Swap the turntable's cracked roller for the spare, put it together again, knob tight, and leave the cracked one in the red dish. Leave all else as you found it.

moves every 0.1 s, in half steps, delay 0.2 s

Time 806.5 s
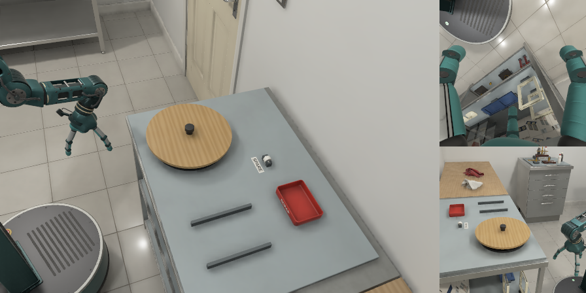C550 R395775478500600500572500569147t500416653i573542653m427542653e361690453

hold
R498494506502500494500
R495484514509502485500
R491464521516504473500
R488438531522506463500
R492416540527510458500
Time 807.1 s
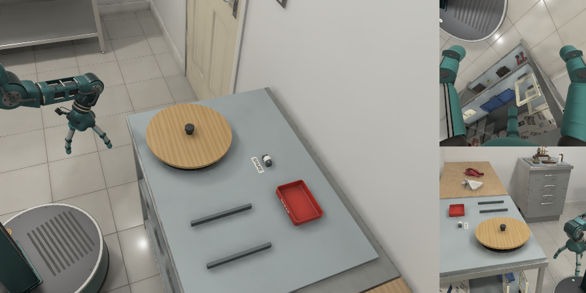C550 R395773480507600503573493568147t500416653i573542653m427542653e358691451

R501404544530514460500
R515402551530518464500
R527406558526520470500
R534412564526522474500
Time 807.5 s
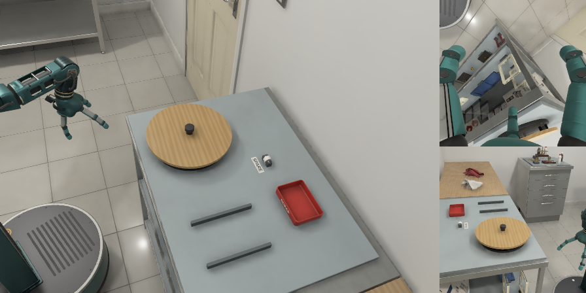C550 R395755489535591520571460558147t500416653i573542653m427542653e345693439

R538414566526524476500
R534414566527524480500
R528410564527526482500
R522412559529524484500
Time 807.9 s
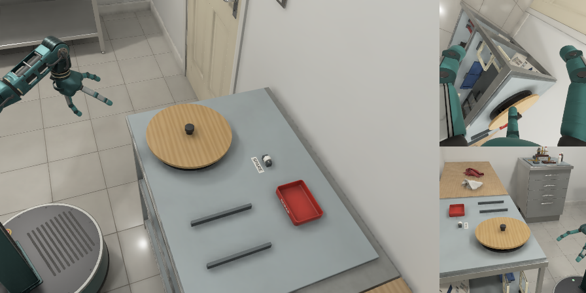C550 R403736502555579527569438537147t500416653i573542653m427542653e345693439

R515416553529522486500
R510432541525518489500
R504454526516512495500
R501476514510506499500
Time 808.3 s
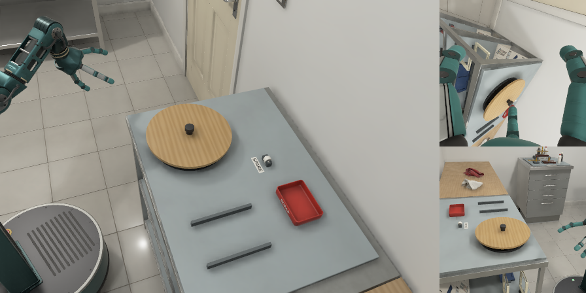C550 R407718514568566531566426512147t500416653i573542653m427542653e348692445

R500490506
hold
hold
hold
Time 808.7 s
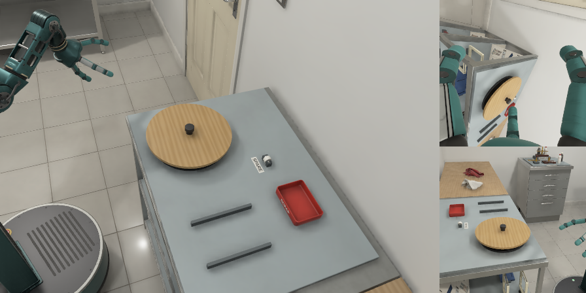C550 R407713517570563533566425505147t500416653i573542653m427542653e349692447

B500500498
B500500494
B500500486
B500500478
R502500498 B500500471
R502500498500502500500 B500500465
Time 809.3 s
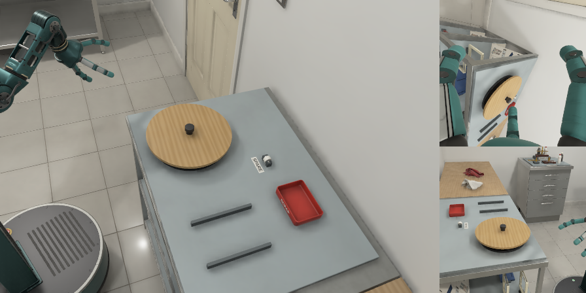C550 R409714516571563531566425504147t500416653i573542653m427542653e350692446

B500500459
B500500453
B500500447
B500500442
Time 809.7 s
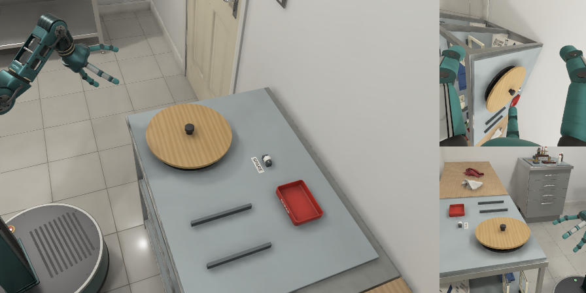C550 R417714507574563524566425497147t500416653i573542653m427542653e351692445

B500500436
R502500498 B500500431
B500500426
B500500423
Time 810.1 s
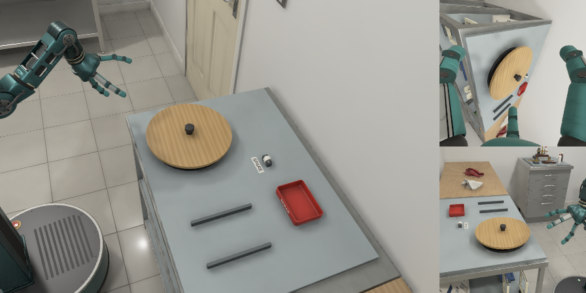C550 R429714493577563512564425486147t500416653i573542653m427542653e354692441

B500500420
B500500416
B500500413
B500500411
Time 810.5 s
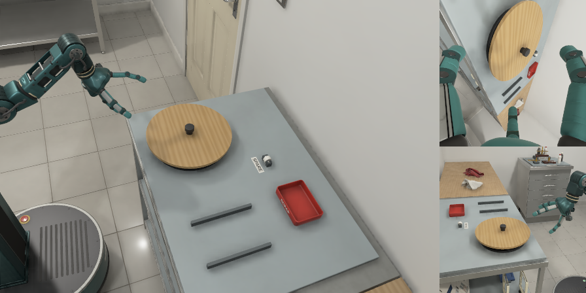C550 R441714470577563495560425473147t500416653i573542653m427542653e357692436

B500500410
B500500410
B500500410
B500500410
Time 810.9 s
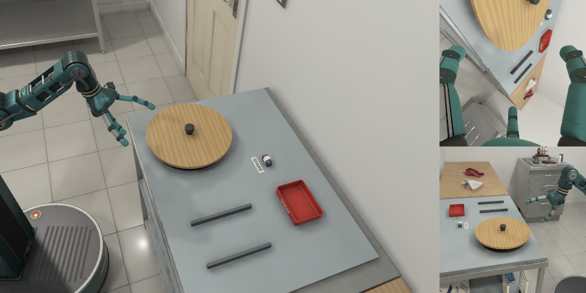C550 R448714441574563476551425459147t500416653i573542653m427542653e358692429

B500500411
B500500412
B500500414
B500500417
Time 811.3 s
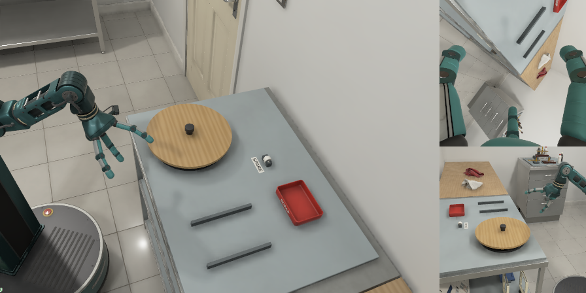C550 R448714411565563458539425447147t500416653i573542653m427542653e358692422

B500500420
B500500424
B500500428
B500500433
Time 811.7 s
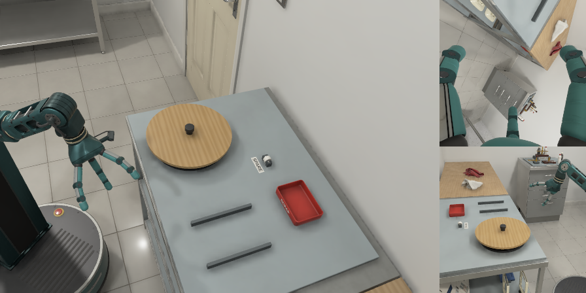C550 R441714384553563444525425439147t500416653i573542653m427542653e356692416

B500500437
B500500443
B500500449
B500500455
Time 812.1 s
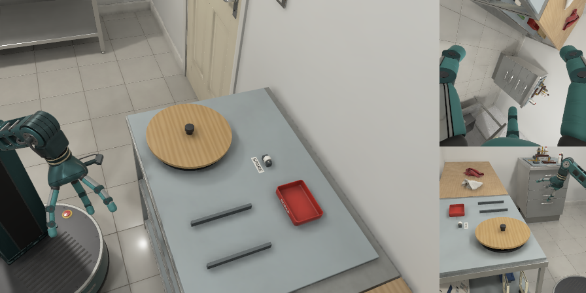C550 R430714363541563434513425436147t500416653i573542653m427542653e354692412

R502500502 B500500461
B500500468
B500500475
B500500482
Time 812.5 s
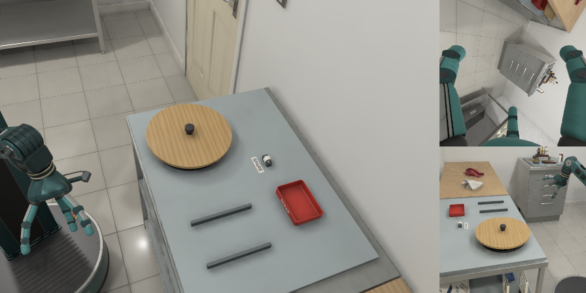C550 R421714351532563430504425434147t500416653i573542653m427542653e351692409

B500500489
B501500497
B507500506
B518500516
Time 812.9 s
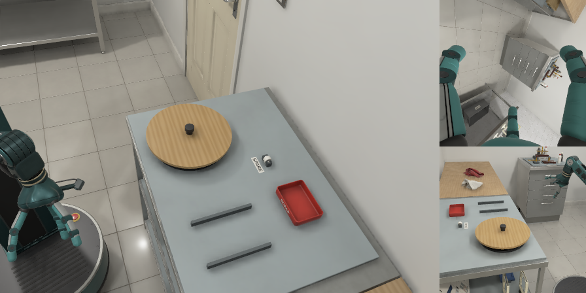C550 R417714346528563428501425434147t500416653i573542653m427542653e350692408

B531501527
R508504496 B543501537
R510504494500498502500 B552502545
B560503551
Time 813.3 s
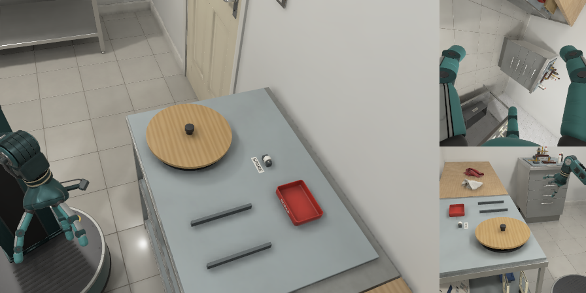C550 R423713345531563429503424435147t500416653i573542653m427542653e355692404

B565503556
B568503556
B569504557
B566504557
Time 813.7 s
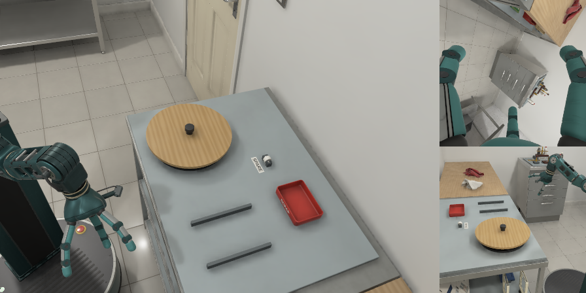C550 R451713341541563434513424436147t500416653i573542653m427542653e375692390

R502502501 B561503552
B554503544
B546502538
B536501529
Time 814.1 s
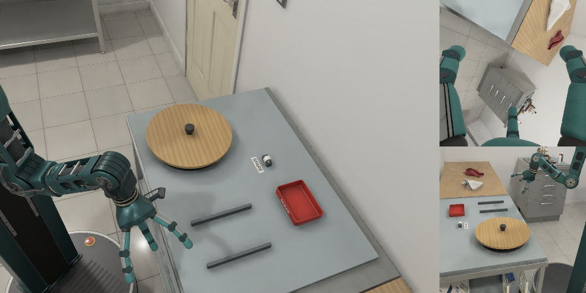C550 R483714342551563441523425439147t500416653i573542653m427542653e399692379

B523501518
B510501509
R494496499
hold
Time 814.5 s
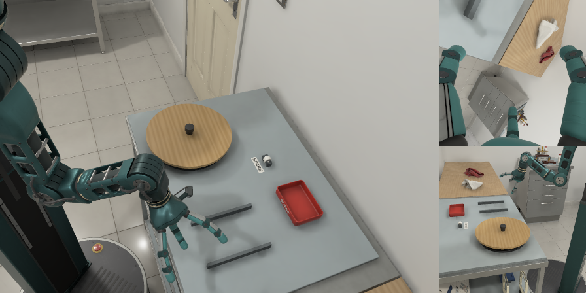C550 R501714345556563446529425441147t500416653i573542653m427542653e414692374

hold
hold
hold
hold
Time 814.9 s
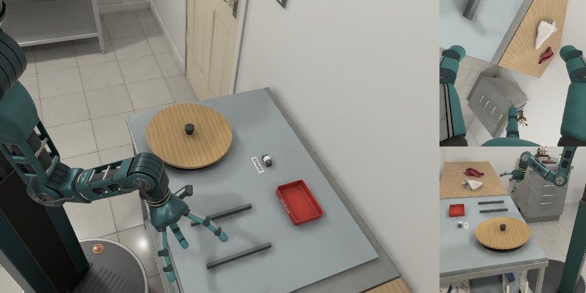C550 R500713345556563446529424441147t500416653i573542653m427542653e415692374

hold
hold
E501500
E512500
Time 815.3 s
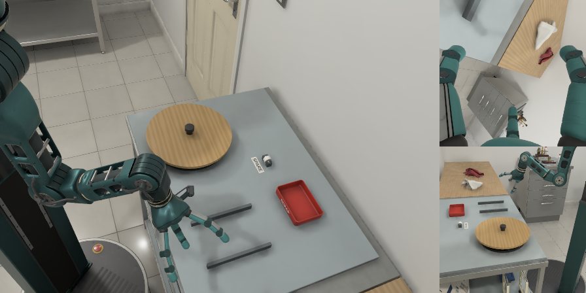C550 R501714345556563446529424441147t500416653i573542653m427542653e415692374

E535500
E567500
E600500
E628500
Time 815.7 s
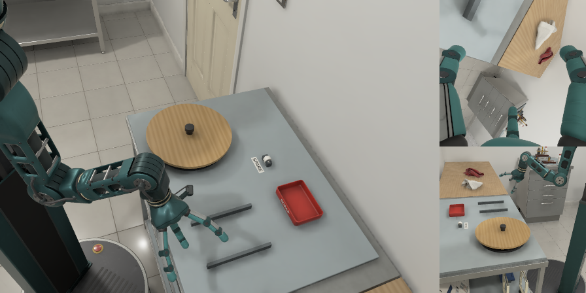C550 R501714345556563446529424441147t500416653i573542653m427542653e415692374

E650500
E662500
E666500
E659500
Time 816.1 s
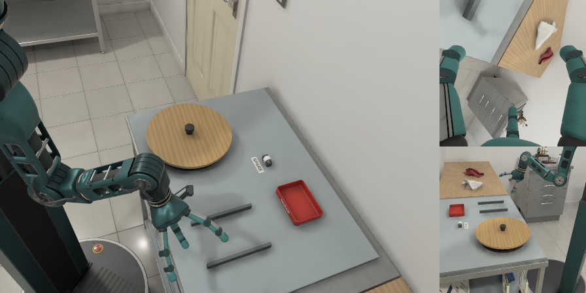C550 R501713345556563446529424441147t500416653i573542653m427542653e415692374

E644500
E619500
E588500
E553500
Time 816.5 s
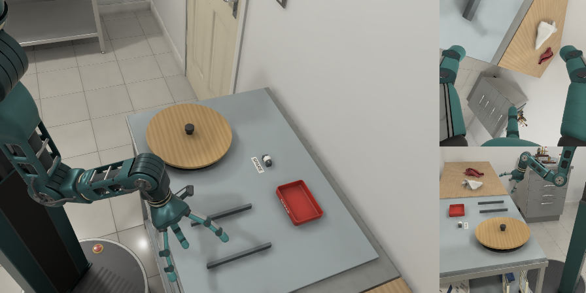C550 R501714345556563446529424441147t500416653i573542653m427542653e415692374

hold
hold
hold
hold
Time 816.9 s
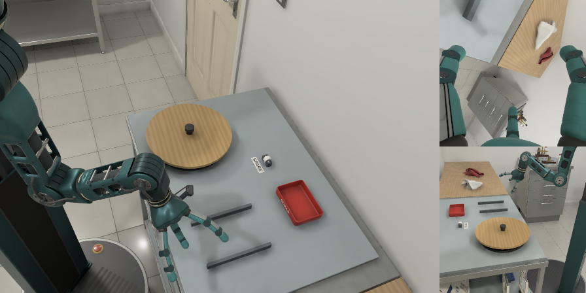C550 R501714345556563446529424441147t500416653i573542653m427542653e415692374

hold
hold
R511502511503504499500t500503500i498499500m502499500
R524506526508510496500t500508500i493496500m507496500
R542510554515520493500t500512500i490494500m510494500
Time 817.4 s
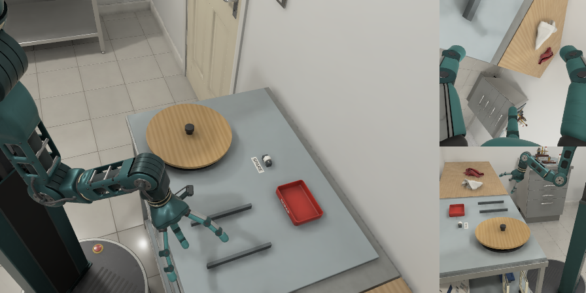C550 R501714345556563446529424441147t500416653i573542653m427542653e415692374

R552516579520528492500t500510500i490495500m510494500
R554518601524532492500t500508500i491495500m509495500
R547520614526532493500t500505500i491495500m509495500
R536518620529532496500t500505500i491495500m509495500
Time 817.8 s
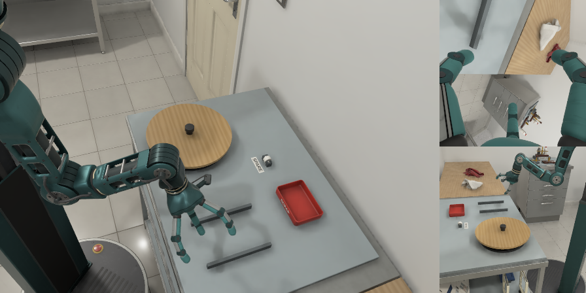C550 R510716358550567445515430430125t500429653i562536653m439535653e421692375

R523518620528530500500t500506500i491495500m509495500
R514516623527528502500t500507500i491495500m510494500
R505516624527526502500t500508500i490494500m510494500
R496512625528524504500t500508500i490494500m510494500
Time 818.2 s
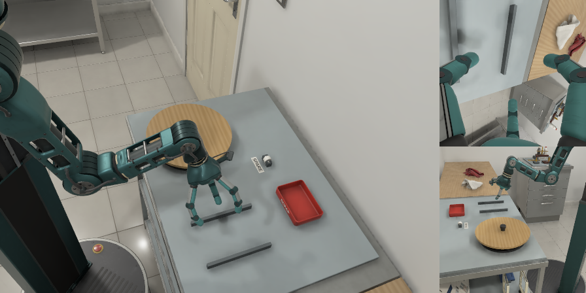C550 R516720382539576448496444417104t500436653i551529653m449529653e432689380

R489512622528522506500t500508500i490494500m510494500
R482510621525522507500t500508500i490494500m510494500
R475510619524522509500t500508500i489494500m511494500
R468506620524522511500t500510500i495497500m505497500
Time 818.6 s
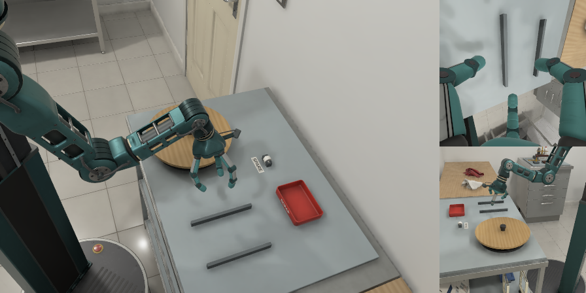C550 R515723408528586457483460410079t500446653i539523653m461522653e438686388

R464504619524520511500t500512500i495497500m505497500
R458502617523520513500t500512500i497498500
R453502615523518513500t500504499i493496498m507496498
R449500613520518514500t500515495i479488491m521488491
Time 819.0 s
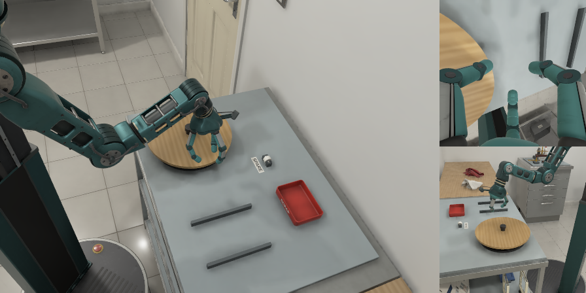C550 R508725433516593467471473408058t500459653i531518653m469518653e441682397

R446498610520518516500t500502499i498499499m501499499
R442496602518518515500t500512497i490494496m509495496
R445494590516514515500t500497502i511506504m489506504
R458494567513510511500
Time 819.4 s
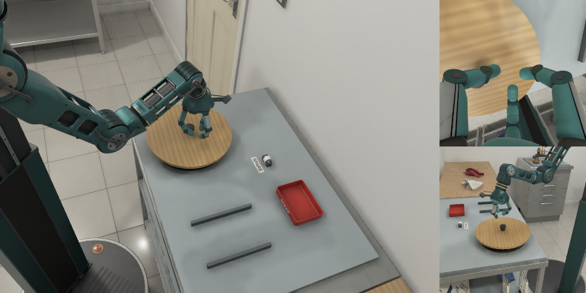C550 R497725456502598479462482410035t500469651i520512649m480511649e442679406

R472496541508508507500
R487498518505504504500t500498501
hold
R500500500
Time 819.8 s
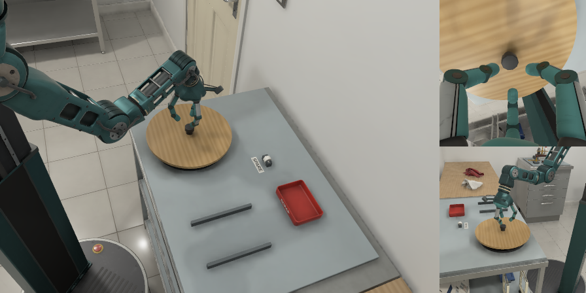C550 R488724469494599486456485411048t500467652i528516652m472516652e441676412

hold
R500502500t500502500i499499500m501499500
R505512498t500505498i494496498m506496498
R510524497500502500500t500501500i499499500m501499500
R512538496t500506499i493496498m507496498
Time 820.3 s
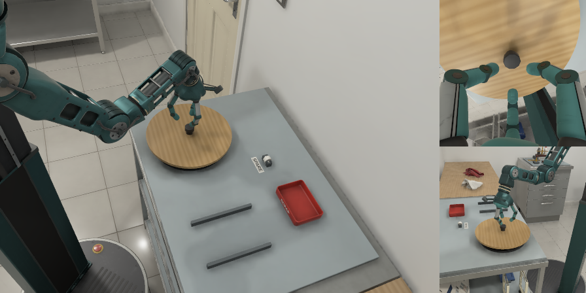C550 R488724470494599487456486411049t500467652i528516652m472516652e441676412

R512544496498502499500t500499501i502501501m498501501
R508542496
R503532499500500500500
R498518499
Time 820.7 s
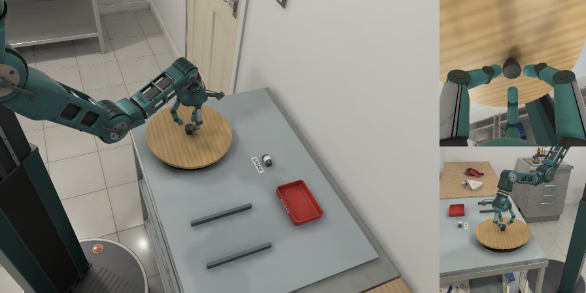C550 R490731469493599487455485412038t500472652i524514651m477513651e442676412

Rt500499500
hold
Rt500503500i498499500m502499500
R500500500t500509500i493496500m507496500
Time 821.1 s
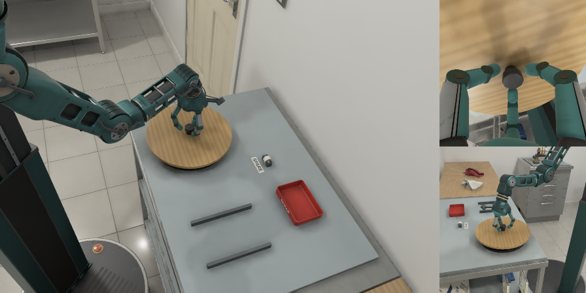C550 R490735469493599486455485412045t500469652i527515652m473515652e442676412

Rt500512500i490494500m510494500
Rt500503500i498499500m502499500
Rt500508496i489494495m511494495
Rt500522488i473485482m527485482
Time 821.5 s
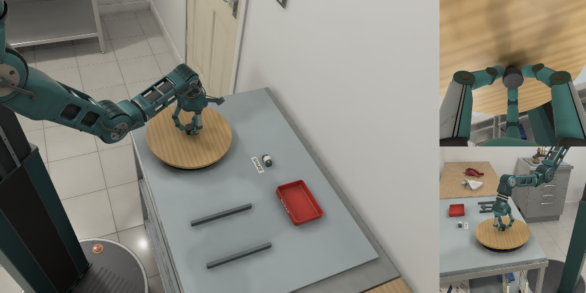C550 R490735469493599487455485412030t500477653i521512653m480512653e442676412

Rt500534478i461477467m539478467
Rt500534478i461477466m539478466
Rm538478467
Rt500532479
hold
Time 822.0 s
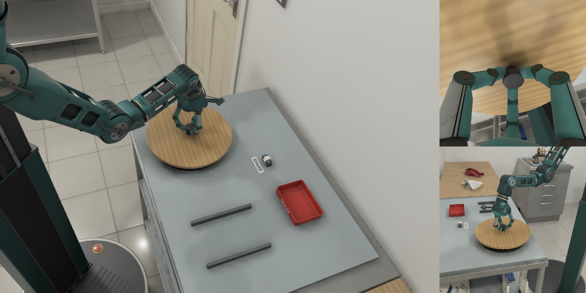C550 R490736469493599487455485412026t500479651i519511651m482511651e442676412

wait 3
R501494498
hold
hold
R501494498500476500500
R499494497500446500500
R499494497500412500500
R499494497500388500500
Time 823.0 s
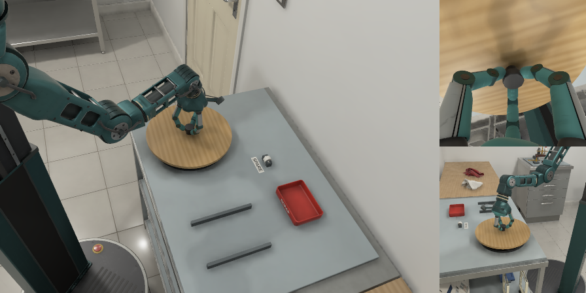C550 R490736469495599486465485408026t500479651i519511651m482511651e442676412

R499494497500374500500
R499494497500372500500
R499494497499372502500
R499494497499370502500
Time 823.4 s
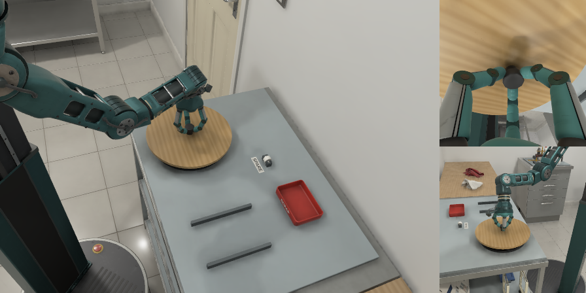C550 R490736469506599486539485409026t500479651i519511651m482511651e446673413

R500494496499372502500
R501494496500372500500
R501494498498372499500
R501494498498372499500
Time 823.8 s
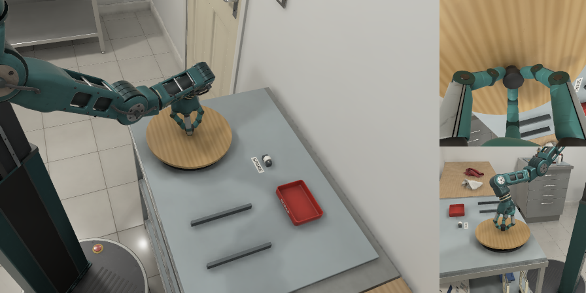C550 R490736469514599496595485473026t500479651i519511651m482510651e452665419

R501494498497374501500
R501494498499372502500
R503494499500372500500
R503494499500374500500
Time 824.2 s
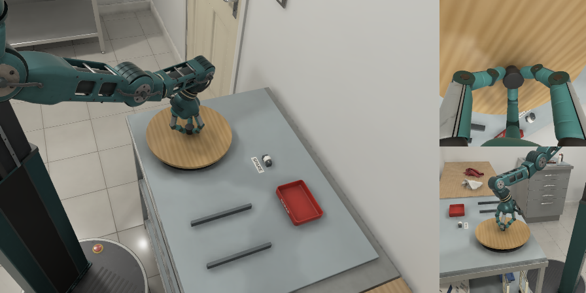C550 R490735468512599508580485558026t500479651i519511651m482510651e455656426

R501494498499374497500
R502494501499374497500
R502494501500374500500
R500494500500372500500
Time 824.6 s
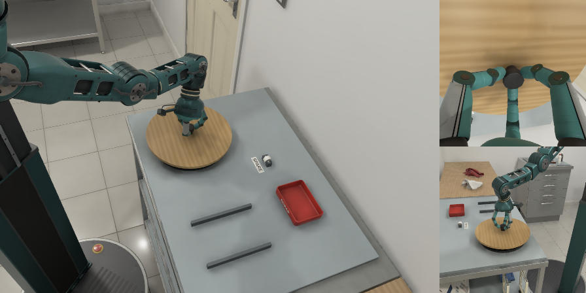C550 R491735468499599514495486599026t500479651i519511651m482510651e450660427

R500494500501372498500
R500494500501374498500
R500494500500374500500
R498494499500374500500
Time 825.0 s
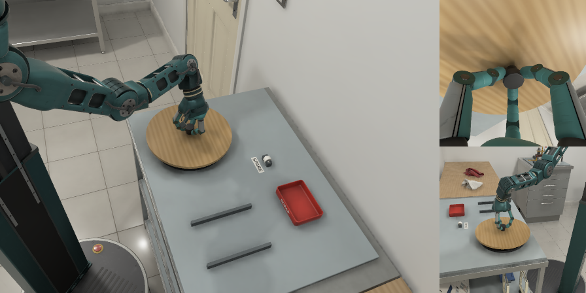C550 R491735469489599509426485566026t500479651i519511651m482510651e445667423

R498494499500374500500
R498494499502378501500t500525486i469481477m531482478
R498494499502400501500t500509496i488493494m512493494
R499494497502426501500t500499500i500500501m500500501
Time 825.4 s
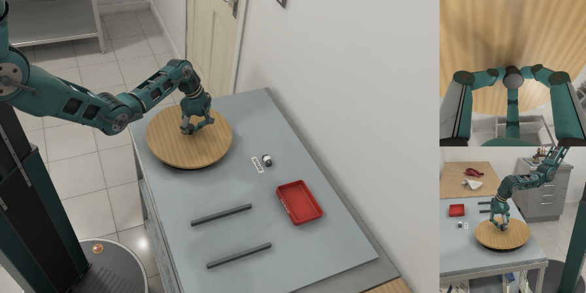C550 R491735469485599496402485485026t500479651i519511651m482511651e441674417

R501494498500458500500t500499500i501500500m499500500
R501496498500488500500t500499499i501501499m499501499
R499500497501522503500t500498500i501501499m500500499
R497502497501552503500t500494500i505503499m496502499
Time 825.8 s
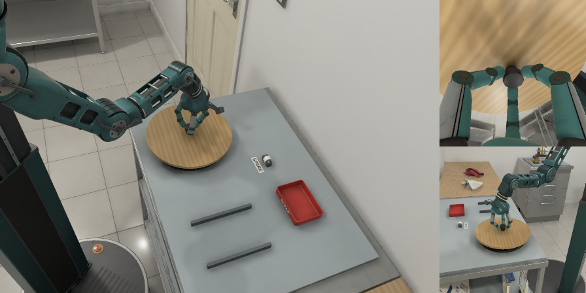C550 R491734469489599491419486443031t500477651i521512652m479512652e440676413

R497502497499586502500t500493501i506504501m493504500
R497502497499612502500t500494501
R499500497500622500500t500496501i504502501m496502501
R501500498500626500500
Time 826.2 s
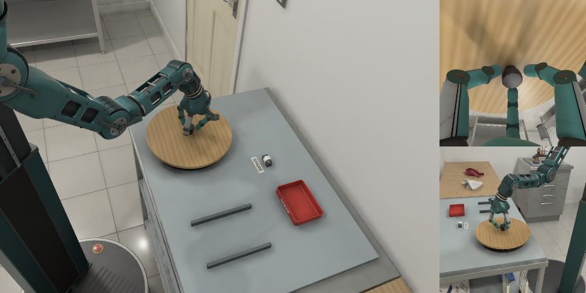C550 R490735468485599497403485483042t500471651i526515651m474515651e440675415

R500500500498626499500
R498500499498626499500
R498498499500626500500
R498498499500626500500
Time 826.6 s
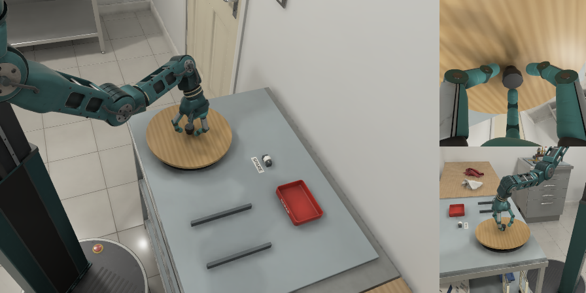C550 R490735468489599509426485565048t500468652i528516652m472516652e443669421

R500498500500626500500
R500500500500626500500
R500500500500626500500
R498498499500626500500
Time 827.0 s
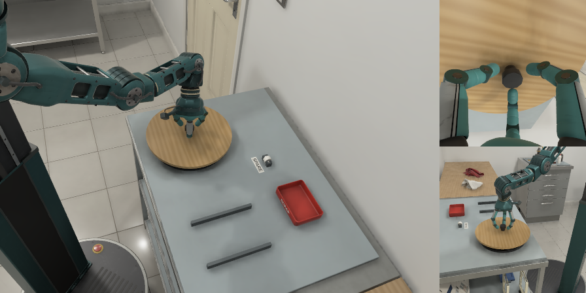C550 R490735468501599515504485599048t500468652i528516652m472516652e449660427

R500498500500626500500
R500500500500626500500
R499500502500626500500
R500500500502626501500
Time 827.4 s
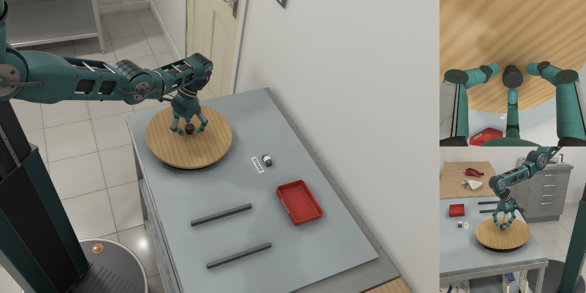C550 R490735469513599508579485559048t500468652i528516652m472516652e455655427

R500500500502626501500
R500500500502626501500
R500500500500626500500
R500500500500626500500
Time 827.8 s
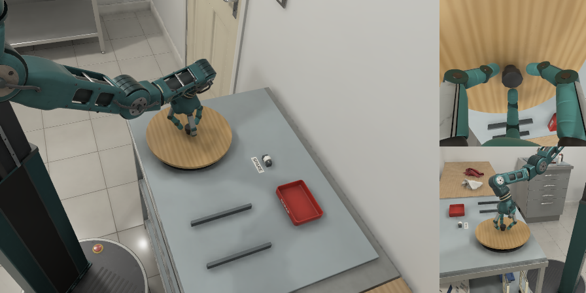C550 R490735469515599496596485475048t500468652i528516652m472516652e454662421

R500500500502626501500
R502500501502624501500
R503500499500626500500
R500498500501622498500t500502500i498499500m502499500
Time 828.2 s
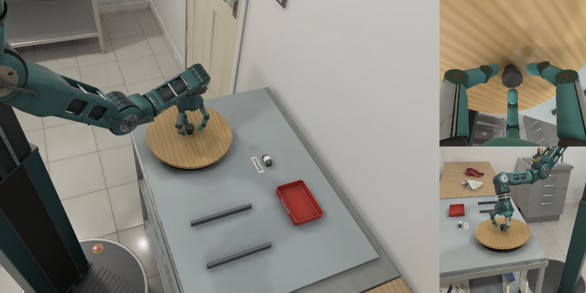C550 R490735469506599486541485410048t500468652i528516652m472516652e448671415

R498500499501602498500t500507500i494496500m507496500
R500500500501574498500t500511500i491495500m510494500
R500500500500540500500t500511500i490494500m510494500
Rt500503499i495497498m505497498
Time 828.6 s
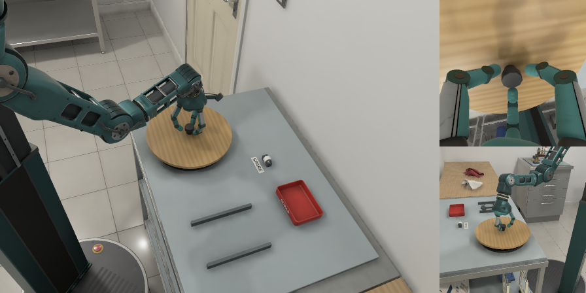C550 R491734469495599486466485407040t500472652i525514652m475514652e443675412

R498502499500502500500t500515492i481489489m520488488
Rt500528483i468481475m534480474
R500500500500496500500t500524486i472484480m530483479
R498498499500476500500t500523487i473484481
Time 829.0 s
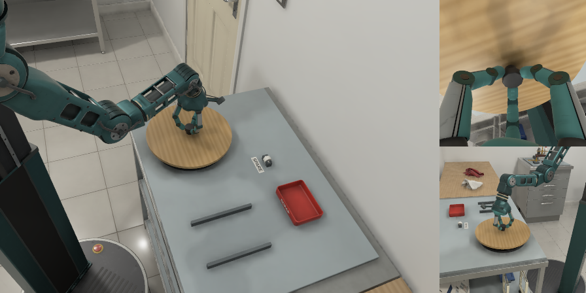C550 R491735469494599487455485412027t500478651i518511651m481511651e442676412

R498498499500448500500i473484482
R498498499497414501500t500523488m529483480
R496498499497390501500
R496498499500378500500t500525487i471483480m531482478
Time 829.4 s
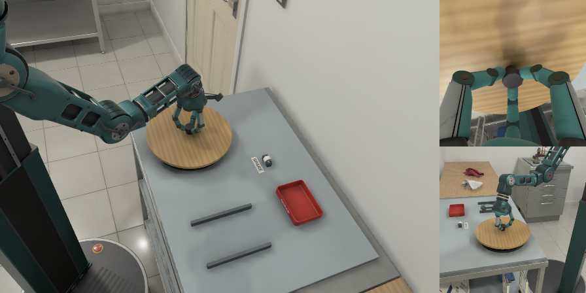C550 R491735469497599485478485404026t500478651i518510650m481511651e443676412

R497498497500374500500t500528484i468481475m534480473
R497498497499372502500t500531481i464479471m537478469
R498498495499374502500t500532479i463478468m539477466
R500498496499374502500
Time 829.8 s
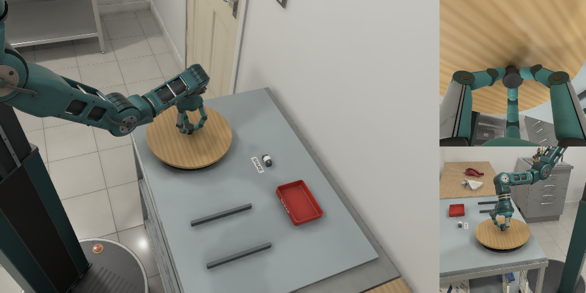C550 R490735469510599488558484420026t500478651i518510650m481511651e448671414

R500498496498374499500
R500498496498374499500
R500498496500374500500
R501498496500374500500
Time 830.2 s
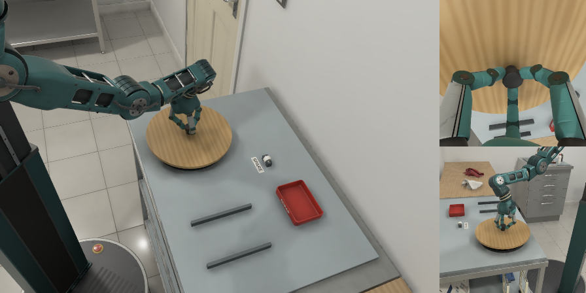C550 R490735469515599499599485496025t500479650i518510650m481511651e453662421

R501498496498372499500
R503498497498374499500
R503498497500374500500
R503498499500374500500
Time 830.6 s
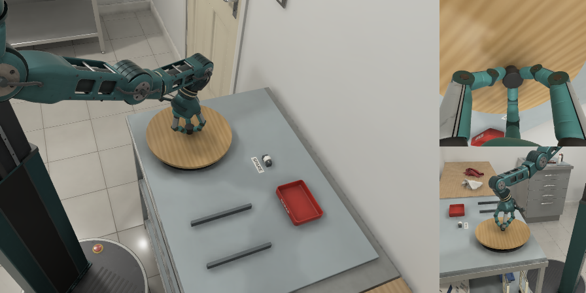C550 R490735469510599511565485574025t500479650i518510650m481511651e455655427

R503498499501374498500
R503498499501372498500
R502498501500372500500
R502498501498374499500
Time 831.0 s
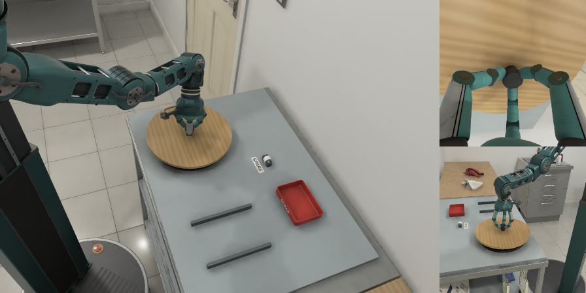C550 R490735468497599515484485598025t500479650i518510650m481511651e450660427

R502498501500374500500
R501496503501374498500
R501496503500374500500
R499496502500374500500
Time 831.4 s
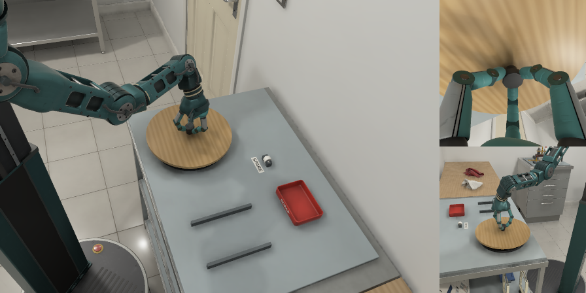C550 R491735468486599507414485548025t500479650i518510650m481511651e444669422

R499498502502378501500t500525486i470483479m531481477
R499496502502400501500t500509496i489493494m512493494
R500496500501426498500t500499500i500500501m500500501
R500498500501458498500t500499500i501500500m499500500
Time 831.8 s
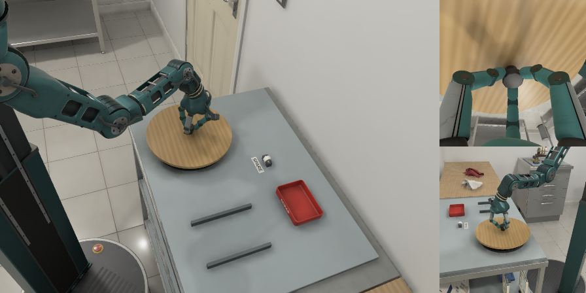C550 R491735469486599494407485465026t500479650i518510650m481511651e441675415

R500498500500488500500t500499500i501501500m499501500
R501500498499522502500t500498500i501501499m499501499
R499502497499552502500t500494500i505503499m495503499
R500502496500586500500t500492501i507504500m493504500
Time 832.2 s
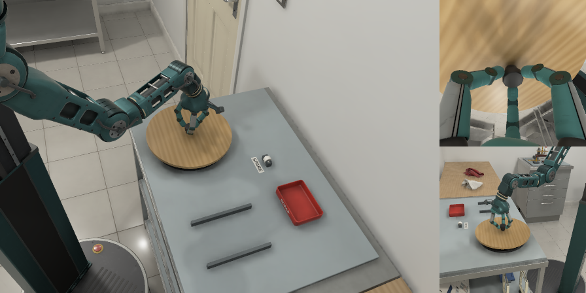C550 R491734469488599491418485445031t500476651i521512651m479512652e440676413

R499500497500612500500t500494501i506504501
R499498497500624500500t500497501m497502501
R499500497500626500500i502501501
R500500500498626499500t500499501
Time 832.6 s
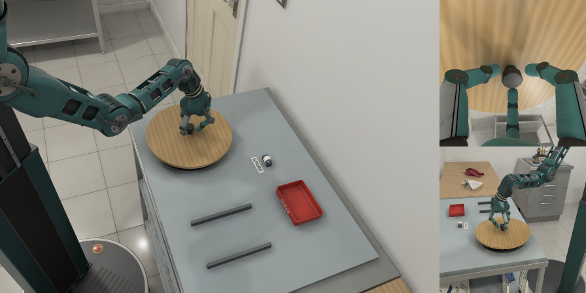C550 R490734469485599501401485505046t500469652i527515651m473516652e441674416

R500500500498626499500
R498500499500626500500
R498500499500624500500
R498500499500626500500
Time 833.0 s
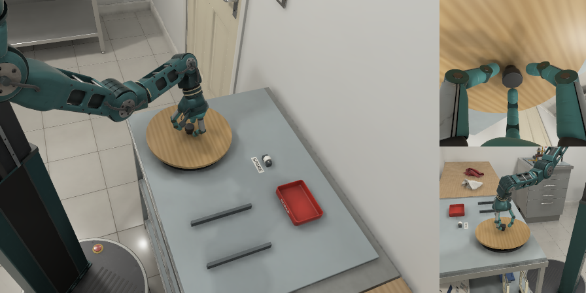C550 R490734468491599512442485580048t500467653i528516652m472516652e445667423

R500498500500626500500
R500500500500626500500
R500498500500626500500
R498500499500628500500
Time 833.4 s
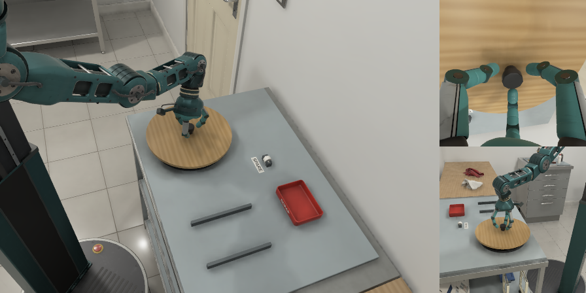C550 R490734469504599514525485596048t500467653i528516652m472516652e451658428

R500500500500626500500
R499500502500626500500
R500500500502626501500
R500500500502626501500
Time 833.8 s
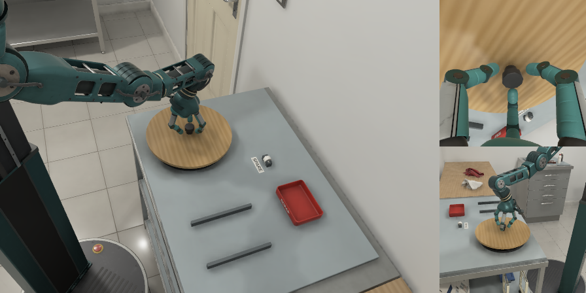C550 R490734469514599505590485540048t500467653i528516652m472516652e455656426

R500500500502626501500
R500500500500626500500
R500502500500626500500
R502500501502626501500
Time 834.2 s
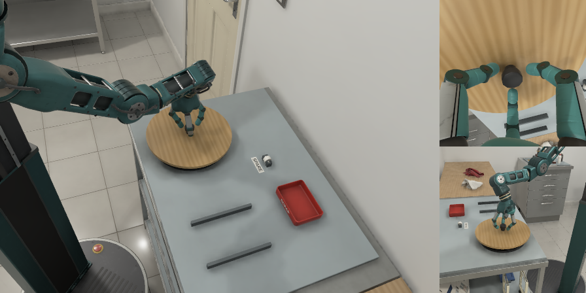C550 R490734469514599493588485455048t500467653i528516652m472516652e452664420

R502500501502626501500
R500500500500626500500
R500500500501620498500t500503499i498499500m502499500
R500500500501600498500t500509499i494496500m507496500
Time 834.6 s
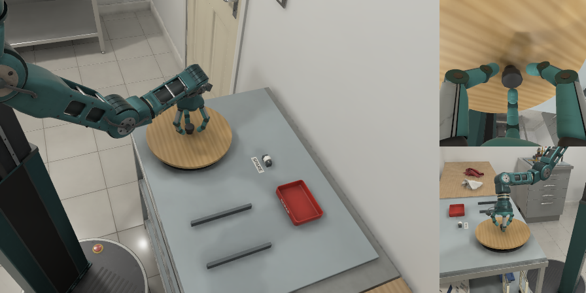C550 R491734469503599485520485403048t500467653i528516652m472516652e447672414

R500500500500574500500t500512500i490494500m510494500
R499500502500542500500t500511500i490494500m510494500
Rt500503499i495497498m505497498
Rt500514492i482490489m519489489
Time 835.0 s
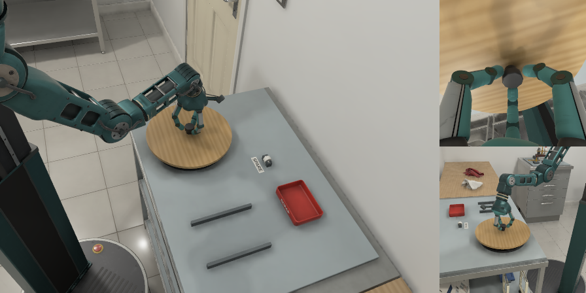C550 R491734469493599486458485411031t500476653i521512652m479512652e443675412

Rt500527483i467481474m533481474
Rt500534478i461477466m540477465
hold
Rt500532479
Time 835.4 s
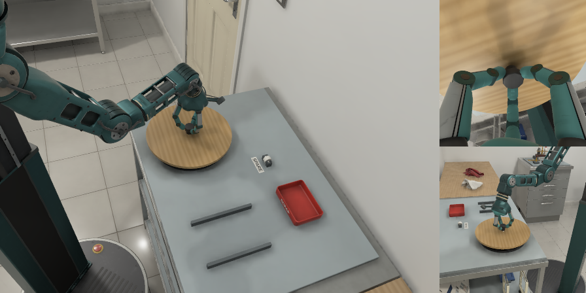C550 R491735469493599486455485412026t500479651i519511651m481511651e442676412

R498500499
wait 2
R496500499500476500500
R496500499500446500500
R496500499500412500500
R496500499497390501500
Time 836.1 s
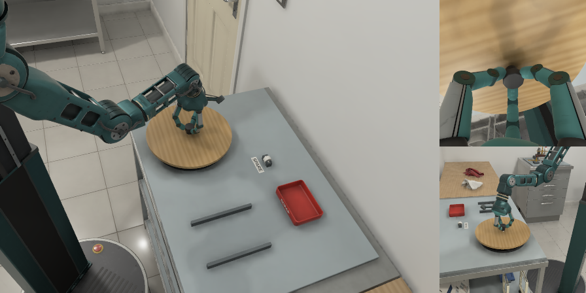C550 R490735469495599486465485408026t500479650i519511651m481511651e442676412

R496500499497376501500
R497500497499374502500
R497500497499374502500
R497500497500374500500
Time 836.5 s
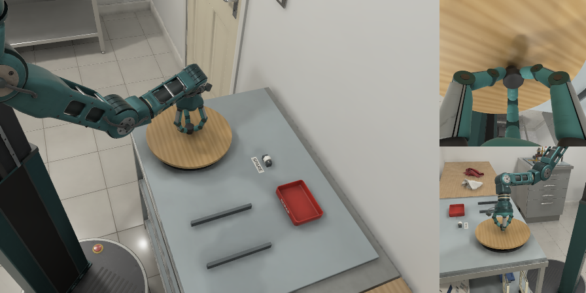C550 R490735469506599485540484410026t500479650i519511651m481511651e446672414

R497500497500374500500
R499500497499374502500
R499500497497374501500
R501500498500374500500
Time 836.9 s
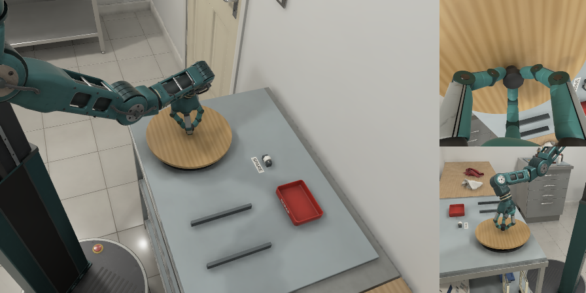C550 R490735469515599496595485474026t500479650i519511651m481511651e452665419

R501498498500374500500
R501498498500374500500
R501500498500374500500
R502500501500374500500
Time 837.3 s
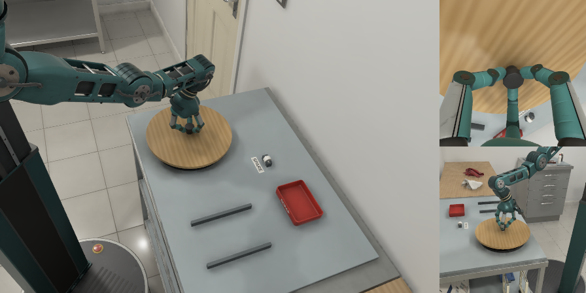C550 R490735468512599509580485558026t500479650i519511650m481511651e455656426

R502498501500374500500t500531481
R502498501501374498500
R501500503501374498500
R501500503501372498500
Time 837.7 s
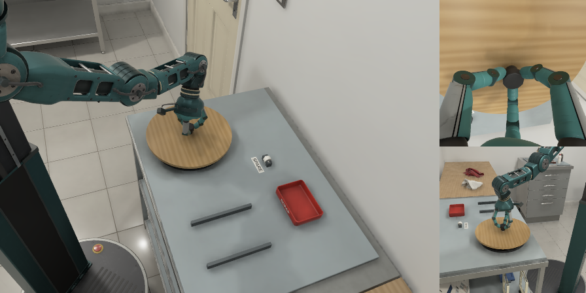C550 R490735468500599515506485599026t500479650i518511650m481511651e452657428

R499498502500372500500
R499498504500374500500
R499500504502374501500
R497498503502374501500
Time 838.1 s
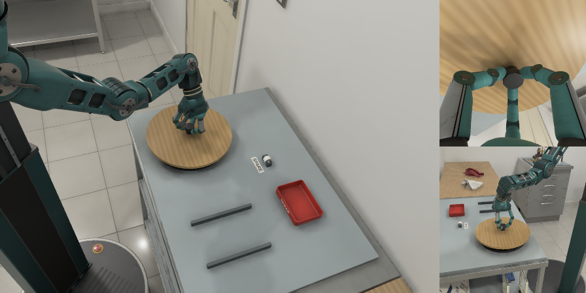C550 R491735468488599509427486566026t500479650i518511650m481511651e445666423

R497498503503372499500
R497498503502378501500t500524487i469482478m532481477
R497498501504398501500t500509496i488493494m512493494
R497498501504424501500t500499500i500500501m500500501
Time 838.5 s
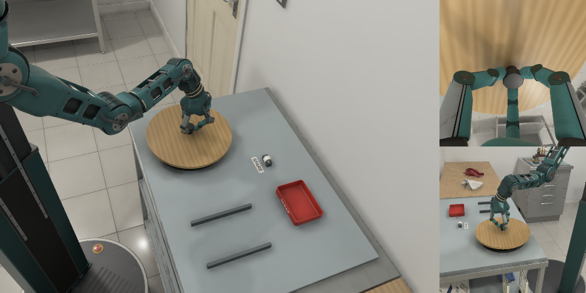C550 R491735469486599496402485485026t500479650i518511650m481511651e441673417

R497500501502458501500t500499500i501500500m499500500
R497500501502488501500t500499500i501501500m499501500
R498500499502522501500t500499499i501501499m499501499
R498500499502552501500t500495500i505503500m495503500
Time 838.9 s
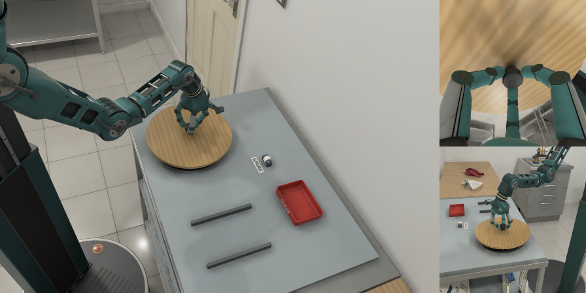C550 R491734469488599490419485444031t500476651i520512651m479512652e441676414

R498500499502586501500t500492500i507504500m493504500
R498500499500610500500t500492501i506504501m494503501
R500498500500622500500t500496501
R501498498501626498500t500499501i502501501
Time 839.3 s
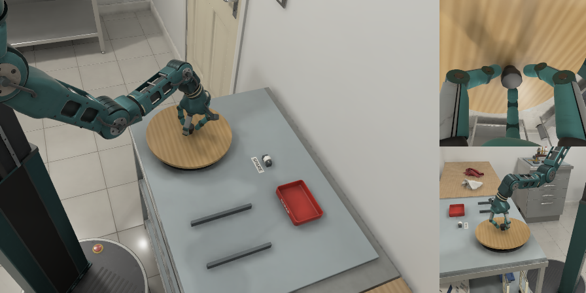C550 R490735468485599497403485483043t500470651i525515651m474515652e440675415

R500500500501628498500
R500500500500626500500
R500498500500626500500
R500498500500626500500
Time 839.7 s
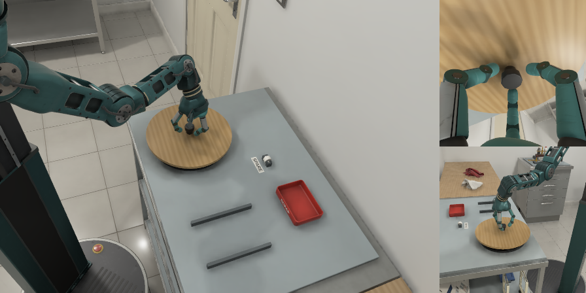C550 R490735468489599510426485565048t500467652i528516652m472516652e443670421

R498500499500626500500
R498500499500626500500
R498500499499624502500
R500498500500624500500
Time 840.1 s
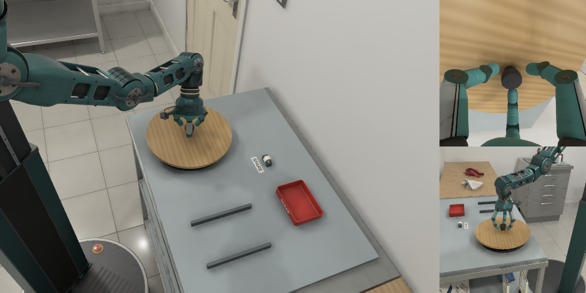C550 R490735469501599515504485599048t500467652i528516652m472516652e449661427

R500498500500626500500
R500500500500628500500
R499500502500628500500
R500500500502626501500
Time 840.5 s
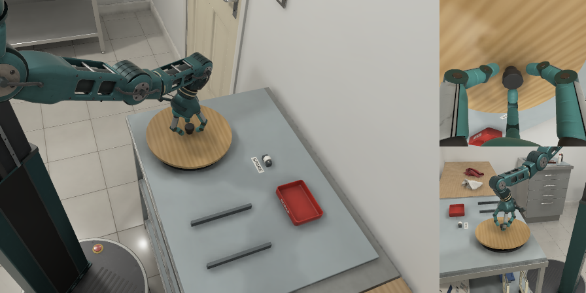C550 R490734469512599508579485560048t500467652i528516652m472516652e454656427

R500500500502626501500
R500500500502626501500
R502500501500626500500
R500500500500626500500
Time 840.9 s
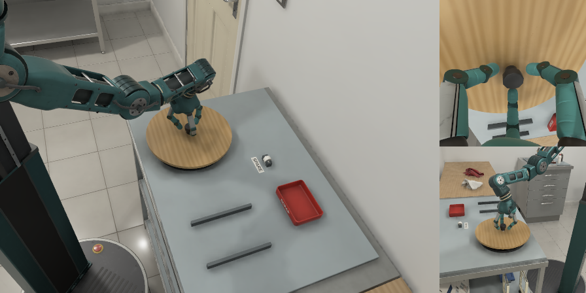C550 R490734469515599496596485475048t500467652i528516652m472516652e453662421

R500500500500626500500
R500500500502626501500
R502500501501626498500
R500500500501620498500t500502500i498499500m502499500
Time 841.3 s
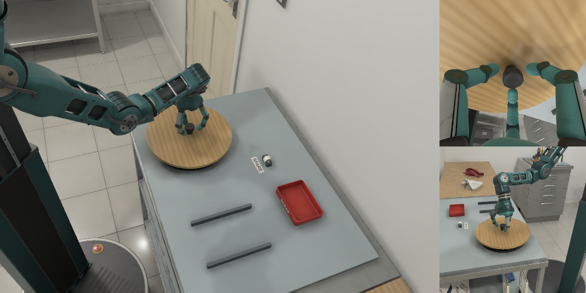C550 R490734469506599485541484410048t500467652i528516652m472516652e448671415

R500500500501600498500t500508500i493496500m507496500
R500500500502574501500t500511500i490494500m510494500
R499500502500540500500t500511500i490494500m510494500
R498500499500516500500t500509497i488493495m511493495
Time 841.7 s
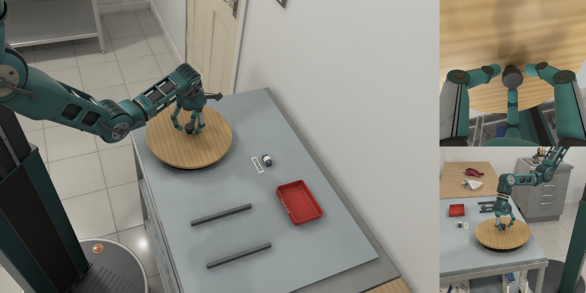C550 R490734469495599486466485407039t500472652i524514652m476514652e443675412

Rt500520489i474485483m525485483
Rt500532479i461477466m538478467
R498500499500494500500t500534477i459476463m540477464
R498498499500474500500m539477465
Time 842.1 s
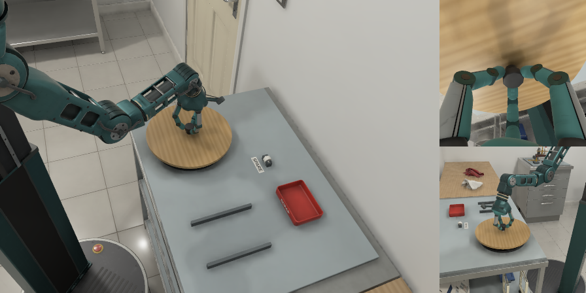C550 R490734469493599487455485412027t500478652i519511652m482511651e442676412

R498498499500448500500
R498498499497416501500t500533479
R496498499497390501500
R496498499500376500500
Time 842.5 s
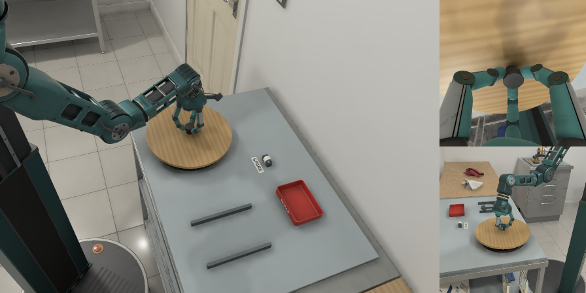C550 R490735469497599485478485404026t500479651i519511652m482510651e442676412

R497498497502374501500
R499498497499374502500
R498498499497374501500
R498498499500374500500
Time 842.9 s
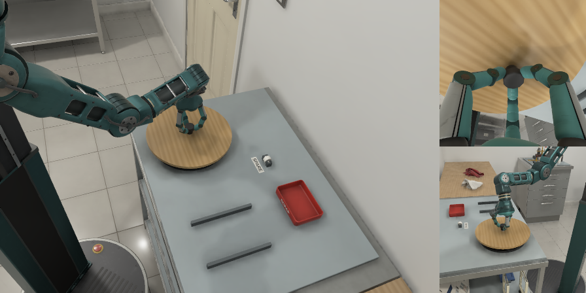C550 R490735469509599488559485421026t500479651i519511652m482510651e447672414

R498498499500374500500
R498498499500374500500
R500498500498374499500
R500498500498374499500
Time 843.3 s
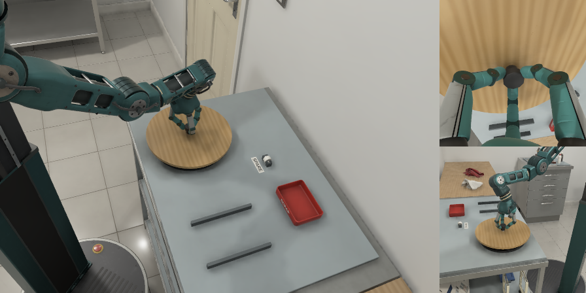C550 R490734468515599499599485496026t500479651i519511652m482510651e453663421

R500498500498372499500
R500498500498372499500
R500498500500374500500
R499498502501374498500
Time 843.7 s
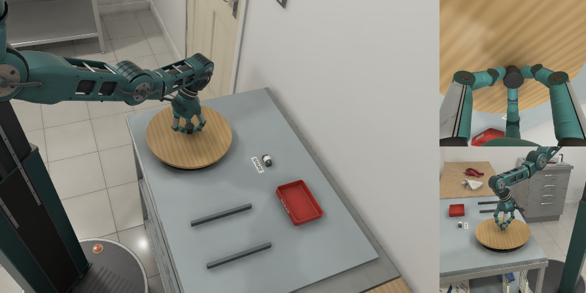C550 R490734468509599511566486574026t500479651i519511652m482510651e455655427

R499498502501372498500
R497498501501372498500
R497498501501372498500
R497498501501372498500
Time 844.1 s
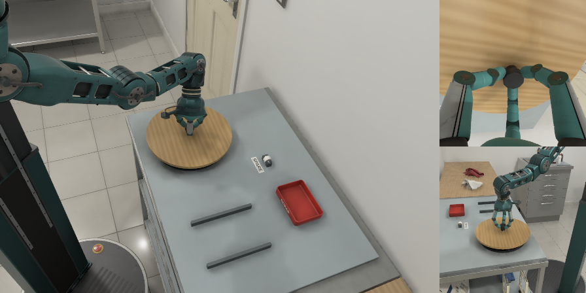C550 R491734468495599514474485595026t500479651i519511652m482510651e449662426

R497498501501372498500
R497498501501372498500
R496498500503372499500
R496498500503372499500
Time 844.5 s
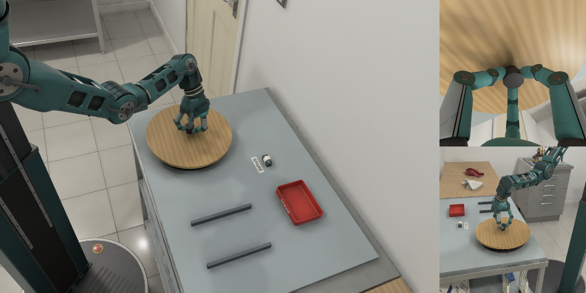C550 R491734469486599506414485549026t500479651i519511652m482510651e444668422

R496498500503378499500t500526486i467481475m532482477
R496498500503398499500t500509496i487493494m512493494
R498498499503424499500t500499500i500500501m500500501
R498498499503458499500t500499500i501501500m499501500
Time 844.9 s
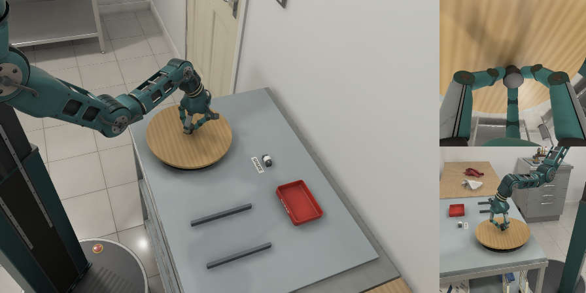C550 R490734469486599493407484466026t500478651i519511652m482510651e441674416

R498498499502488501500t500499500i501501500m499501500
R500500500502522501500t500499499i502501499m499501499
R500500500502552501500t500496500i506503500m494503500
R501500498500584500500t500492500i507504500m493504500
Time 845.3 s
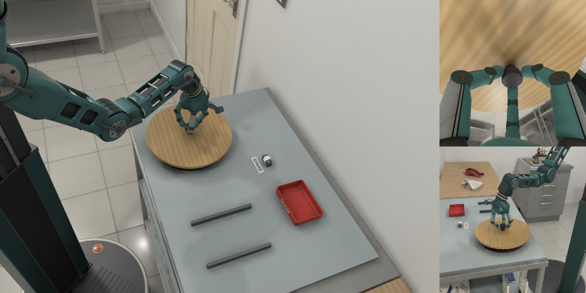C550 R490734469488599491418485445032t500474652i521512652m480512652e440676414

R501500498500608500500t500491501
R500498500501622498500t500496501m496502501
R500500500501624498500
R500500500498624499500
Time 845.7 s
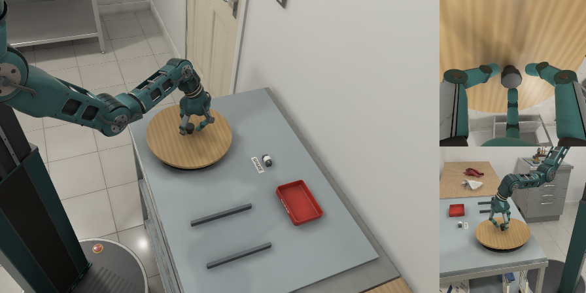C550 R490734468484599500401484504047t500466652i527516652m474515652e441674416

R500500500498624499500t500501500
R500498500500624500500
R498498499500624500500
R498500499500624500500
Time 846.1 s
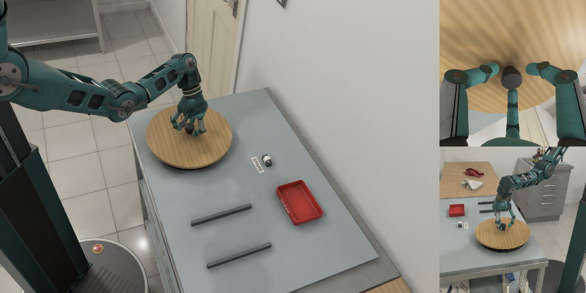C550 R490734469491599511440486579048t500467653i528516652m472516653e444667423

R498500499500624500500
R500500500500626500500
R500498500500624500500
R500498500500624500500
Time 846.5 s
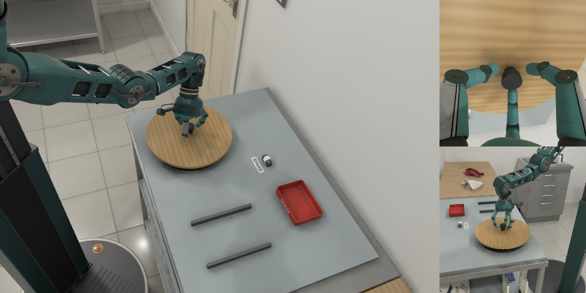C550 R490734469504599514523485596048t500467652i528516652m472516653e450659428

R500500500500626500500
R500500500500624500500
R500500500500620500500t500503500i498499500m503498500
R498500499502600501500t500508500i493496500m508496500
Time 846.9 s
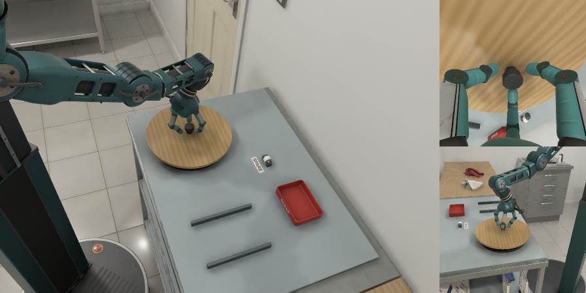C550 R490734469514599506589485544048t500467652i528516652m472516653e455656427

R498500499502574501500t500512500i490494500m511494500
R500500500502540501500t500511500i490494500m509495500
R502500501500514500500t500509496i489493495m512493494
R500500500500502500500t500520489i474485483m527484482
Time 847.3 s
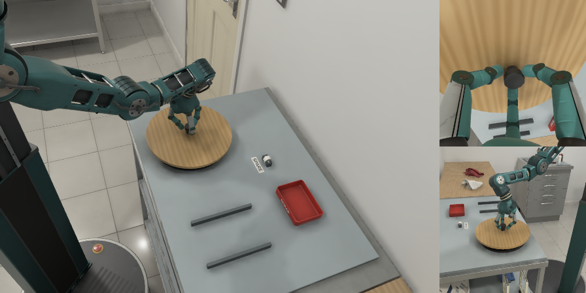C550 R490734469515599497597485482031t500477653i521512653m479512653e453663421

Rt500531479i462478468m539477466
Rt500532479i460477466m541477464
R500498500500496500500t500532479i460477465m541476463
R500498500500478500500
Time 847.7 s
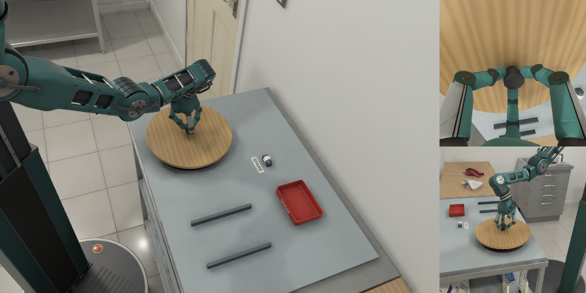C550 R490734469514599496597485479026t500480651i519511651m481511652e453663421

R501498498500454500500
R501498498500422500500
R501498498500400500500
R501498498500388500500
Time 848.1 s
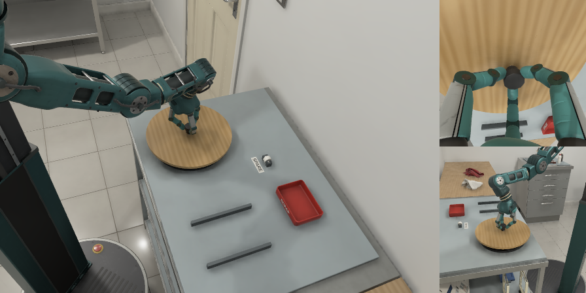C550 R490734469515599500599485501026t500480651i519511651m481511652e454661422

R500498500500386500500
R502498501500386500500
R502498501500386500500
R501498503501384498500
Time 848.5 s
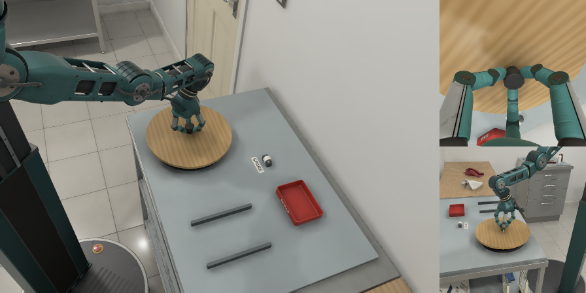C550 R490734468510599510570486570026t500480651i519511651m481511652e455655427

R501498503501386498500
R499498502501384498500
R499498504501386498500
R499496504501384498500
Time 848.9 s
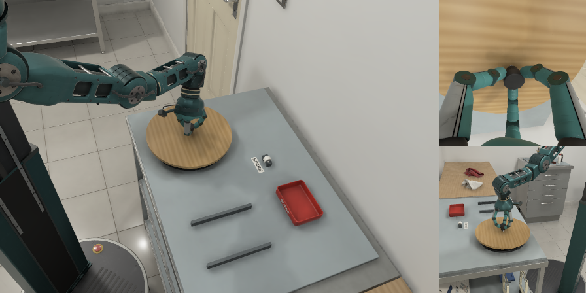C550 R490734468499599515499485599026t500480651i519511651m481511652e451659427

R499496504501388498500
R497498503501408498500
R497500503501432498500
R497496501500462500500
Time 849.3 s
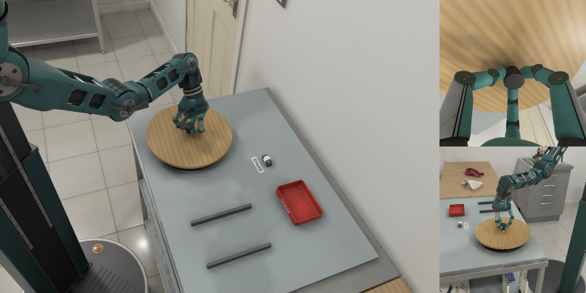C550 R491734468489599510429485569026t500480651i519511651m481511652e445667423

R496490500
hold
hold
hold
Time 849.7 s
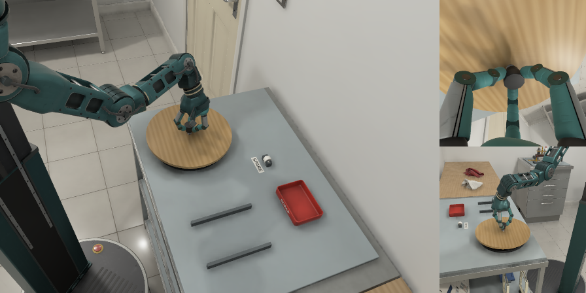C550 R490733468487599507415485551026t500480651i519511651m481511652e443670421

R502500501
Ri459478464
hold
hold
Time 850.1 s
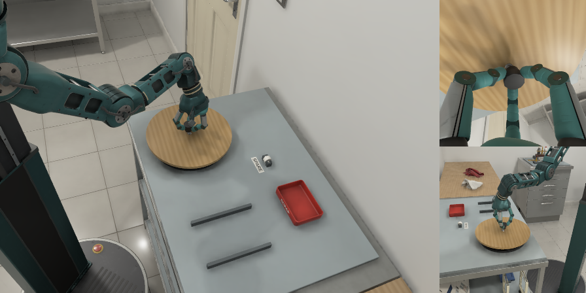C550 R490733469487599507415485551026t500480651i519511651m481511652e443670421

hold
R501486498
R507476494
R527480478
R549492461
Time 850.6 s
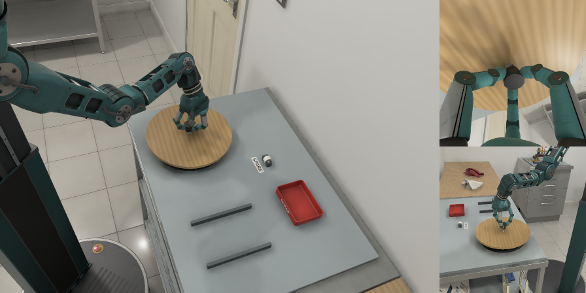C550 R490732469487599507415485551026t500480651i519511651m481511652e443670421

R572498439
R584500423
R587500411500502500500t500531480i459478464
R584500406i459478464
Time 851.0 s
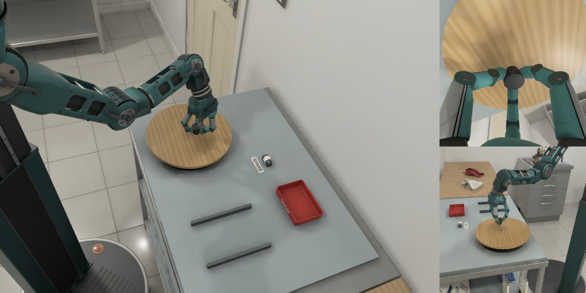C550 R499729461487599507415485551026t500480651i519511651m481511652e447670417

R580500402499502497500i459478464
R573500401i459478464
R562510410499502497500i459478464m542477463
R548524424i459478464m542477463
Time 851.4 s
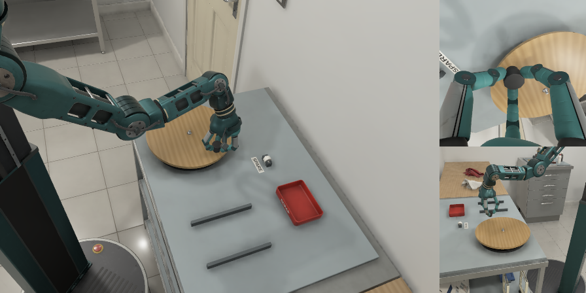C550 R517729442487599507416485552026t500480651i519511651m481511652e456669409

R530552449i459478464m542477463
R516572474499500497500i459478464m542477463
R505570493i459478464m542477463
R500556500i459478464m542477463
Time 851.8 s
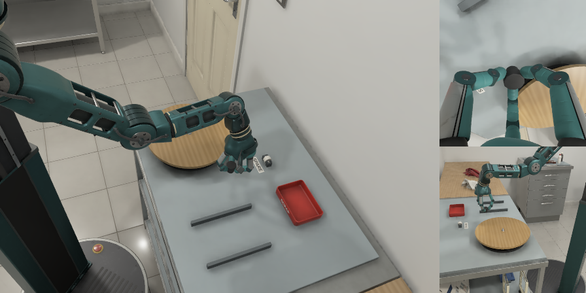C550 R527735427488599507416486553026t500480651i519511651m481511652e461668402

R499540502i459478464m542477463
R500526500t500524486i467482476m534481475
R500514500t500509496i487493494m513493494
Rt500499500i500500501m500500501
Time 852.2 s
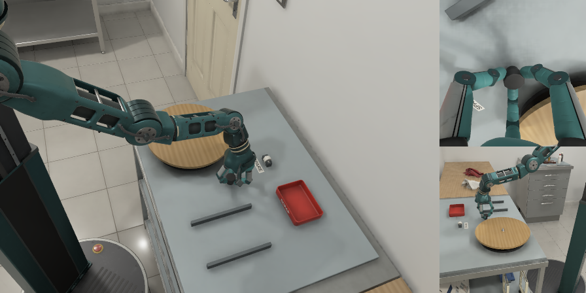C550 R528748426489599507416487553026t500480651i519511651m481511652e465664403

Rt500499500i501500500m499500500
Rt500499500i501501500m499501500
Rt500499499i501501499m499501499
Rt500494500i504502500m495503500
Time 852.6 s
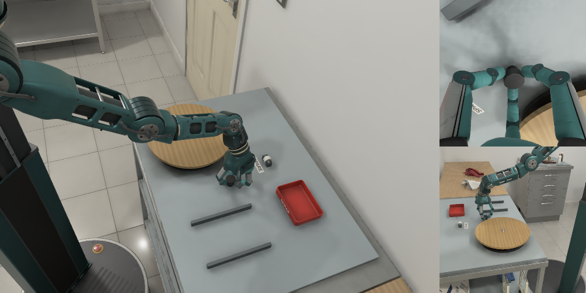C550 R528748426489599507416487553030t500477651i521512652m479512653e465663404

Rt500492501i506503500m493504500
Rm495503500
Rt500497501
hold
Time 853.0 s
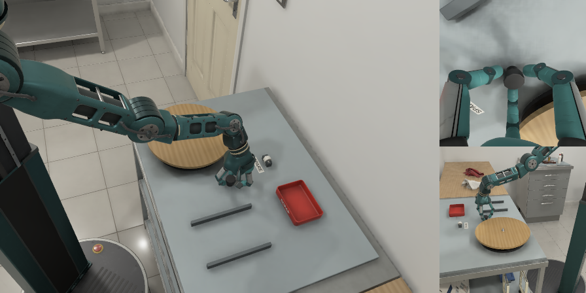C550 R528749426489599507416487553040t500472651i524514652m475514652e465663404

hold
hold
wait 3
R502486501
R500470500499502502500t500502500i498499500m502499500
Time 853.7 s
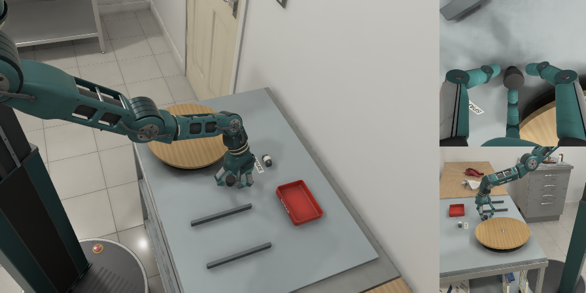C550 R528749426489599507416487553046t500469652i527516652m473516652e465663404

R494452498504506501500t500504500i497498500m504498500
R481444495511514504500t500504500
R457456490526526512500t500504500i497498500m504498500
R437474487539540517500t500503500i497498500m503498500
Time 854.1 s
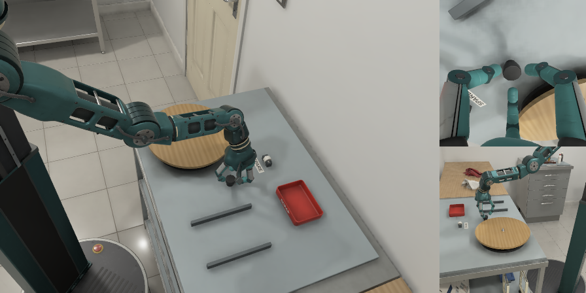C550 R527742426489599509418486555041t500472652i525515652m475514652e463666402

R425488485545550521500t500501500i499500500m501500500
R420492485549552523500t500508497i490494496m510494496
R418494486551554523500t500501500i499499500m501499500
R416496486551554523500t500504499i495497498m506497498
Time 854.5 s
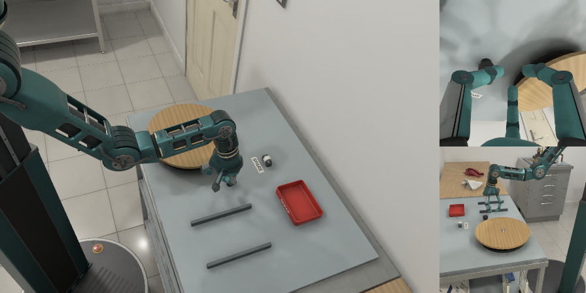C550 R514736424485591538439461569034t500475652i523513652m478513652e452678392

R415496487549554523500t500497502i503502502m496502502
R417496488550554521500
R418500491550552521500t500497501
R425508495549548518500
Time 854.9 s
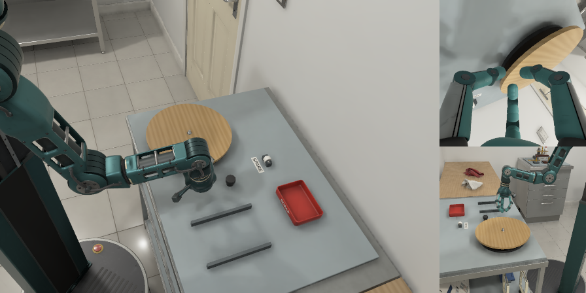C550 R497735422494569572475429566027t500478652i519511651m481511651e435688381

R438524505548538516500
R458538516543530512500
R478542519531518507500
R494536517516508502500
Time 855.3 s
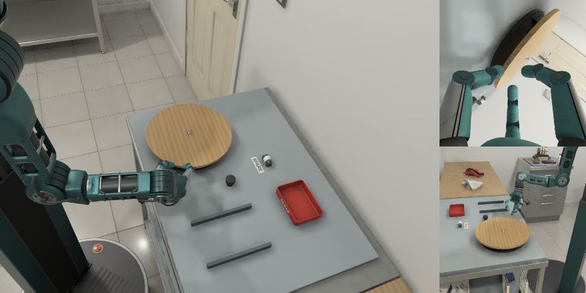C550 R484737423513542590502409542032t500476652i521512652m479512652e413692375

R500520511507502498500
hold
R500500500
hold
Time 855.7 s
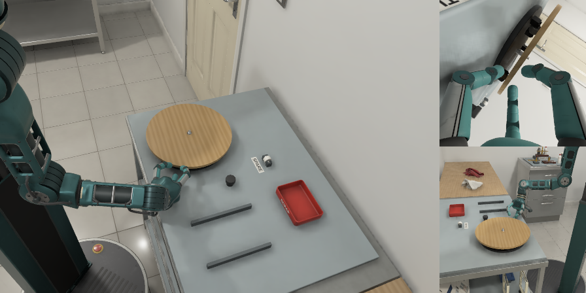C550 R482742426518531593506405530032t500476652i521512652m479512652e408693375

R501500503
R501500513
R505500527
R507498543
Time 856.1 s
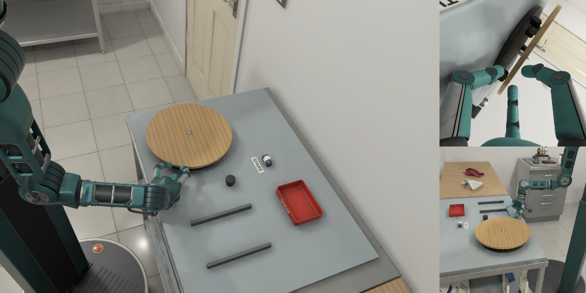C550 R482742426518531593505405531032t500476652i521512652m479512652e408693375

R509498555
R512498560
R511498555t500503500i498499500m502499500
R508496537t500505500i496498500m504498500
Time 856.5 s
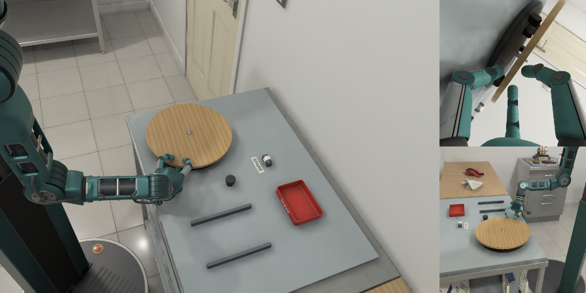C550 R484742436518531593505405531032t500476652i521512652m479512652e411693375

R503496516t500505500
R499496502t500505500i496498500m504498500
Rt500500499i496498500m504498500
Rt500500499i496498500m504498500
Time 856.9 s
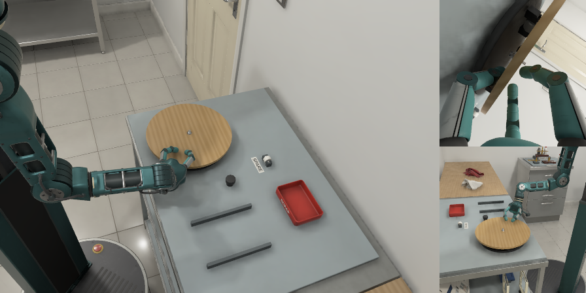C550 R485741442518531593506405531023t500480653i517510652m483510652e413692376

Rt500500499i496498500m504497500
Ri496498500m504497500
Ri496498500m504497500
R500500500i496498500m505497500
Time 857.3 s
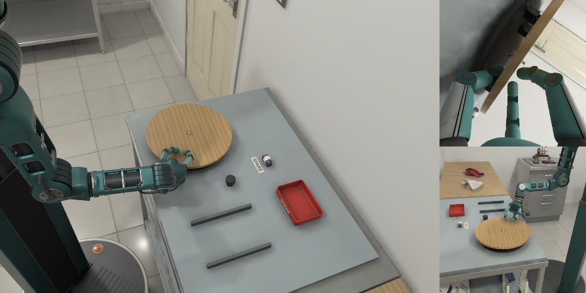C550 R485741442518531593505405531018t500478653i514508652m487508653e413692376

Ri496498500m505497500
Ri496498500m505497500
R500500500504498501500i496498500m505497500
R501498498511500498500i496497500
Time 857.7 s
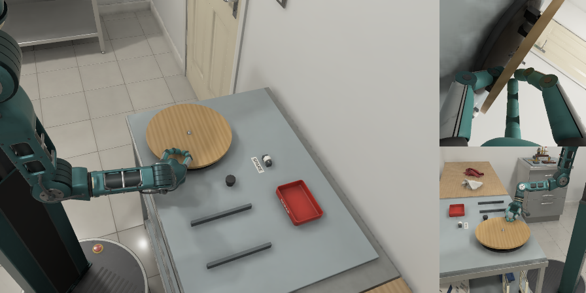C550 R485741442518531593505405531011t500478653i509505652m492505653e413692376

R499498497518500496500t500505498i495497497m507496496
R497496497526500495500t500520491i478487483m524486481
R499492497532498495500t500532480i465480464m536479462
R500490496533500493500t500535476i461477456m540477453
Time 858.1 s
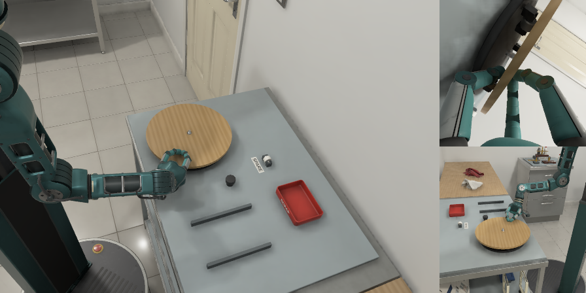C550 R485741442518522596504403522007t500479652i507504653m494503653e413692376

R501488496533500493500
R500486496532500495500t500533478
R500480496532500495500
R500476496530500494500
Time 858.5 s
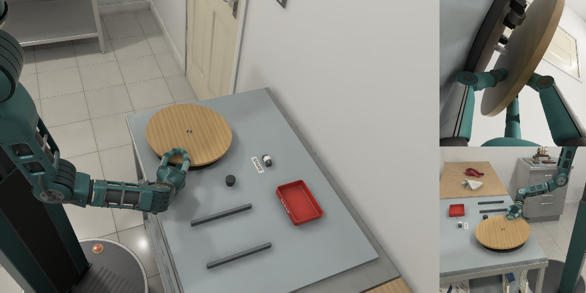C550 R485738442518499598500400499002t500483650i505503651m495503652e415692376

R500466496528500493500
R500452496521500495500
R500446494516502497500
R500456483511504498500
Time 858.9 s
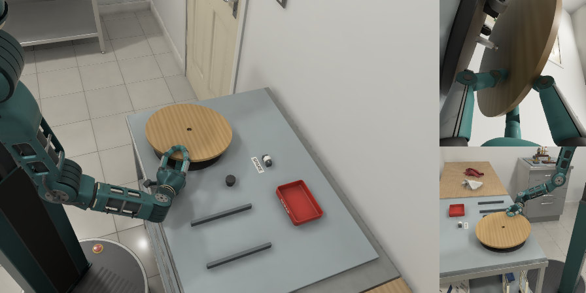C550 R485733441518479596496402480002t500484649i505503651m495503652e418692376

R500470466510508497500
R501484441505516498500
R504494416504522500500
R504498397504526500500
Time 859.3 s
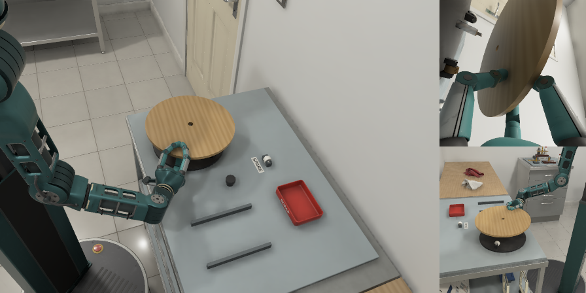C550 R485725436522474594494403475002t500484649i505503651m495503652e414692375

R505498389505526498500
R506500387505528498500
R508500388503528497500
R508500388503528499500
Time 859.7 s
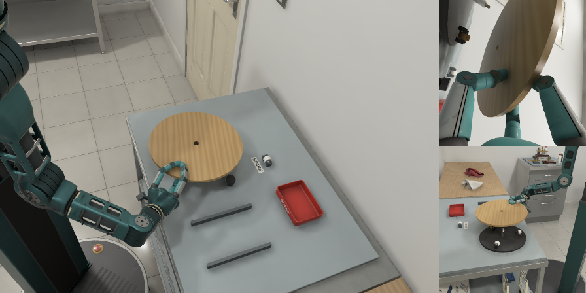C550 R487725415538474589490403477002t500484649i505503651m495503652e407693375

R506500387504528500500
R506500387505530498500
R508500388503530497500
R508500388503528497500
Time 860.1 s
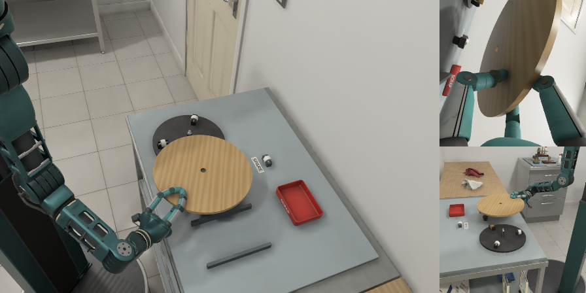C550 R489725391555475579485403479002t500484649i506503651m495503652e406693375

R507500390503528497500
R506502398503526497500
R508508411503522499500
R505522436503516499500
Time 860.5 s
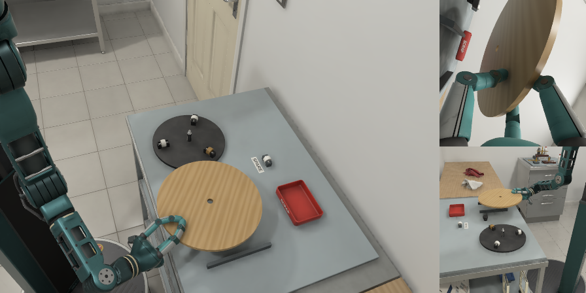C550 R491726368570474567481403483002t500484649i505503651m495503652e410693372

R504532461503510497500
R502532484503506497500
R500522494
R497510501
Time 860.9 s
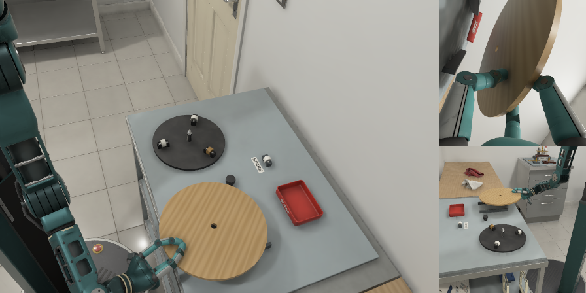C550 R492731356576474559479404484002t500484649i505503651m495503652e414692365

hold
hold
hold
hold
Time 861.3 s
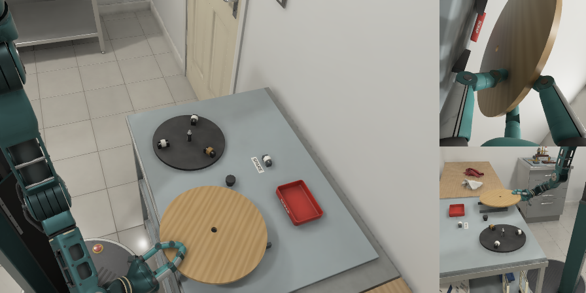C550 R492733356577474558479403484002t500484649i505503651m495503652e415692363

R500496500504500495500
hold
hold
hold
R499506502501500498500
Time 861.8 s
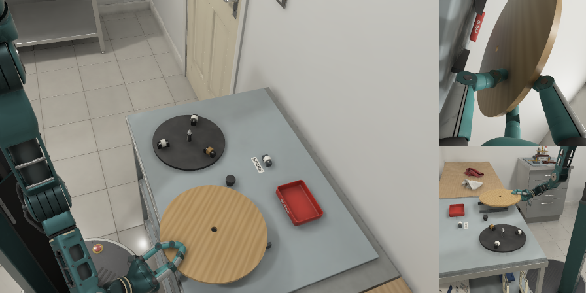C550 R492733356577473558478404484002t500484649i505503651m495503652e415691363

R499514502500500500500
R499522502497500503500
R500524500496500505500
R500518500496500505500
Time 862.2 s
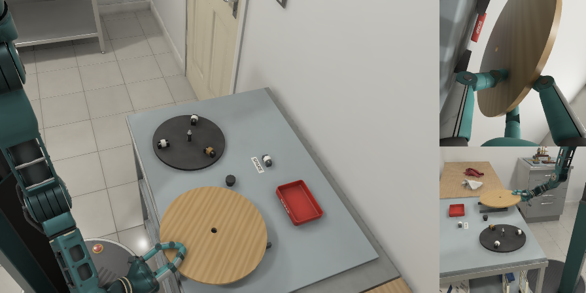C550 R492735356577474558479403484002t500484649i505503651m495503652e416691362

R500510500496500505500
R499504502495500507500
R499504502493500508500
R499506502491500514500
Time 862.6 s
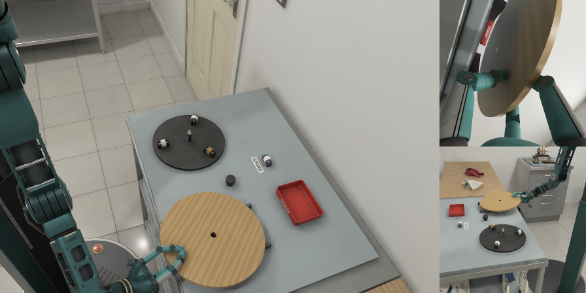C550 R492739356578481559484402488002t500484649i505503651m495503652e416691362

R499508502486500520500
R501508503483500523500
R501508503480500525500
R503508503480500525500
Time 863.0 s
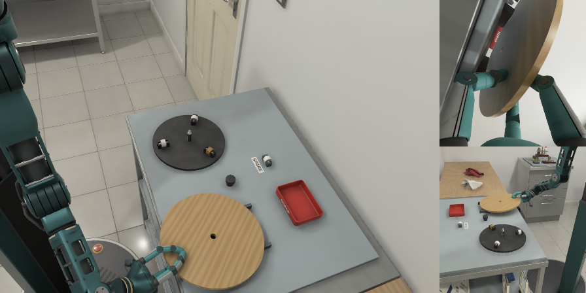C550 R492741356579494560495400496002t500483649i505503651m495503652e414692366

R503508503482500525500
R501508503483500523500t500533477
R502508501483500522500t500534477
R502506501484500520500t500535476
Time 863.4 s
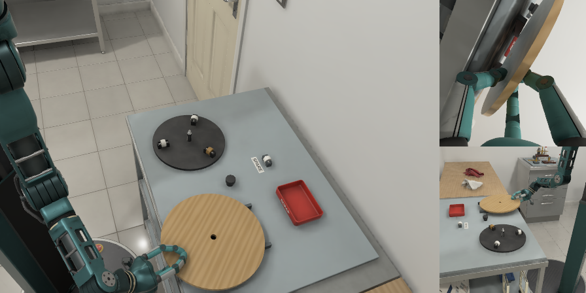C550 R493744357578516560513401510003t500482651i505503651m496503652e411692371

R502506501486500520500t500528483i469482470m533481468
R502504501490500515500t500511495i488493492m513493492
Rt500501499i500500501m500500501
Rt500500499i501500500m499501500
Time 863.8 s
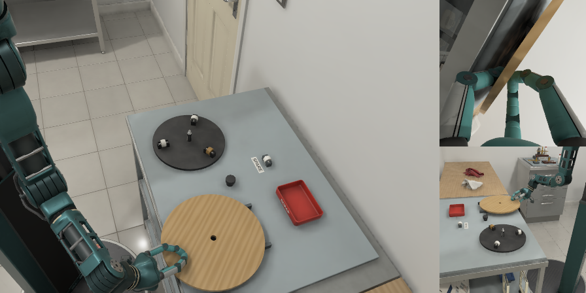C550 R493746356575534557527406521004t500479652i505503651m495503652e409693373

R500500500t500500499i501500500m499501500
Rt500500499i501501499m499501499
Rt500496499i505503499m495503499
Rt500494500i510506500m490506500
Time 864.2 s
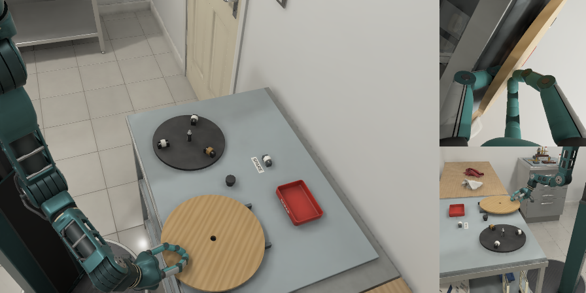C550 R493746357574536556529407522010t500477652i508504652m493504653e409693373

Rt500494500i510506501m489506500
Rt500497500
Rt500498501i504502501
R500504500t500498501
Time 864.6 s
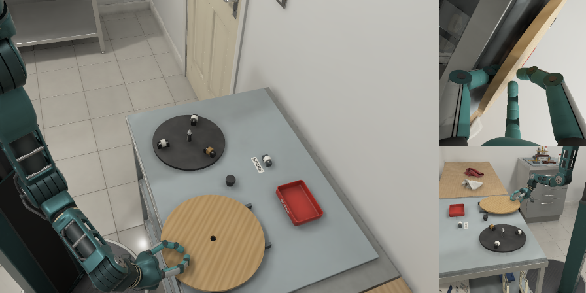C550 R493746356574536556529407522024t500473652i515509652m485509652e410693373

Rt500497501
R500504500t500496501
hold
Rt500495502
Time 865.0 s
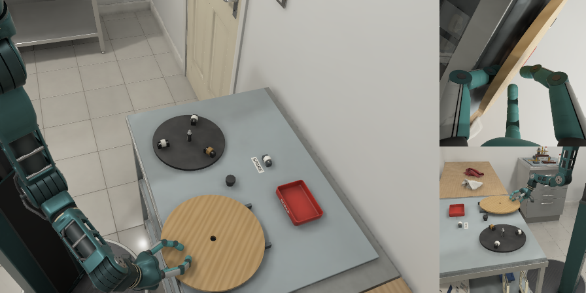C550 R493746356574536556529407522030t500474652i519511653m481511652e410693373

hold
Rt500494502
R495504496
R483504489t500493502
R466504477
R450502462t500493502
R442498455t500484501i507504500m493504500
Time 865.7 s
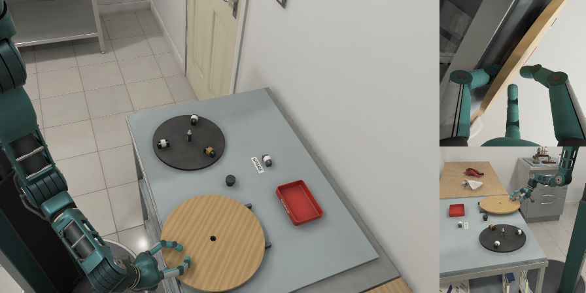C550 R492746356574536556529407522030t500473652i519511653m481511652e409693373

R448486461497500503500t500485499i512507500m488507500
R463466473492500510500t500490499i513508500m487508501
R481438489487500518500t500498499m491505500
R496430511483498523500t500503500
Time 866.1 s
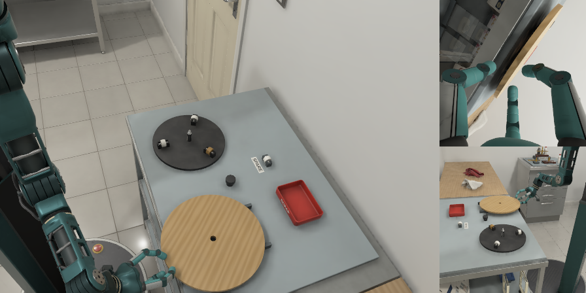C550 R481745348574537556529407523048t500459653i524514653m476514652e409693373

R509442540482496521500t500505500
R519464569485494518500t500505500
R528484596485494516500
R535494611486492514500
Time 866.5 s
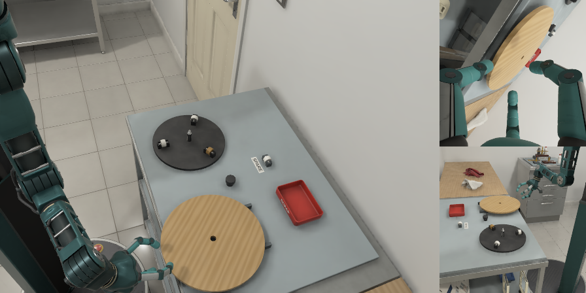C550 R479734349567553551542416533061t500458653i533519653m467519652e406693376

R536498616487492512500
R536496616489492513500
R536498616489492513500
R536498614489490513500
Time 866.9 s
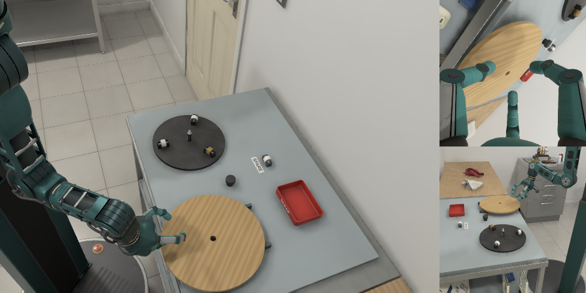C550 R485732370558566548549425544060t500461653i533519653m467519652e401692377

R537498617488490515500
R536498614489492513500
R533498606489492511500
R534498598490492509500
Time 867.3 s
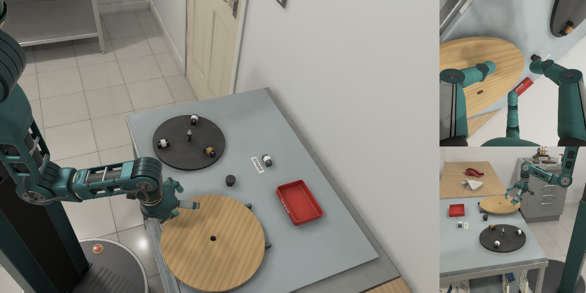C550 R492732393549575544553434554060t500461653i533519653m467519652e409693375

R538494593492492505500
R543494595495492502500
R545494602495492502500
R544496610491492507500
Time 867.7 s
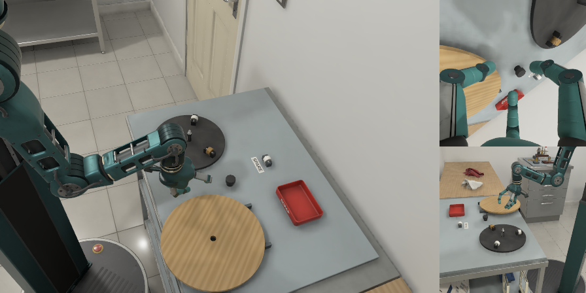C550 R499731414542582540554442561060t500461653i533519653m467519652e424691380

R538500615489492513500
R529502611487492517500
R517502598484494520500
R508506580484494520500
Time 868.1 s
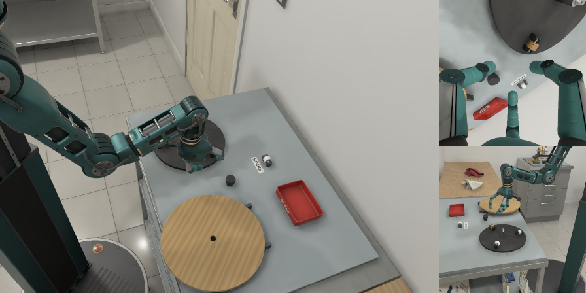C550 R508731436535586537553449568060t500461653i533519653m467519652e441684394

R508514565487496517500
R507524543492496510500
R504532523496498505500
R500530506
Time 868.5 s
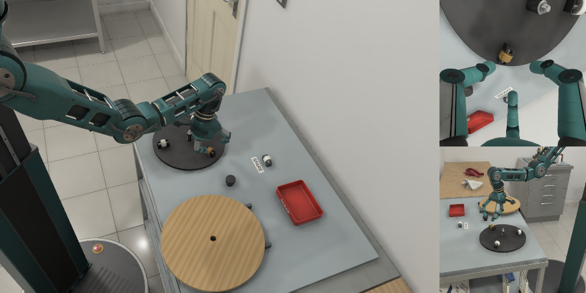C550 R510733454523593529556463574060t500461653i533519653m467519652e454669410

R498516499
hold
hold
hold
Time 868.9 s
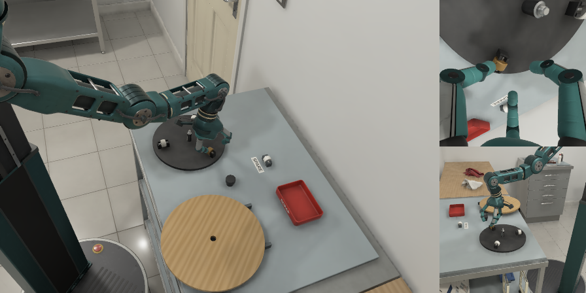C550 R511738457521594527556466576060t500461653i533519653m467519652e458663414

R500502500
hold
R500502500
hold
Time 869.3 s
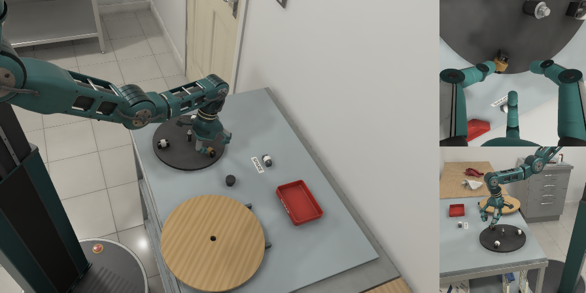C550 R511738457521594527556466576060t500461653i533519653m467519652e458664414

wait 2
R500506496497500501500
R499514491
R500522494497502501500
R501526498499502502500
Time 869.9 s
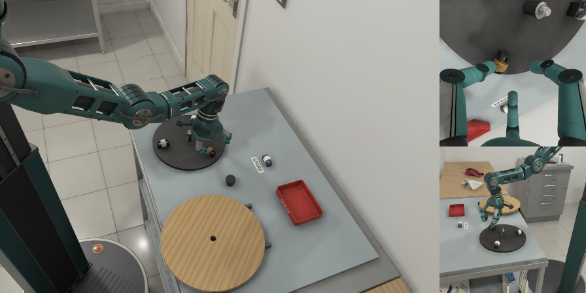C550 R511738457520594527556466576060t500461653i533519653m467519652e458663415

R503524503
R503518503
R501510503
hold
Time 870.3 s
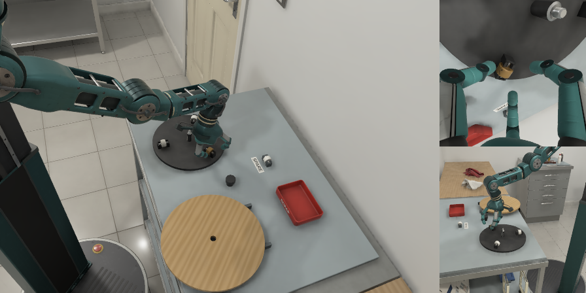C550 R511743456520595526557468576060t500461653i533519653m467519652e461659416

hold
Rt500503500i497498500m502499500
Rt500506500i495497500m504498500
hold
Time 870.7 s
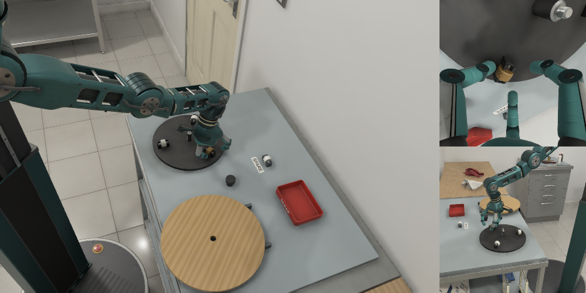C550 R511745456520595526557467575060t500461653i533519653m467519652e463657418

Rt500506500i495497500m504498500
Rt500500499i495497500m504498500
Ri495497500m504498501
R502498501t500499500i495497500m504498501
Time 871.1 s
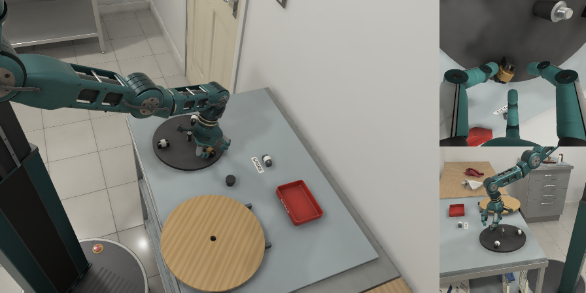C550 R511745456520595526557468575050t500466653i528516653m471517652e463657418

Ri495497500m504498500
Ri495497499m505497499
Ri495497500m505497500
Ri496497500m505497500
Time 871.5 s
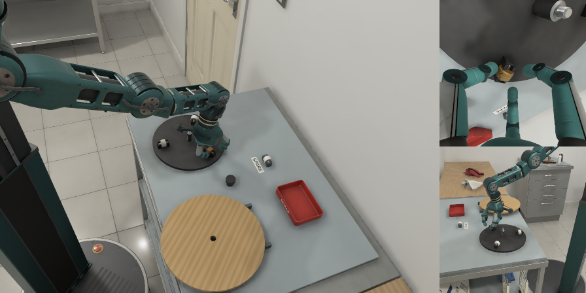C550 R511745456520595526557468575042t500465653i522512653m476514653e463656418

Ri496498500m504497500
Ri495497500m505497500
Rm505497500
Ri496497500m505497500
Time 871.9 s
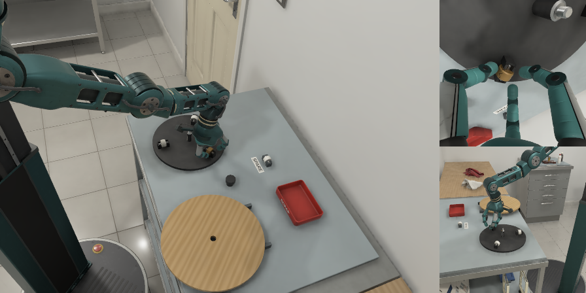C550 R511745456520595526557468575034t500465653i517510653m481511653e463656418

Ri495497500m505497500
Ri495497500m505497500
Ri495497500m505497500
Ri495497500m505497500
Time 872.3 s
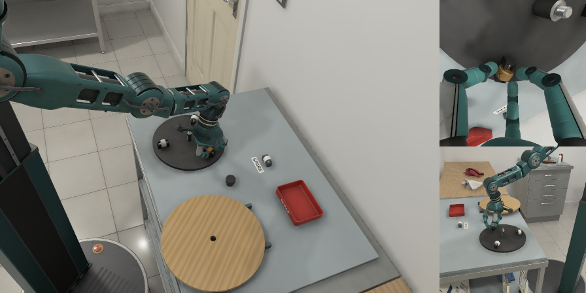C550 R511745456520595526557468575026t500465653i512507653m486508653e463656418

Ri497498499m505497499
Ri500500499m506497499
Rt500508498i492496495m507496496
Rt500514496i485491491m512493492
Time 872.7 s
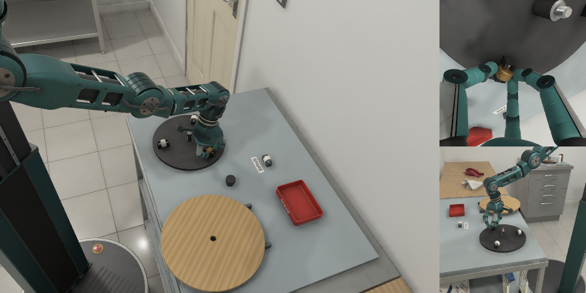C550 R511744456520595526557467575019t500465653i508505653m492505653e463656418

Rt500518493i480488486m518490486
Rt500517494i481489487
Rt500517494
hold
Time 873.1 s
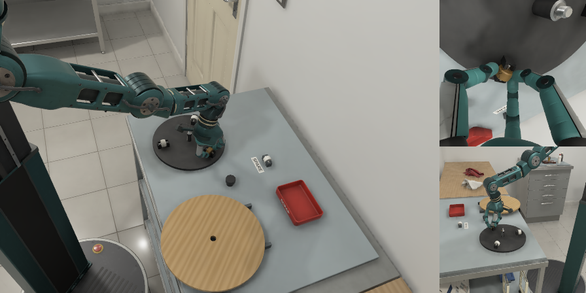C550 R511745456520595526557468575014t500467653i506503652m494503652e463656418

hold
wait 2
R500486500
R502470501500498500500
R509458505505492498500
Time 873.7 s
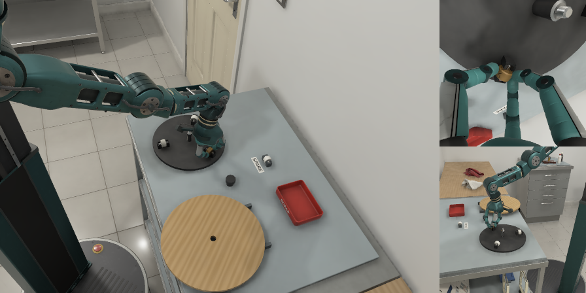C550 R511744456520595526557468575014t500467652i506503652m494503652e463656418

R519450511510482495500
R537450520520462492500
R554452527526444488500
R564454524526434482500
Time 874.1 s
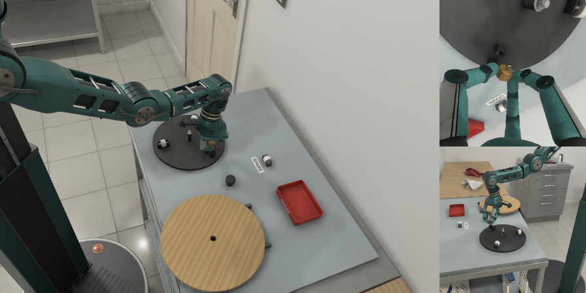C550 R514735458519593532549463579014t500467652i506503652m494503652e460662415

R565452516524430477500
R561452503518428475500
R559452492512428473500
R558452481506430468500
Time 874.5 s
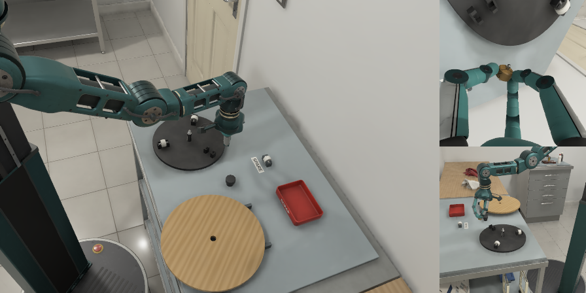C550 R526726463509583555504445583014t500467652i506503652m494503652e465658412

R560454471500432466500
R562458461494432464500
R565460452489434462500
R566462444482438461500
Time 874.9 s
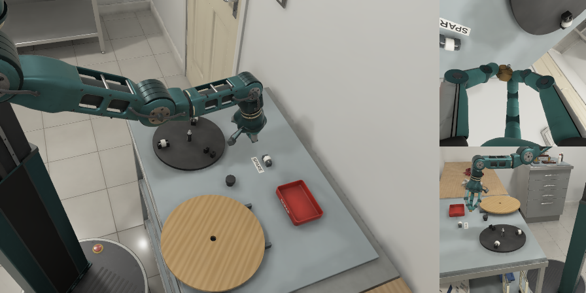C550 R538716459498581559453447571014t500467652i506503652m494503652e472653408

R569462436479442460500
R571462430474444460500
R573462425472448462500
R573460425467452462500
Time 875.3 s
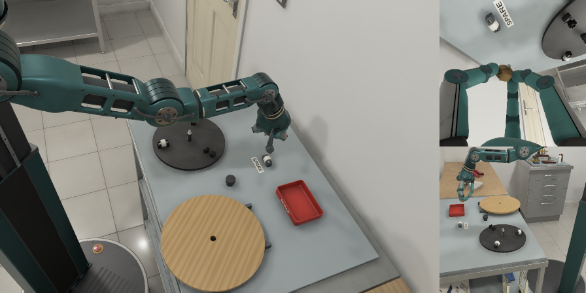C550 R552708447497588547415473546014t500467652i506503652m494503652e477648403

R572460422465458461500
R572456422465462463500
R569456423464466465500
R564454426465470468500
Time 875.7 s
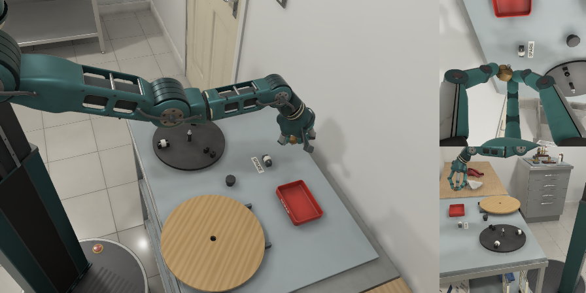C550 R567700431510596527402505518014t500467652i506503652m494503652e481644399

R557458434467476473500
R545464448474484478500
R526478469484490485500
R510490485492496493500
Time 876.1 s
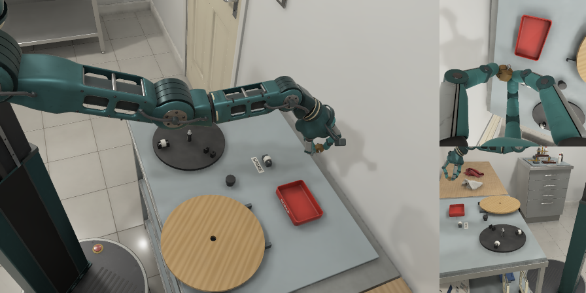C550 R581691416527596507404527494014t500467652i506503652m494503652e484640394

hold
R500500500
hold
hold
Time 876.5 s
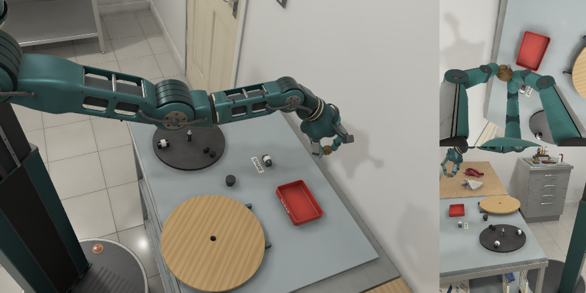C550 R583689413531595503406531490014t500467652i506503652m494503652e484640393

hold
R500506500
R500514500e500514500
R500526500e500528500
R498538499e500540500
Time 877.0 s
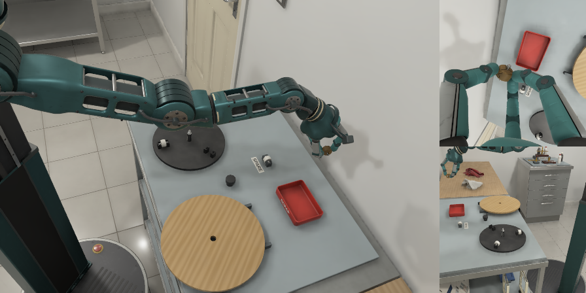C550 R583690413531595503406531490014t500467652i506503652m494503652e485640393

R500546500e500538500
R500550500e502538501
R500544500e502538501
R500540500e500540500
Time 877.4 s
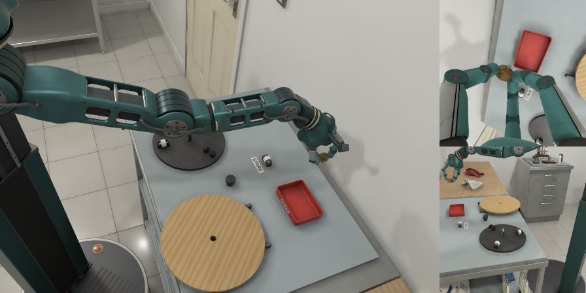C550 R583698413531595503405531490014t500467652i506503652m494503652e484646393

R500538500e500540500
R500540500e500540500
R500538500e500540500
R500538500e500540500
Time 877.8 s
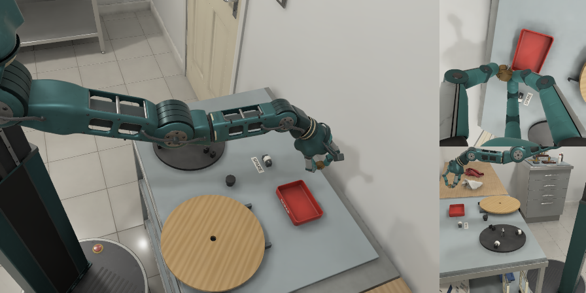C550 R583707413531595503405531490014t500467652i506503652m494503652e485654393

R500538500e500540500
R500542500e500540500
R500540500e500540500
R500538500e500540500
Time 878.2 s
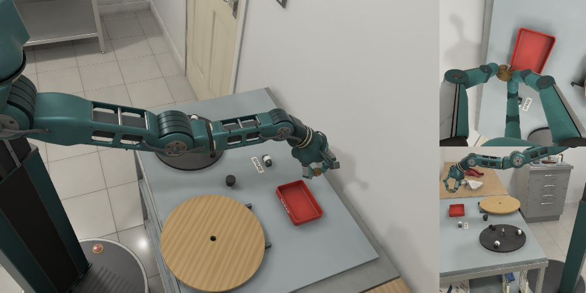C550 R583715413531595503405531490014t500467652i506503652m494503652e485663393

R500536500e500540500
R498540499e500542500
R498540499e500540500
R500536500e500536500
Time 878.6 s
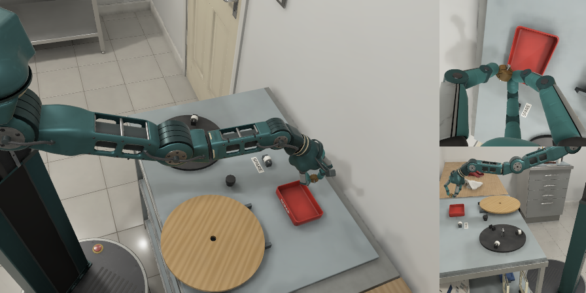C550 R583723413531595503406531490014t500467652i506503652m494503652e485671393

R500536500e502536501
R500536500e502538501
R500538500e500540500
R500538500e500540500
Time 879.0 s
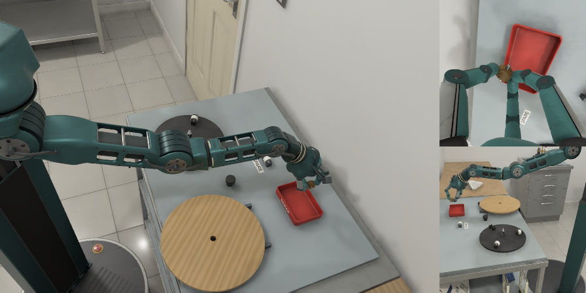C550 R583731413531595503405531490014t500467652i506503652m494503652e485679393

R500538500e500540500
R501534498e500540500
R501524498e500538500
R500512500e500524500
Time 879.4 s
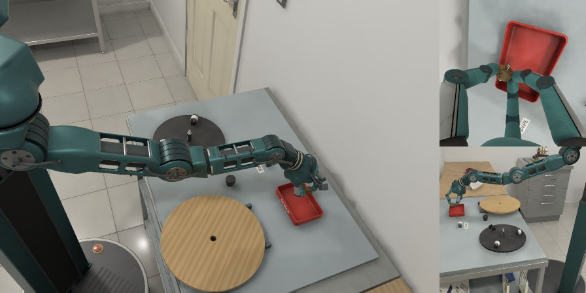C550 R583739413531595503405531490014t500467652i506503652m494503652e485687393

hold
hold
R498502499
hold
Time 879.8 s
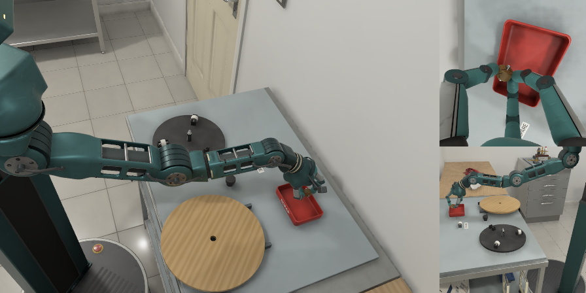C550 R583741413531595503406531490014t500467652i506503652m494503652e485692393

hold
R500510494
R498522489
R497532490
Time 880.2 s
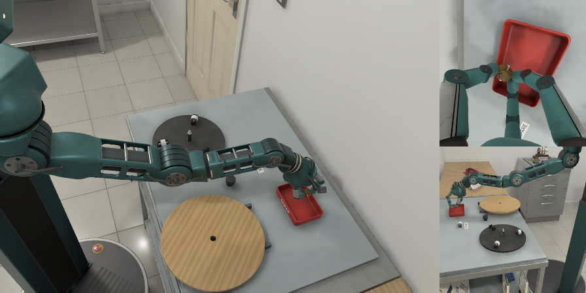C550 R583742413531595503406531490014t500467652i506503652m494503652e484692393

R498538495
R500532500
R500522500t500513496i486492491m513492491
R499510502t500504499i495497497m505497497
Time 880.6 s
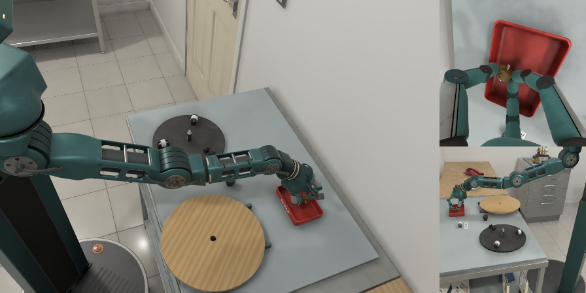C550 R583748411531595503405531490014t500467652i506503652m494503652e484693392

R498504499499498497500t500499500i501500500m499500500
R498504499500498500500t500499500i501501500
R500502500499500502500t500499500i501501500m499501500
R500498500t500498500i502501500m498501500
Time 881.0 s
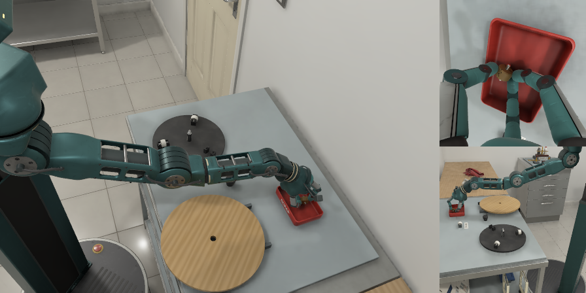C550 R583750411532595503406532489017t500465653i507504652m493504652e484694392

R500494500t500495500i506503500m494504500
R500486500t500490500i515509500m485509500
R500474500i518510500m482510500
R500466500t500495499
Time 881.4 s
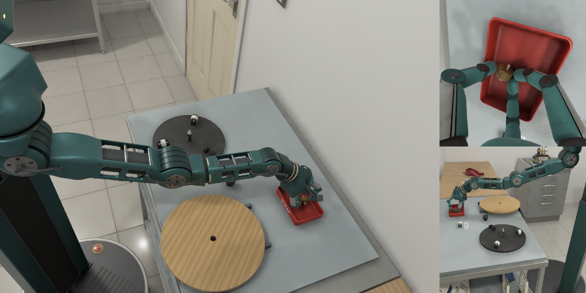C550 R583749411531595503405531489025t500461653i511506652m489506652e484693392

R500468500t500500499
R500478500t500503500
R500492500t500504500
Rt500505500
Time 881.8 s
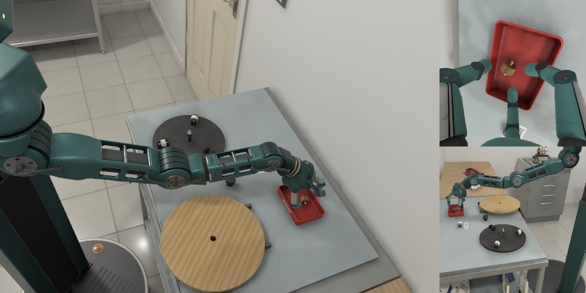C550 R583743411531595503406531489053t500456652i526515652m474515652e484694392

Rt500505500
Rt500505500
R500494500t500505500
R499482502t500504500
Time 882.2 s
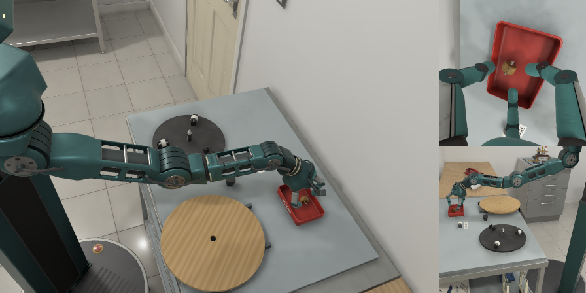C550 R583743411531595503406531489050t500461652i527516652m473516652e484694392

R493474512499498502500t500496500i506504500m494504500
R481476529500494506500t500497500
R466484551498490510500t500497500
R453494570496488516500
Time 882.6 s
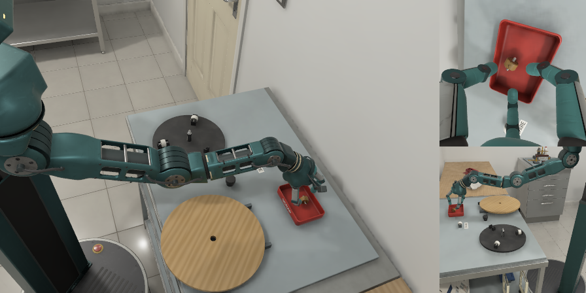C550 R582739413530595503405530488053t500463652i530517652m470517652e484694393

R442500585496484518500
R440502591496484518500
R440502593496484518500
R440500593495484519500
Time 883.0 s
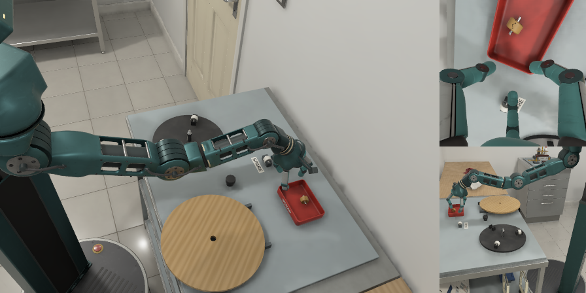C550 R572738427520598503404520479059t500462652i533519652m467519652e482694399

R443502583496484518500
R453508568497486514500
R467514549498490510500
R482522525500496506500
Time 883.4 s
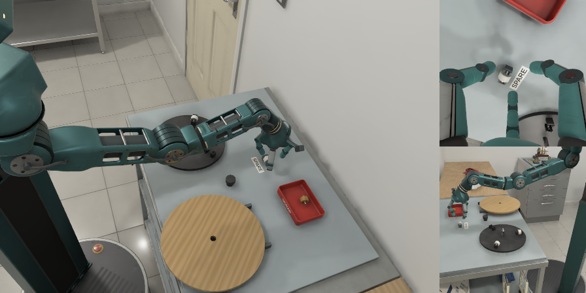C550 R559739445508600501406507468060t500462652i533519652m467519652e480690409

R494520511
R500514500
hold
hold
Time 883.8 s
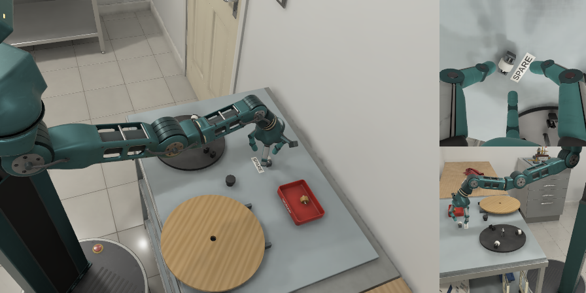C550 R556743451504600501407504465060t500462652i533519652m467519652e479688413

hold
R499504497
R499510497
R501518498
R501524498
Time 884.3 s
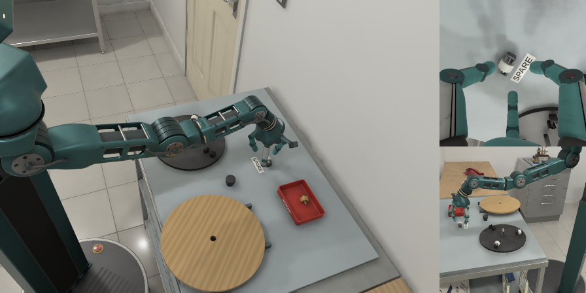C550 R556743450504600501406504465060t500462652i533519652m467519652e479688412

R503524499
R500522500
R502510501
hold
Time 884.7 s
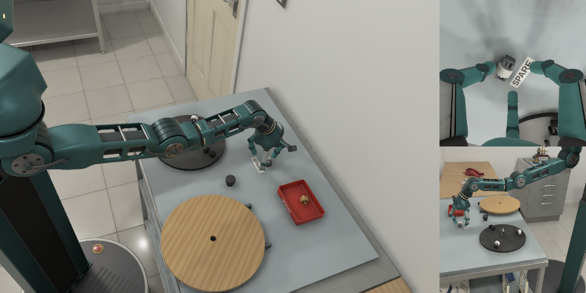C550 R556748450504600501406504465060t500462652i533519652m467519652e479688412

hold
R498500499t500502500i498499500m502499500
Rt500504500i496498500m504498500
R500500500t500504500
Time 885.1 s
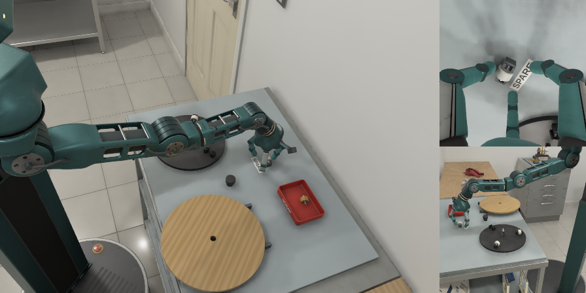C550 R556749450504600501406504465060t500462652i533519652m467519652e479687412

Rt500504500i496498500m504498500
Rt500504500i496498500m504498500
Rt500501500i496498500
Rt500499500i496498500m504498500
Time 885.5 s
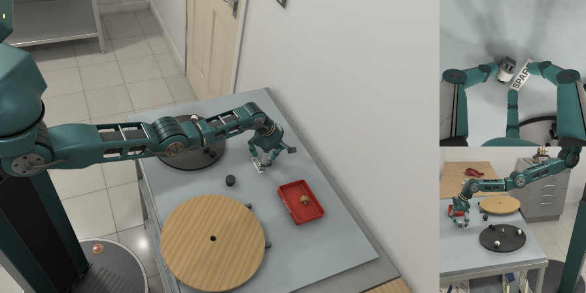C550 R556749450504600501406504465050t500466652i529517652m471517652e479687412

Ri496498500m503498500
Ri496498500m503498500
Ri496498500m503498500
Ri496498500m503498500
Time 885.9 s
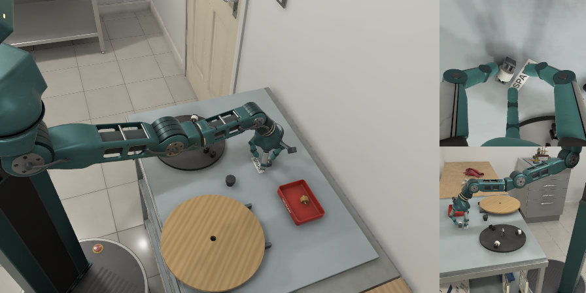C550 R556749450504600501406504465045t500465652i525514652m475515652e479687412

Ri496498500m503498500
Ri496498500m503498500
Ri496498500m503498500
Ri496498500m503498500
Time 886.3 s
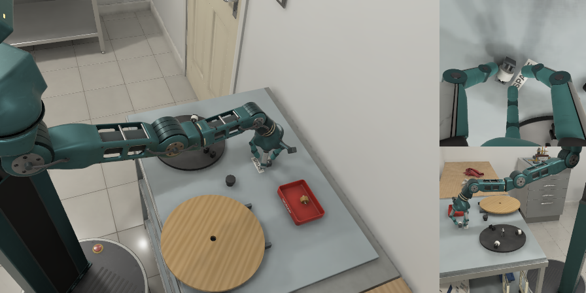C550 R556749450504600501406504465039t500465652i520512652m478513652e479687412

Ri496498500m504498500
Ri496498500
Ri496498500m504498500
Ri496498500m504498500
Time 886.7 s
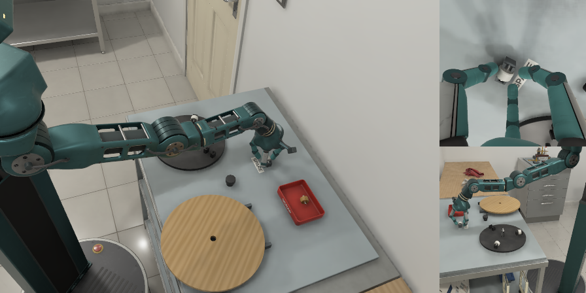C550 R556749450504600501406504465033t500465652i516509652m482510652e479687412

Ri496498500m504498500
Ri496498500m504498500
Ri496498500m504498500
Ri496498500m504498500
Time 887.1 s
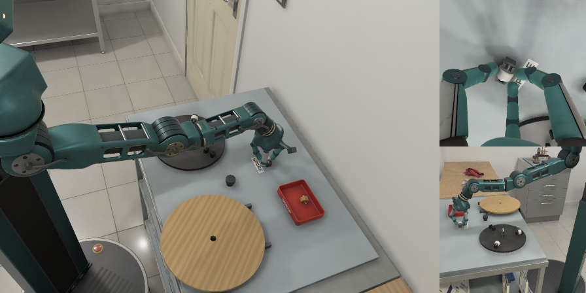C550 R556749450504600501406504465026t500465652i512507652m486508652e479687412

Ri496497500m504498500
Ri500500499m504498500
Ri501500499m504498500
Ri498499499m501500500
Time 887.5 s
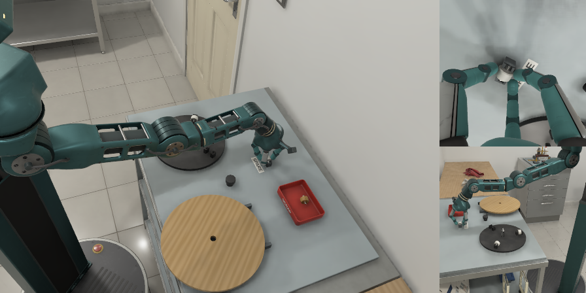C550 R556749450504600501406504465020t500465652i508505653m490506652e479687412

Rt500507498i491495496m507496496
Rt500513496i484491491m513492490
Rt500517495i481489488m518489487
Rt500515495i482490488
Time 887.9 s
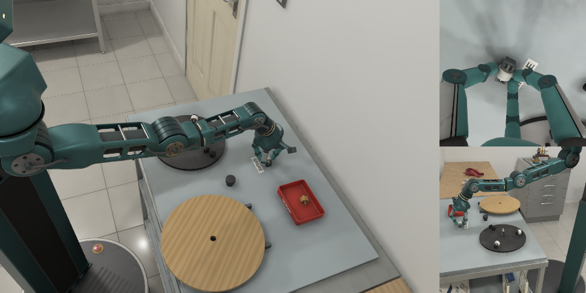C550 R556749450504600501406504465018t500465652i507504652m492504653e479687412

Rt500515495
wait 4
R500498500
R500492500e502486501
R500480500e502474501
R500466500e502462501
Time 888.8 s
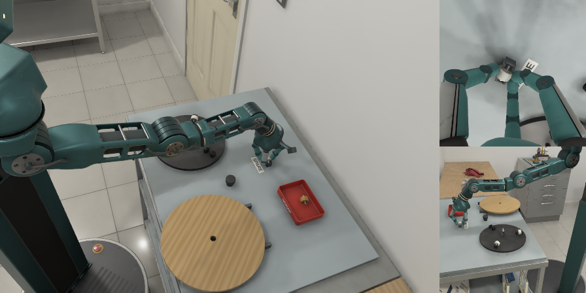C550 R556749450504600501406504465014t500467652i505503651m494504651e479687412

R498456499e500456500
R498448499e500452500
R500442500e500452500
R500442500e500454500
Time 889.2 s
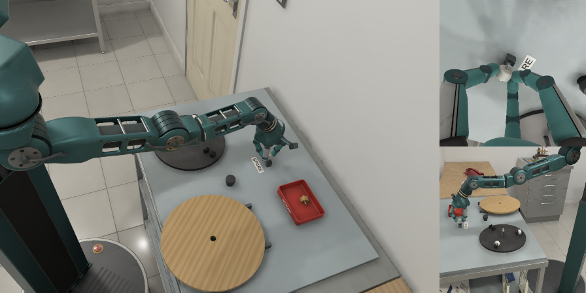C550 R556742450504600501406504465014t500467652i505503651m494504651e479680413

R500448500e500454500
R498450499e500454500
R499452497e500452500
R501452498e502450501
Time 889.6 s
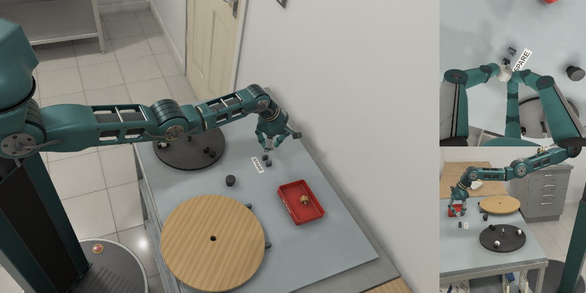C550 R556731450504600501406504465014t500467652i505503651m494504651e479671412

R500452500e502450501
R500450500e502452501
R500452500e500452500
R498454499e500452500
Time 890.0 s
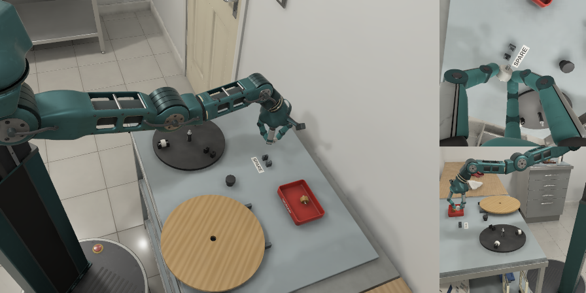C550 R556721450504600501406504465014t500467652i505503651m494504651e479661412

R498454499e500452500
R500452500e500452500
R500454500e502452501
R500452500e502452501
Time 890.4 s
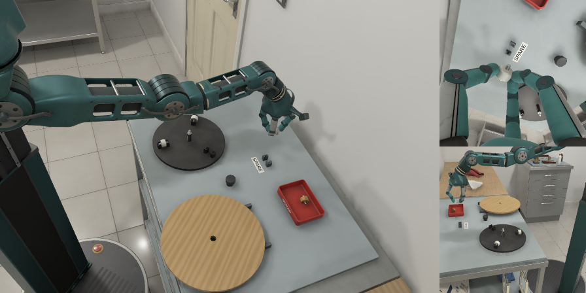C550 R556711450504600501406504465014t500467652i505503651m494504651e479651412

R498454499e500452500
R500458500e502450501
R498468499e502452501
R500478500e504468501
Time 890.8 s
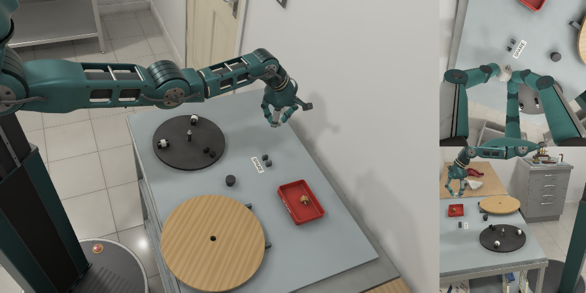C550 R556701450504600501406504465014t500467652i505503651m494504651e479641412

R501490498
R501498498
hold
hold
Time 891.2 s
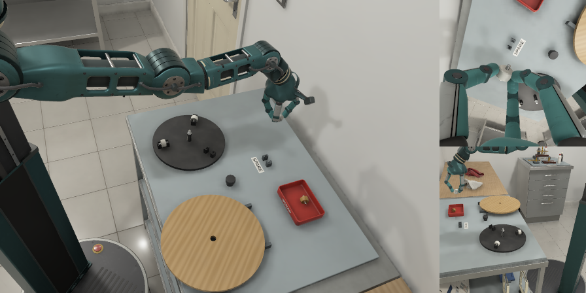C550 R556697450504600501406504465014t500467652i505503651m494504651e479635412

hold
R487504506504506506500
R474512514508514512500
R454524526517530523500
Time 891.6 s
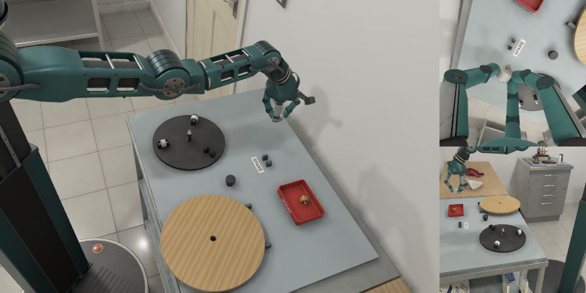C550 R555697450502600502406503466014t500467652i505503651m494504651e479635412

R436534534522544532500
R428536539525554537500
R427534541524558539500
R431530541522562538500
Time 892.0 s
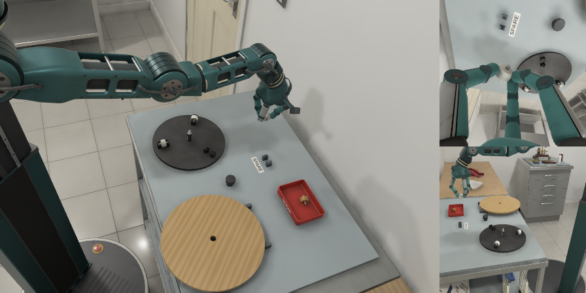C550 R545702456488598515401489488014t500467652i505503651m494504651e478638413

R435530537518566537500
R444526537515568533500
R449526532511568532500
R456528526508570531500
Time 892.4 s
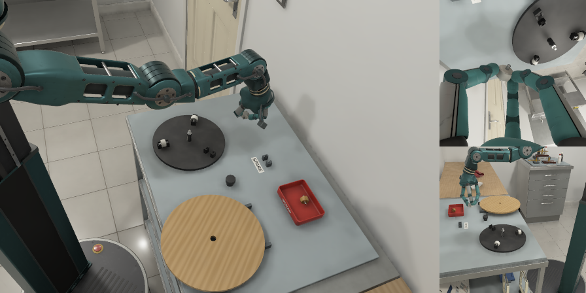C550 R531708465475589537411463528014t500467652i505503651m494504651e474644414

R461528519504572529500
R467528513501572526500
R470532506499574525500
R475534499493574523500
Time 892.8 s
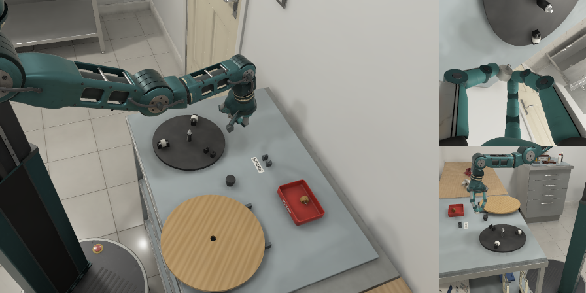C550 R522714470480582553444446563014t500467652i505503651m494504651e469651414

R478534492490574520500
R479534482487572517500
R476538472484574515500
R475538463480574514500
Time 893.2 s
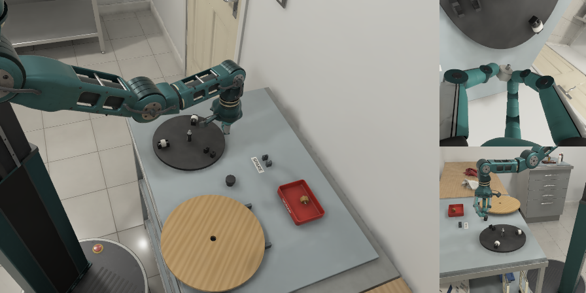C550 R518721470497583555491445583014t500467652i505503651m494504651e465657414

R476538457477572511500
R474542454476564508500
R478546457477554504500
R486544469484534503500
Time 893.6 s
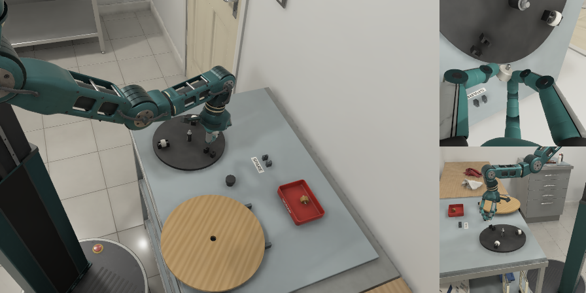C550 R513729461515591539539458582014t500467652i505503651m494504651e460663413

R495536485493516502500
R500522496
hold
hold
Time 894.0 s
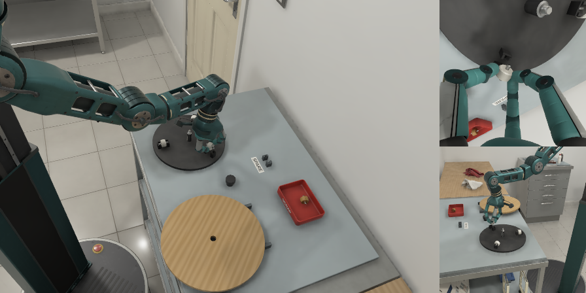C550 R511738456520594527557467575014t500467652i505503651m494504651e458665414

hold
hold
hold
R499498502
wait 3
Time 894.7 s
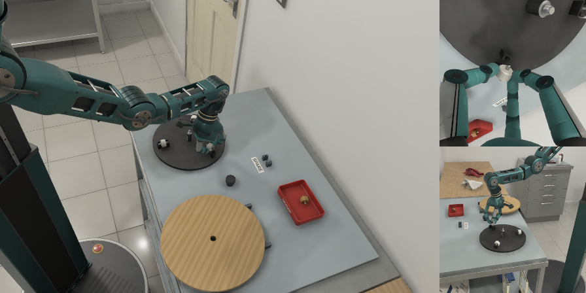C550 R511738456520594527557466575014t500467652i505503651m494504651e458664414

R500506500500502500500
R499512502502504501500
R501518503
R502522501
R501524498
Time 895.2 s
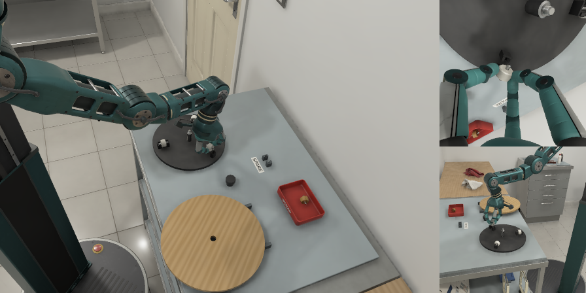C550 R511740456520594527558466574014t500467652i505503651m494504651e459663414

R500522500
R500512500t500510497i493496494m507496494
R500504500499500502500t500501499i513507500m488507500
Rt500495500i526515501m475515501
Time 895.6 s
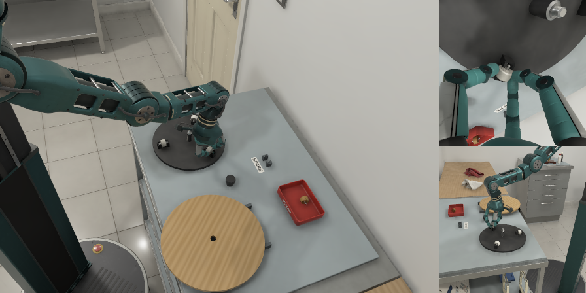C550 R511744456520594527558466574014t500467652i505503651m494504651e460661415

R500498500500500500500t500494501i528516502m472516502
R498498499501500498500t500494501m481511501
R497496497t500498500i508505500m492505500
R497488497m498501500
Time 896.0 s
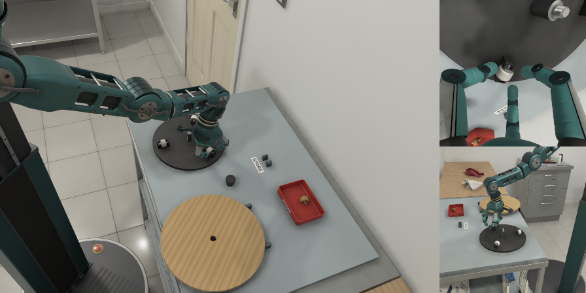C550 R511744456520594527558466574047t500463652i525515652m474515652e461659416

R496482494
R496478494
R495478492
hold
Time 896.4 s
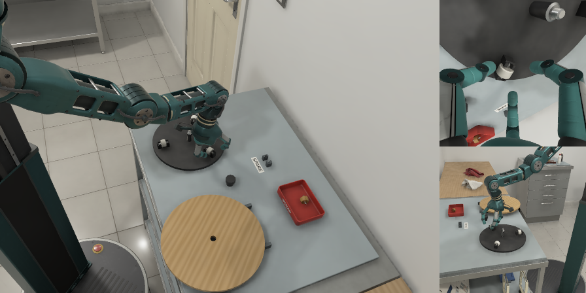C550 R510742456520594527558466574060t500461652i533519652m466519652e459663414

R499496497
hold
hold
R500486500501500498500
R500470496504500495500t500502500i498499500m502499500
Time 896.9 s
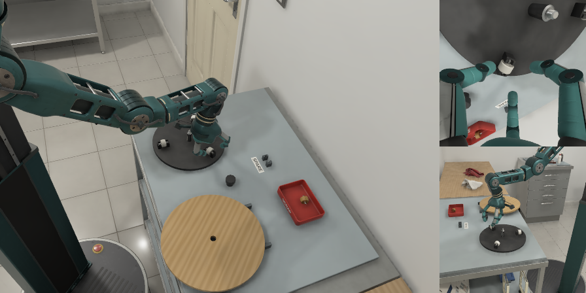C550 R510739455520594527558466574060t500462652i533519652m466519652e457666412

R501460479509500488500t500508500i493496500m507496500
R499458457515502484500t500511500i490494500m510494500
R495468434516504480500t500511500i490494500m510494500
R487484416516504480500t500502499i497498499m503499499
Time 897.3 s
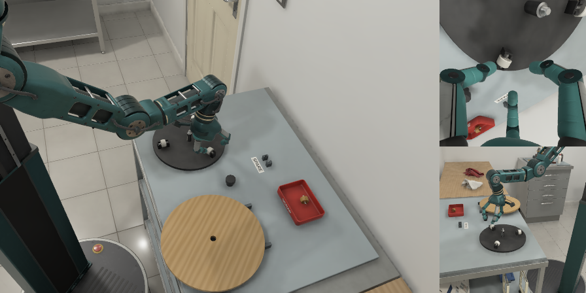C550 R510734453524592530557462573055t500464652i531518652m468518652e454671409

R478496400513506483500t500506498i491495497m508495497
R472500393511506487500t500503500i497498500m503498500
R464504390510506491500t500504500i495497499m505497499
R460506391508508495500t500508498i490494496m510494496
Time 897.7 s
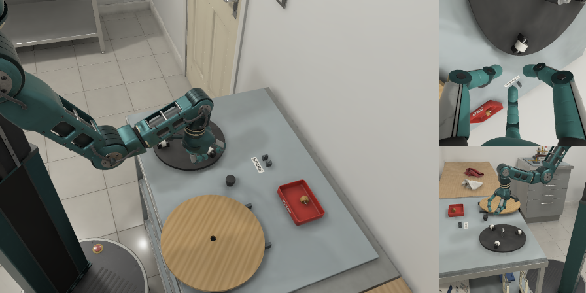C550 R508730438537585538553447566036t500473651i522513651m477513651e441684394

R457508398506508496500t500498501i501501501m498501501
R458508407505506498500t500503499i496498499m504498499
R463506411505506498500t500496502i506504503m494503503
R469504412508506495500
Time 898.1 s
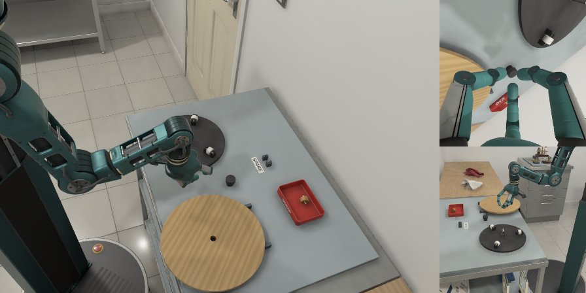C550 R500730416543580542554441560019t500480650i514508649m485509649e425691381

R472504404510506491500
R469504394511506487500
R467504389511508487500
R467504389511508487500
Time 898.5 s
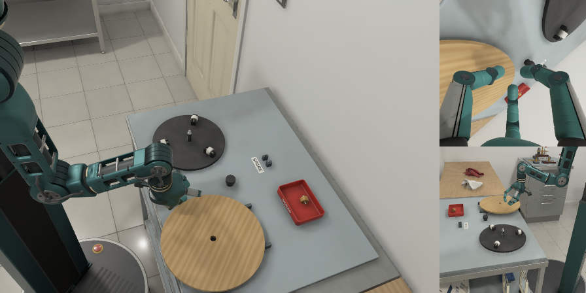C550 R494731397547576545553435554029t500476652i520511652m480512652e412693375

R469504388511508487500
R469504388511508487500
R469506390511508487500
R470506393511508487500
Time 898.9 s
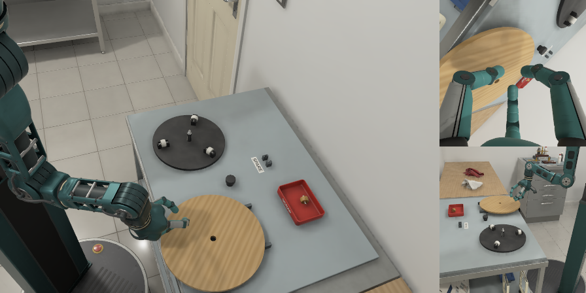C550 R487732374556567549549426545030t500476652i520512652m479512652e403693376

R475516401512508485500
R480530416515506484500
R491550443516504480500
R500564470517504477500
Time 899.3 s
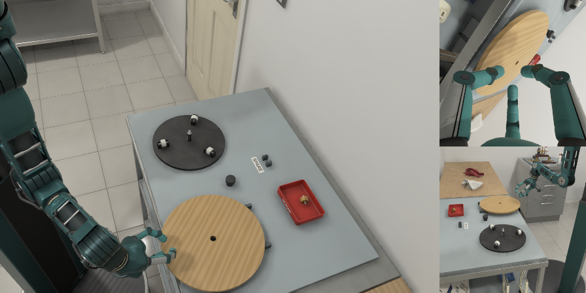C550 R481733353565556552543417536030t500476652i520512652m479512652e406693376

R505560491513504482500
R506544500509502486500
R503524503
hold
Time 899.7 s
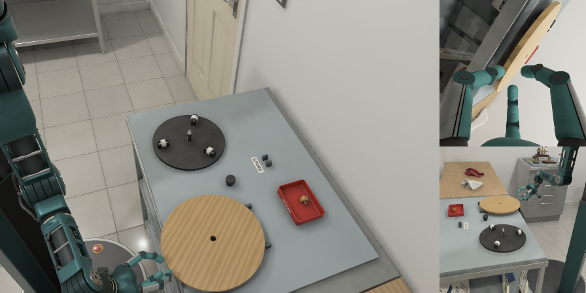C550 R481744345573539556531408524030t500476652i520512652m479512652e409693372

hold
hold
R510502508
R520504516
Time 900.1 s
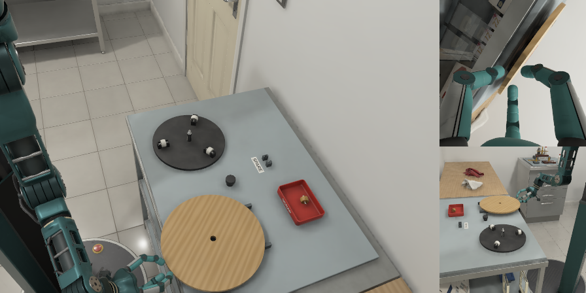C550 R481747345574536556528407522030t500476652i520512652m479512652e410693371

R528506523
R533504525
R538502529
R542500531
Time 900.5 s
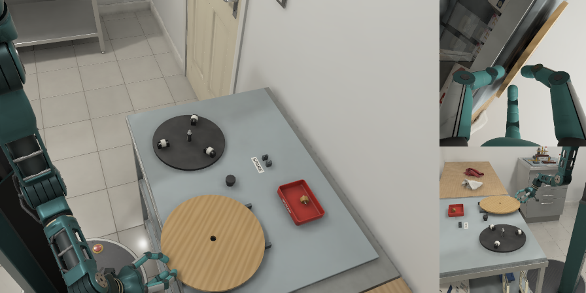C550 R485747348574536556528407523030t500476652i520512652m479512652e410693371

R541498533
R538498529t500501501i498499500m502499500
R525498518t500503501i496498500m504498500
R514498507
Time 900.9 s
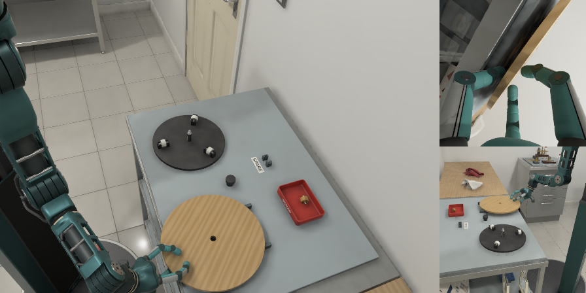C550 R493747354574536556529407523029t500479651i520512652m479512652e411693371

R507500503503500499500t500497501i496498500m504498500
Ri496498500m504498500
Rt500497500i496498500m504498500
Ri496498500m504498500
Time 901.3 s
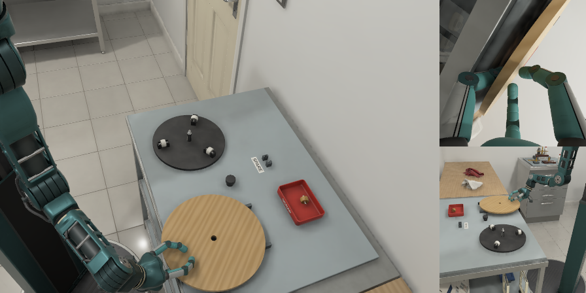C550 R496747356574537556529407523022t500481652i517510652m483510652e411693371

Ri496498500m504498500
Ri496498500m504498500
Ri496497500m504498500
Ri495497500m504498500
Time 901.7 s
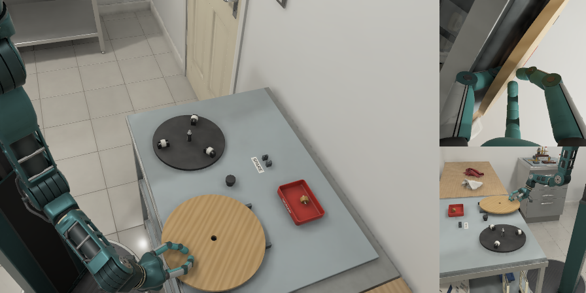C550 R496747356574537556529407522016t500480652i512507653m487507652e411693371

R502502501501500496500i495497499m504497500
R502500501508500490500i494497499m505497500
R500498500516498480500i494497499m505497500
R500496500525498469500t500514494i482490488m517490488
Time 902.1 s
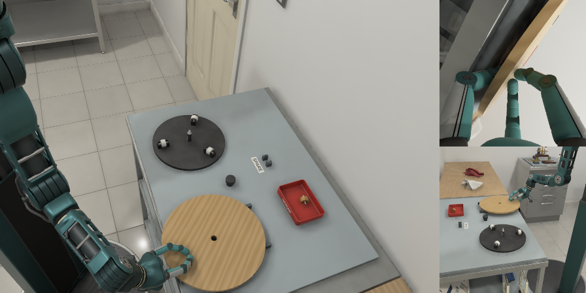C550 R496746356574536556529407522011t500479652i509505654m491505653e411693371

R500492500531500458500t500528485i468482470m531482470
R500484500535500453500t500536476i460477453m539477454
R502478501535500453500t500533477
R503464499530500460500t500533478
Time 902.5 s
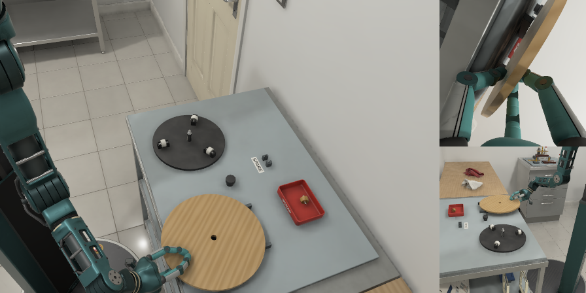C550 R495744356579513560511401508003t500482651i505503652m495503652e413692369

R503450499523500468500
R503438503515500478500
R498434510509498486500
R494444528505494491500
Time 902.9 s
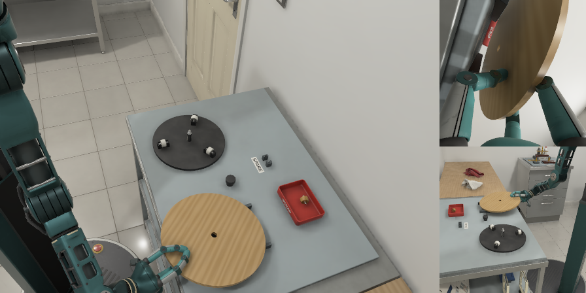C550 R495737356578481560485402488002t500484649i505503652m495503652e416692362

R491462546505488493500
R491482569504482495500
R490494588503478497500
R490498601503474497500
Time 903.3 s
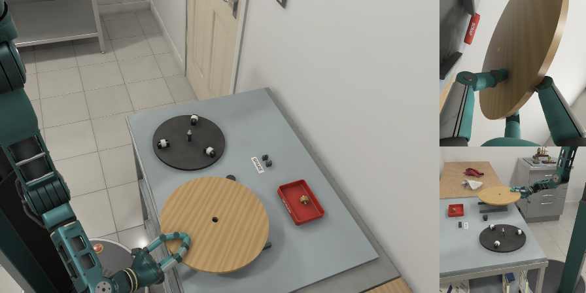C550 R494727361574475562480403484002t500484649i505503652m495503652e413692368

R488498607503474497500
R487496608503472497500
R485496608503472497500
R488498607503472499500
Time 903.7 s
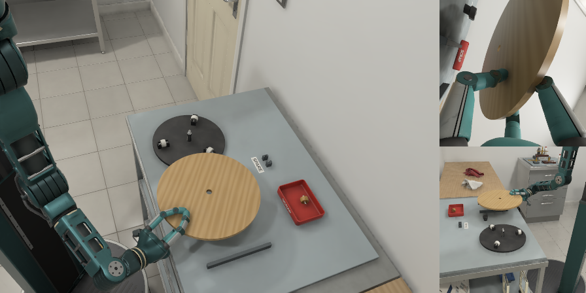C550 R492726381563474573483403480002t500484649i505503652m495503652e409693373

R488500607503474499500
R490498607501474498500
R489498609501472498500
R490496607503472499500
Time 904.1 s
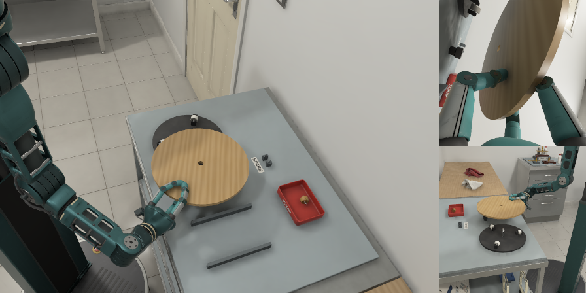C550 R489726404547474584487403477002t500484649i505503652m495503652e407693375

R490498605503474499500
R491498599503476499500
R491502586503478499500
R495512564503484499500
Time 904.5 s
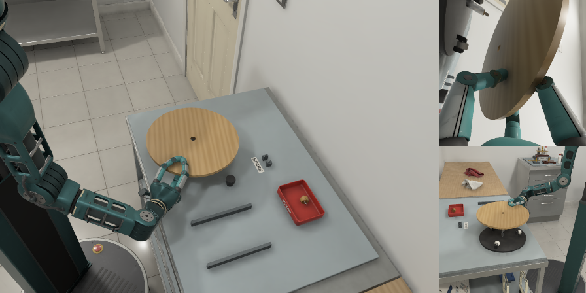C550 R486726426530474592492403475002t500484649i505503652m495503652e409693374

R497524542503488499500
R499528521
R502520507
R500512500
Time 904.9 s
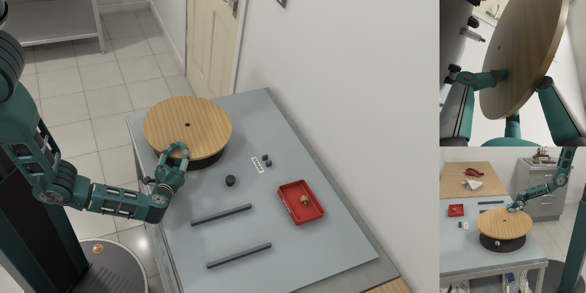C550 R484729440519474595495403475002t500484649i505503652m495503652e417692375

hold
hold
hold
R500496500504500500500
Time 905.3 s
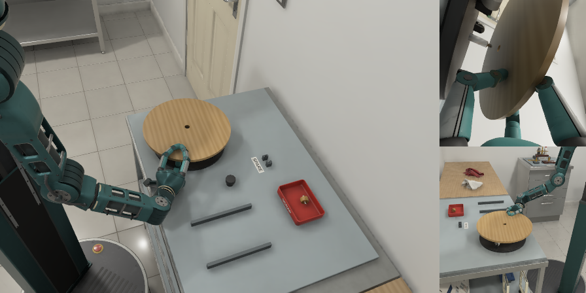C550 R484732441518474595495403475002t500484649i505503652m495503652e420692376

hold
R505496504
R509498510504500500500
R509498510
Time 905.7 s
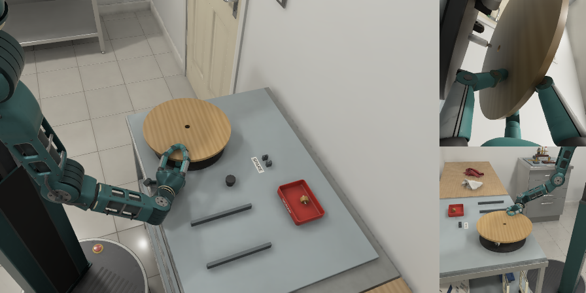C550 R484732441518474595495403474002t500484649i505503652m495503652e420692376

R506502507503502499500
R501502503500502500500
R499502502497500501500
R497502501497500501500
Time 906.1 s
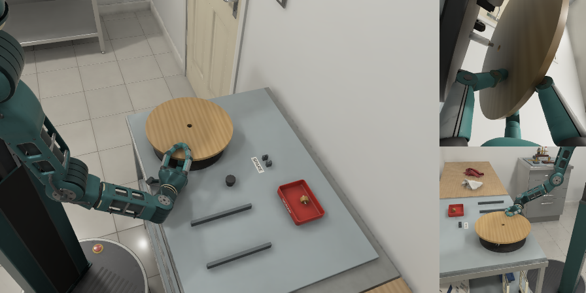C550 R486733443519474595495403474002t500484649i505503652m495503652e422692376

R500504500497500501500
R500504500498500499500
R500502500498500499500
R500500500498500499500
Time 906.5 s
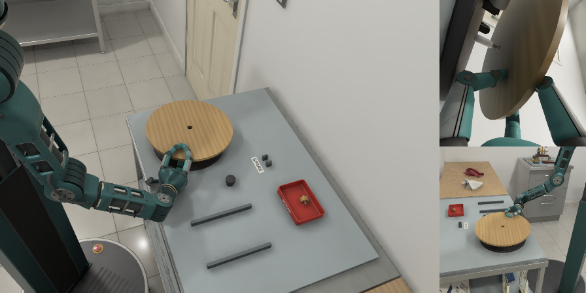C550 R486734443519478596496402479002t500484649i505503652m495503652e421692376

R498500499497500501500
R497500501496500500500
R497502501493500502500
R500504500490500503500
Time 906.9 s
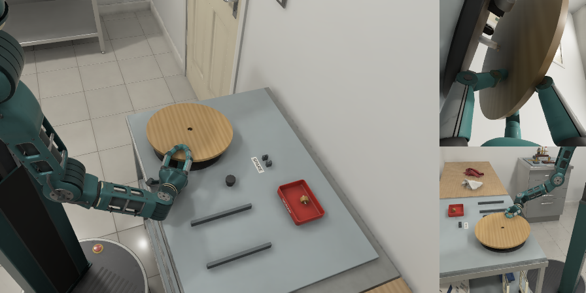C550 R486735443519482597497402482002t500484649i505503652m495503652e421692376

R500504500488500504500
R500506500484500503500
R500506500482500504500
R499506502480500503500
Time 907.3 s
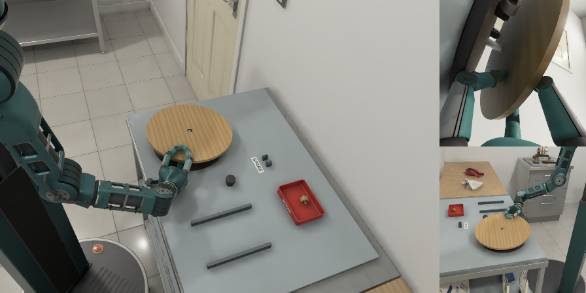C550 R486737444519491598499400492002t500483649i505503652m495503652e418692376

R499506502479500505500i461477455
R499506502479500505500t500533478
R499506502480500503500
R499506504477500504500
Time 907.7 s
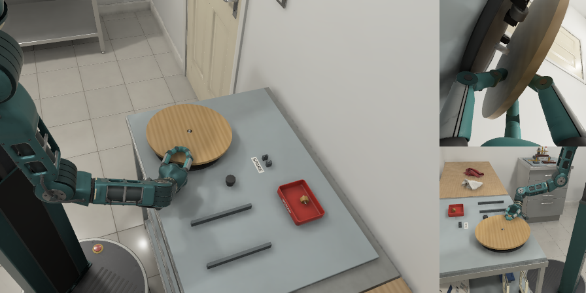C550 R486739444519507598502400506002t500483650i505503652m495503651e416692376

R500508504477500504500
R500506504479500505500
R502508505479500505500t500528483i468481469m532482470
R500506504484500503500t500511495i487493492m512493492
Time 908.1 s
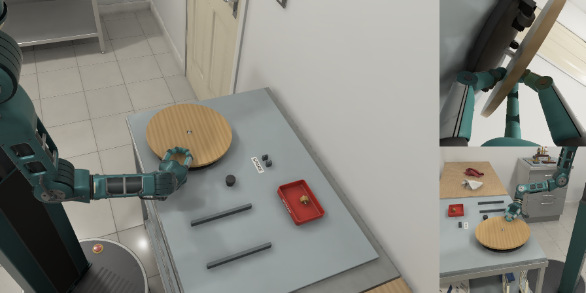C550 R486740444519521596504402521003t500481651i505503652m495503651e415692376

Rt500501499i500500501m499500500
Rt500500499i501501500
Rt500500499i501501500m499500500
Rt500499499i501501499m499500499
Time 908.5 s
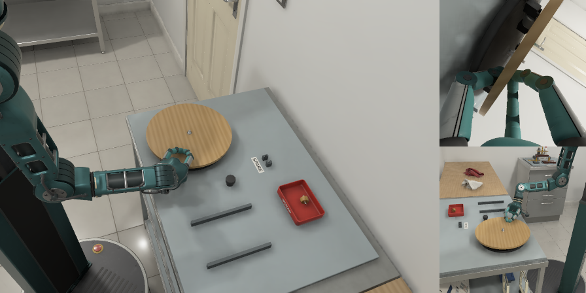C550 R486741444519529594506404528007t500479652i506504653m493504652e415692377

Rt500495499i505503499m495503499
Rt500491500i512507500m488507500
Ri514508500m487507501
Rt500497501i509505501m491505501
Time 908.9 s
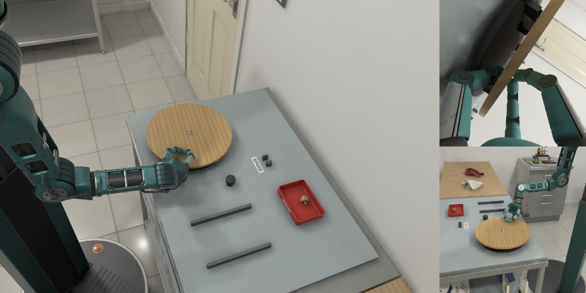C550 R486741444518529594506404529014t500475651i510506652m491505651e415692377

Rt500499501
hold
Rt500500501
R500502500
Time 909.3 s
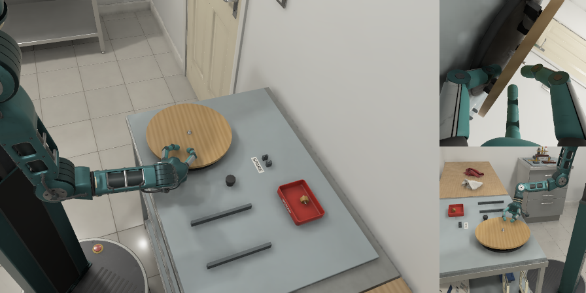C550 R486741444518530594506404529034t500471652i520512653m480512652e415692377

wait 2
R502500501
Rt500499500
hold
Rt500498500
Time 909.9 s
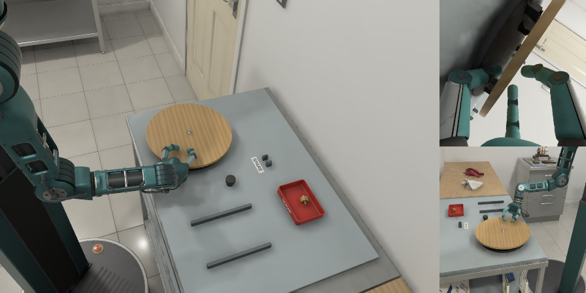C550 R486742444518530594506404529033t500472653i521512653m480512652e415692377

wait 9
Rt500498501
hold
hold
R501502498
R497502486
R494502470t500498500
R490500447
R487498431t500496499i504502500m496503500
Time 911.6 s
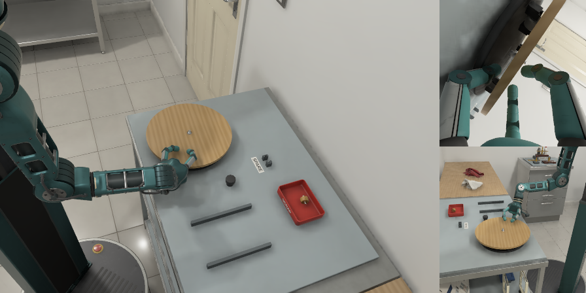C550 R486742443519530594506405529034t500470653i521512653m480512652e415692377

R485490432496500500500t500493500i508505500m491505500
R488480442491498501500t500495500
R491464456484498503500t500498500m495503500
R497452469478496502500t500502500
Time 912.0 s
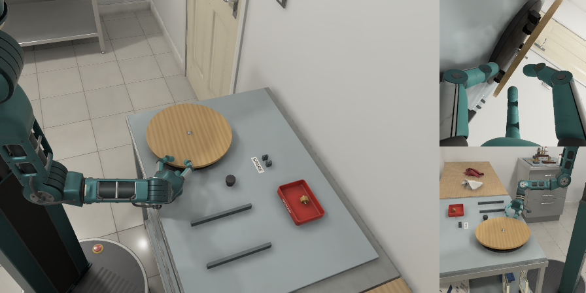C550 R483740430518531593506405531046t500465653i525515653m474515652e410693375

R508456479473486498500t500503500
R522468487473474492500
R540482496473462486500
R552494503475454482500
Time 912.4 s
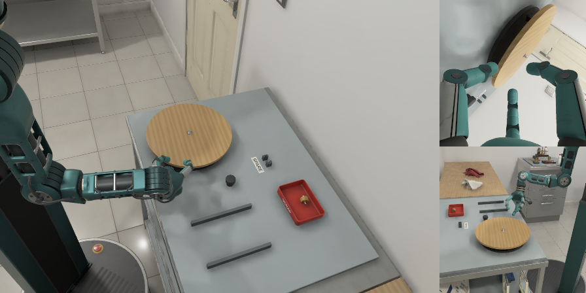C550 R483733423513546588503411546050t500466653i529516653m471517652e410693375

R557502507474450479500
R555504506474448478500
R555502508474448478500
R555502508474448478500
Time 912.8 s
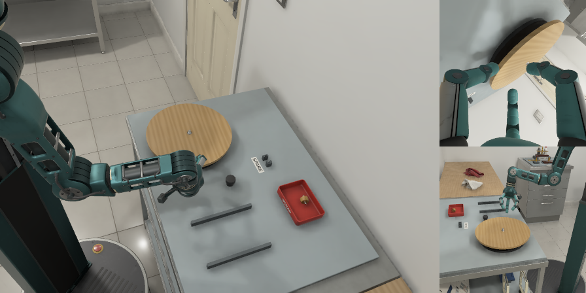C550 R493732423492561579475423558049t500467653i529517653m471517652e426691377

R555502508474448479500
R553502507474448479500
R555502508474450478500
R553504507472450477500
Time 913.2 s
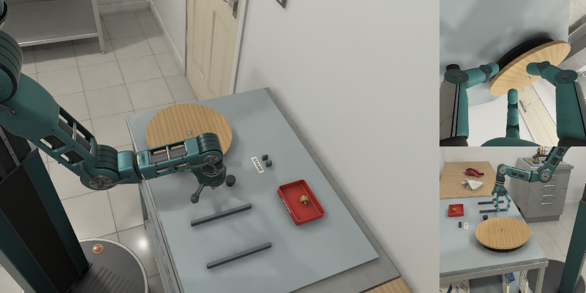C550 R504733424476576560443439555049t500467653i529517653m471517652e442685382

R552502509472448477500
R552502509474448478500
R552502509474448478500
R551504506474450478500
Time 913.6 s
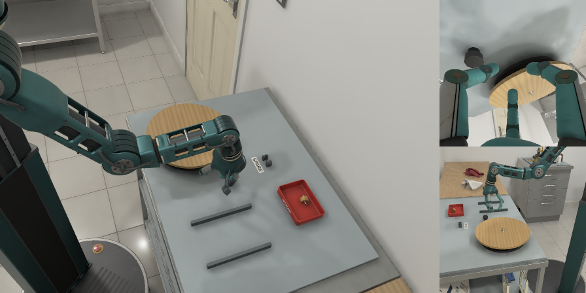C550 R515734425471589534417459538049t500467653i529517653m471517652e453678390

R548506507476452478500
R542510507479458482500
R526516505486472486500
R512518502494486493500
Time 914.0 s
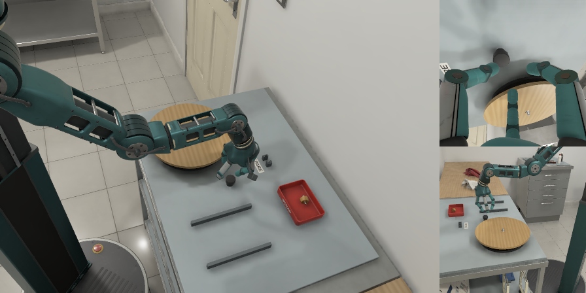C550 R525735426477597508403477511049t500467653i529517653m471517652e460671396

R502514501
hold
hold
hold
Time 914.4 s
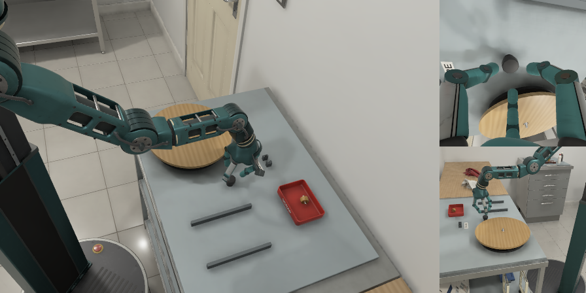C550 R528738426481598502402481502049t500467653i529517653m471517652e462669399

R498510499t500502499i497498499m502499499
R498522499498502499500t500508498i491495497m509495497
R498534499t500503499i497498499m503498499
R500540500498500499500t500507498i491495497m509495497
R500538500t500497501i504502502m496502502
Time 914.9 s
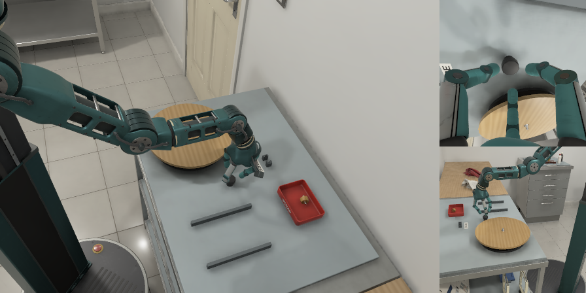C550 R528740426481598502402481503043t500469652i526515652m474515651e462669399

R500528500
R500516500
hold
hold
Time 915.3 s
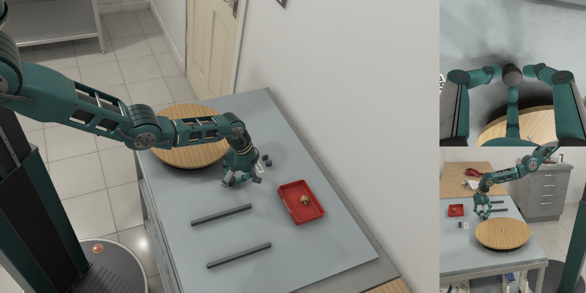C550 R527748426481598501402481503041t500470652i524514652m475514652e464666400

Rt500502500i497498500m502499500
Rt500508500i492495500m507496500
Rt500511500i490494500m510494500
Rt500510500i495497500m509495500
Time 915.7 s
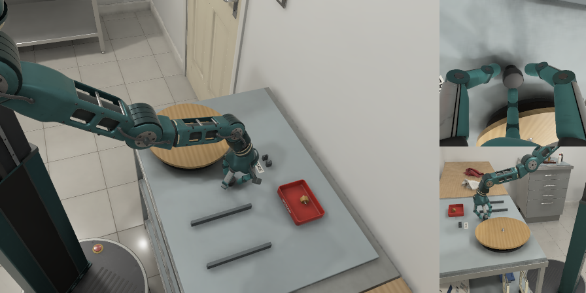C550 R528748426481598501402481503042t500470652i525515653m474515652e465666400

Rt500499500i499499499m505497500
Rt500513493i481489489m517490490
Rt500524487i468482479m529483480
Rt500526486i467481478m531482478
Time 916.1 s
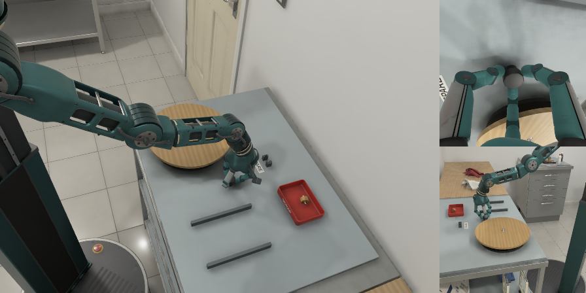C550 R528748426481598501402481503030t500476653i521512653m480512654e465666400

Rt500526486i467481477m531482478
Rt500526486
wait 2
R500484500
R500466500
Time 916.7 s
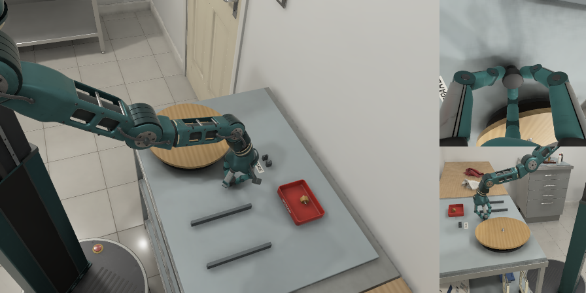C550 R528748426481598501402481503026t500478652i519511652m482511652e465666400

R500440500
R496420505500498500500
R482418519500492500500t500528484i466479475m533481475
R466432539500486500500t500531481i463478470m536479470
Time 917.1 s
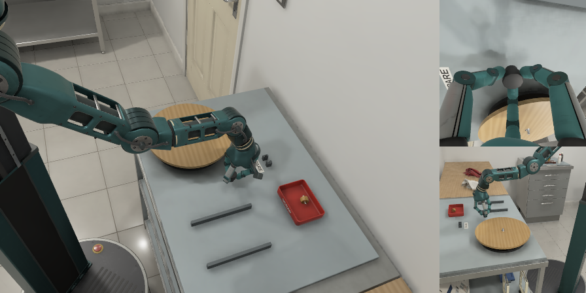C550 R528740426482598501402482503026t500478652i519511652m482511652e462668399

R447458561500476500500t500534478i459476465m539477466
R434482580500468500500t500536477i458475463m540476464
R424498589499464502500
R423500591500464500500t500533479i460476466m539478467
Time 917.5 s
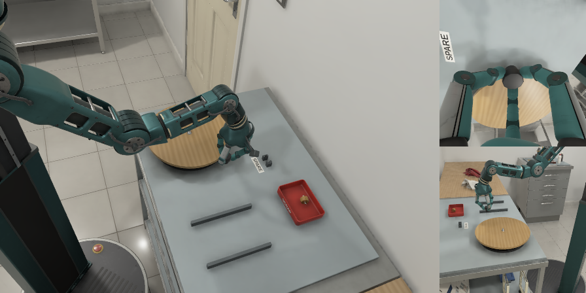C550 R520728435482598499402482491026t500478651i518511652m482511652e456672401

R424502589500464500500t500528484i466479474m533481475
R427502588500466500500t500526486i468480477m531482478
R430500585500468500500i468480477
R434500578501470498500i468480477
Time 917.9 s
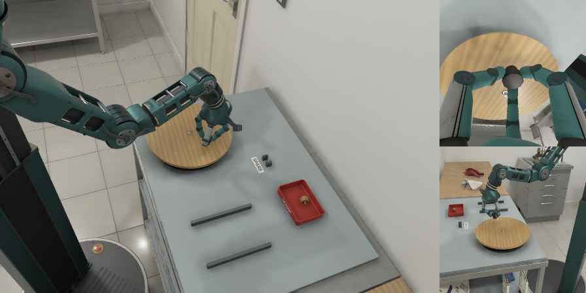C550 R504728454484598494408482466026t500478651i518511652m482511652e448675408

R450502558502476501500i468480477
R469502537502484501500i468480477
R487500518t500528484i466479475m533481475
Rt500526486i468480477m531482478
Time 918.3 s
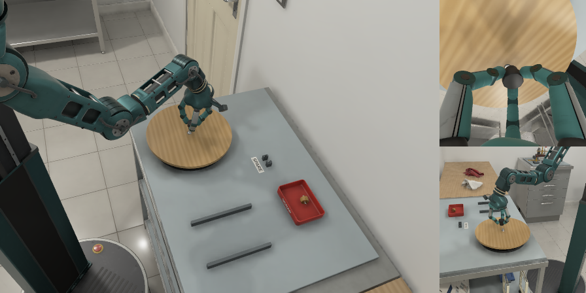C550 R492728468486598491416483449026t500478651i518511652m482511652e443675414

Ri468480477
Ri468480477
Ri469480478
Ri469480478
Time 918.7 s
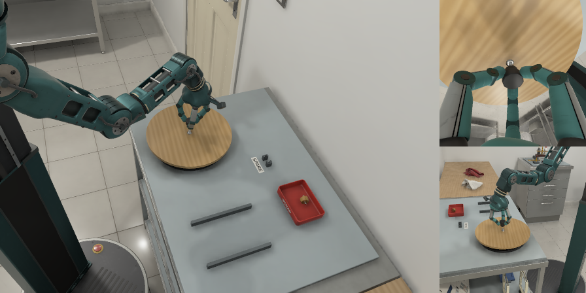C550 R491728469486599491417483447026t500478651i518511652m482511652e442674415

R499502497i469480478
R497510497501500496500i469479478
R497516497502500494500i469479478
R495518496502500494500i469479478
R497516497i469479477
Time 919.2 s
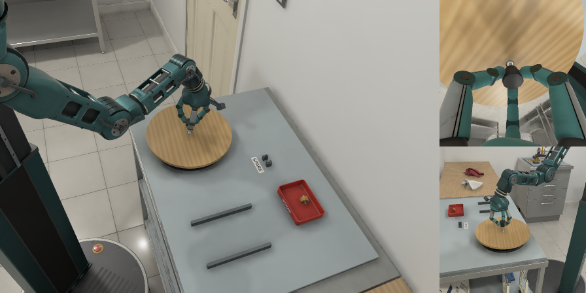C550 R491730469487599492416485447026t500478651i519511652m482511652e441675414

R498516499501500498500i469479477
R500512500i469479477
R500512500i469479478
R500508500i469479478
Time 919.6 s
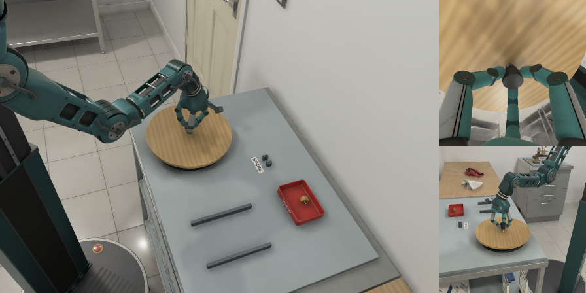C550 R490733469489599492416487447026t500478651i519511652m482511652e440677413

R500504500i469479478
Ri469479478
Ri469479478
Ri469479478
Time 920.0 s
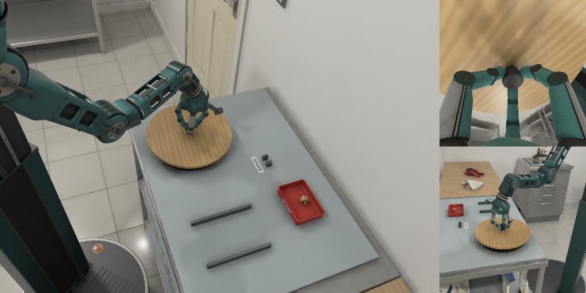C550 R490734469489599493416487447026t500478652i519511652m482511652e440677413

R501500498500512500500i469479478
R501500498500536500500i469479478
R499502497500568500500i469479478
R499502497500598500500i469479478
R497502497500618500500t500528484i467477475m532480475
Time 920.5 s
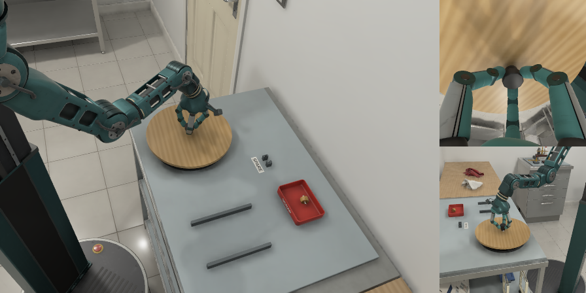C550 R490734469488599494411487456026t500478652i519511652m482511652e440676413

R497502497500626500500t500531481i464476470m536479471
R497502497500626500500t500534478i461474465m539477466
R496502499499626502500t500536476i460473463m540476463
R496502499499626502500i460473463m540476463
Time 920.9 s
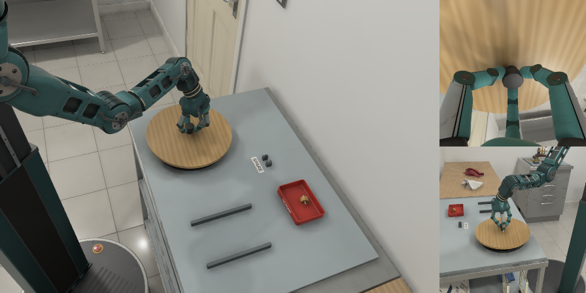C550 R490734469488599504406487530026t500478651i518511652m482511652e441672419

R496502499502624501500i460473464m540476464
R496500500502624501500t500535477i460473463
R496500500501626503500i460473463m540476463
R497500503501626503500i460473463m540476463
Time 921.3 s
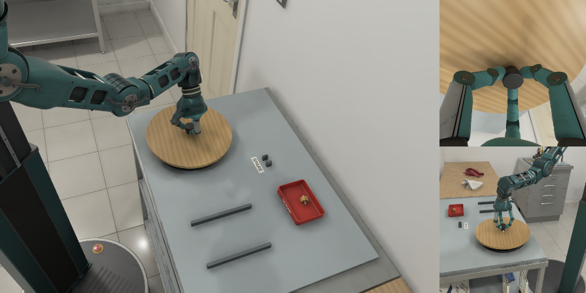C550 R490734469496599513464486592026t500478651i518511652m482511652e447663426

R497500503499624502500i460473463m540476463
R497500503500624500500i460473463m540476463
R499500504502626501500i460473463m540476463
R499500504502626501500i460473463m540476463
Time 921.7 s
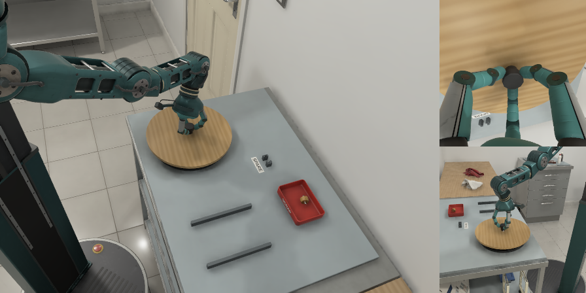C550 R490734469507599512549486586026t500478651i518511652m482511652e454653429

R499500504502624501500i460473463m540476463
R501500503502624501500i460473463m540476463
R501500503503626499500i460473463m540476463
R501500503503626499500i460473463m540476463
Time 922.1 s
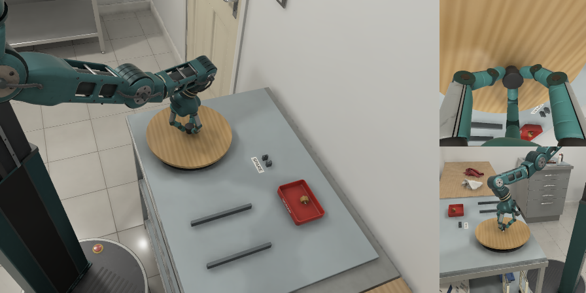C550 R490734469514599502598486517026t500478651i518511652m482511652e455658425

R501500503503626499500i460473463
R502500501502624501500i460473463m540476464
R502500501502626501500i460473463m540476464
R502500501500626500500i460473463m540476464
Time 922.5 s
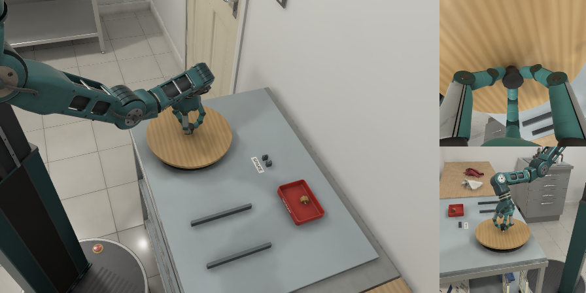C550 R490735469511599491575486435026t500478651i518511652m482511652e450668416

R503500499501624498500i460473463m540476464
R503500499501610498500t500520490i477484485m523486485
R500500500503588499500t500501500i499500500m501500500
R500500500502558501500t500499500i501500500m499500500
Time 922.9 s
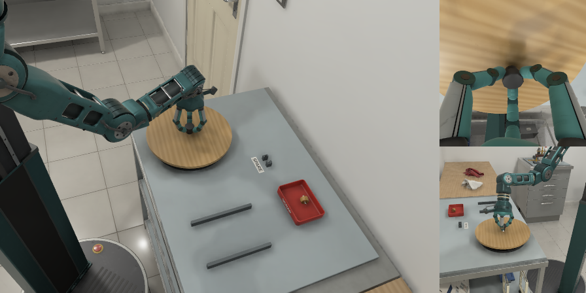C550 R490735469500599486497486401026t500478651i518511652m482511652e444675412

R500500500500526500500t500499500i501500500m499500500
R500500500498494499500t500499499i501500499m499500499
R497498501497464501500t500498499i501501499m499501499
R497498501497430501500t500491500i508505500m492504500
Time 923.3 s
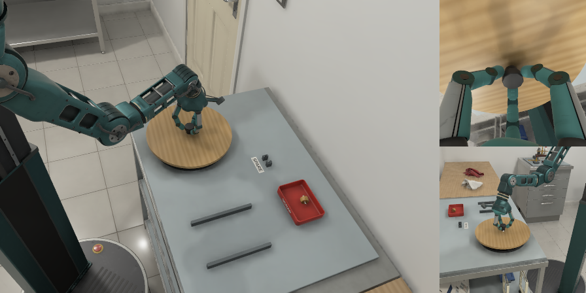C550 R490734469494599489454487412031t500476652i520512652m479512652e441677411

R497498501497400501500t500490501
R498500499498382499500t500494501
R498500499500376500500t500499500
R498500499500374500500t500501500
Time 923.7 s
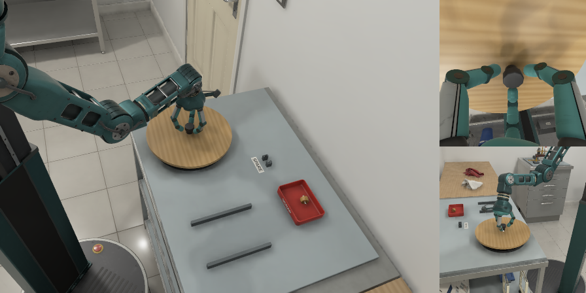C550 R490734469501599485507485401047t500467652i527516652m473516652e445674413

R500498500500372500500
R500500500500374500500
R501500498500374500500
R499500497500374500500
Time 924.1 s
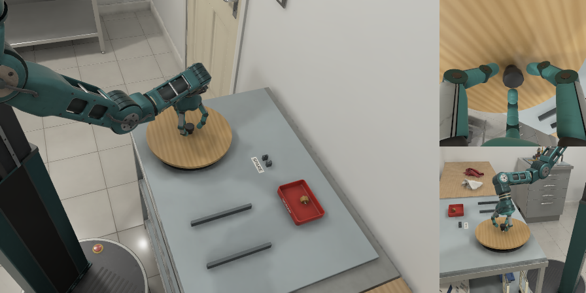C550 R490734469512599490574485435049t500467652i529517652m471516652e450669416

R498498499498374499500
R498498499498374499500
R500498500498374499500
R501500498497374501500
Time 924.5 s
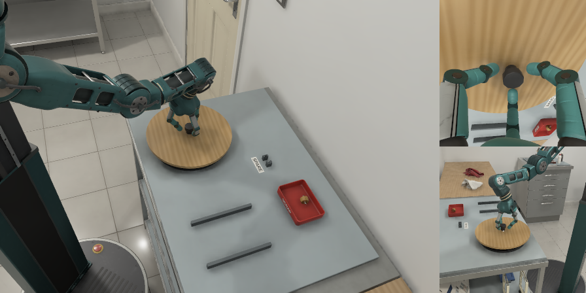C550 R490734468516599503597484517049t500467652i529517652m471516652e454661423

R501500498498374499500
R501500498500374500500
R500500500500374500500
R502498501498374499500
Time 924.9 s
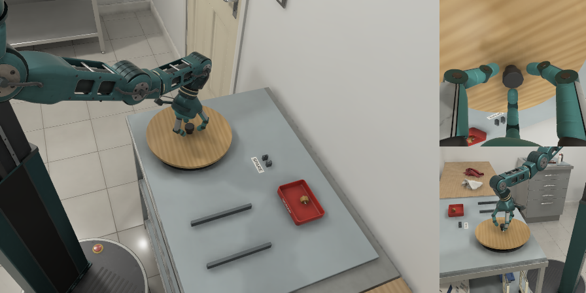C550 R490734469508599513548485586049t500467652i529517652m471516652e453657428

R500500500498374499500
R500500500499374497500
R500500500501374498500
R500500500498374499500
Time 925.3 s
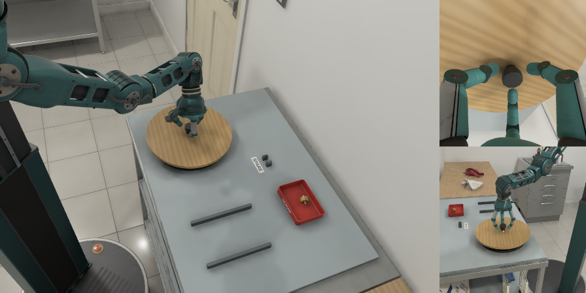C550 R490734469494599514463485592049t500467652i529517652m471516652e447664425

R500500500498374499500
R500500500500374500500
R500502500501374498500
R502500501501388498500t500505500i495497500m504497500
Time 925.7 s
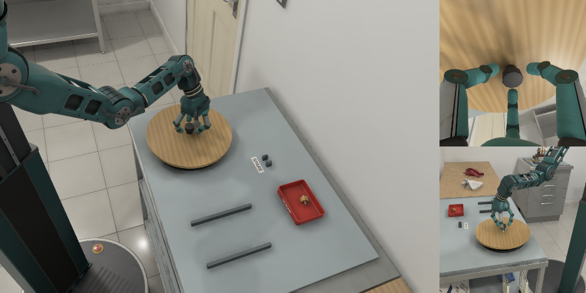C550 R490734469486599504405485529049t500467652i529517652m471517652e442672419

R502500501501412498500t500510500i490494500m509495500
R502498501500444500500t500511500i490494500m510494500
R498502499500474500500m507496500
Rt500508497i488493495m511494495
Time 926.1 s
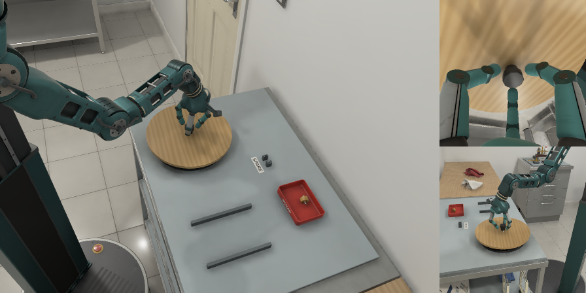C550 R491734469487599493413486454040t500472652i525514653m475515652e440676414

Rt500520489i473484482m525485483
Rt500527484i466480474m532481476
Rt500525486i469482477m529483479
Rt500524487i469482478
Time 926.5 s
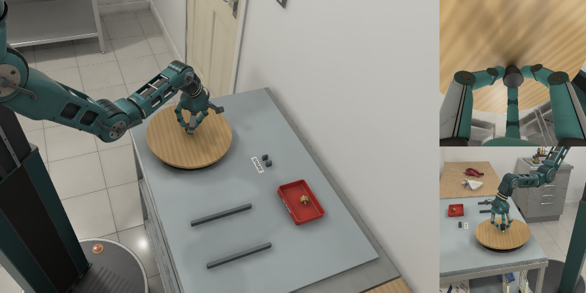C550 R490734469488599492418486444027t500478651i519511652m482511651e440676413

R499498497
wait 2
R497498497500524500500t500529482i464479471m534480473
R497498497500554500500t500524487i469482478m529483480
R497498497499588502500t500527484i466480474m532481476
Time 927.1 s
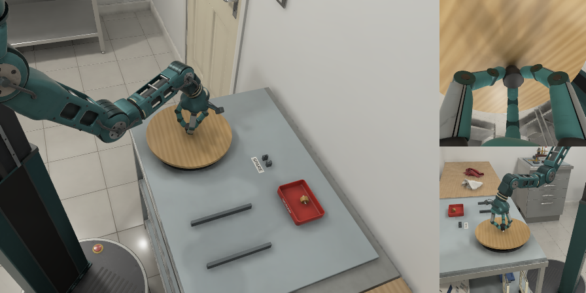C550 R491734469488599492418486445026t500478651i519511652m482511651e440676413

R497498497499612502500t500530481i463478469m536479471
R495498496499624502500t500533478i460477464m539478466
R495498496500626500500
R495498496500628500500
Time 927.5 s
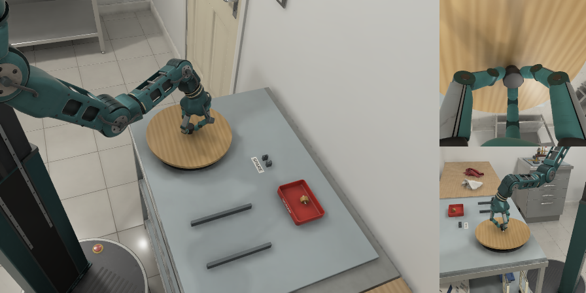C550 R491734469485599501401485505026t500479651i519511651m482511651e440674416

R494498498499628502500
R494498498499628502500
R494498500499626502500
R494498500499626502500
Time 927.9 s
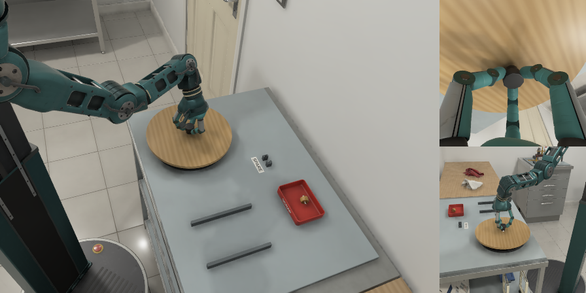C550 R491734468493599514452485586026t500479651i519511651m482511651e446666424

R494498500501626503500
R495498502501626503500
R495498502501626503500
R497498503502626501500
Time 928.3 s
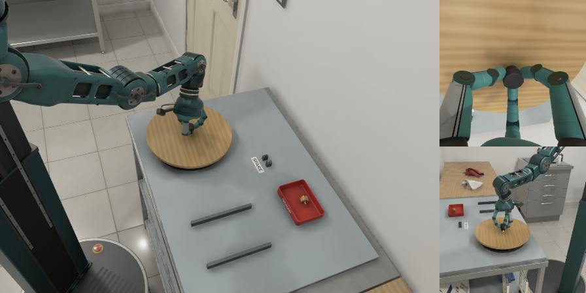C550 R490735468505599515526485595026t500479650i519511651m481511651e450659427

R497498503502626501500
R497498503502626501500
R499498504502626501500
R499498502502626501500
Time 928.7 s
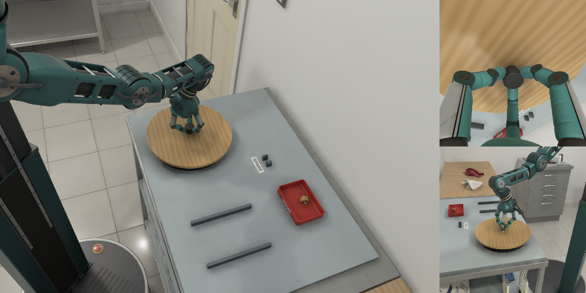C550 R490735468514599506591485540026t500479650i519511651m482511651e454658426

R499498502502626501500
R501498503503626499500
R501498503503626499500
R502498501503626499500
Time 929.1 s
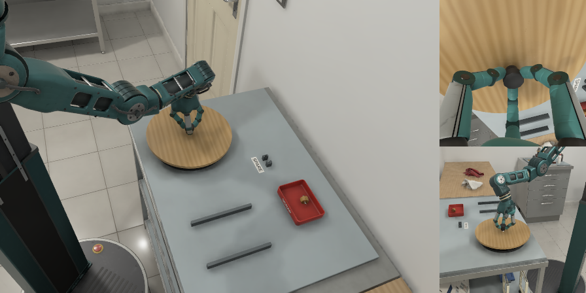C550 R490735469513599492588485454026t500479650i519511651m482511651e452665419

R500498500500628500500
R501498498500628500500
R501498498501622498500t500525486i467481476m531482477
R501498498501600498500t500509496i487493494m512493494
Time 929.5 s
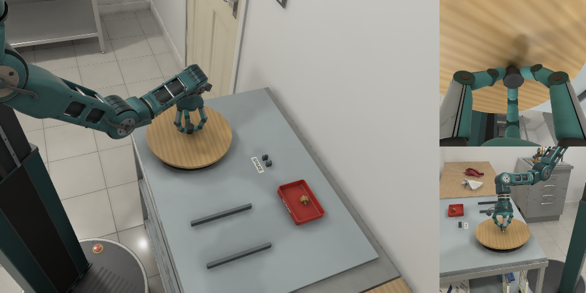C550 R490735469502599485519485403026t500479650i519511651m482511651e446673414

R499498497501574498500t500499500i500500501m500500501
R498498499498542499500t500499500i501500500m499500500
R498498499498512499500t500499500i501501500m499501500
R498500499498478499500t500499499i501501499m498501499
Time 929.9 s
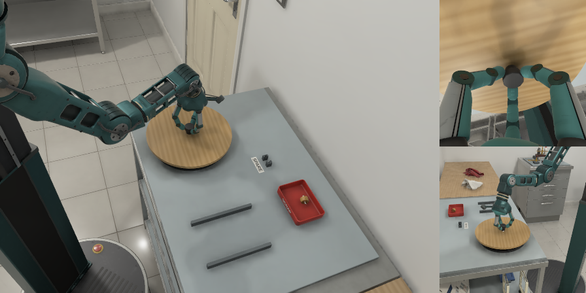C550 R490734469494599488457486411029t500477651i520512652m480511652e442676412

R499500497500448500500t500495500i505503499m494503500
R497500497500414500500t500491500i507504499m493504500
R496500499498390499500t500493501i506503500m494503501
R498500499498376499500i503502501
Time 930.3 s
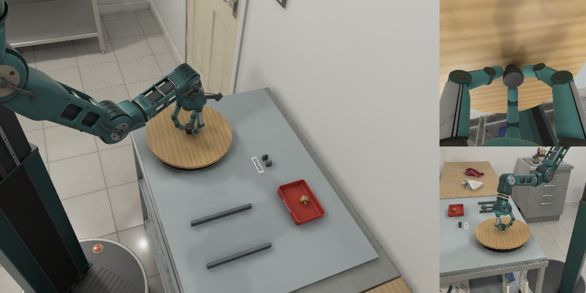C550 R490734469497599486477485404037t500473651i524514652m477513651e442676412

R502500501500374500500t500499501m498501501
R500500500500374500500
R498500499500374500500
R498500499499374502500
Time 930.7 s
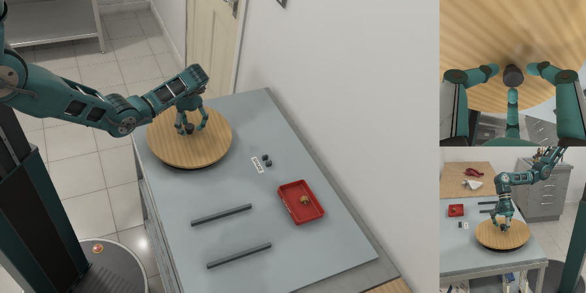C550 R490735469509599488558484420048t500467652i528516652m472516652e447672414

R499500497499374502500
R501498498500374500500
R500498500500374500500
R500498500498374499500
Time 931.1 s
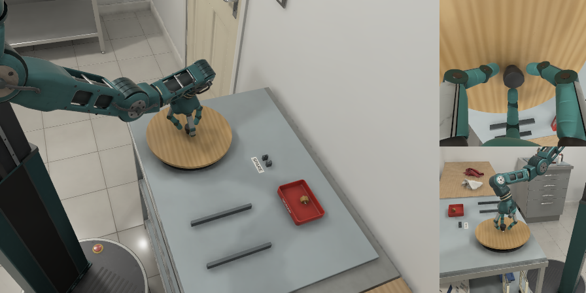C550 R490735468515599499599485495048t500467652i528516653m472516653e453664420

R501500498498374499500
R500500500500374500500
R501500498500374500500
R500498500498374499500
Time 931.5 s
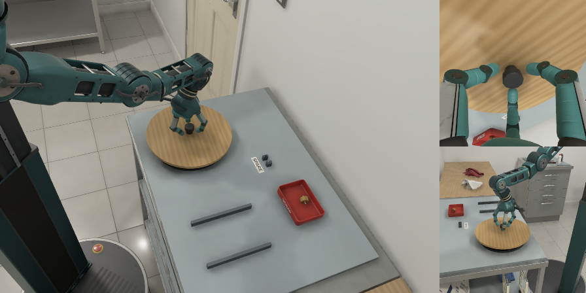C550 R490735468510599511566485574048t500467652i528516653m472516653e454657427

R501500498498374499500
R500500500499374497500
R500502500499374497500
R500500500498374499500
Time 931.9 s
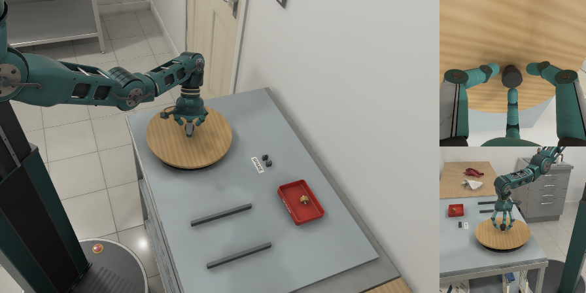C550 R490734469497599515484485598048t500467652i528516653m472516653e450660427

R500498500498374499500
R500500500500376500500
R499500502500374500500
R499500502500374500500
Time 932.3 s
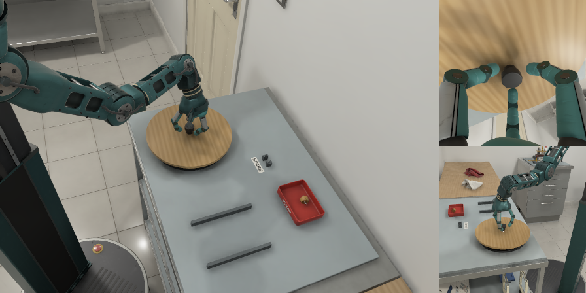C550 R490734469487599507414485549048t500467652i528516653m472516653e443669421

R500500500501378498500t500502500i497498500m503498500
R502500501501398498500t500508500i493496500m508496500
R503500499501426498500t500511500i489494500m511494500
R500500500500460500500t500511500i490494500m509495500
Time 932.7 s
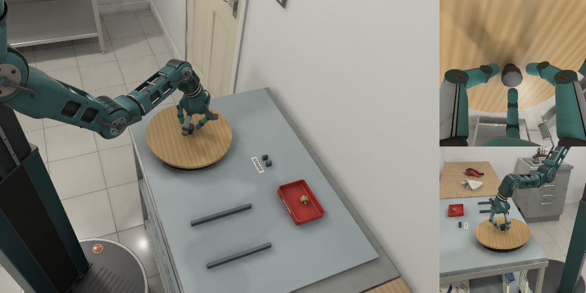C550 R490734469486599495407485466045t500469652i527516653m473515653e440675415

R499500497500486500500t500504501i495497500
Rt500507497i491495495m509495495
Rt500521489i474485483m526485483
R498502499500504500500t500531480i463479470m537479470
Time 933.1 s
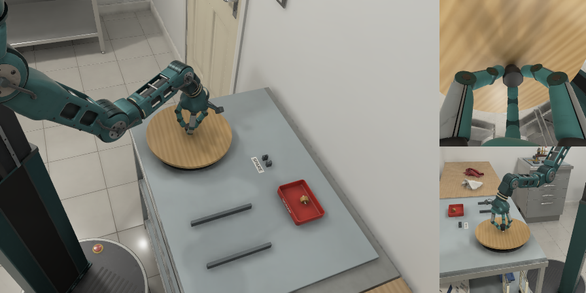C550 R490734469488599492418486444030t500476654i520512654m481511654e440676413

R499500497500524500500t500533480i462478469m538478469
R499500497499552502500t500535477i459476464m540477464
R499500497499586502500i459476463m541476463
R498500495499612502500t500535477
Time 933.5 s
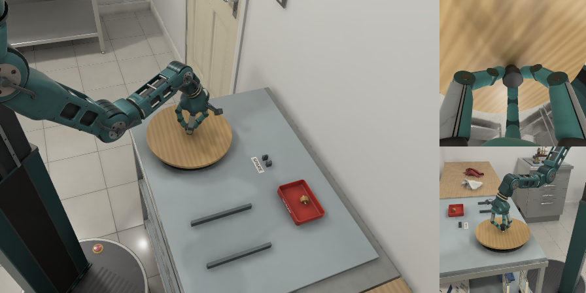C550 R490734469488599493413486453026t500478652i519511652m482510652e440677413

R498498495500624500500
R495500496499628502500
R495500496499628502500
R495498496499628502500
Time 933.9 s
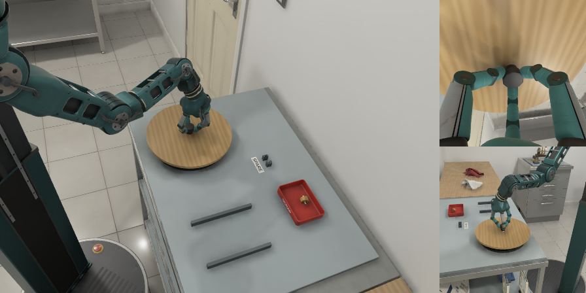C550 R490735469486599505405485526026t500478651i519511652m482510652e441673417

R493498497499626502500
R493500497499628502500
R492500499499628502500
R492498499501626503500
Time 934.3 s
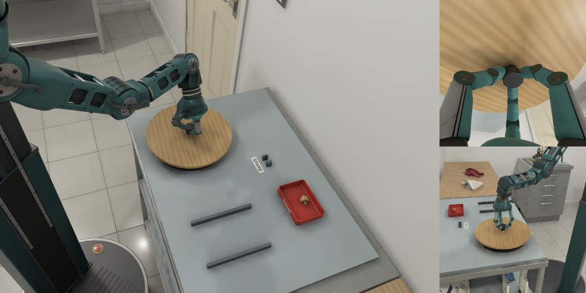C550 R491735469495599514461485591025t500478651i519511652m482510652e446666424

R494498500501626503500
R493498502501628503500
R493498502501628503500
R495498502501626503500
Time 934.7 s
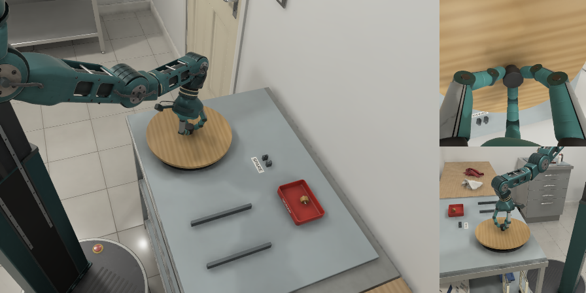C550 R490735468508599513546485587025t500478651i519511652m482510652e452658427

R494498504502624501500
R496498505502626501500
R497498503504626500500
R499498504504628500500
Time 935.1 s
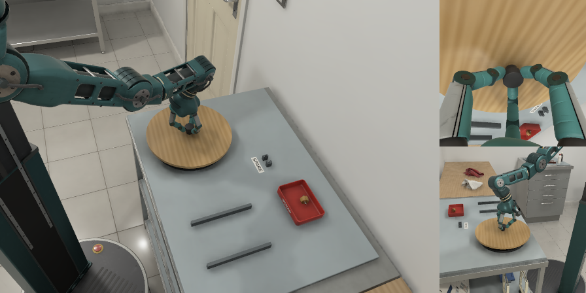C550 R490735468515599502597484519025t500479651i519511652m482510652e454658425

R499498504503628499500
R499498504502626501500
R501498503503626499500
R501498503501626498500
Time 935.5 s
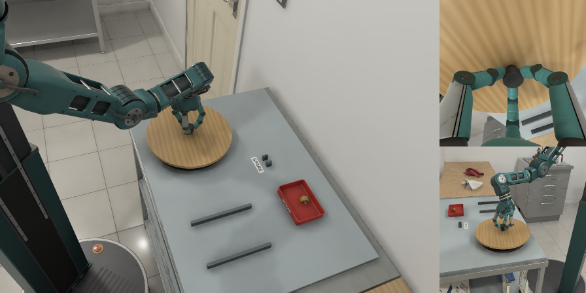C550 R490735469511599490575485436025t500478651i519511652m482510652e451667418

R502498501501628498500
R502498501501622498500t500527485i466480475m533481475
R500498500501602498500t500510496i487492494m513493494
R500498500501574498500t500499500i500500501m500500501
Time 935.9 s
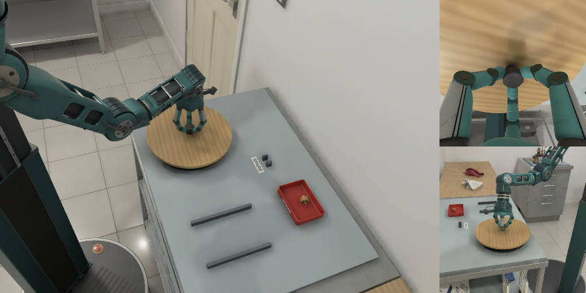C550 R490735469499599485498485401025t500478651i519511652m483510652e445674413

R500498500501542498500t500499500i501500500m499501500
R500500500499512497500t500499499i501501499m499501499
R500500500499478497500t500499499i501501499m499501499
R500500500499448497500t500495500i505503500m494504500
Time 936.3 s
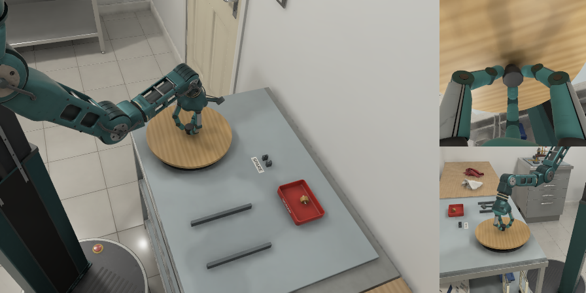C550 R490734469493599488454486412031t500475652i521512653m481511653e442676412

R498500499498414499500t500490501i507504500m491505501
R498500499498388499500t500493501m493504500
R500500500500376500500t500497501i503502500
R501500498500374500500m498501500
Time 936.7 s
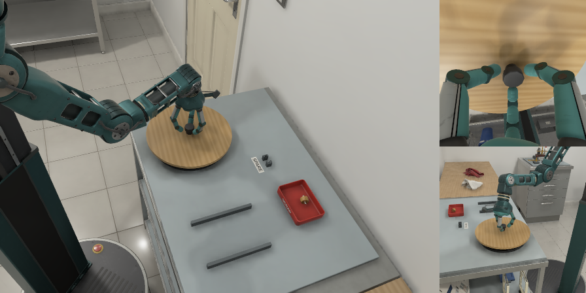C550 R490735469500599484496484401044t500468652i527515653m474515653e443676412

R500500500500374500500
R498500499500374500500
R498498499499374502500
R499500497499374502500
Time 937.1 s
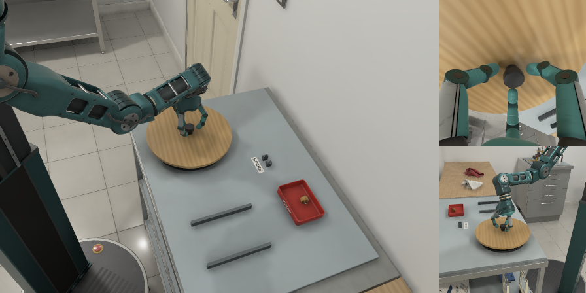C550 R490735469512599490574484435048t500467653i528516652m472516652e449670416

R501498498500374500500
R501500498500376500500
R500498500498374499500
R500500500498374499500
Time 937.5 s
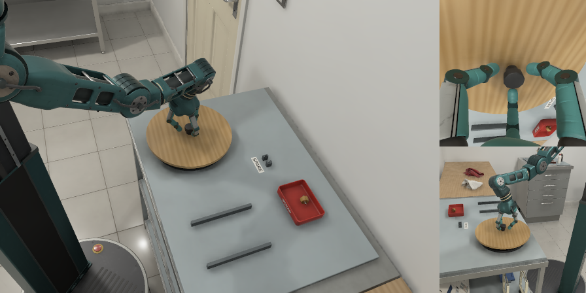C550 R490735468515599503597484517048t500467653i528516652m472516653e454662422

R500500500498374499500
R501500498500374500500
R501498498500374500500
R501500498498374499500
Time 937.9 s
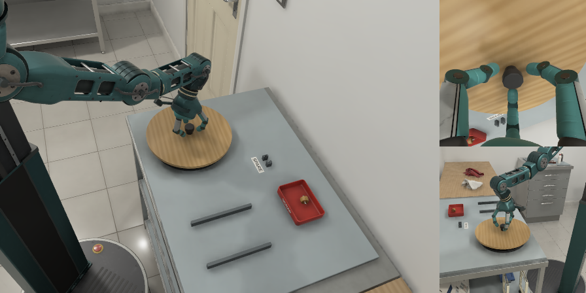C550 R490735469508599513548485586048t500467653i528516652m472516653e454656428

R502500501499374497500
R502500501498374499500
R500500500498374499500
R499500502500374500500
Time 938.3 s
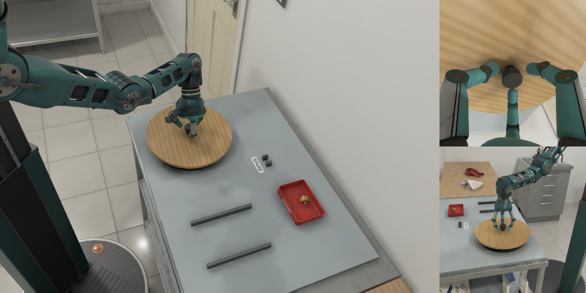C550 R490735469495599514463485592048t500467653i528516652m472516653e448663426

R500502500501374498500
R500500500501374498500
R498500499501374498500
R499500502500380500500t500504500i498499500m503499500
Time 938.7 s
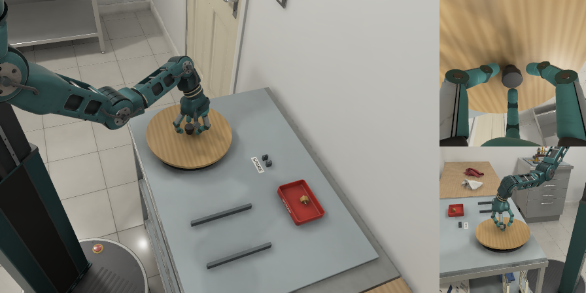C550 R490735469485599503403485518048t500467653i528516652m472516653e441673418

R502500501499400497500t500509500i493496500m507496500
R502500501501426498500t500513500i490494500m511494500
R500500500500460500500t500506500i490494500m510494500
R499500497500484500500t500501500i495497500m505497500
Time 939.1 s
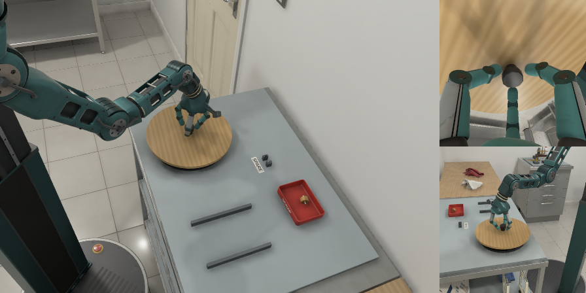C550 R490735469488599493412486454039t500473653i525514653m476514653e440676414

Rt500509496i491495496m508495496
Rt500524488i475485484m524486484
R500502500500506500500t500535480i464479471m536479471
R500500500499526502500t500536478i462478468m538478468
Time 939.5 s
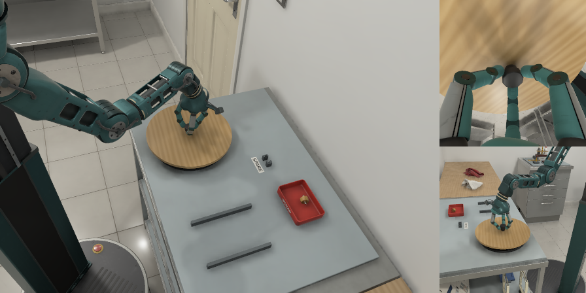C550 R490735469489599492419486443028t500476653i520511653m481511653e440677413

R499500497499552502500t500531482i467481475m532481475
R499500497499586502500t500531483i468481476m532481476
R497500497499610502500t500530483m532481476
R497500497499622502500i467480476
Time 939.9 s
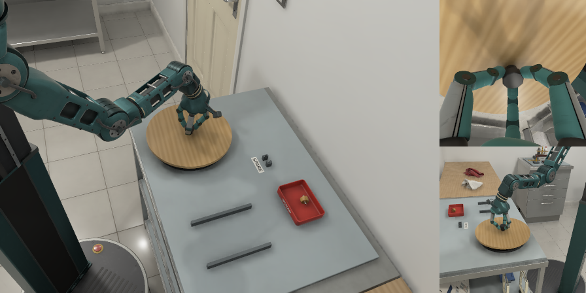C550 R490735469486599495407486465026t500478652i519511652m482510652e440676414

R497500497500626500500t500534480i464478471m536479471
R495500496499628502500t500537477i461477466m539477466
R495500496499628502500t500538475i460476464m540476463
R494500498499626502500i460476464m540476463
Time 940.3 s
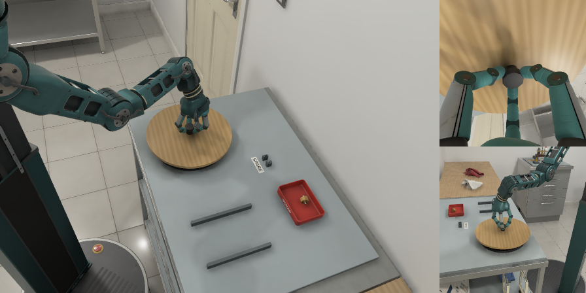C550 R490735469488599508413486547026t500478652i519511652m482510652e442672419

R494500498501626503500i460476464m540476463
R494500500501626503500
R494500500501626503500
R494500500501626503500
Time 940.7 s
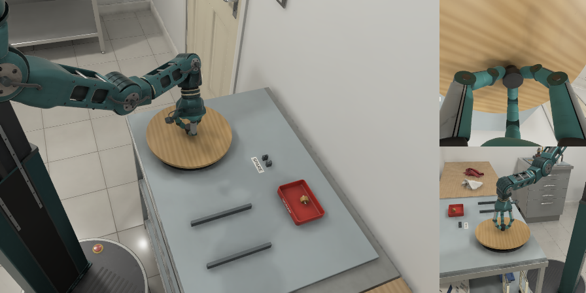C550 R490735469499599515483485597026t500478652i518511652m482510652e447663426

R493500502503626503500i460476464m540475463
R495498502504626501500t500537476i460476464m540475463
R495498502504626501500i460475464m540475463
R495500502504626501500i460475464m540475463
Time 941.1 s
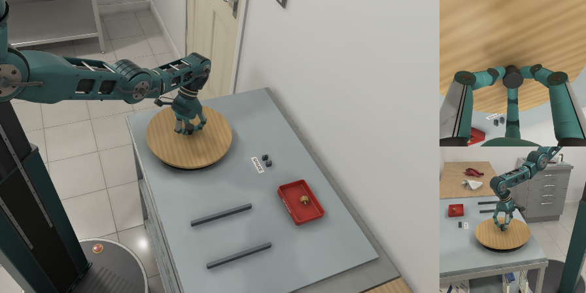C550 R490735468511599510565485575026t500478652i519511652m482510652e454655428

R497500503504626500500i460475464m540475463
R497498503503626499500i460475464m540475463
R499498504503628499500i460475464m540475463
R499500504503628499500i460475464m540475463
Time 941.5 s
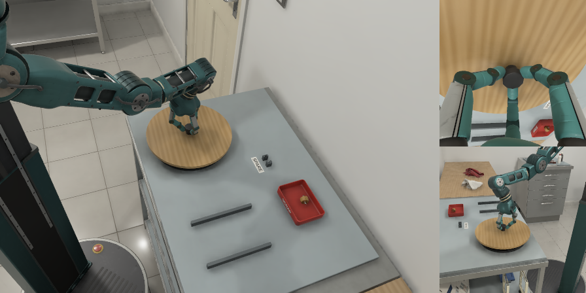C550 R490735468515599499599485497026t500478652i519511652m482510652e454660423

R499498504503626499500i460475464m540475463
R499498502503626497500i460475464m540475463
R499498502503628497500i460475463m540475463
R500498500501628496500i460475464m539475463
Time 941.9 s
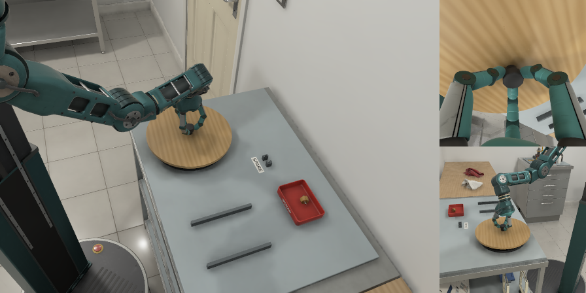C550 R490735469508599487560485422026t500478652i519511652m482510652e450669416

R500498500501622498500t500530484i467479475m532479475
R500498500501602498500t500511496i487492494m512492494
R500498500501576496500t500499500i500500501m500500501
R500498500501542496500i501500500m499501500
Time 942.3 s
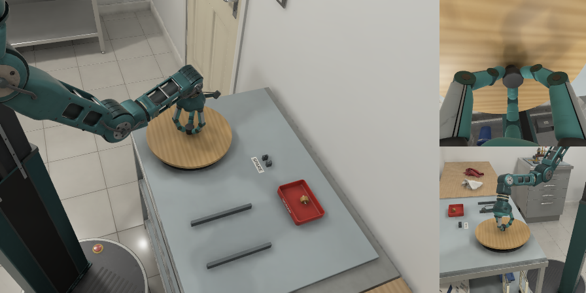C550 R490735469496599485479485403026t500478652i519511652m482510652e444675412

R499500502501512498500t500499499i501501499m499501499
R499500502499480497500t500499499i501501499m498501499
R499500502498450499500t500495499i504502499m494504499
R500500500500418500500t500491500i507504499m492505500
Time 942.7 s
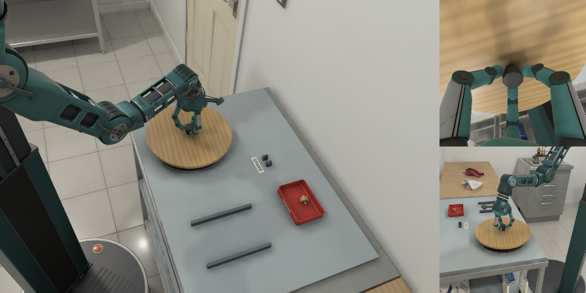C550 R490735469493599487456485411031t500475652i521512652m481511652e442676412

R500500500500394500500t500493501i508505500
R500500500501382498500t500497501i505503501
R500498500501378498500i501501501m498501501
R500498500500378500500
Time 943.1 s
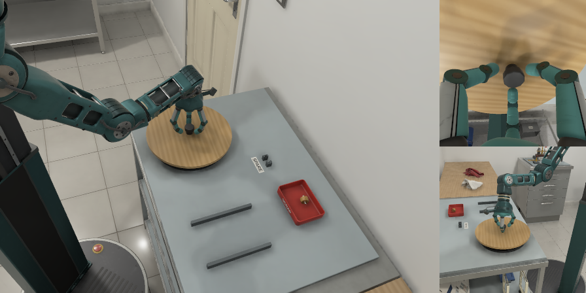C550 R490735469503599485515485402048t500467652i528516652m473515652e444675412

R500500500500378500500
R500500500500380500500
R501500498500380500500
R501498498498380499500
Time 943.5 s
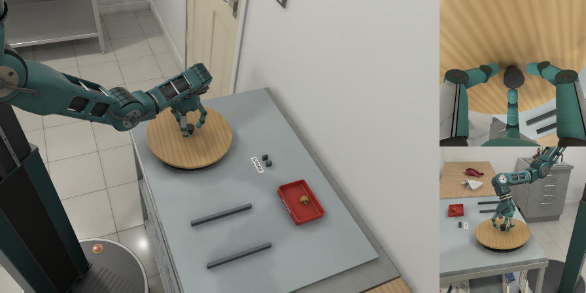C550 R490735469514599492584484448049t500467653i529517653m472516653e450668417

R501500498498380499500
R500500500497378501500
R500500500499378502500
R500498500500378500500
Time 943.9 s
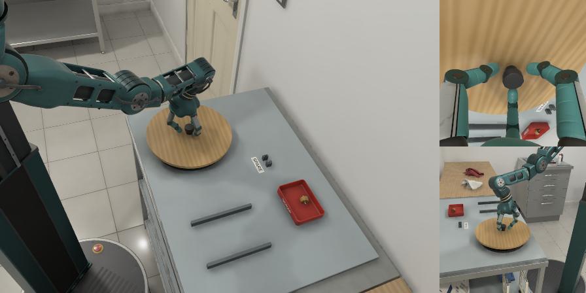C550 R490735469515599505594484529049t500467653i529517653m472516653e454660423

R499500497500382500500t500504500i497498500m503498500
R499500497498402499500t500509500i492496500m508495500
R498498499498428499500t500513500i489494500m511494500
R500498500498460499500t500506500i495497500m505497500
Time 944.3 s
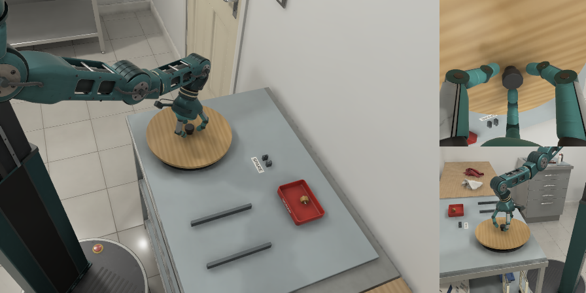C550 R490735469506599514541485590045t500469653i527516653m473516653e454656428

R500500500t500510496i487493494m513492494
Rt500523487i473484482m530483480
Rt500531481i464479472m538478470
Rt500525486i470483479m532481477
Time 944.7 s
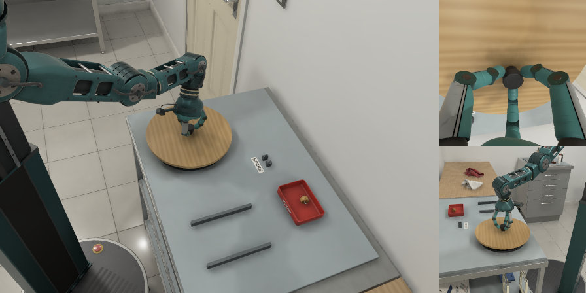C550 R490735468503599514518486597028t500478652i519511652m479512653e451657428

hold
R499498502503514499500
R499498502503536499500
R499498504502568501500t500526485i469482477m534481475
R499498504502598501500t500524486i471483479m532482477
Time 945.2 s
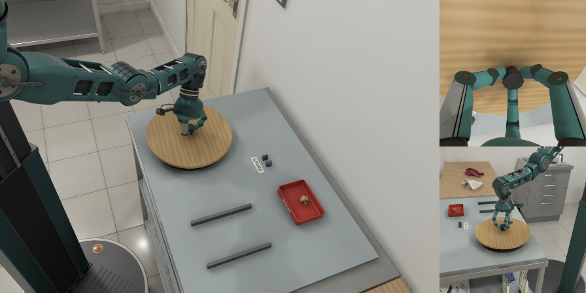C550 R490735468503599514521486597027t500479652i518511651m480511652e452658428

R499498504502616501500t500526485i469482477m534481475
R499498504502622501500t500529482i465480473m537479470
R499498504502624501500t500532479i462479468m540477465
R501498503502624501500t500533478i461478466m542476463
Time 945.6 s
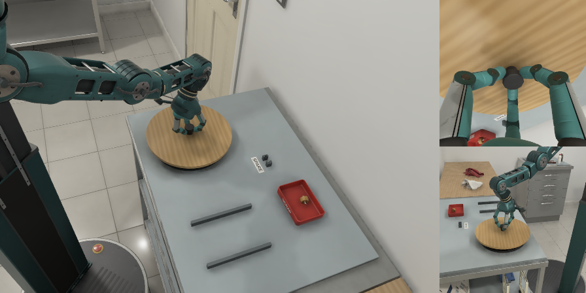C550 R490736469512599510573485567026t500479651i518511651m480511652e454656427

R499498502502610501500i461478466
R499498502502586501500
R499498502500568500500t500531481i462479469m540477467
R499498502500558500500t500526485i468482476m534480474
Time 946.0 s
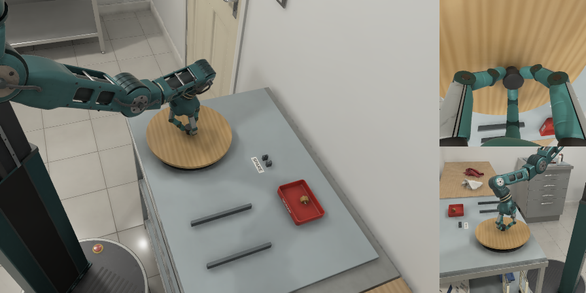C550 R490736469515599498598485490026t500479651i518511651m481511652e454662422

R500498500500554500500t500523488i470484480m532482478
R500498500503552499500t500525486i469483477m534481475
R500498500501552498500t500528483i465481473m537479470
R498498499500554500500t500532480i462479468m540477465
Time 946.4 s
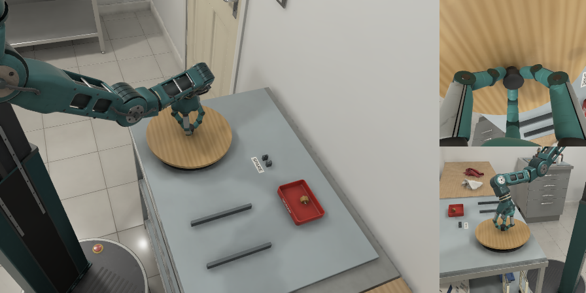C550 R490736469513599492584485449026t500479651i518511651m480511652e451666418

R500498500500554500500t500533478i460478465m542476463
R500496500500554500500
R498496499500544500500i461478466m542476463
hold
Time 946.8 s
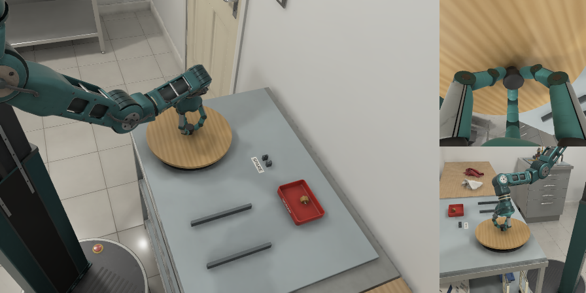C550 R490736469509599488560485422026t500479651i518510651m480511652e449670415

Rt500531480i461479466
R497498497501506498500t500530481i460479466m543476461
Ri460479466m543476461
Ri460479466m543476461
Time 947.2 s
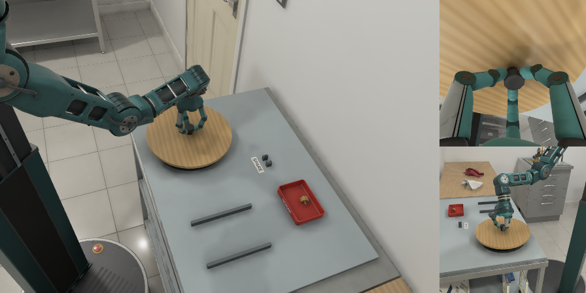C550 R490736470507599487546485413025t500481650i518511651m480512652e448671415

Rt500516492i477488487m526486485
Rt500499500i499500500m501500500
Ri501500500m499500500
Rt500498500
R500500496t500498500i500500499m499500500
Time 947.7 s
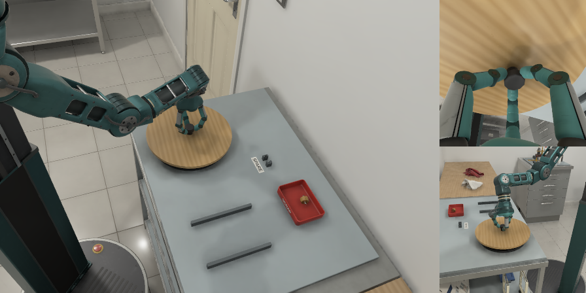C550 R490735470507599487545486412027t500481650i519511651m479512652e447672414

Rt500498500i501500500m498501500
Rt500491501i507504500m493504500
Rt500488501i508505500
Rt500491502
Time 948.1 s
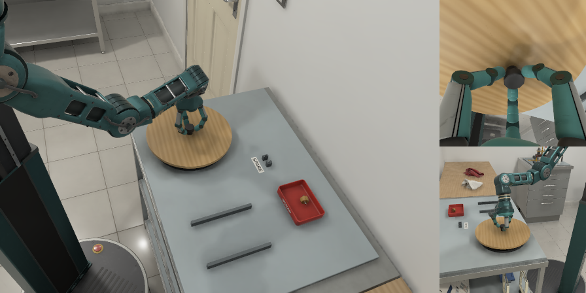C550 R490735469507599487544485411032t500477651i522512652m477513653e447672414

Ri503502501
Rt500500501
hold
R500492500t500494500i505503500m495503500
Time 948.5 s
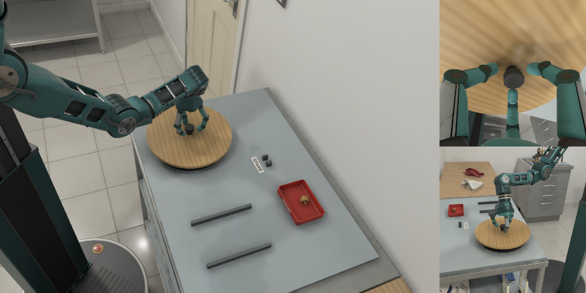C550 R490735469507599487544485411050t500466653i530517652m471517653e447672414

R500480500t500490500i508505500m491505500
R499460497
R496438494
R486424486
R474422473
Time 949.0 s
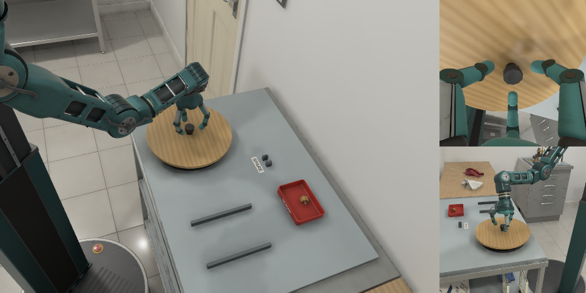C550 R490731469507599487544485411066t500458653i536521653m464521653e447672414

R465428461
R461430456
R464442459
R474460471
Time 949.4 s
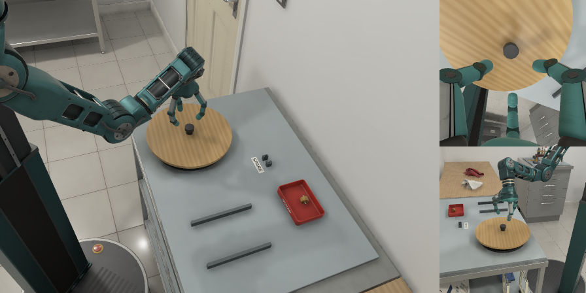C550 R486716464507599488544486411070t500457653i537522653m462522653e444675411

R487478484
R496492494
hold
hold
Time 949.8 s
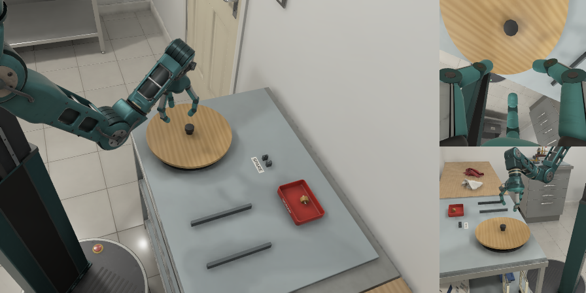C550 R480707458507599488544486411070t500457653i537522653m462522653e442678408

hold
hold
hold
hold
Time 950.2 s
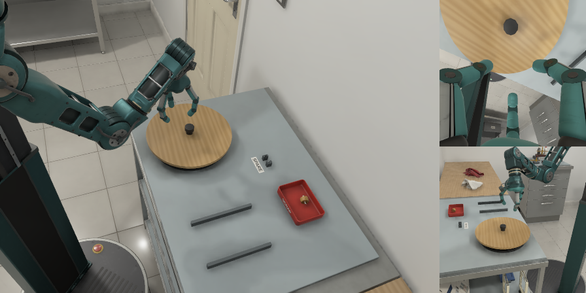C550 R480707458507599487544485411070t500457653i537522653m462522653e442678408

hold
hold
hold
hold
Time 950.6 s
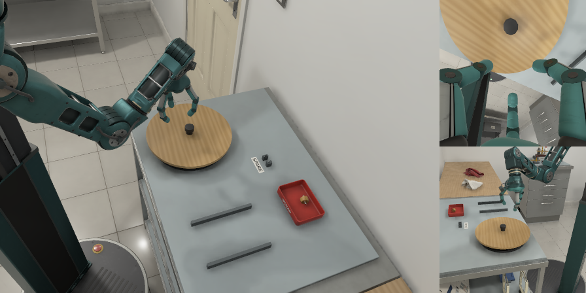C550 R480707458507599487544485411070t500457653i537522653m462522653e442678408

hold
hold
hold
hold
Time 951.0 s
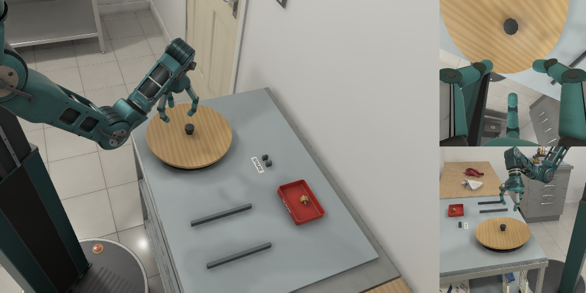C550 R480707458507599487544485411070t500457653i537522653m462522653e442678409

done
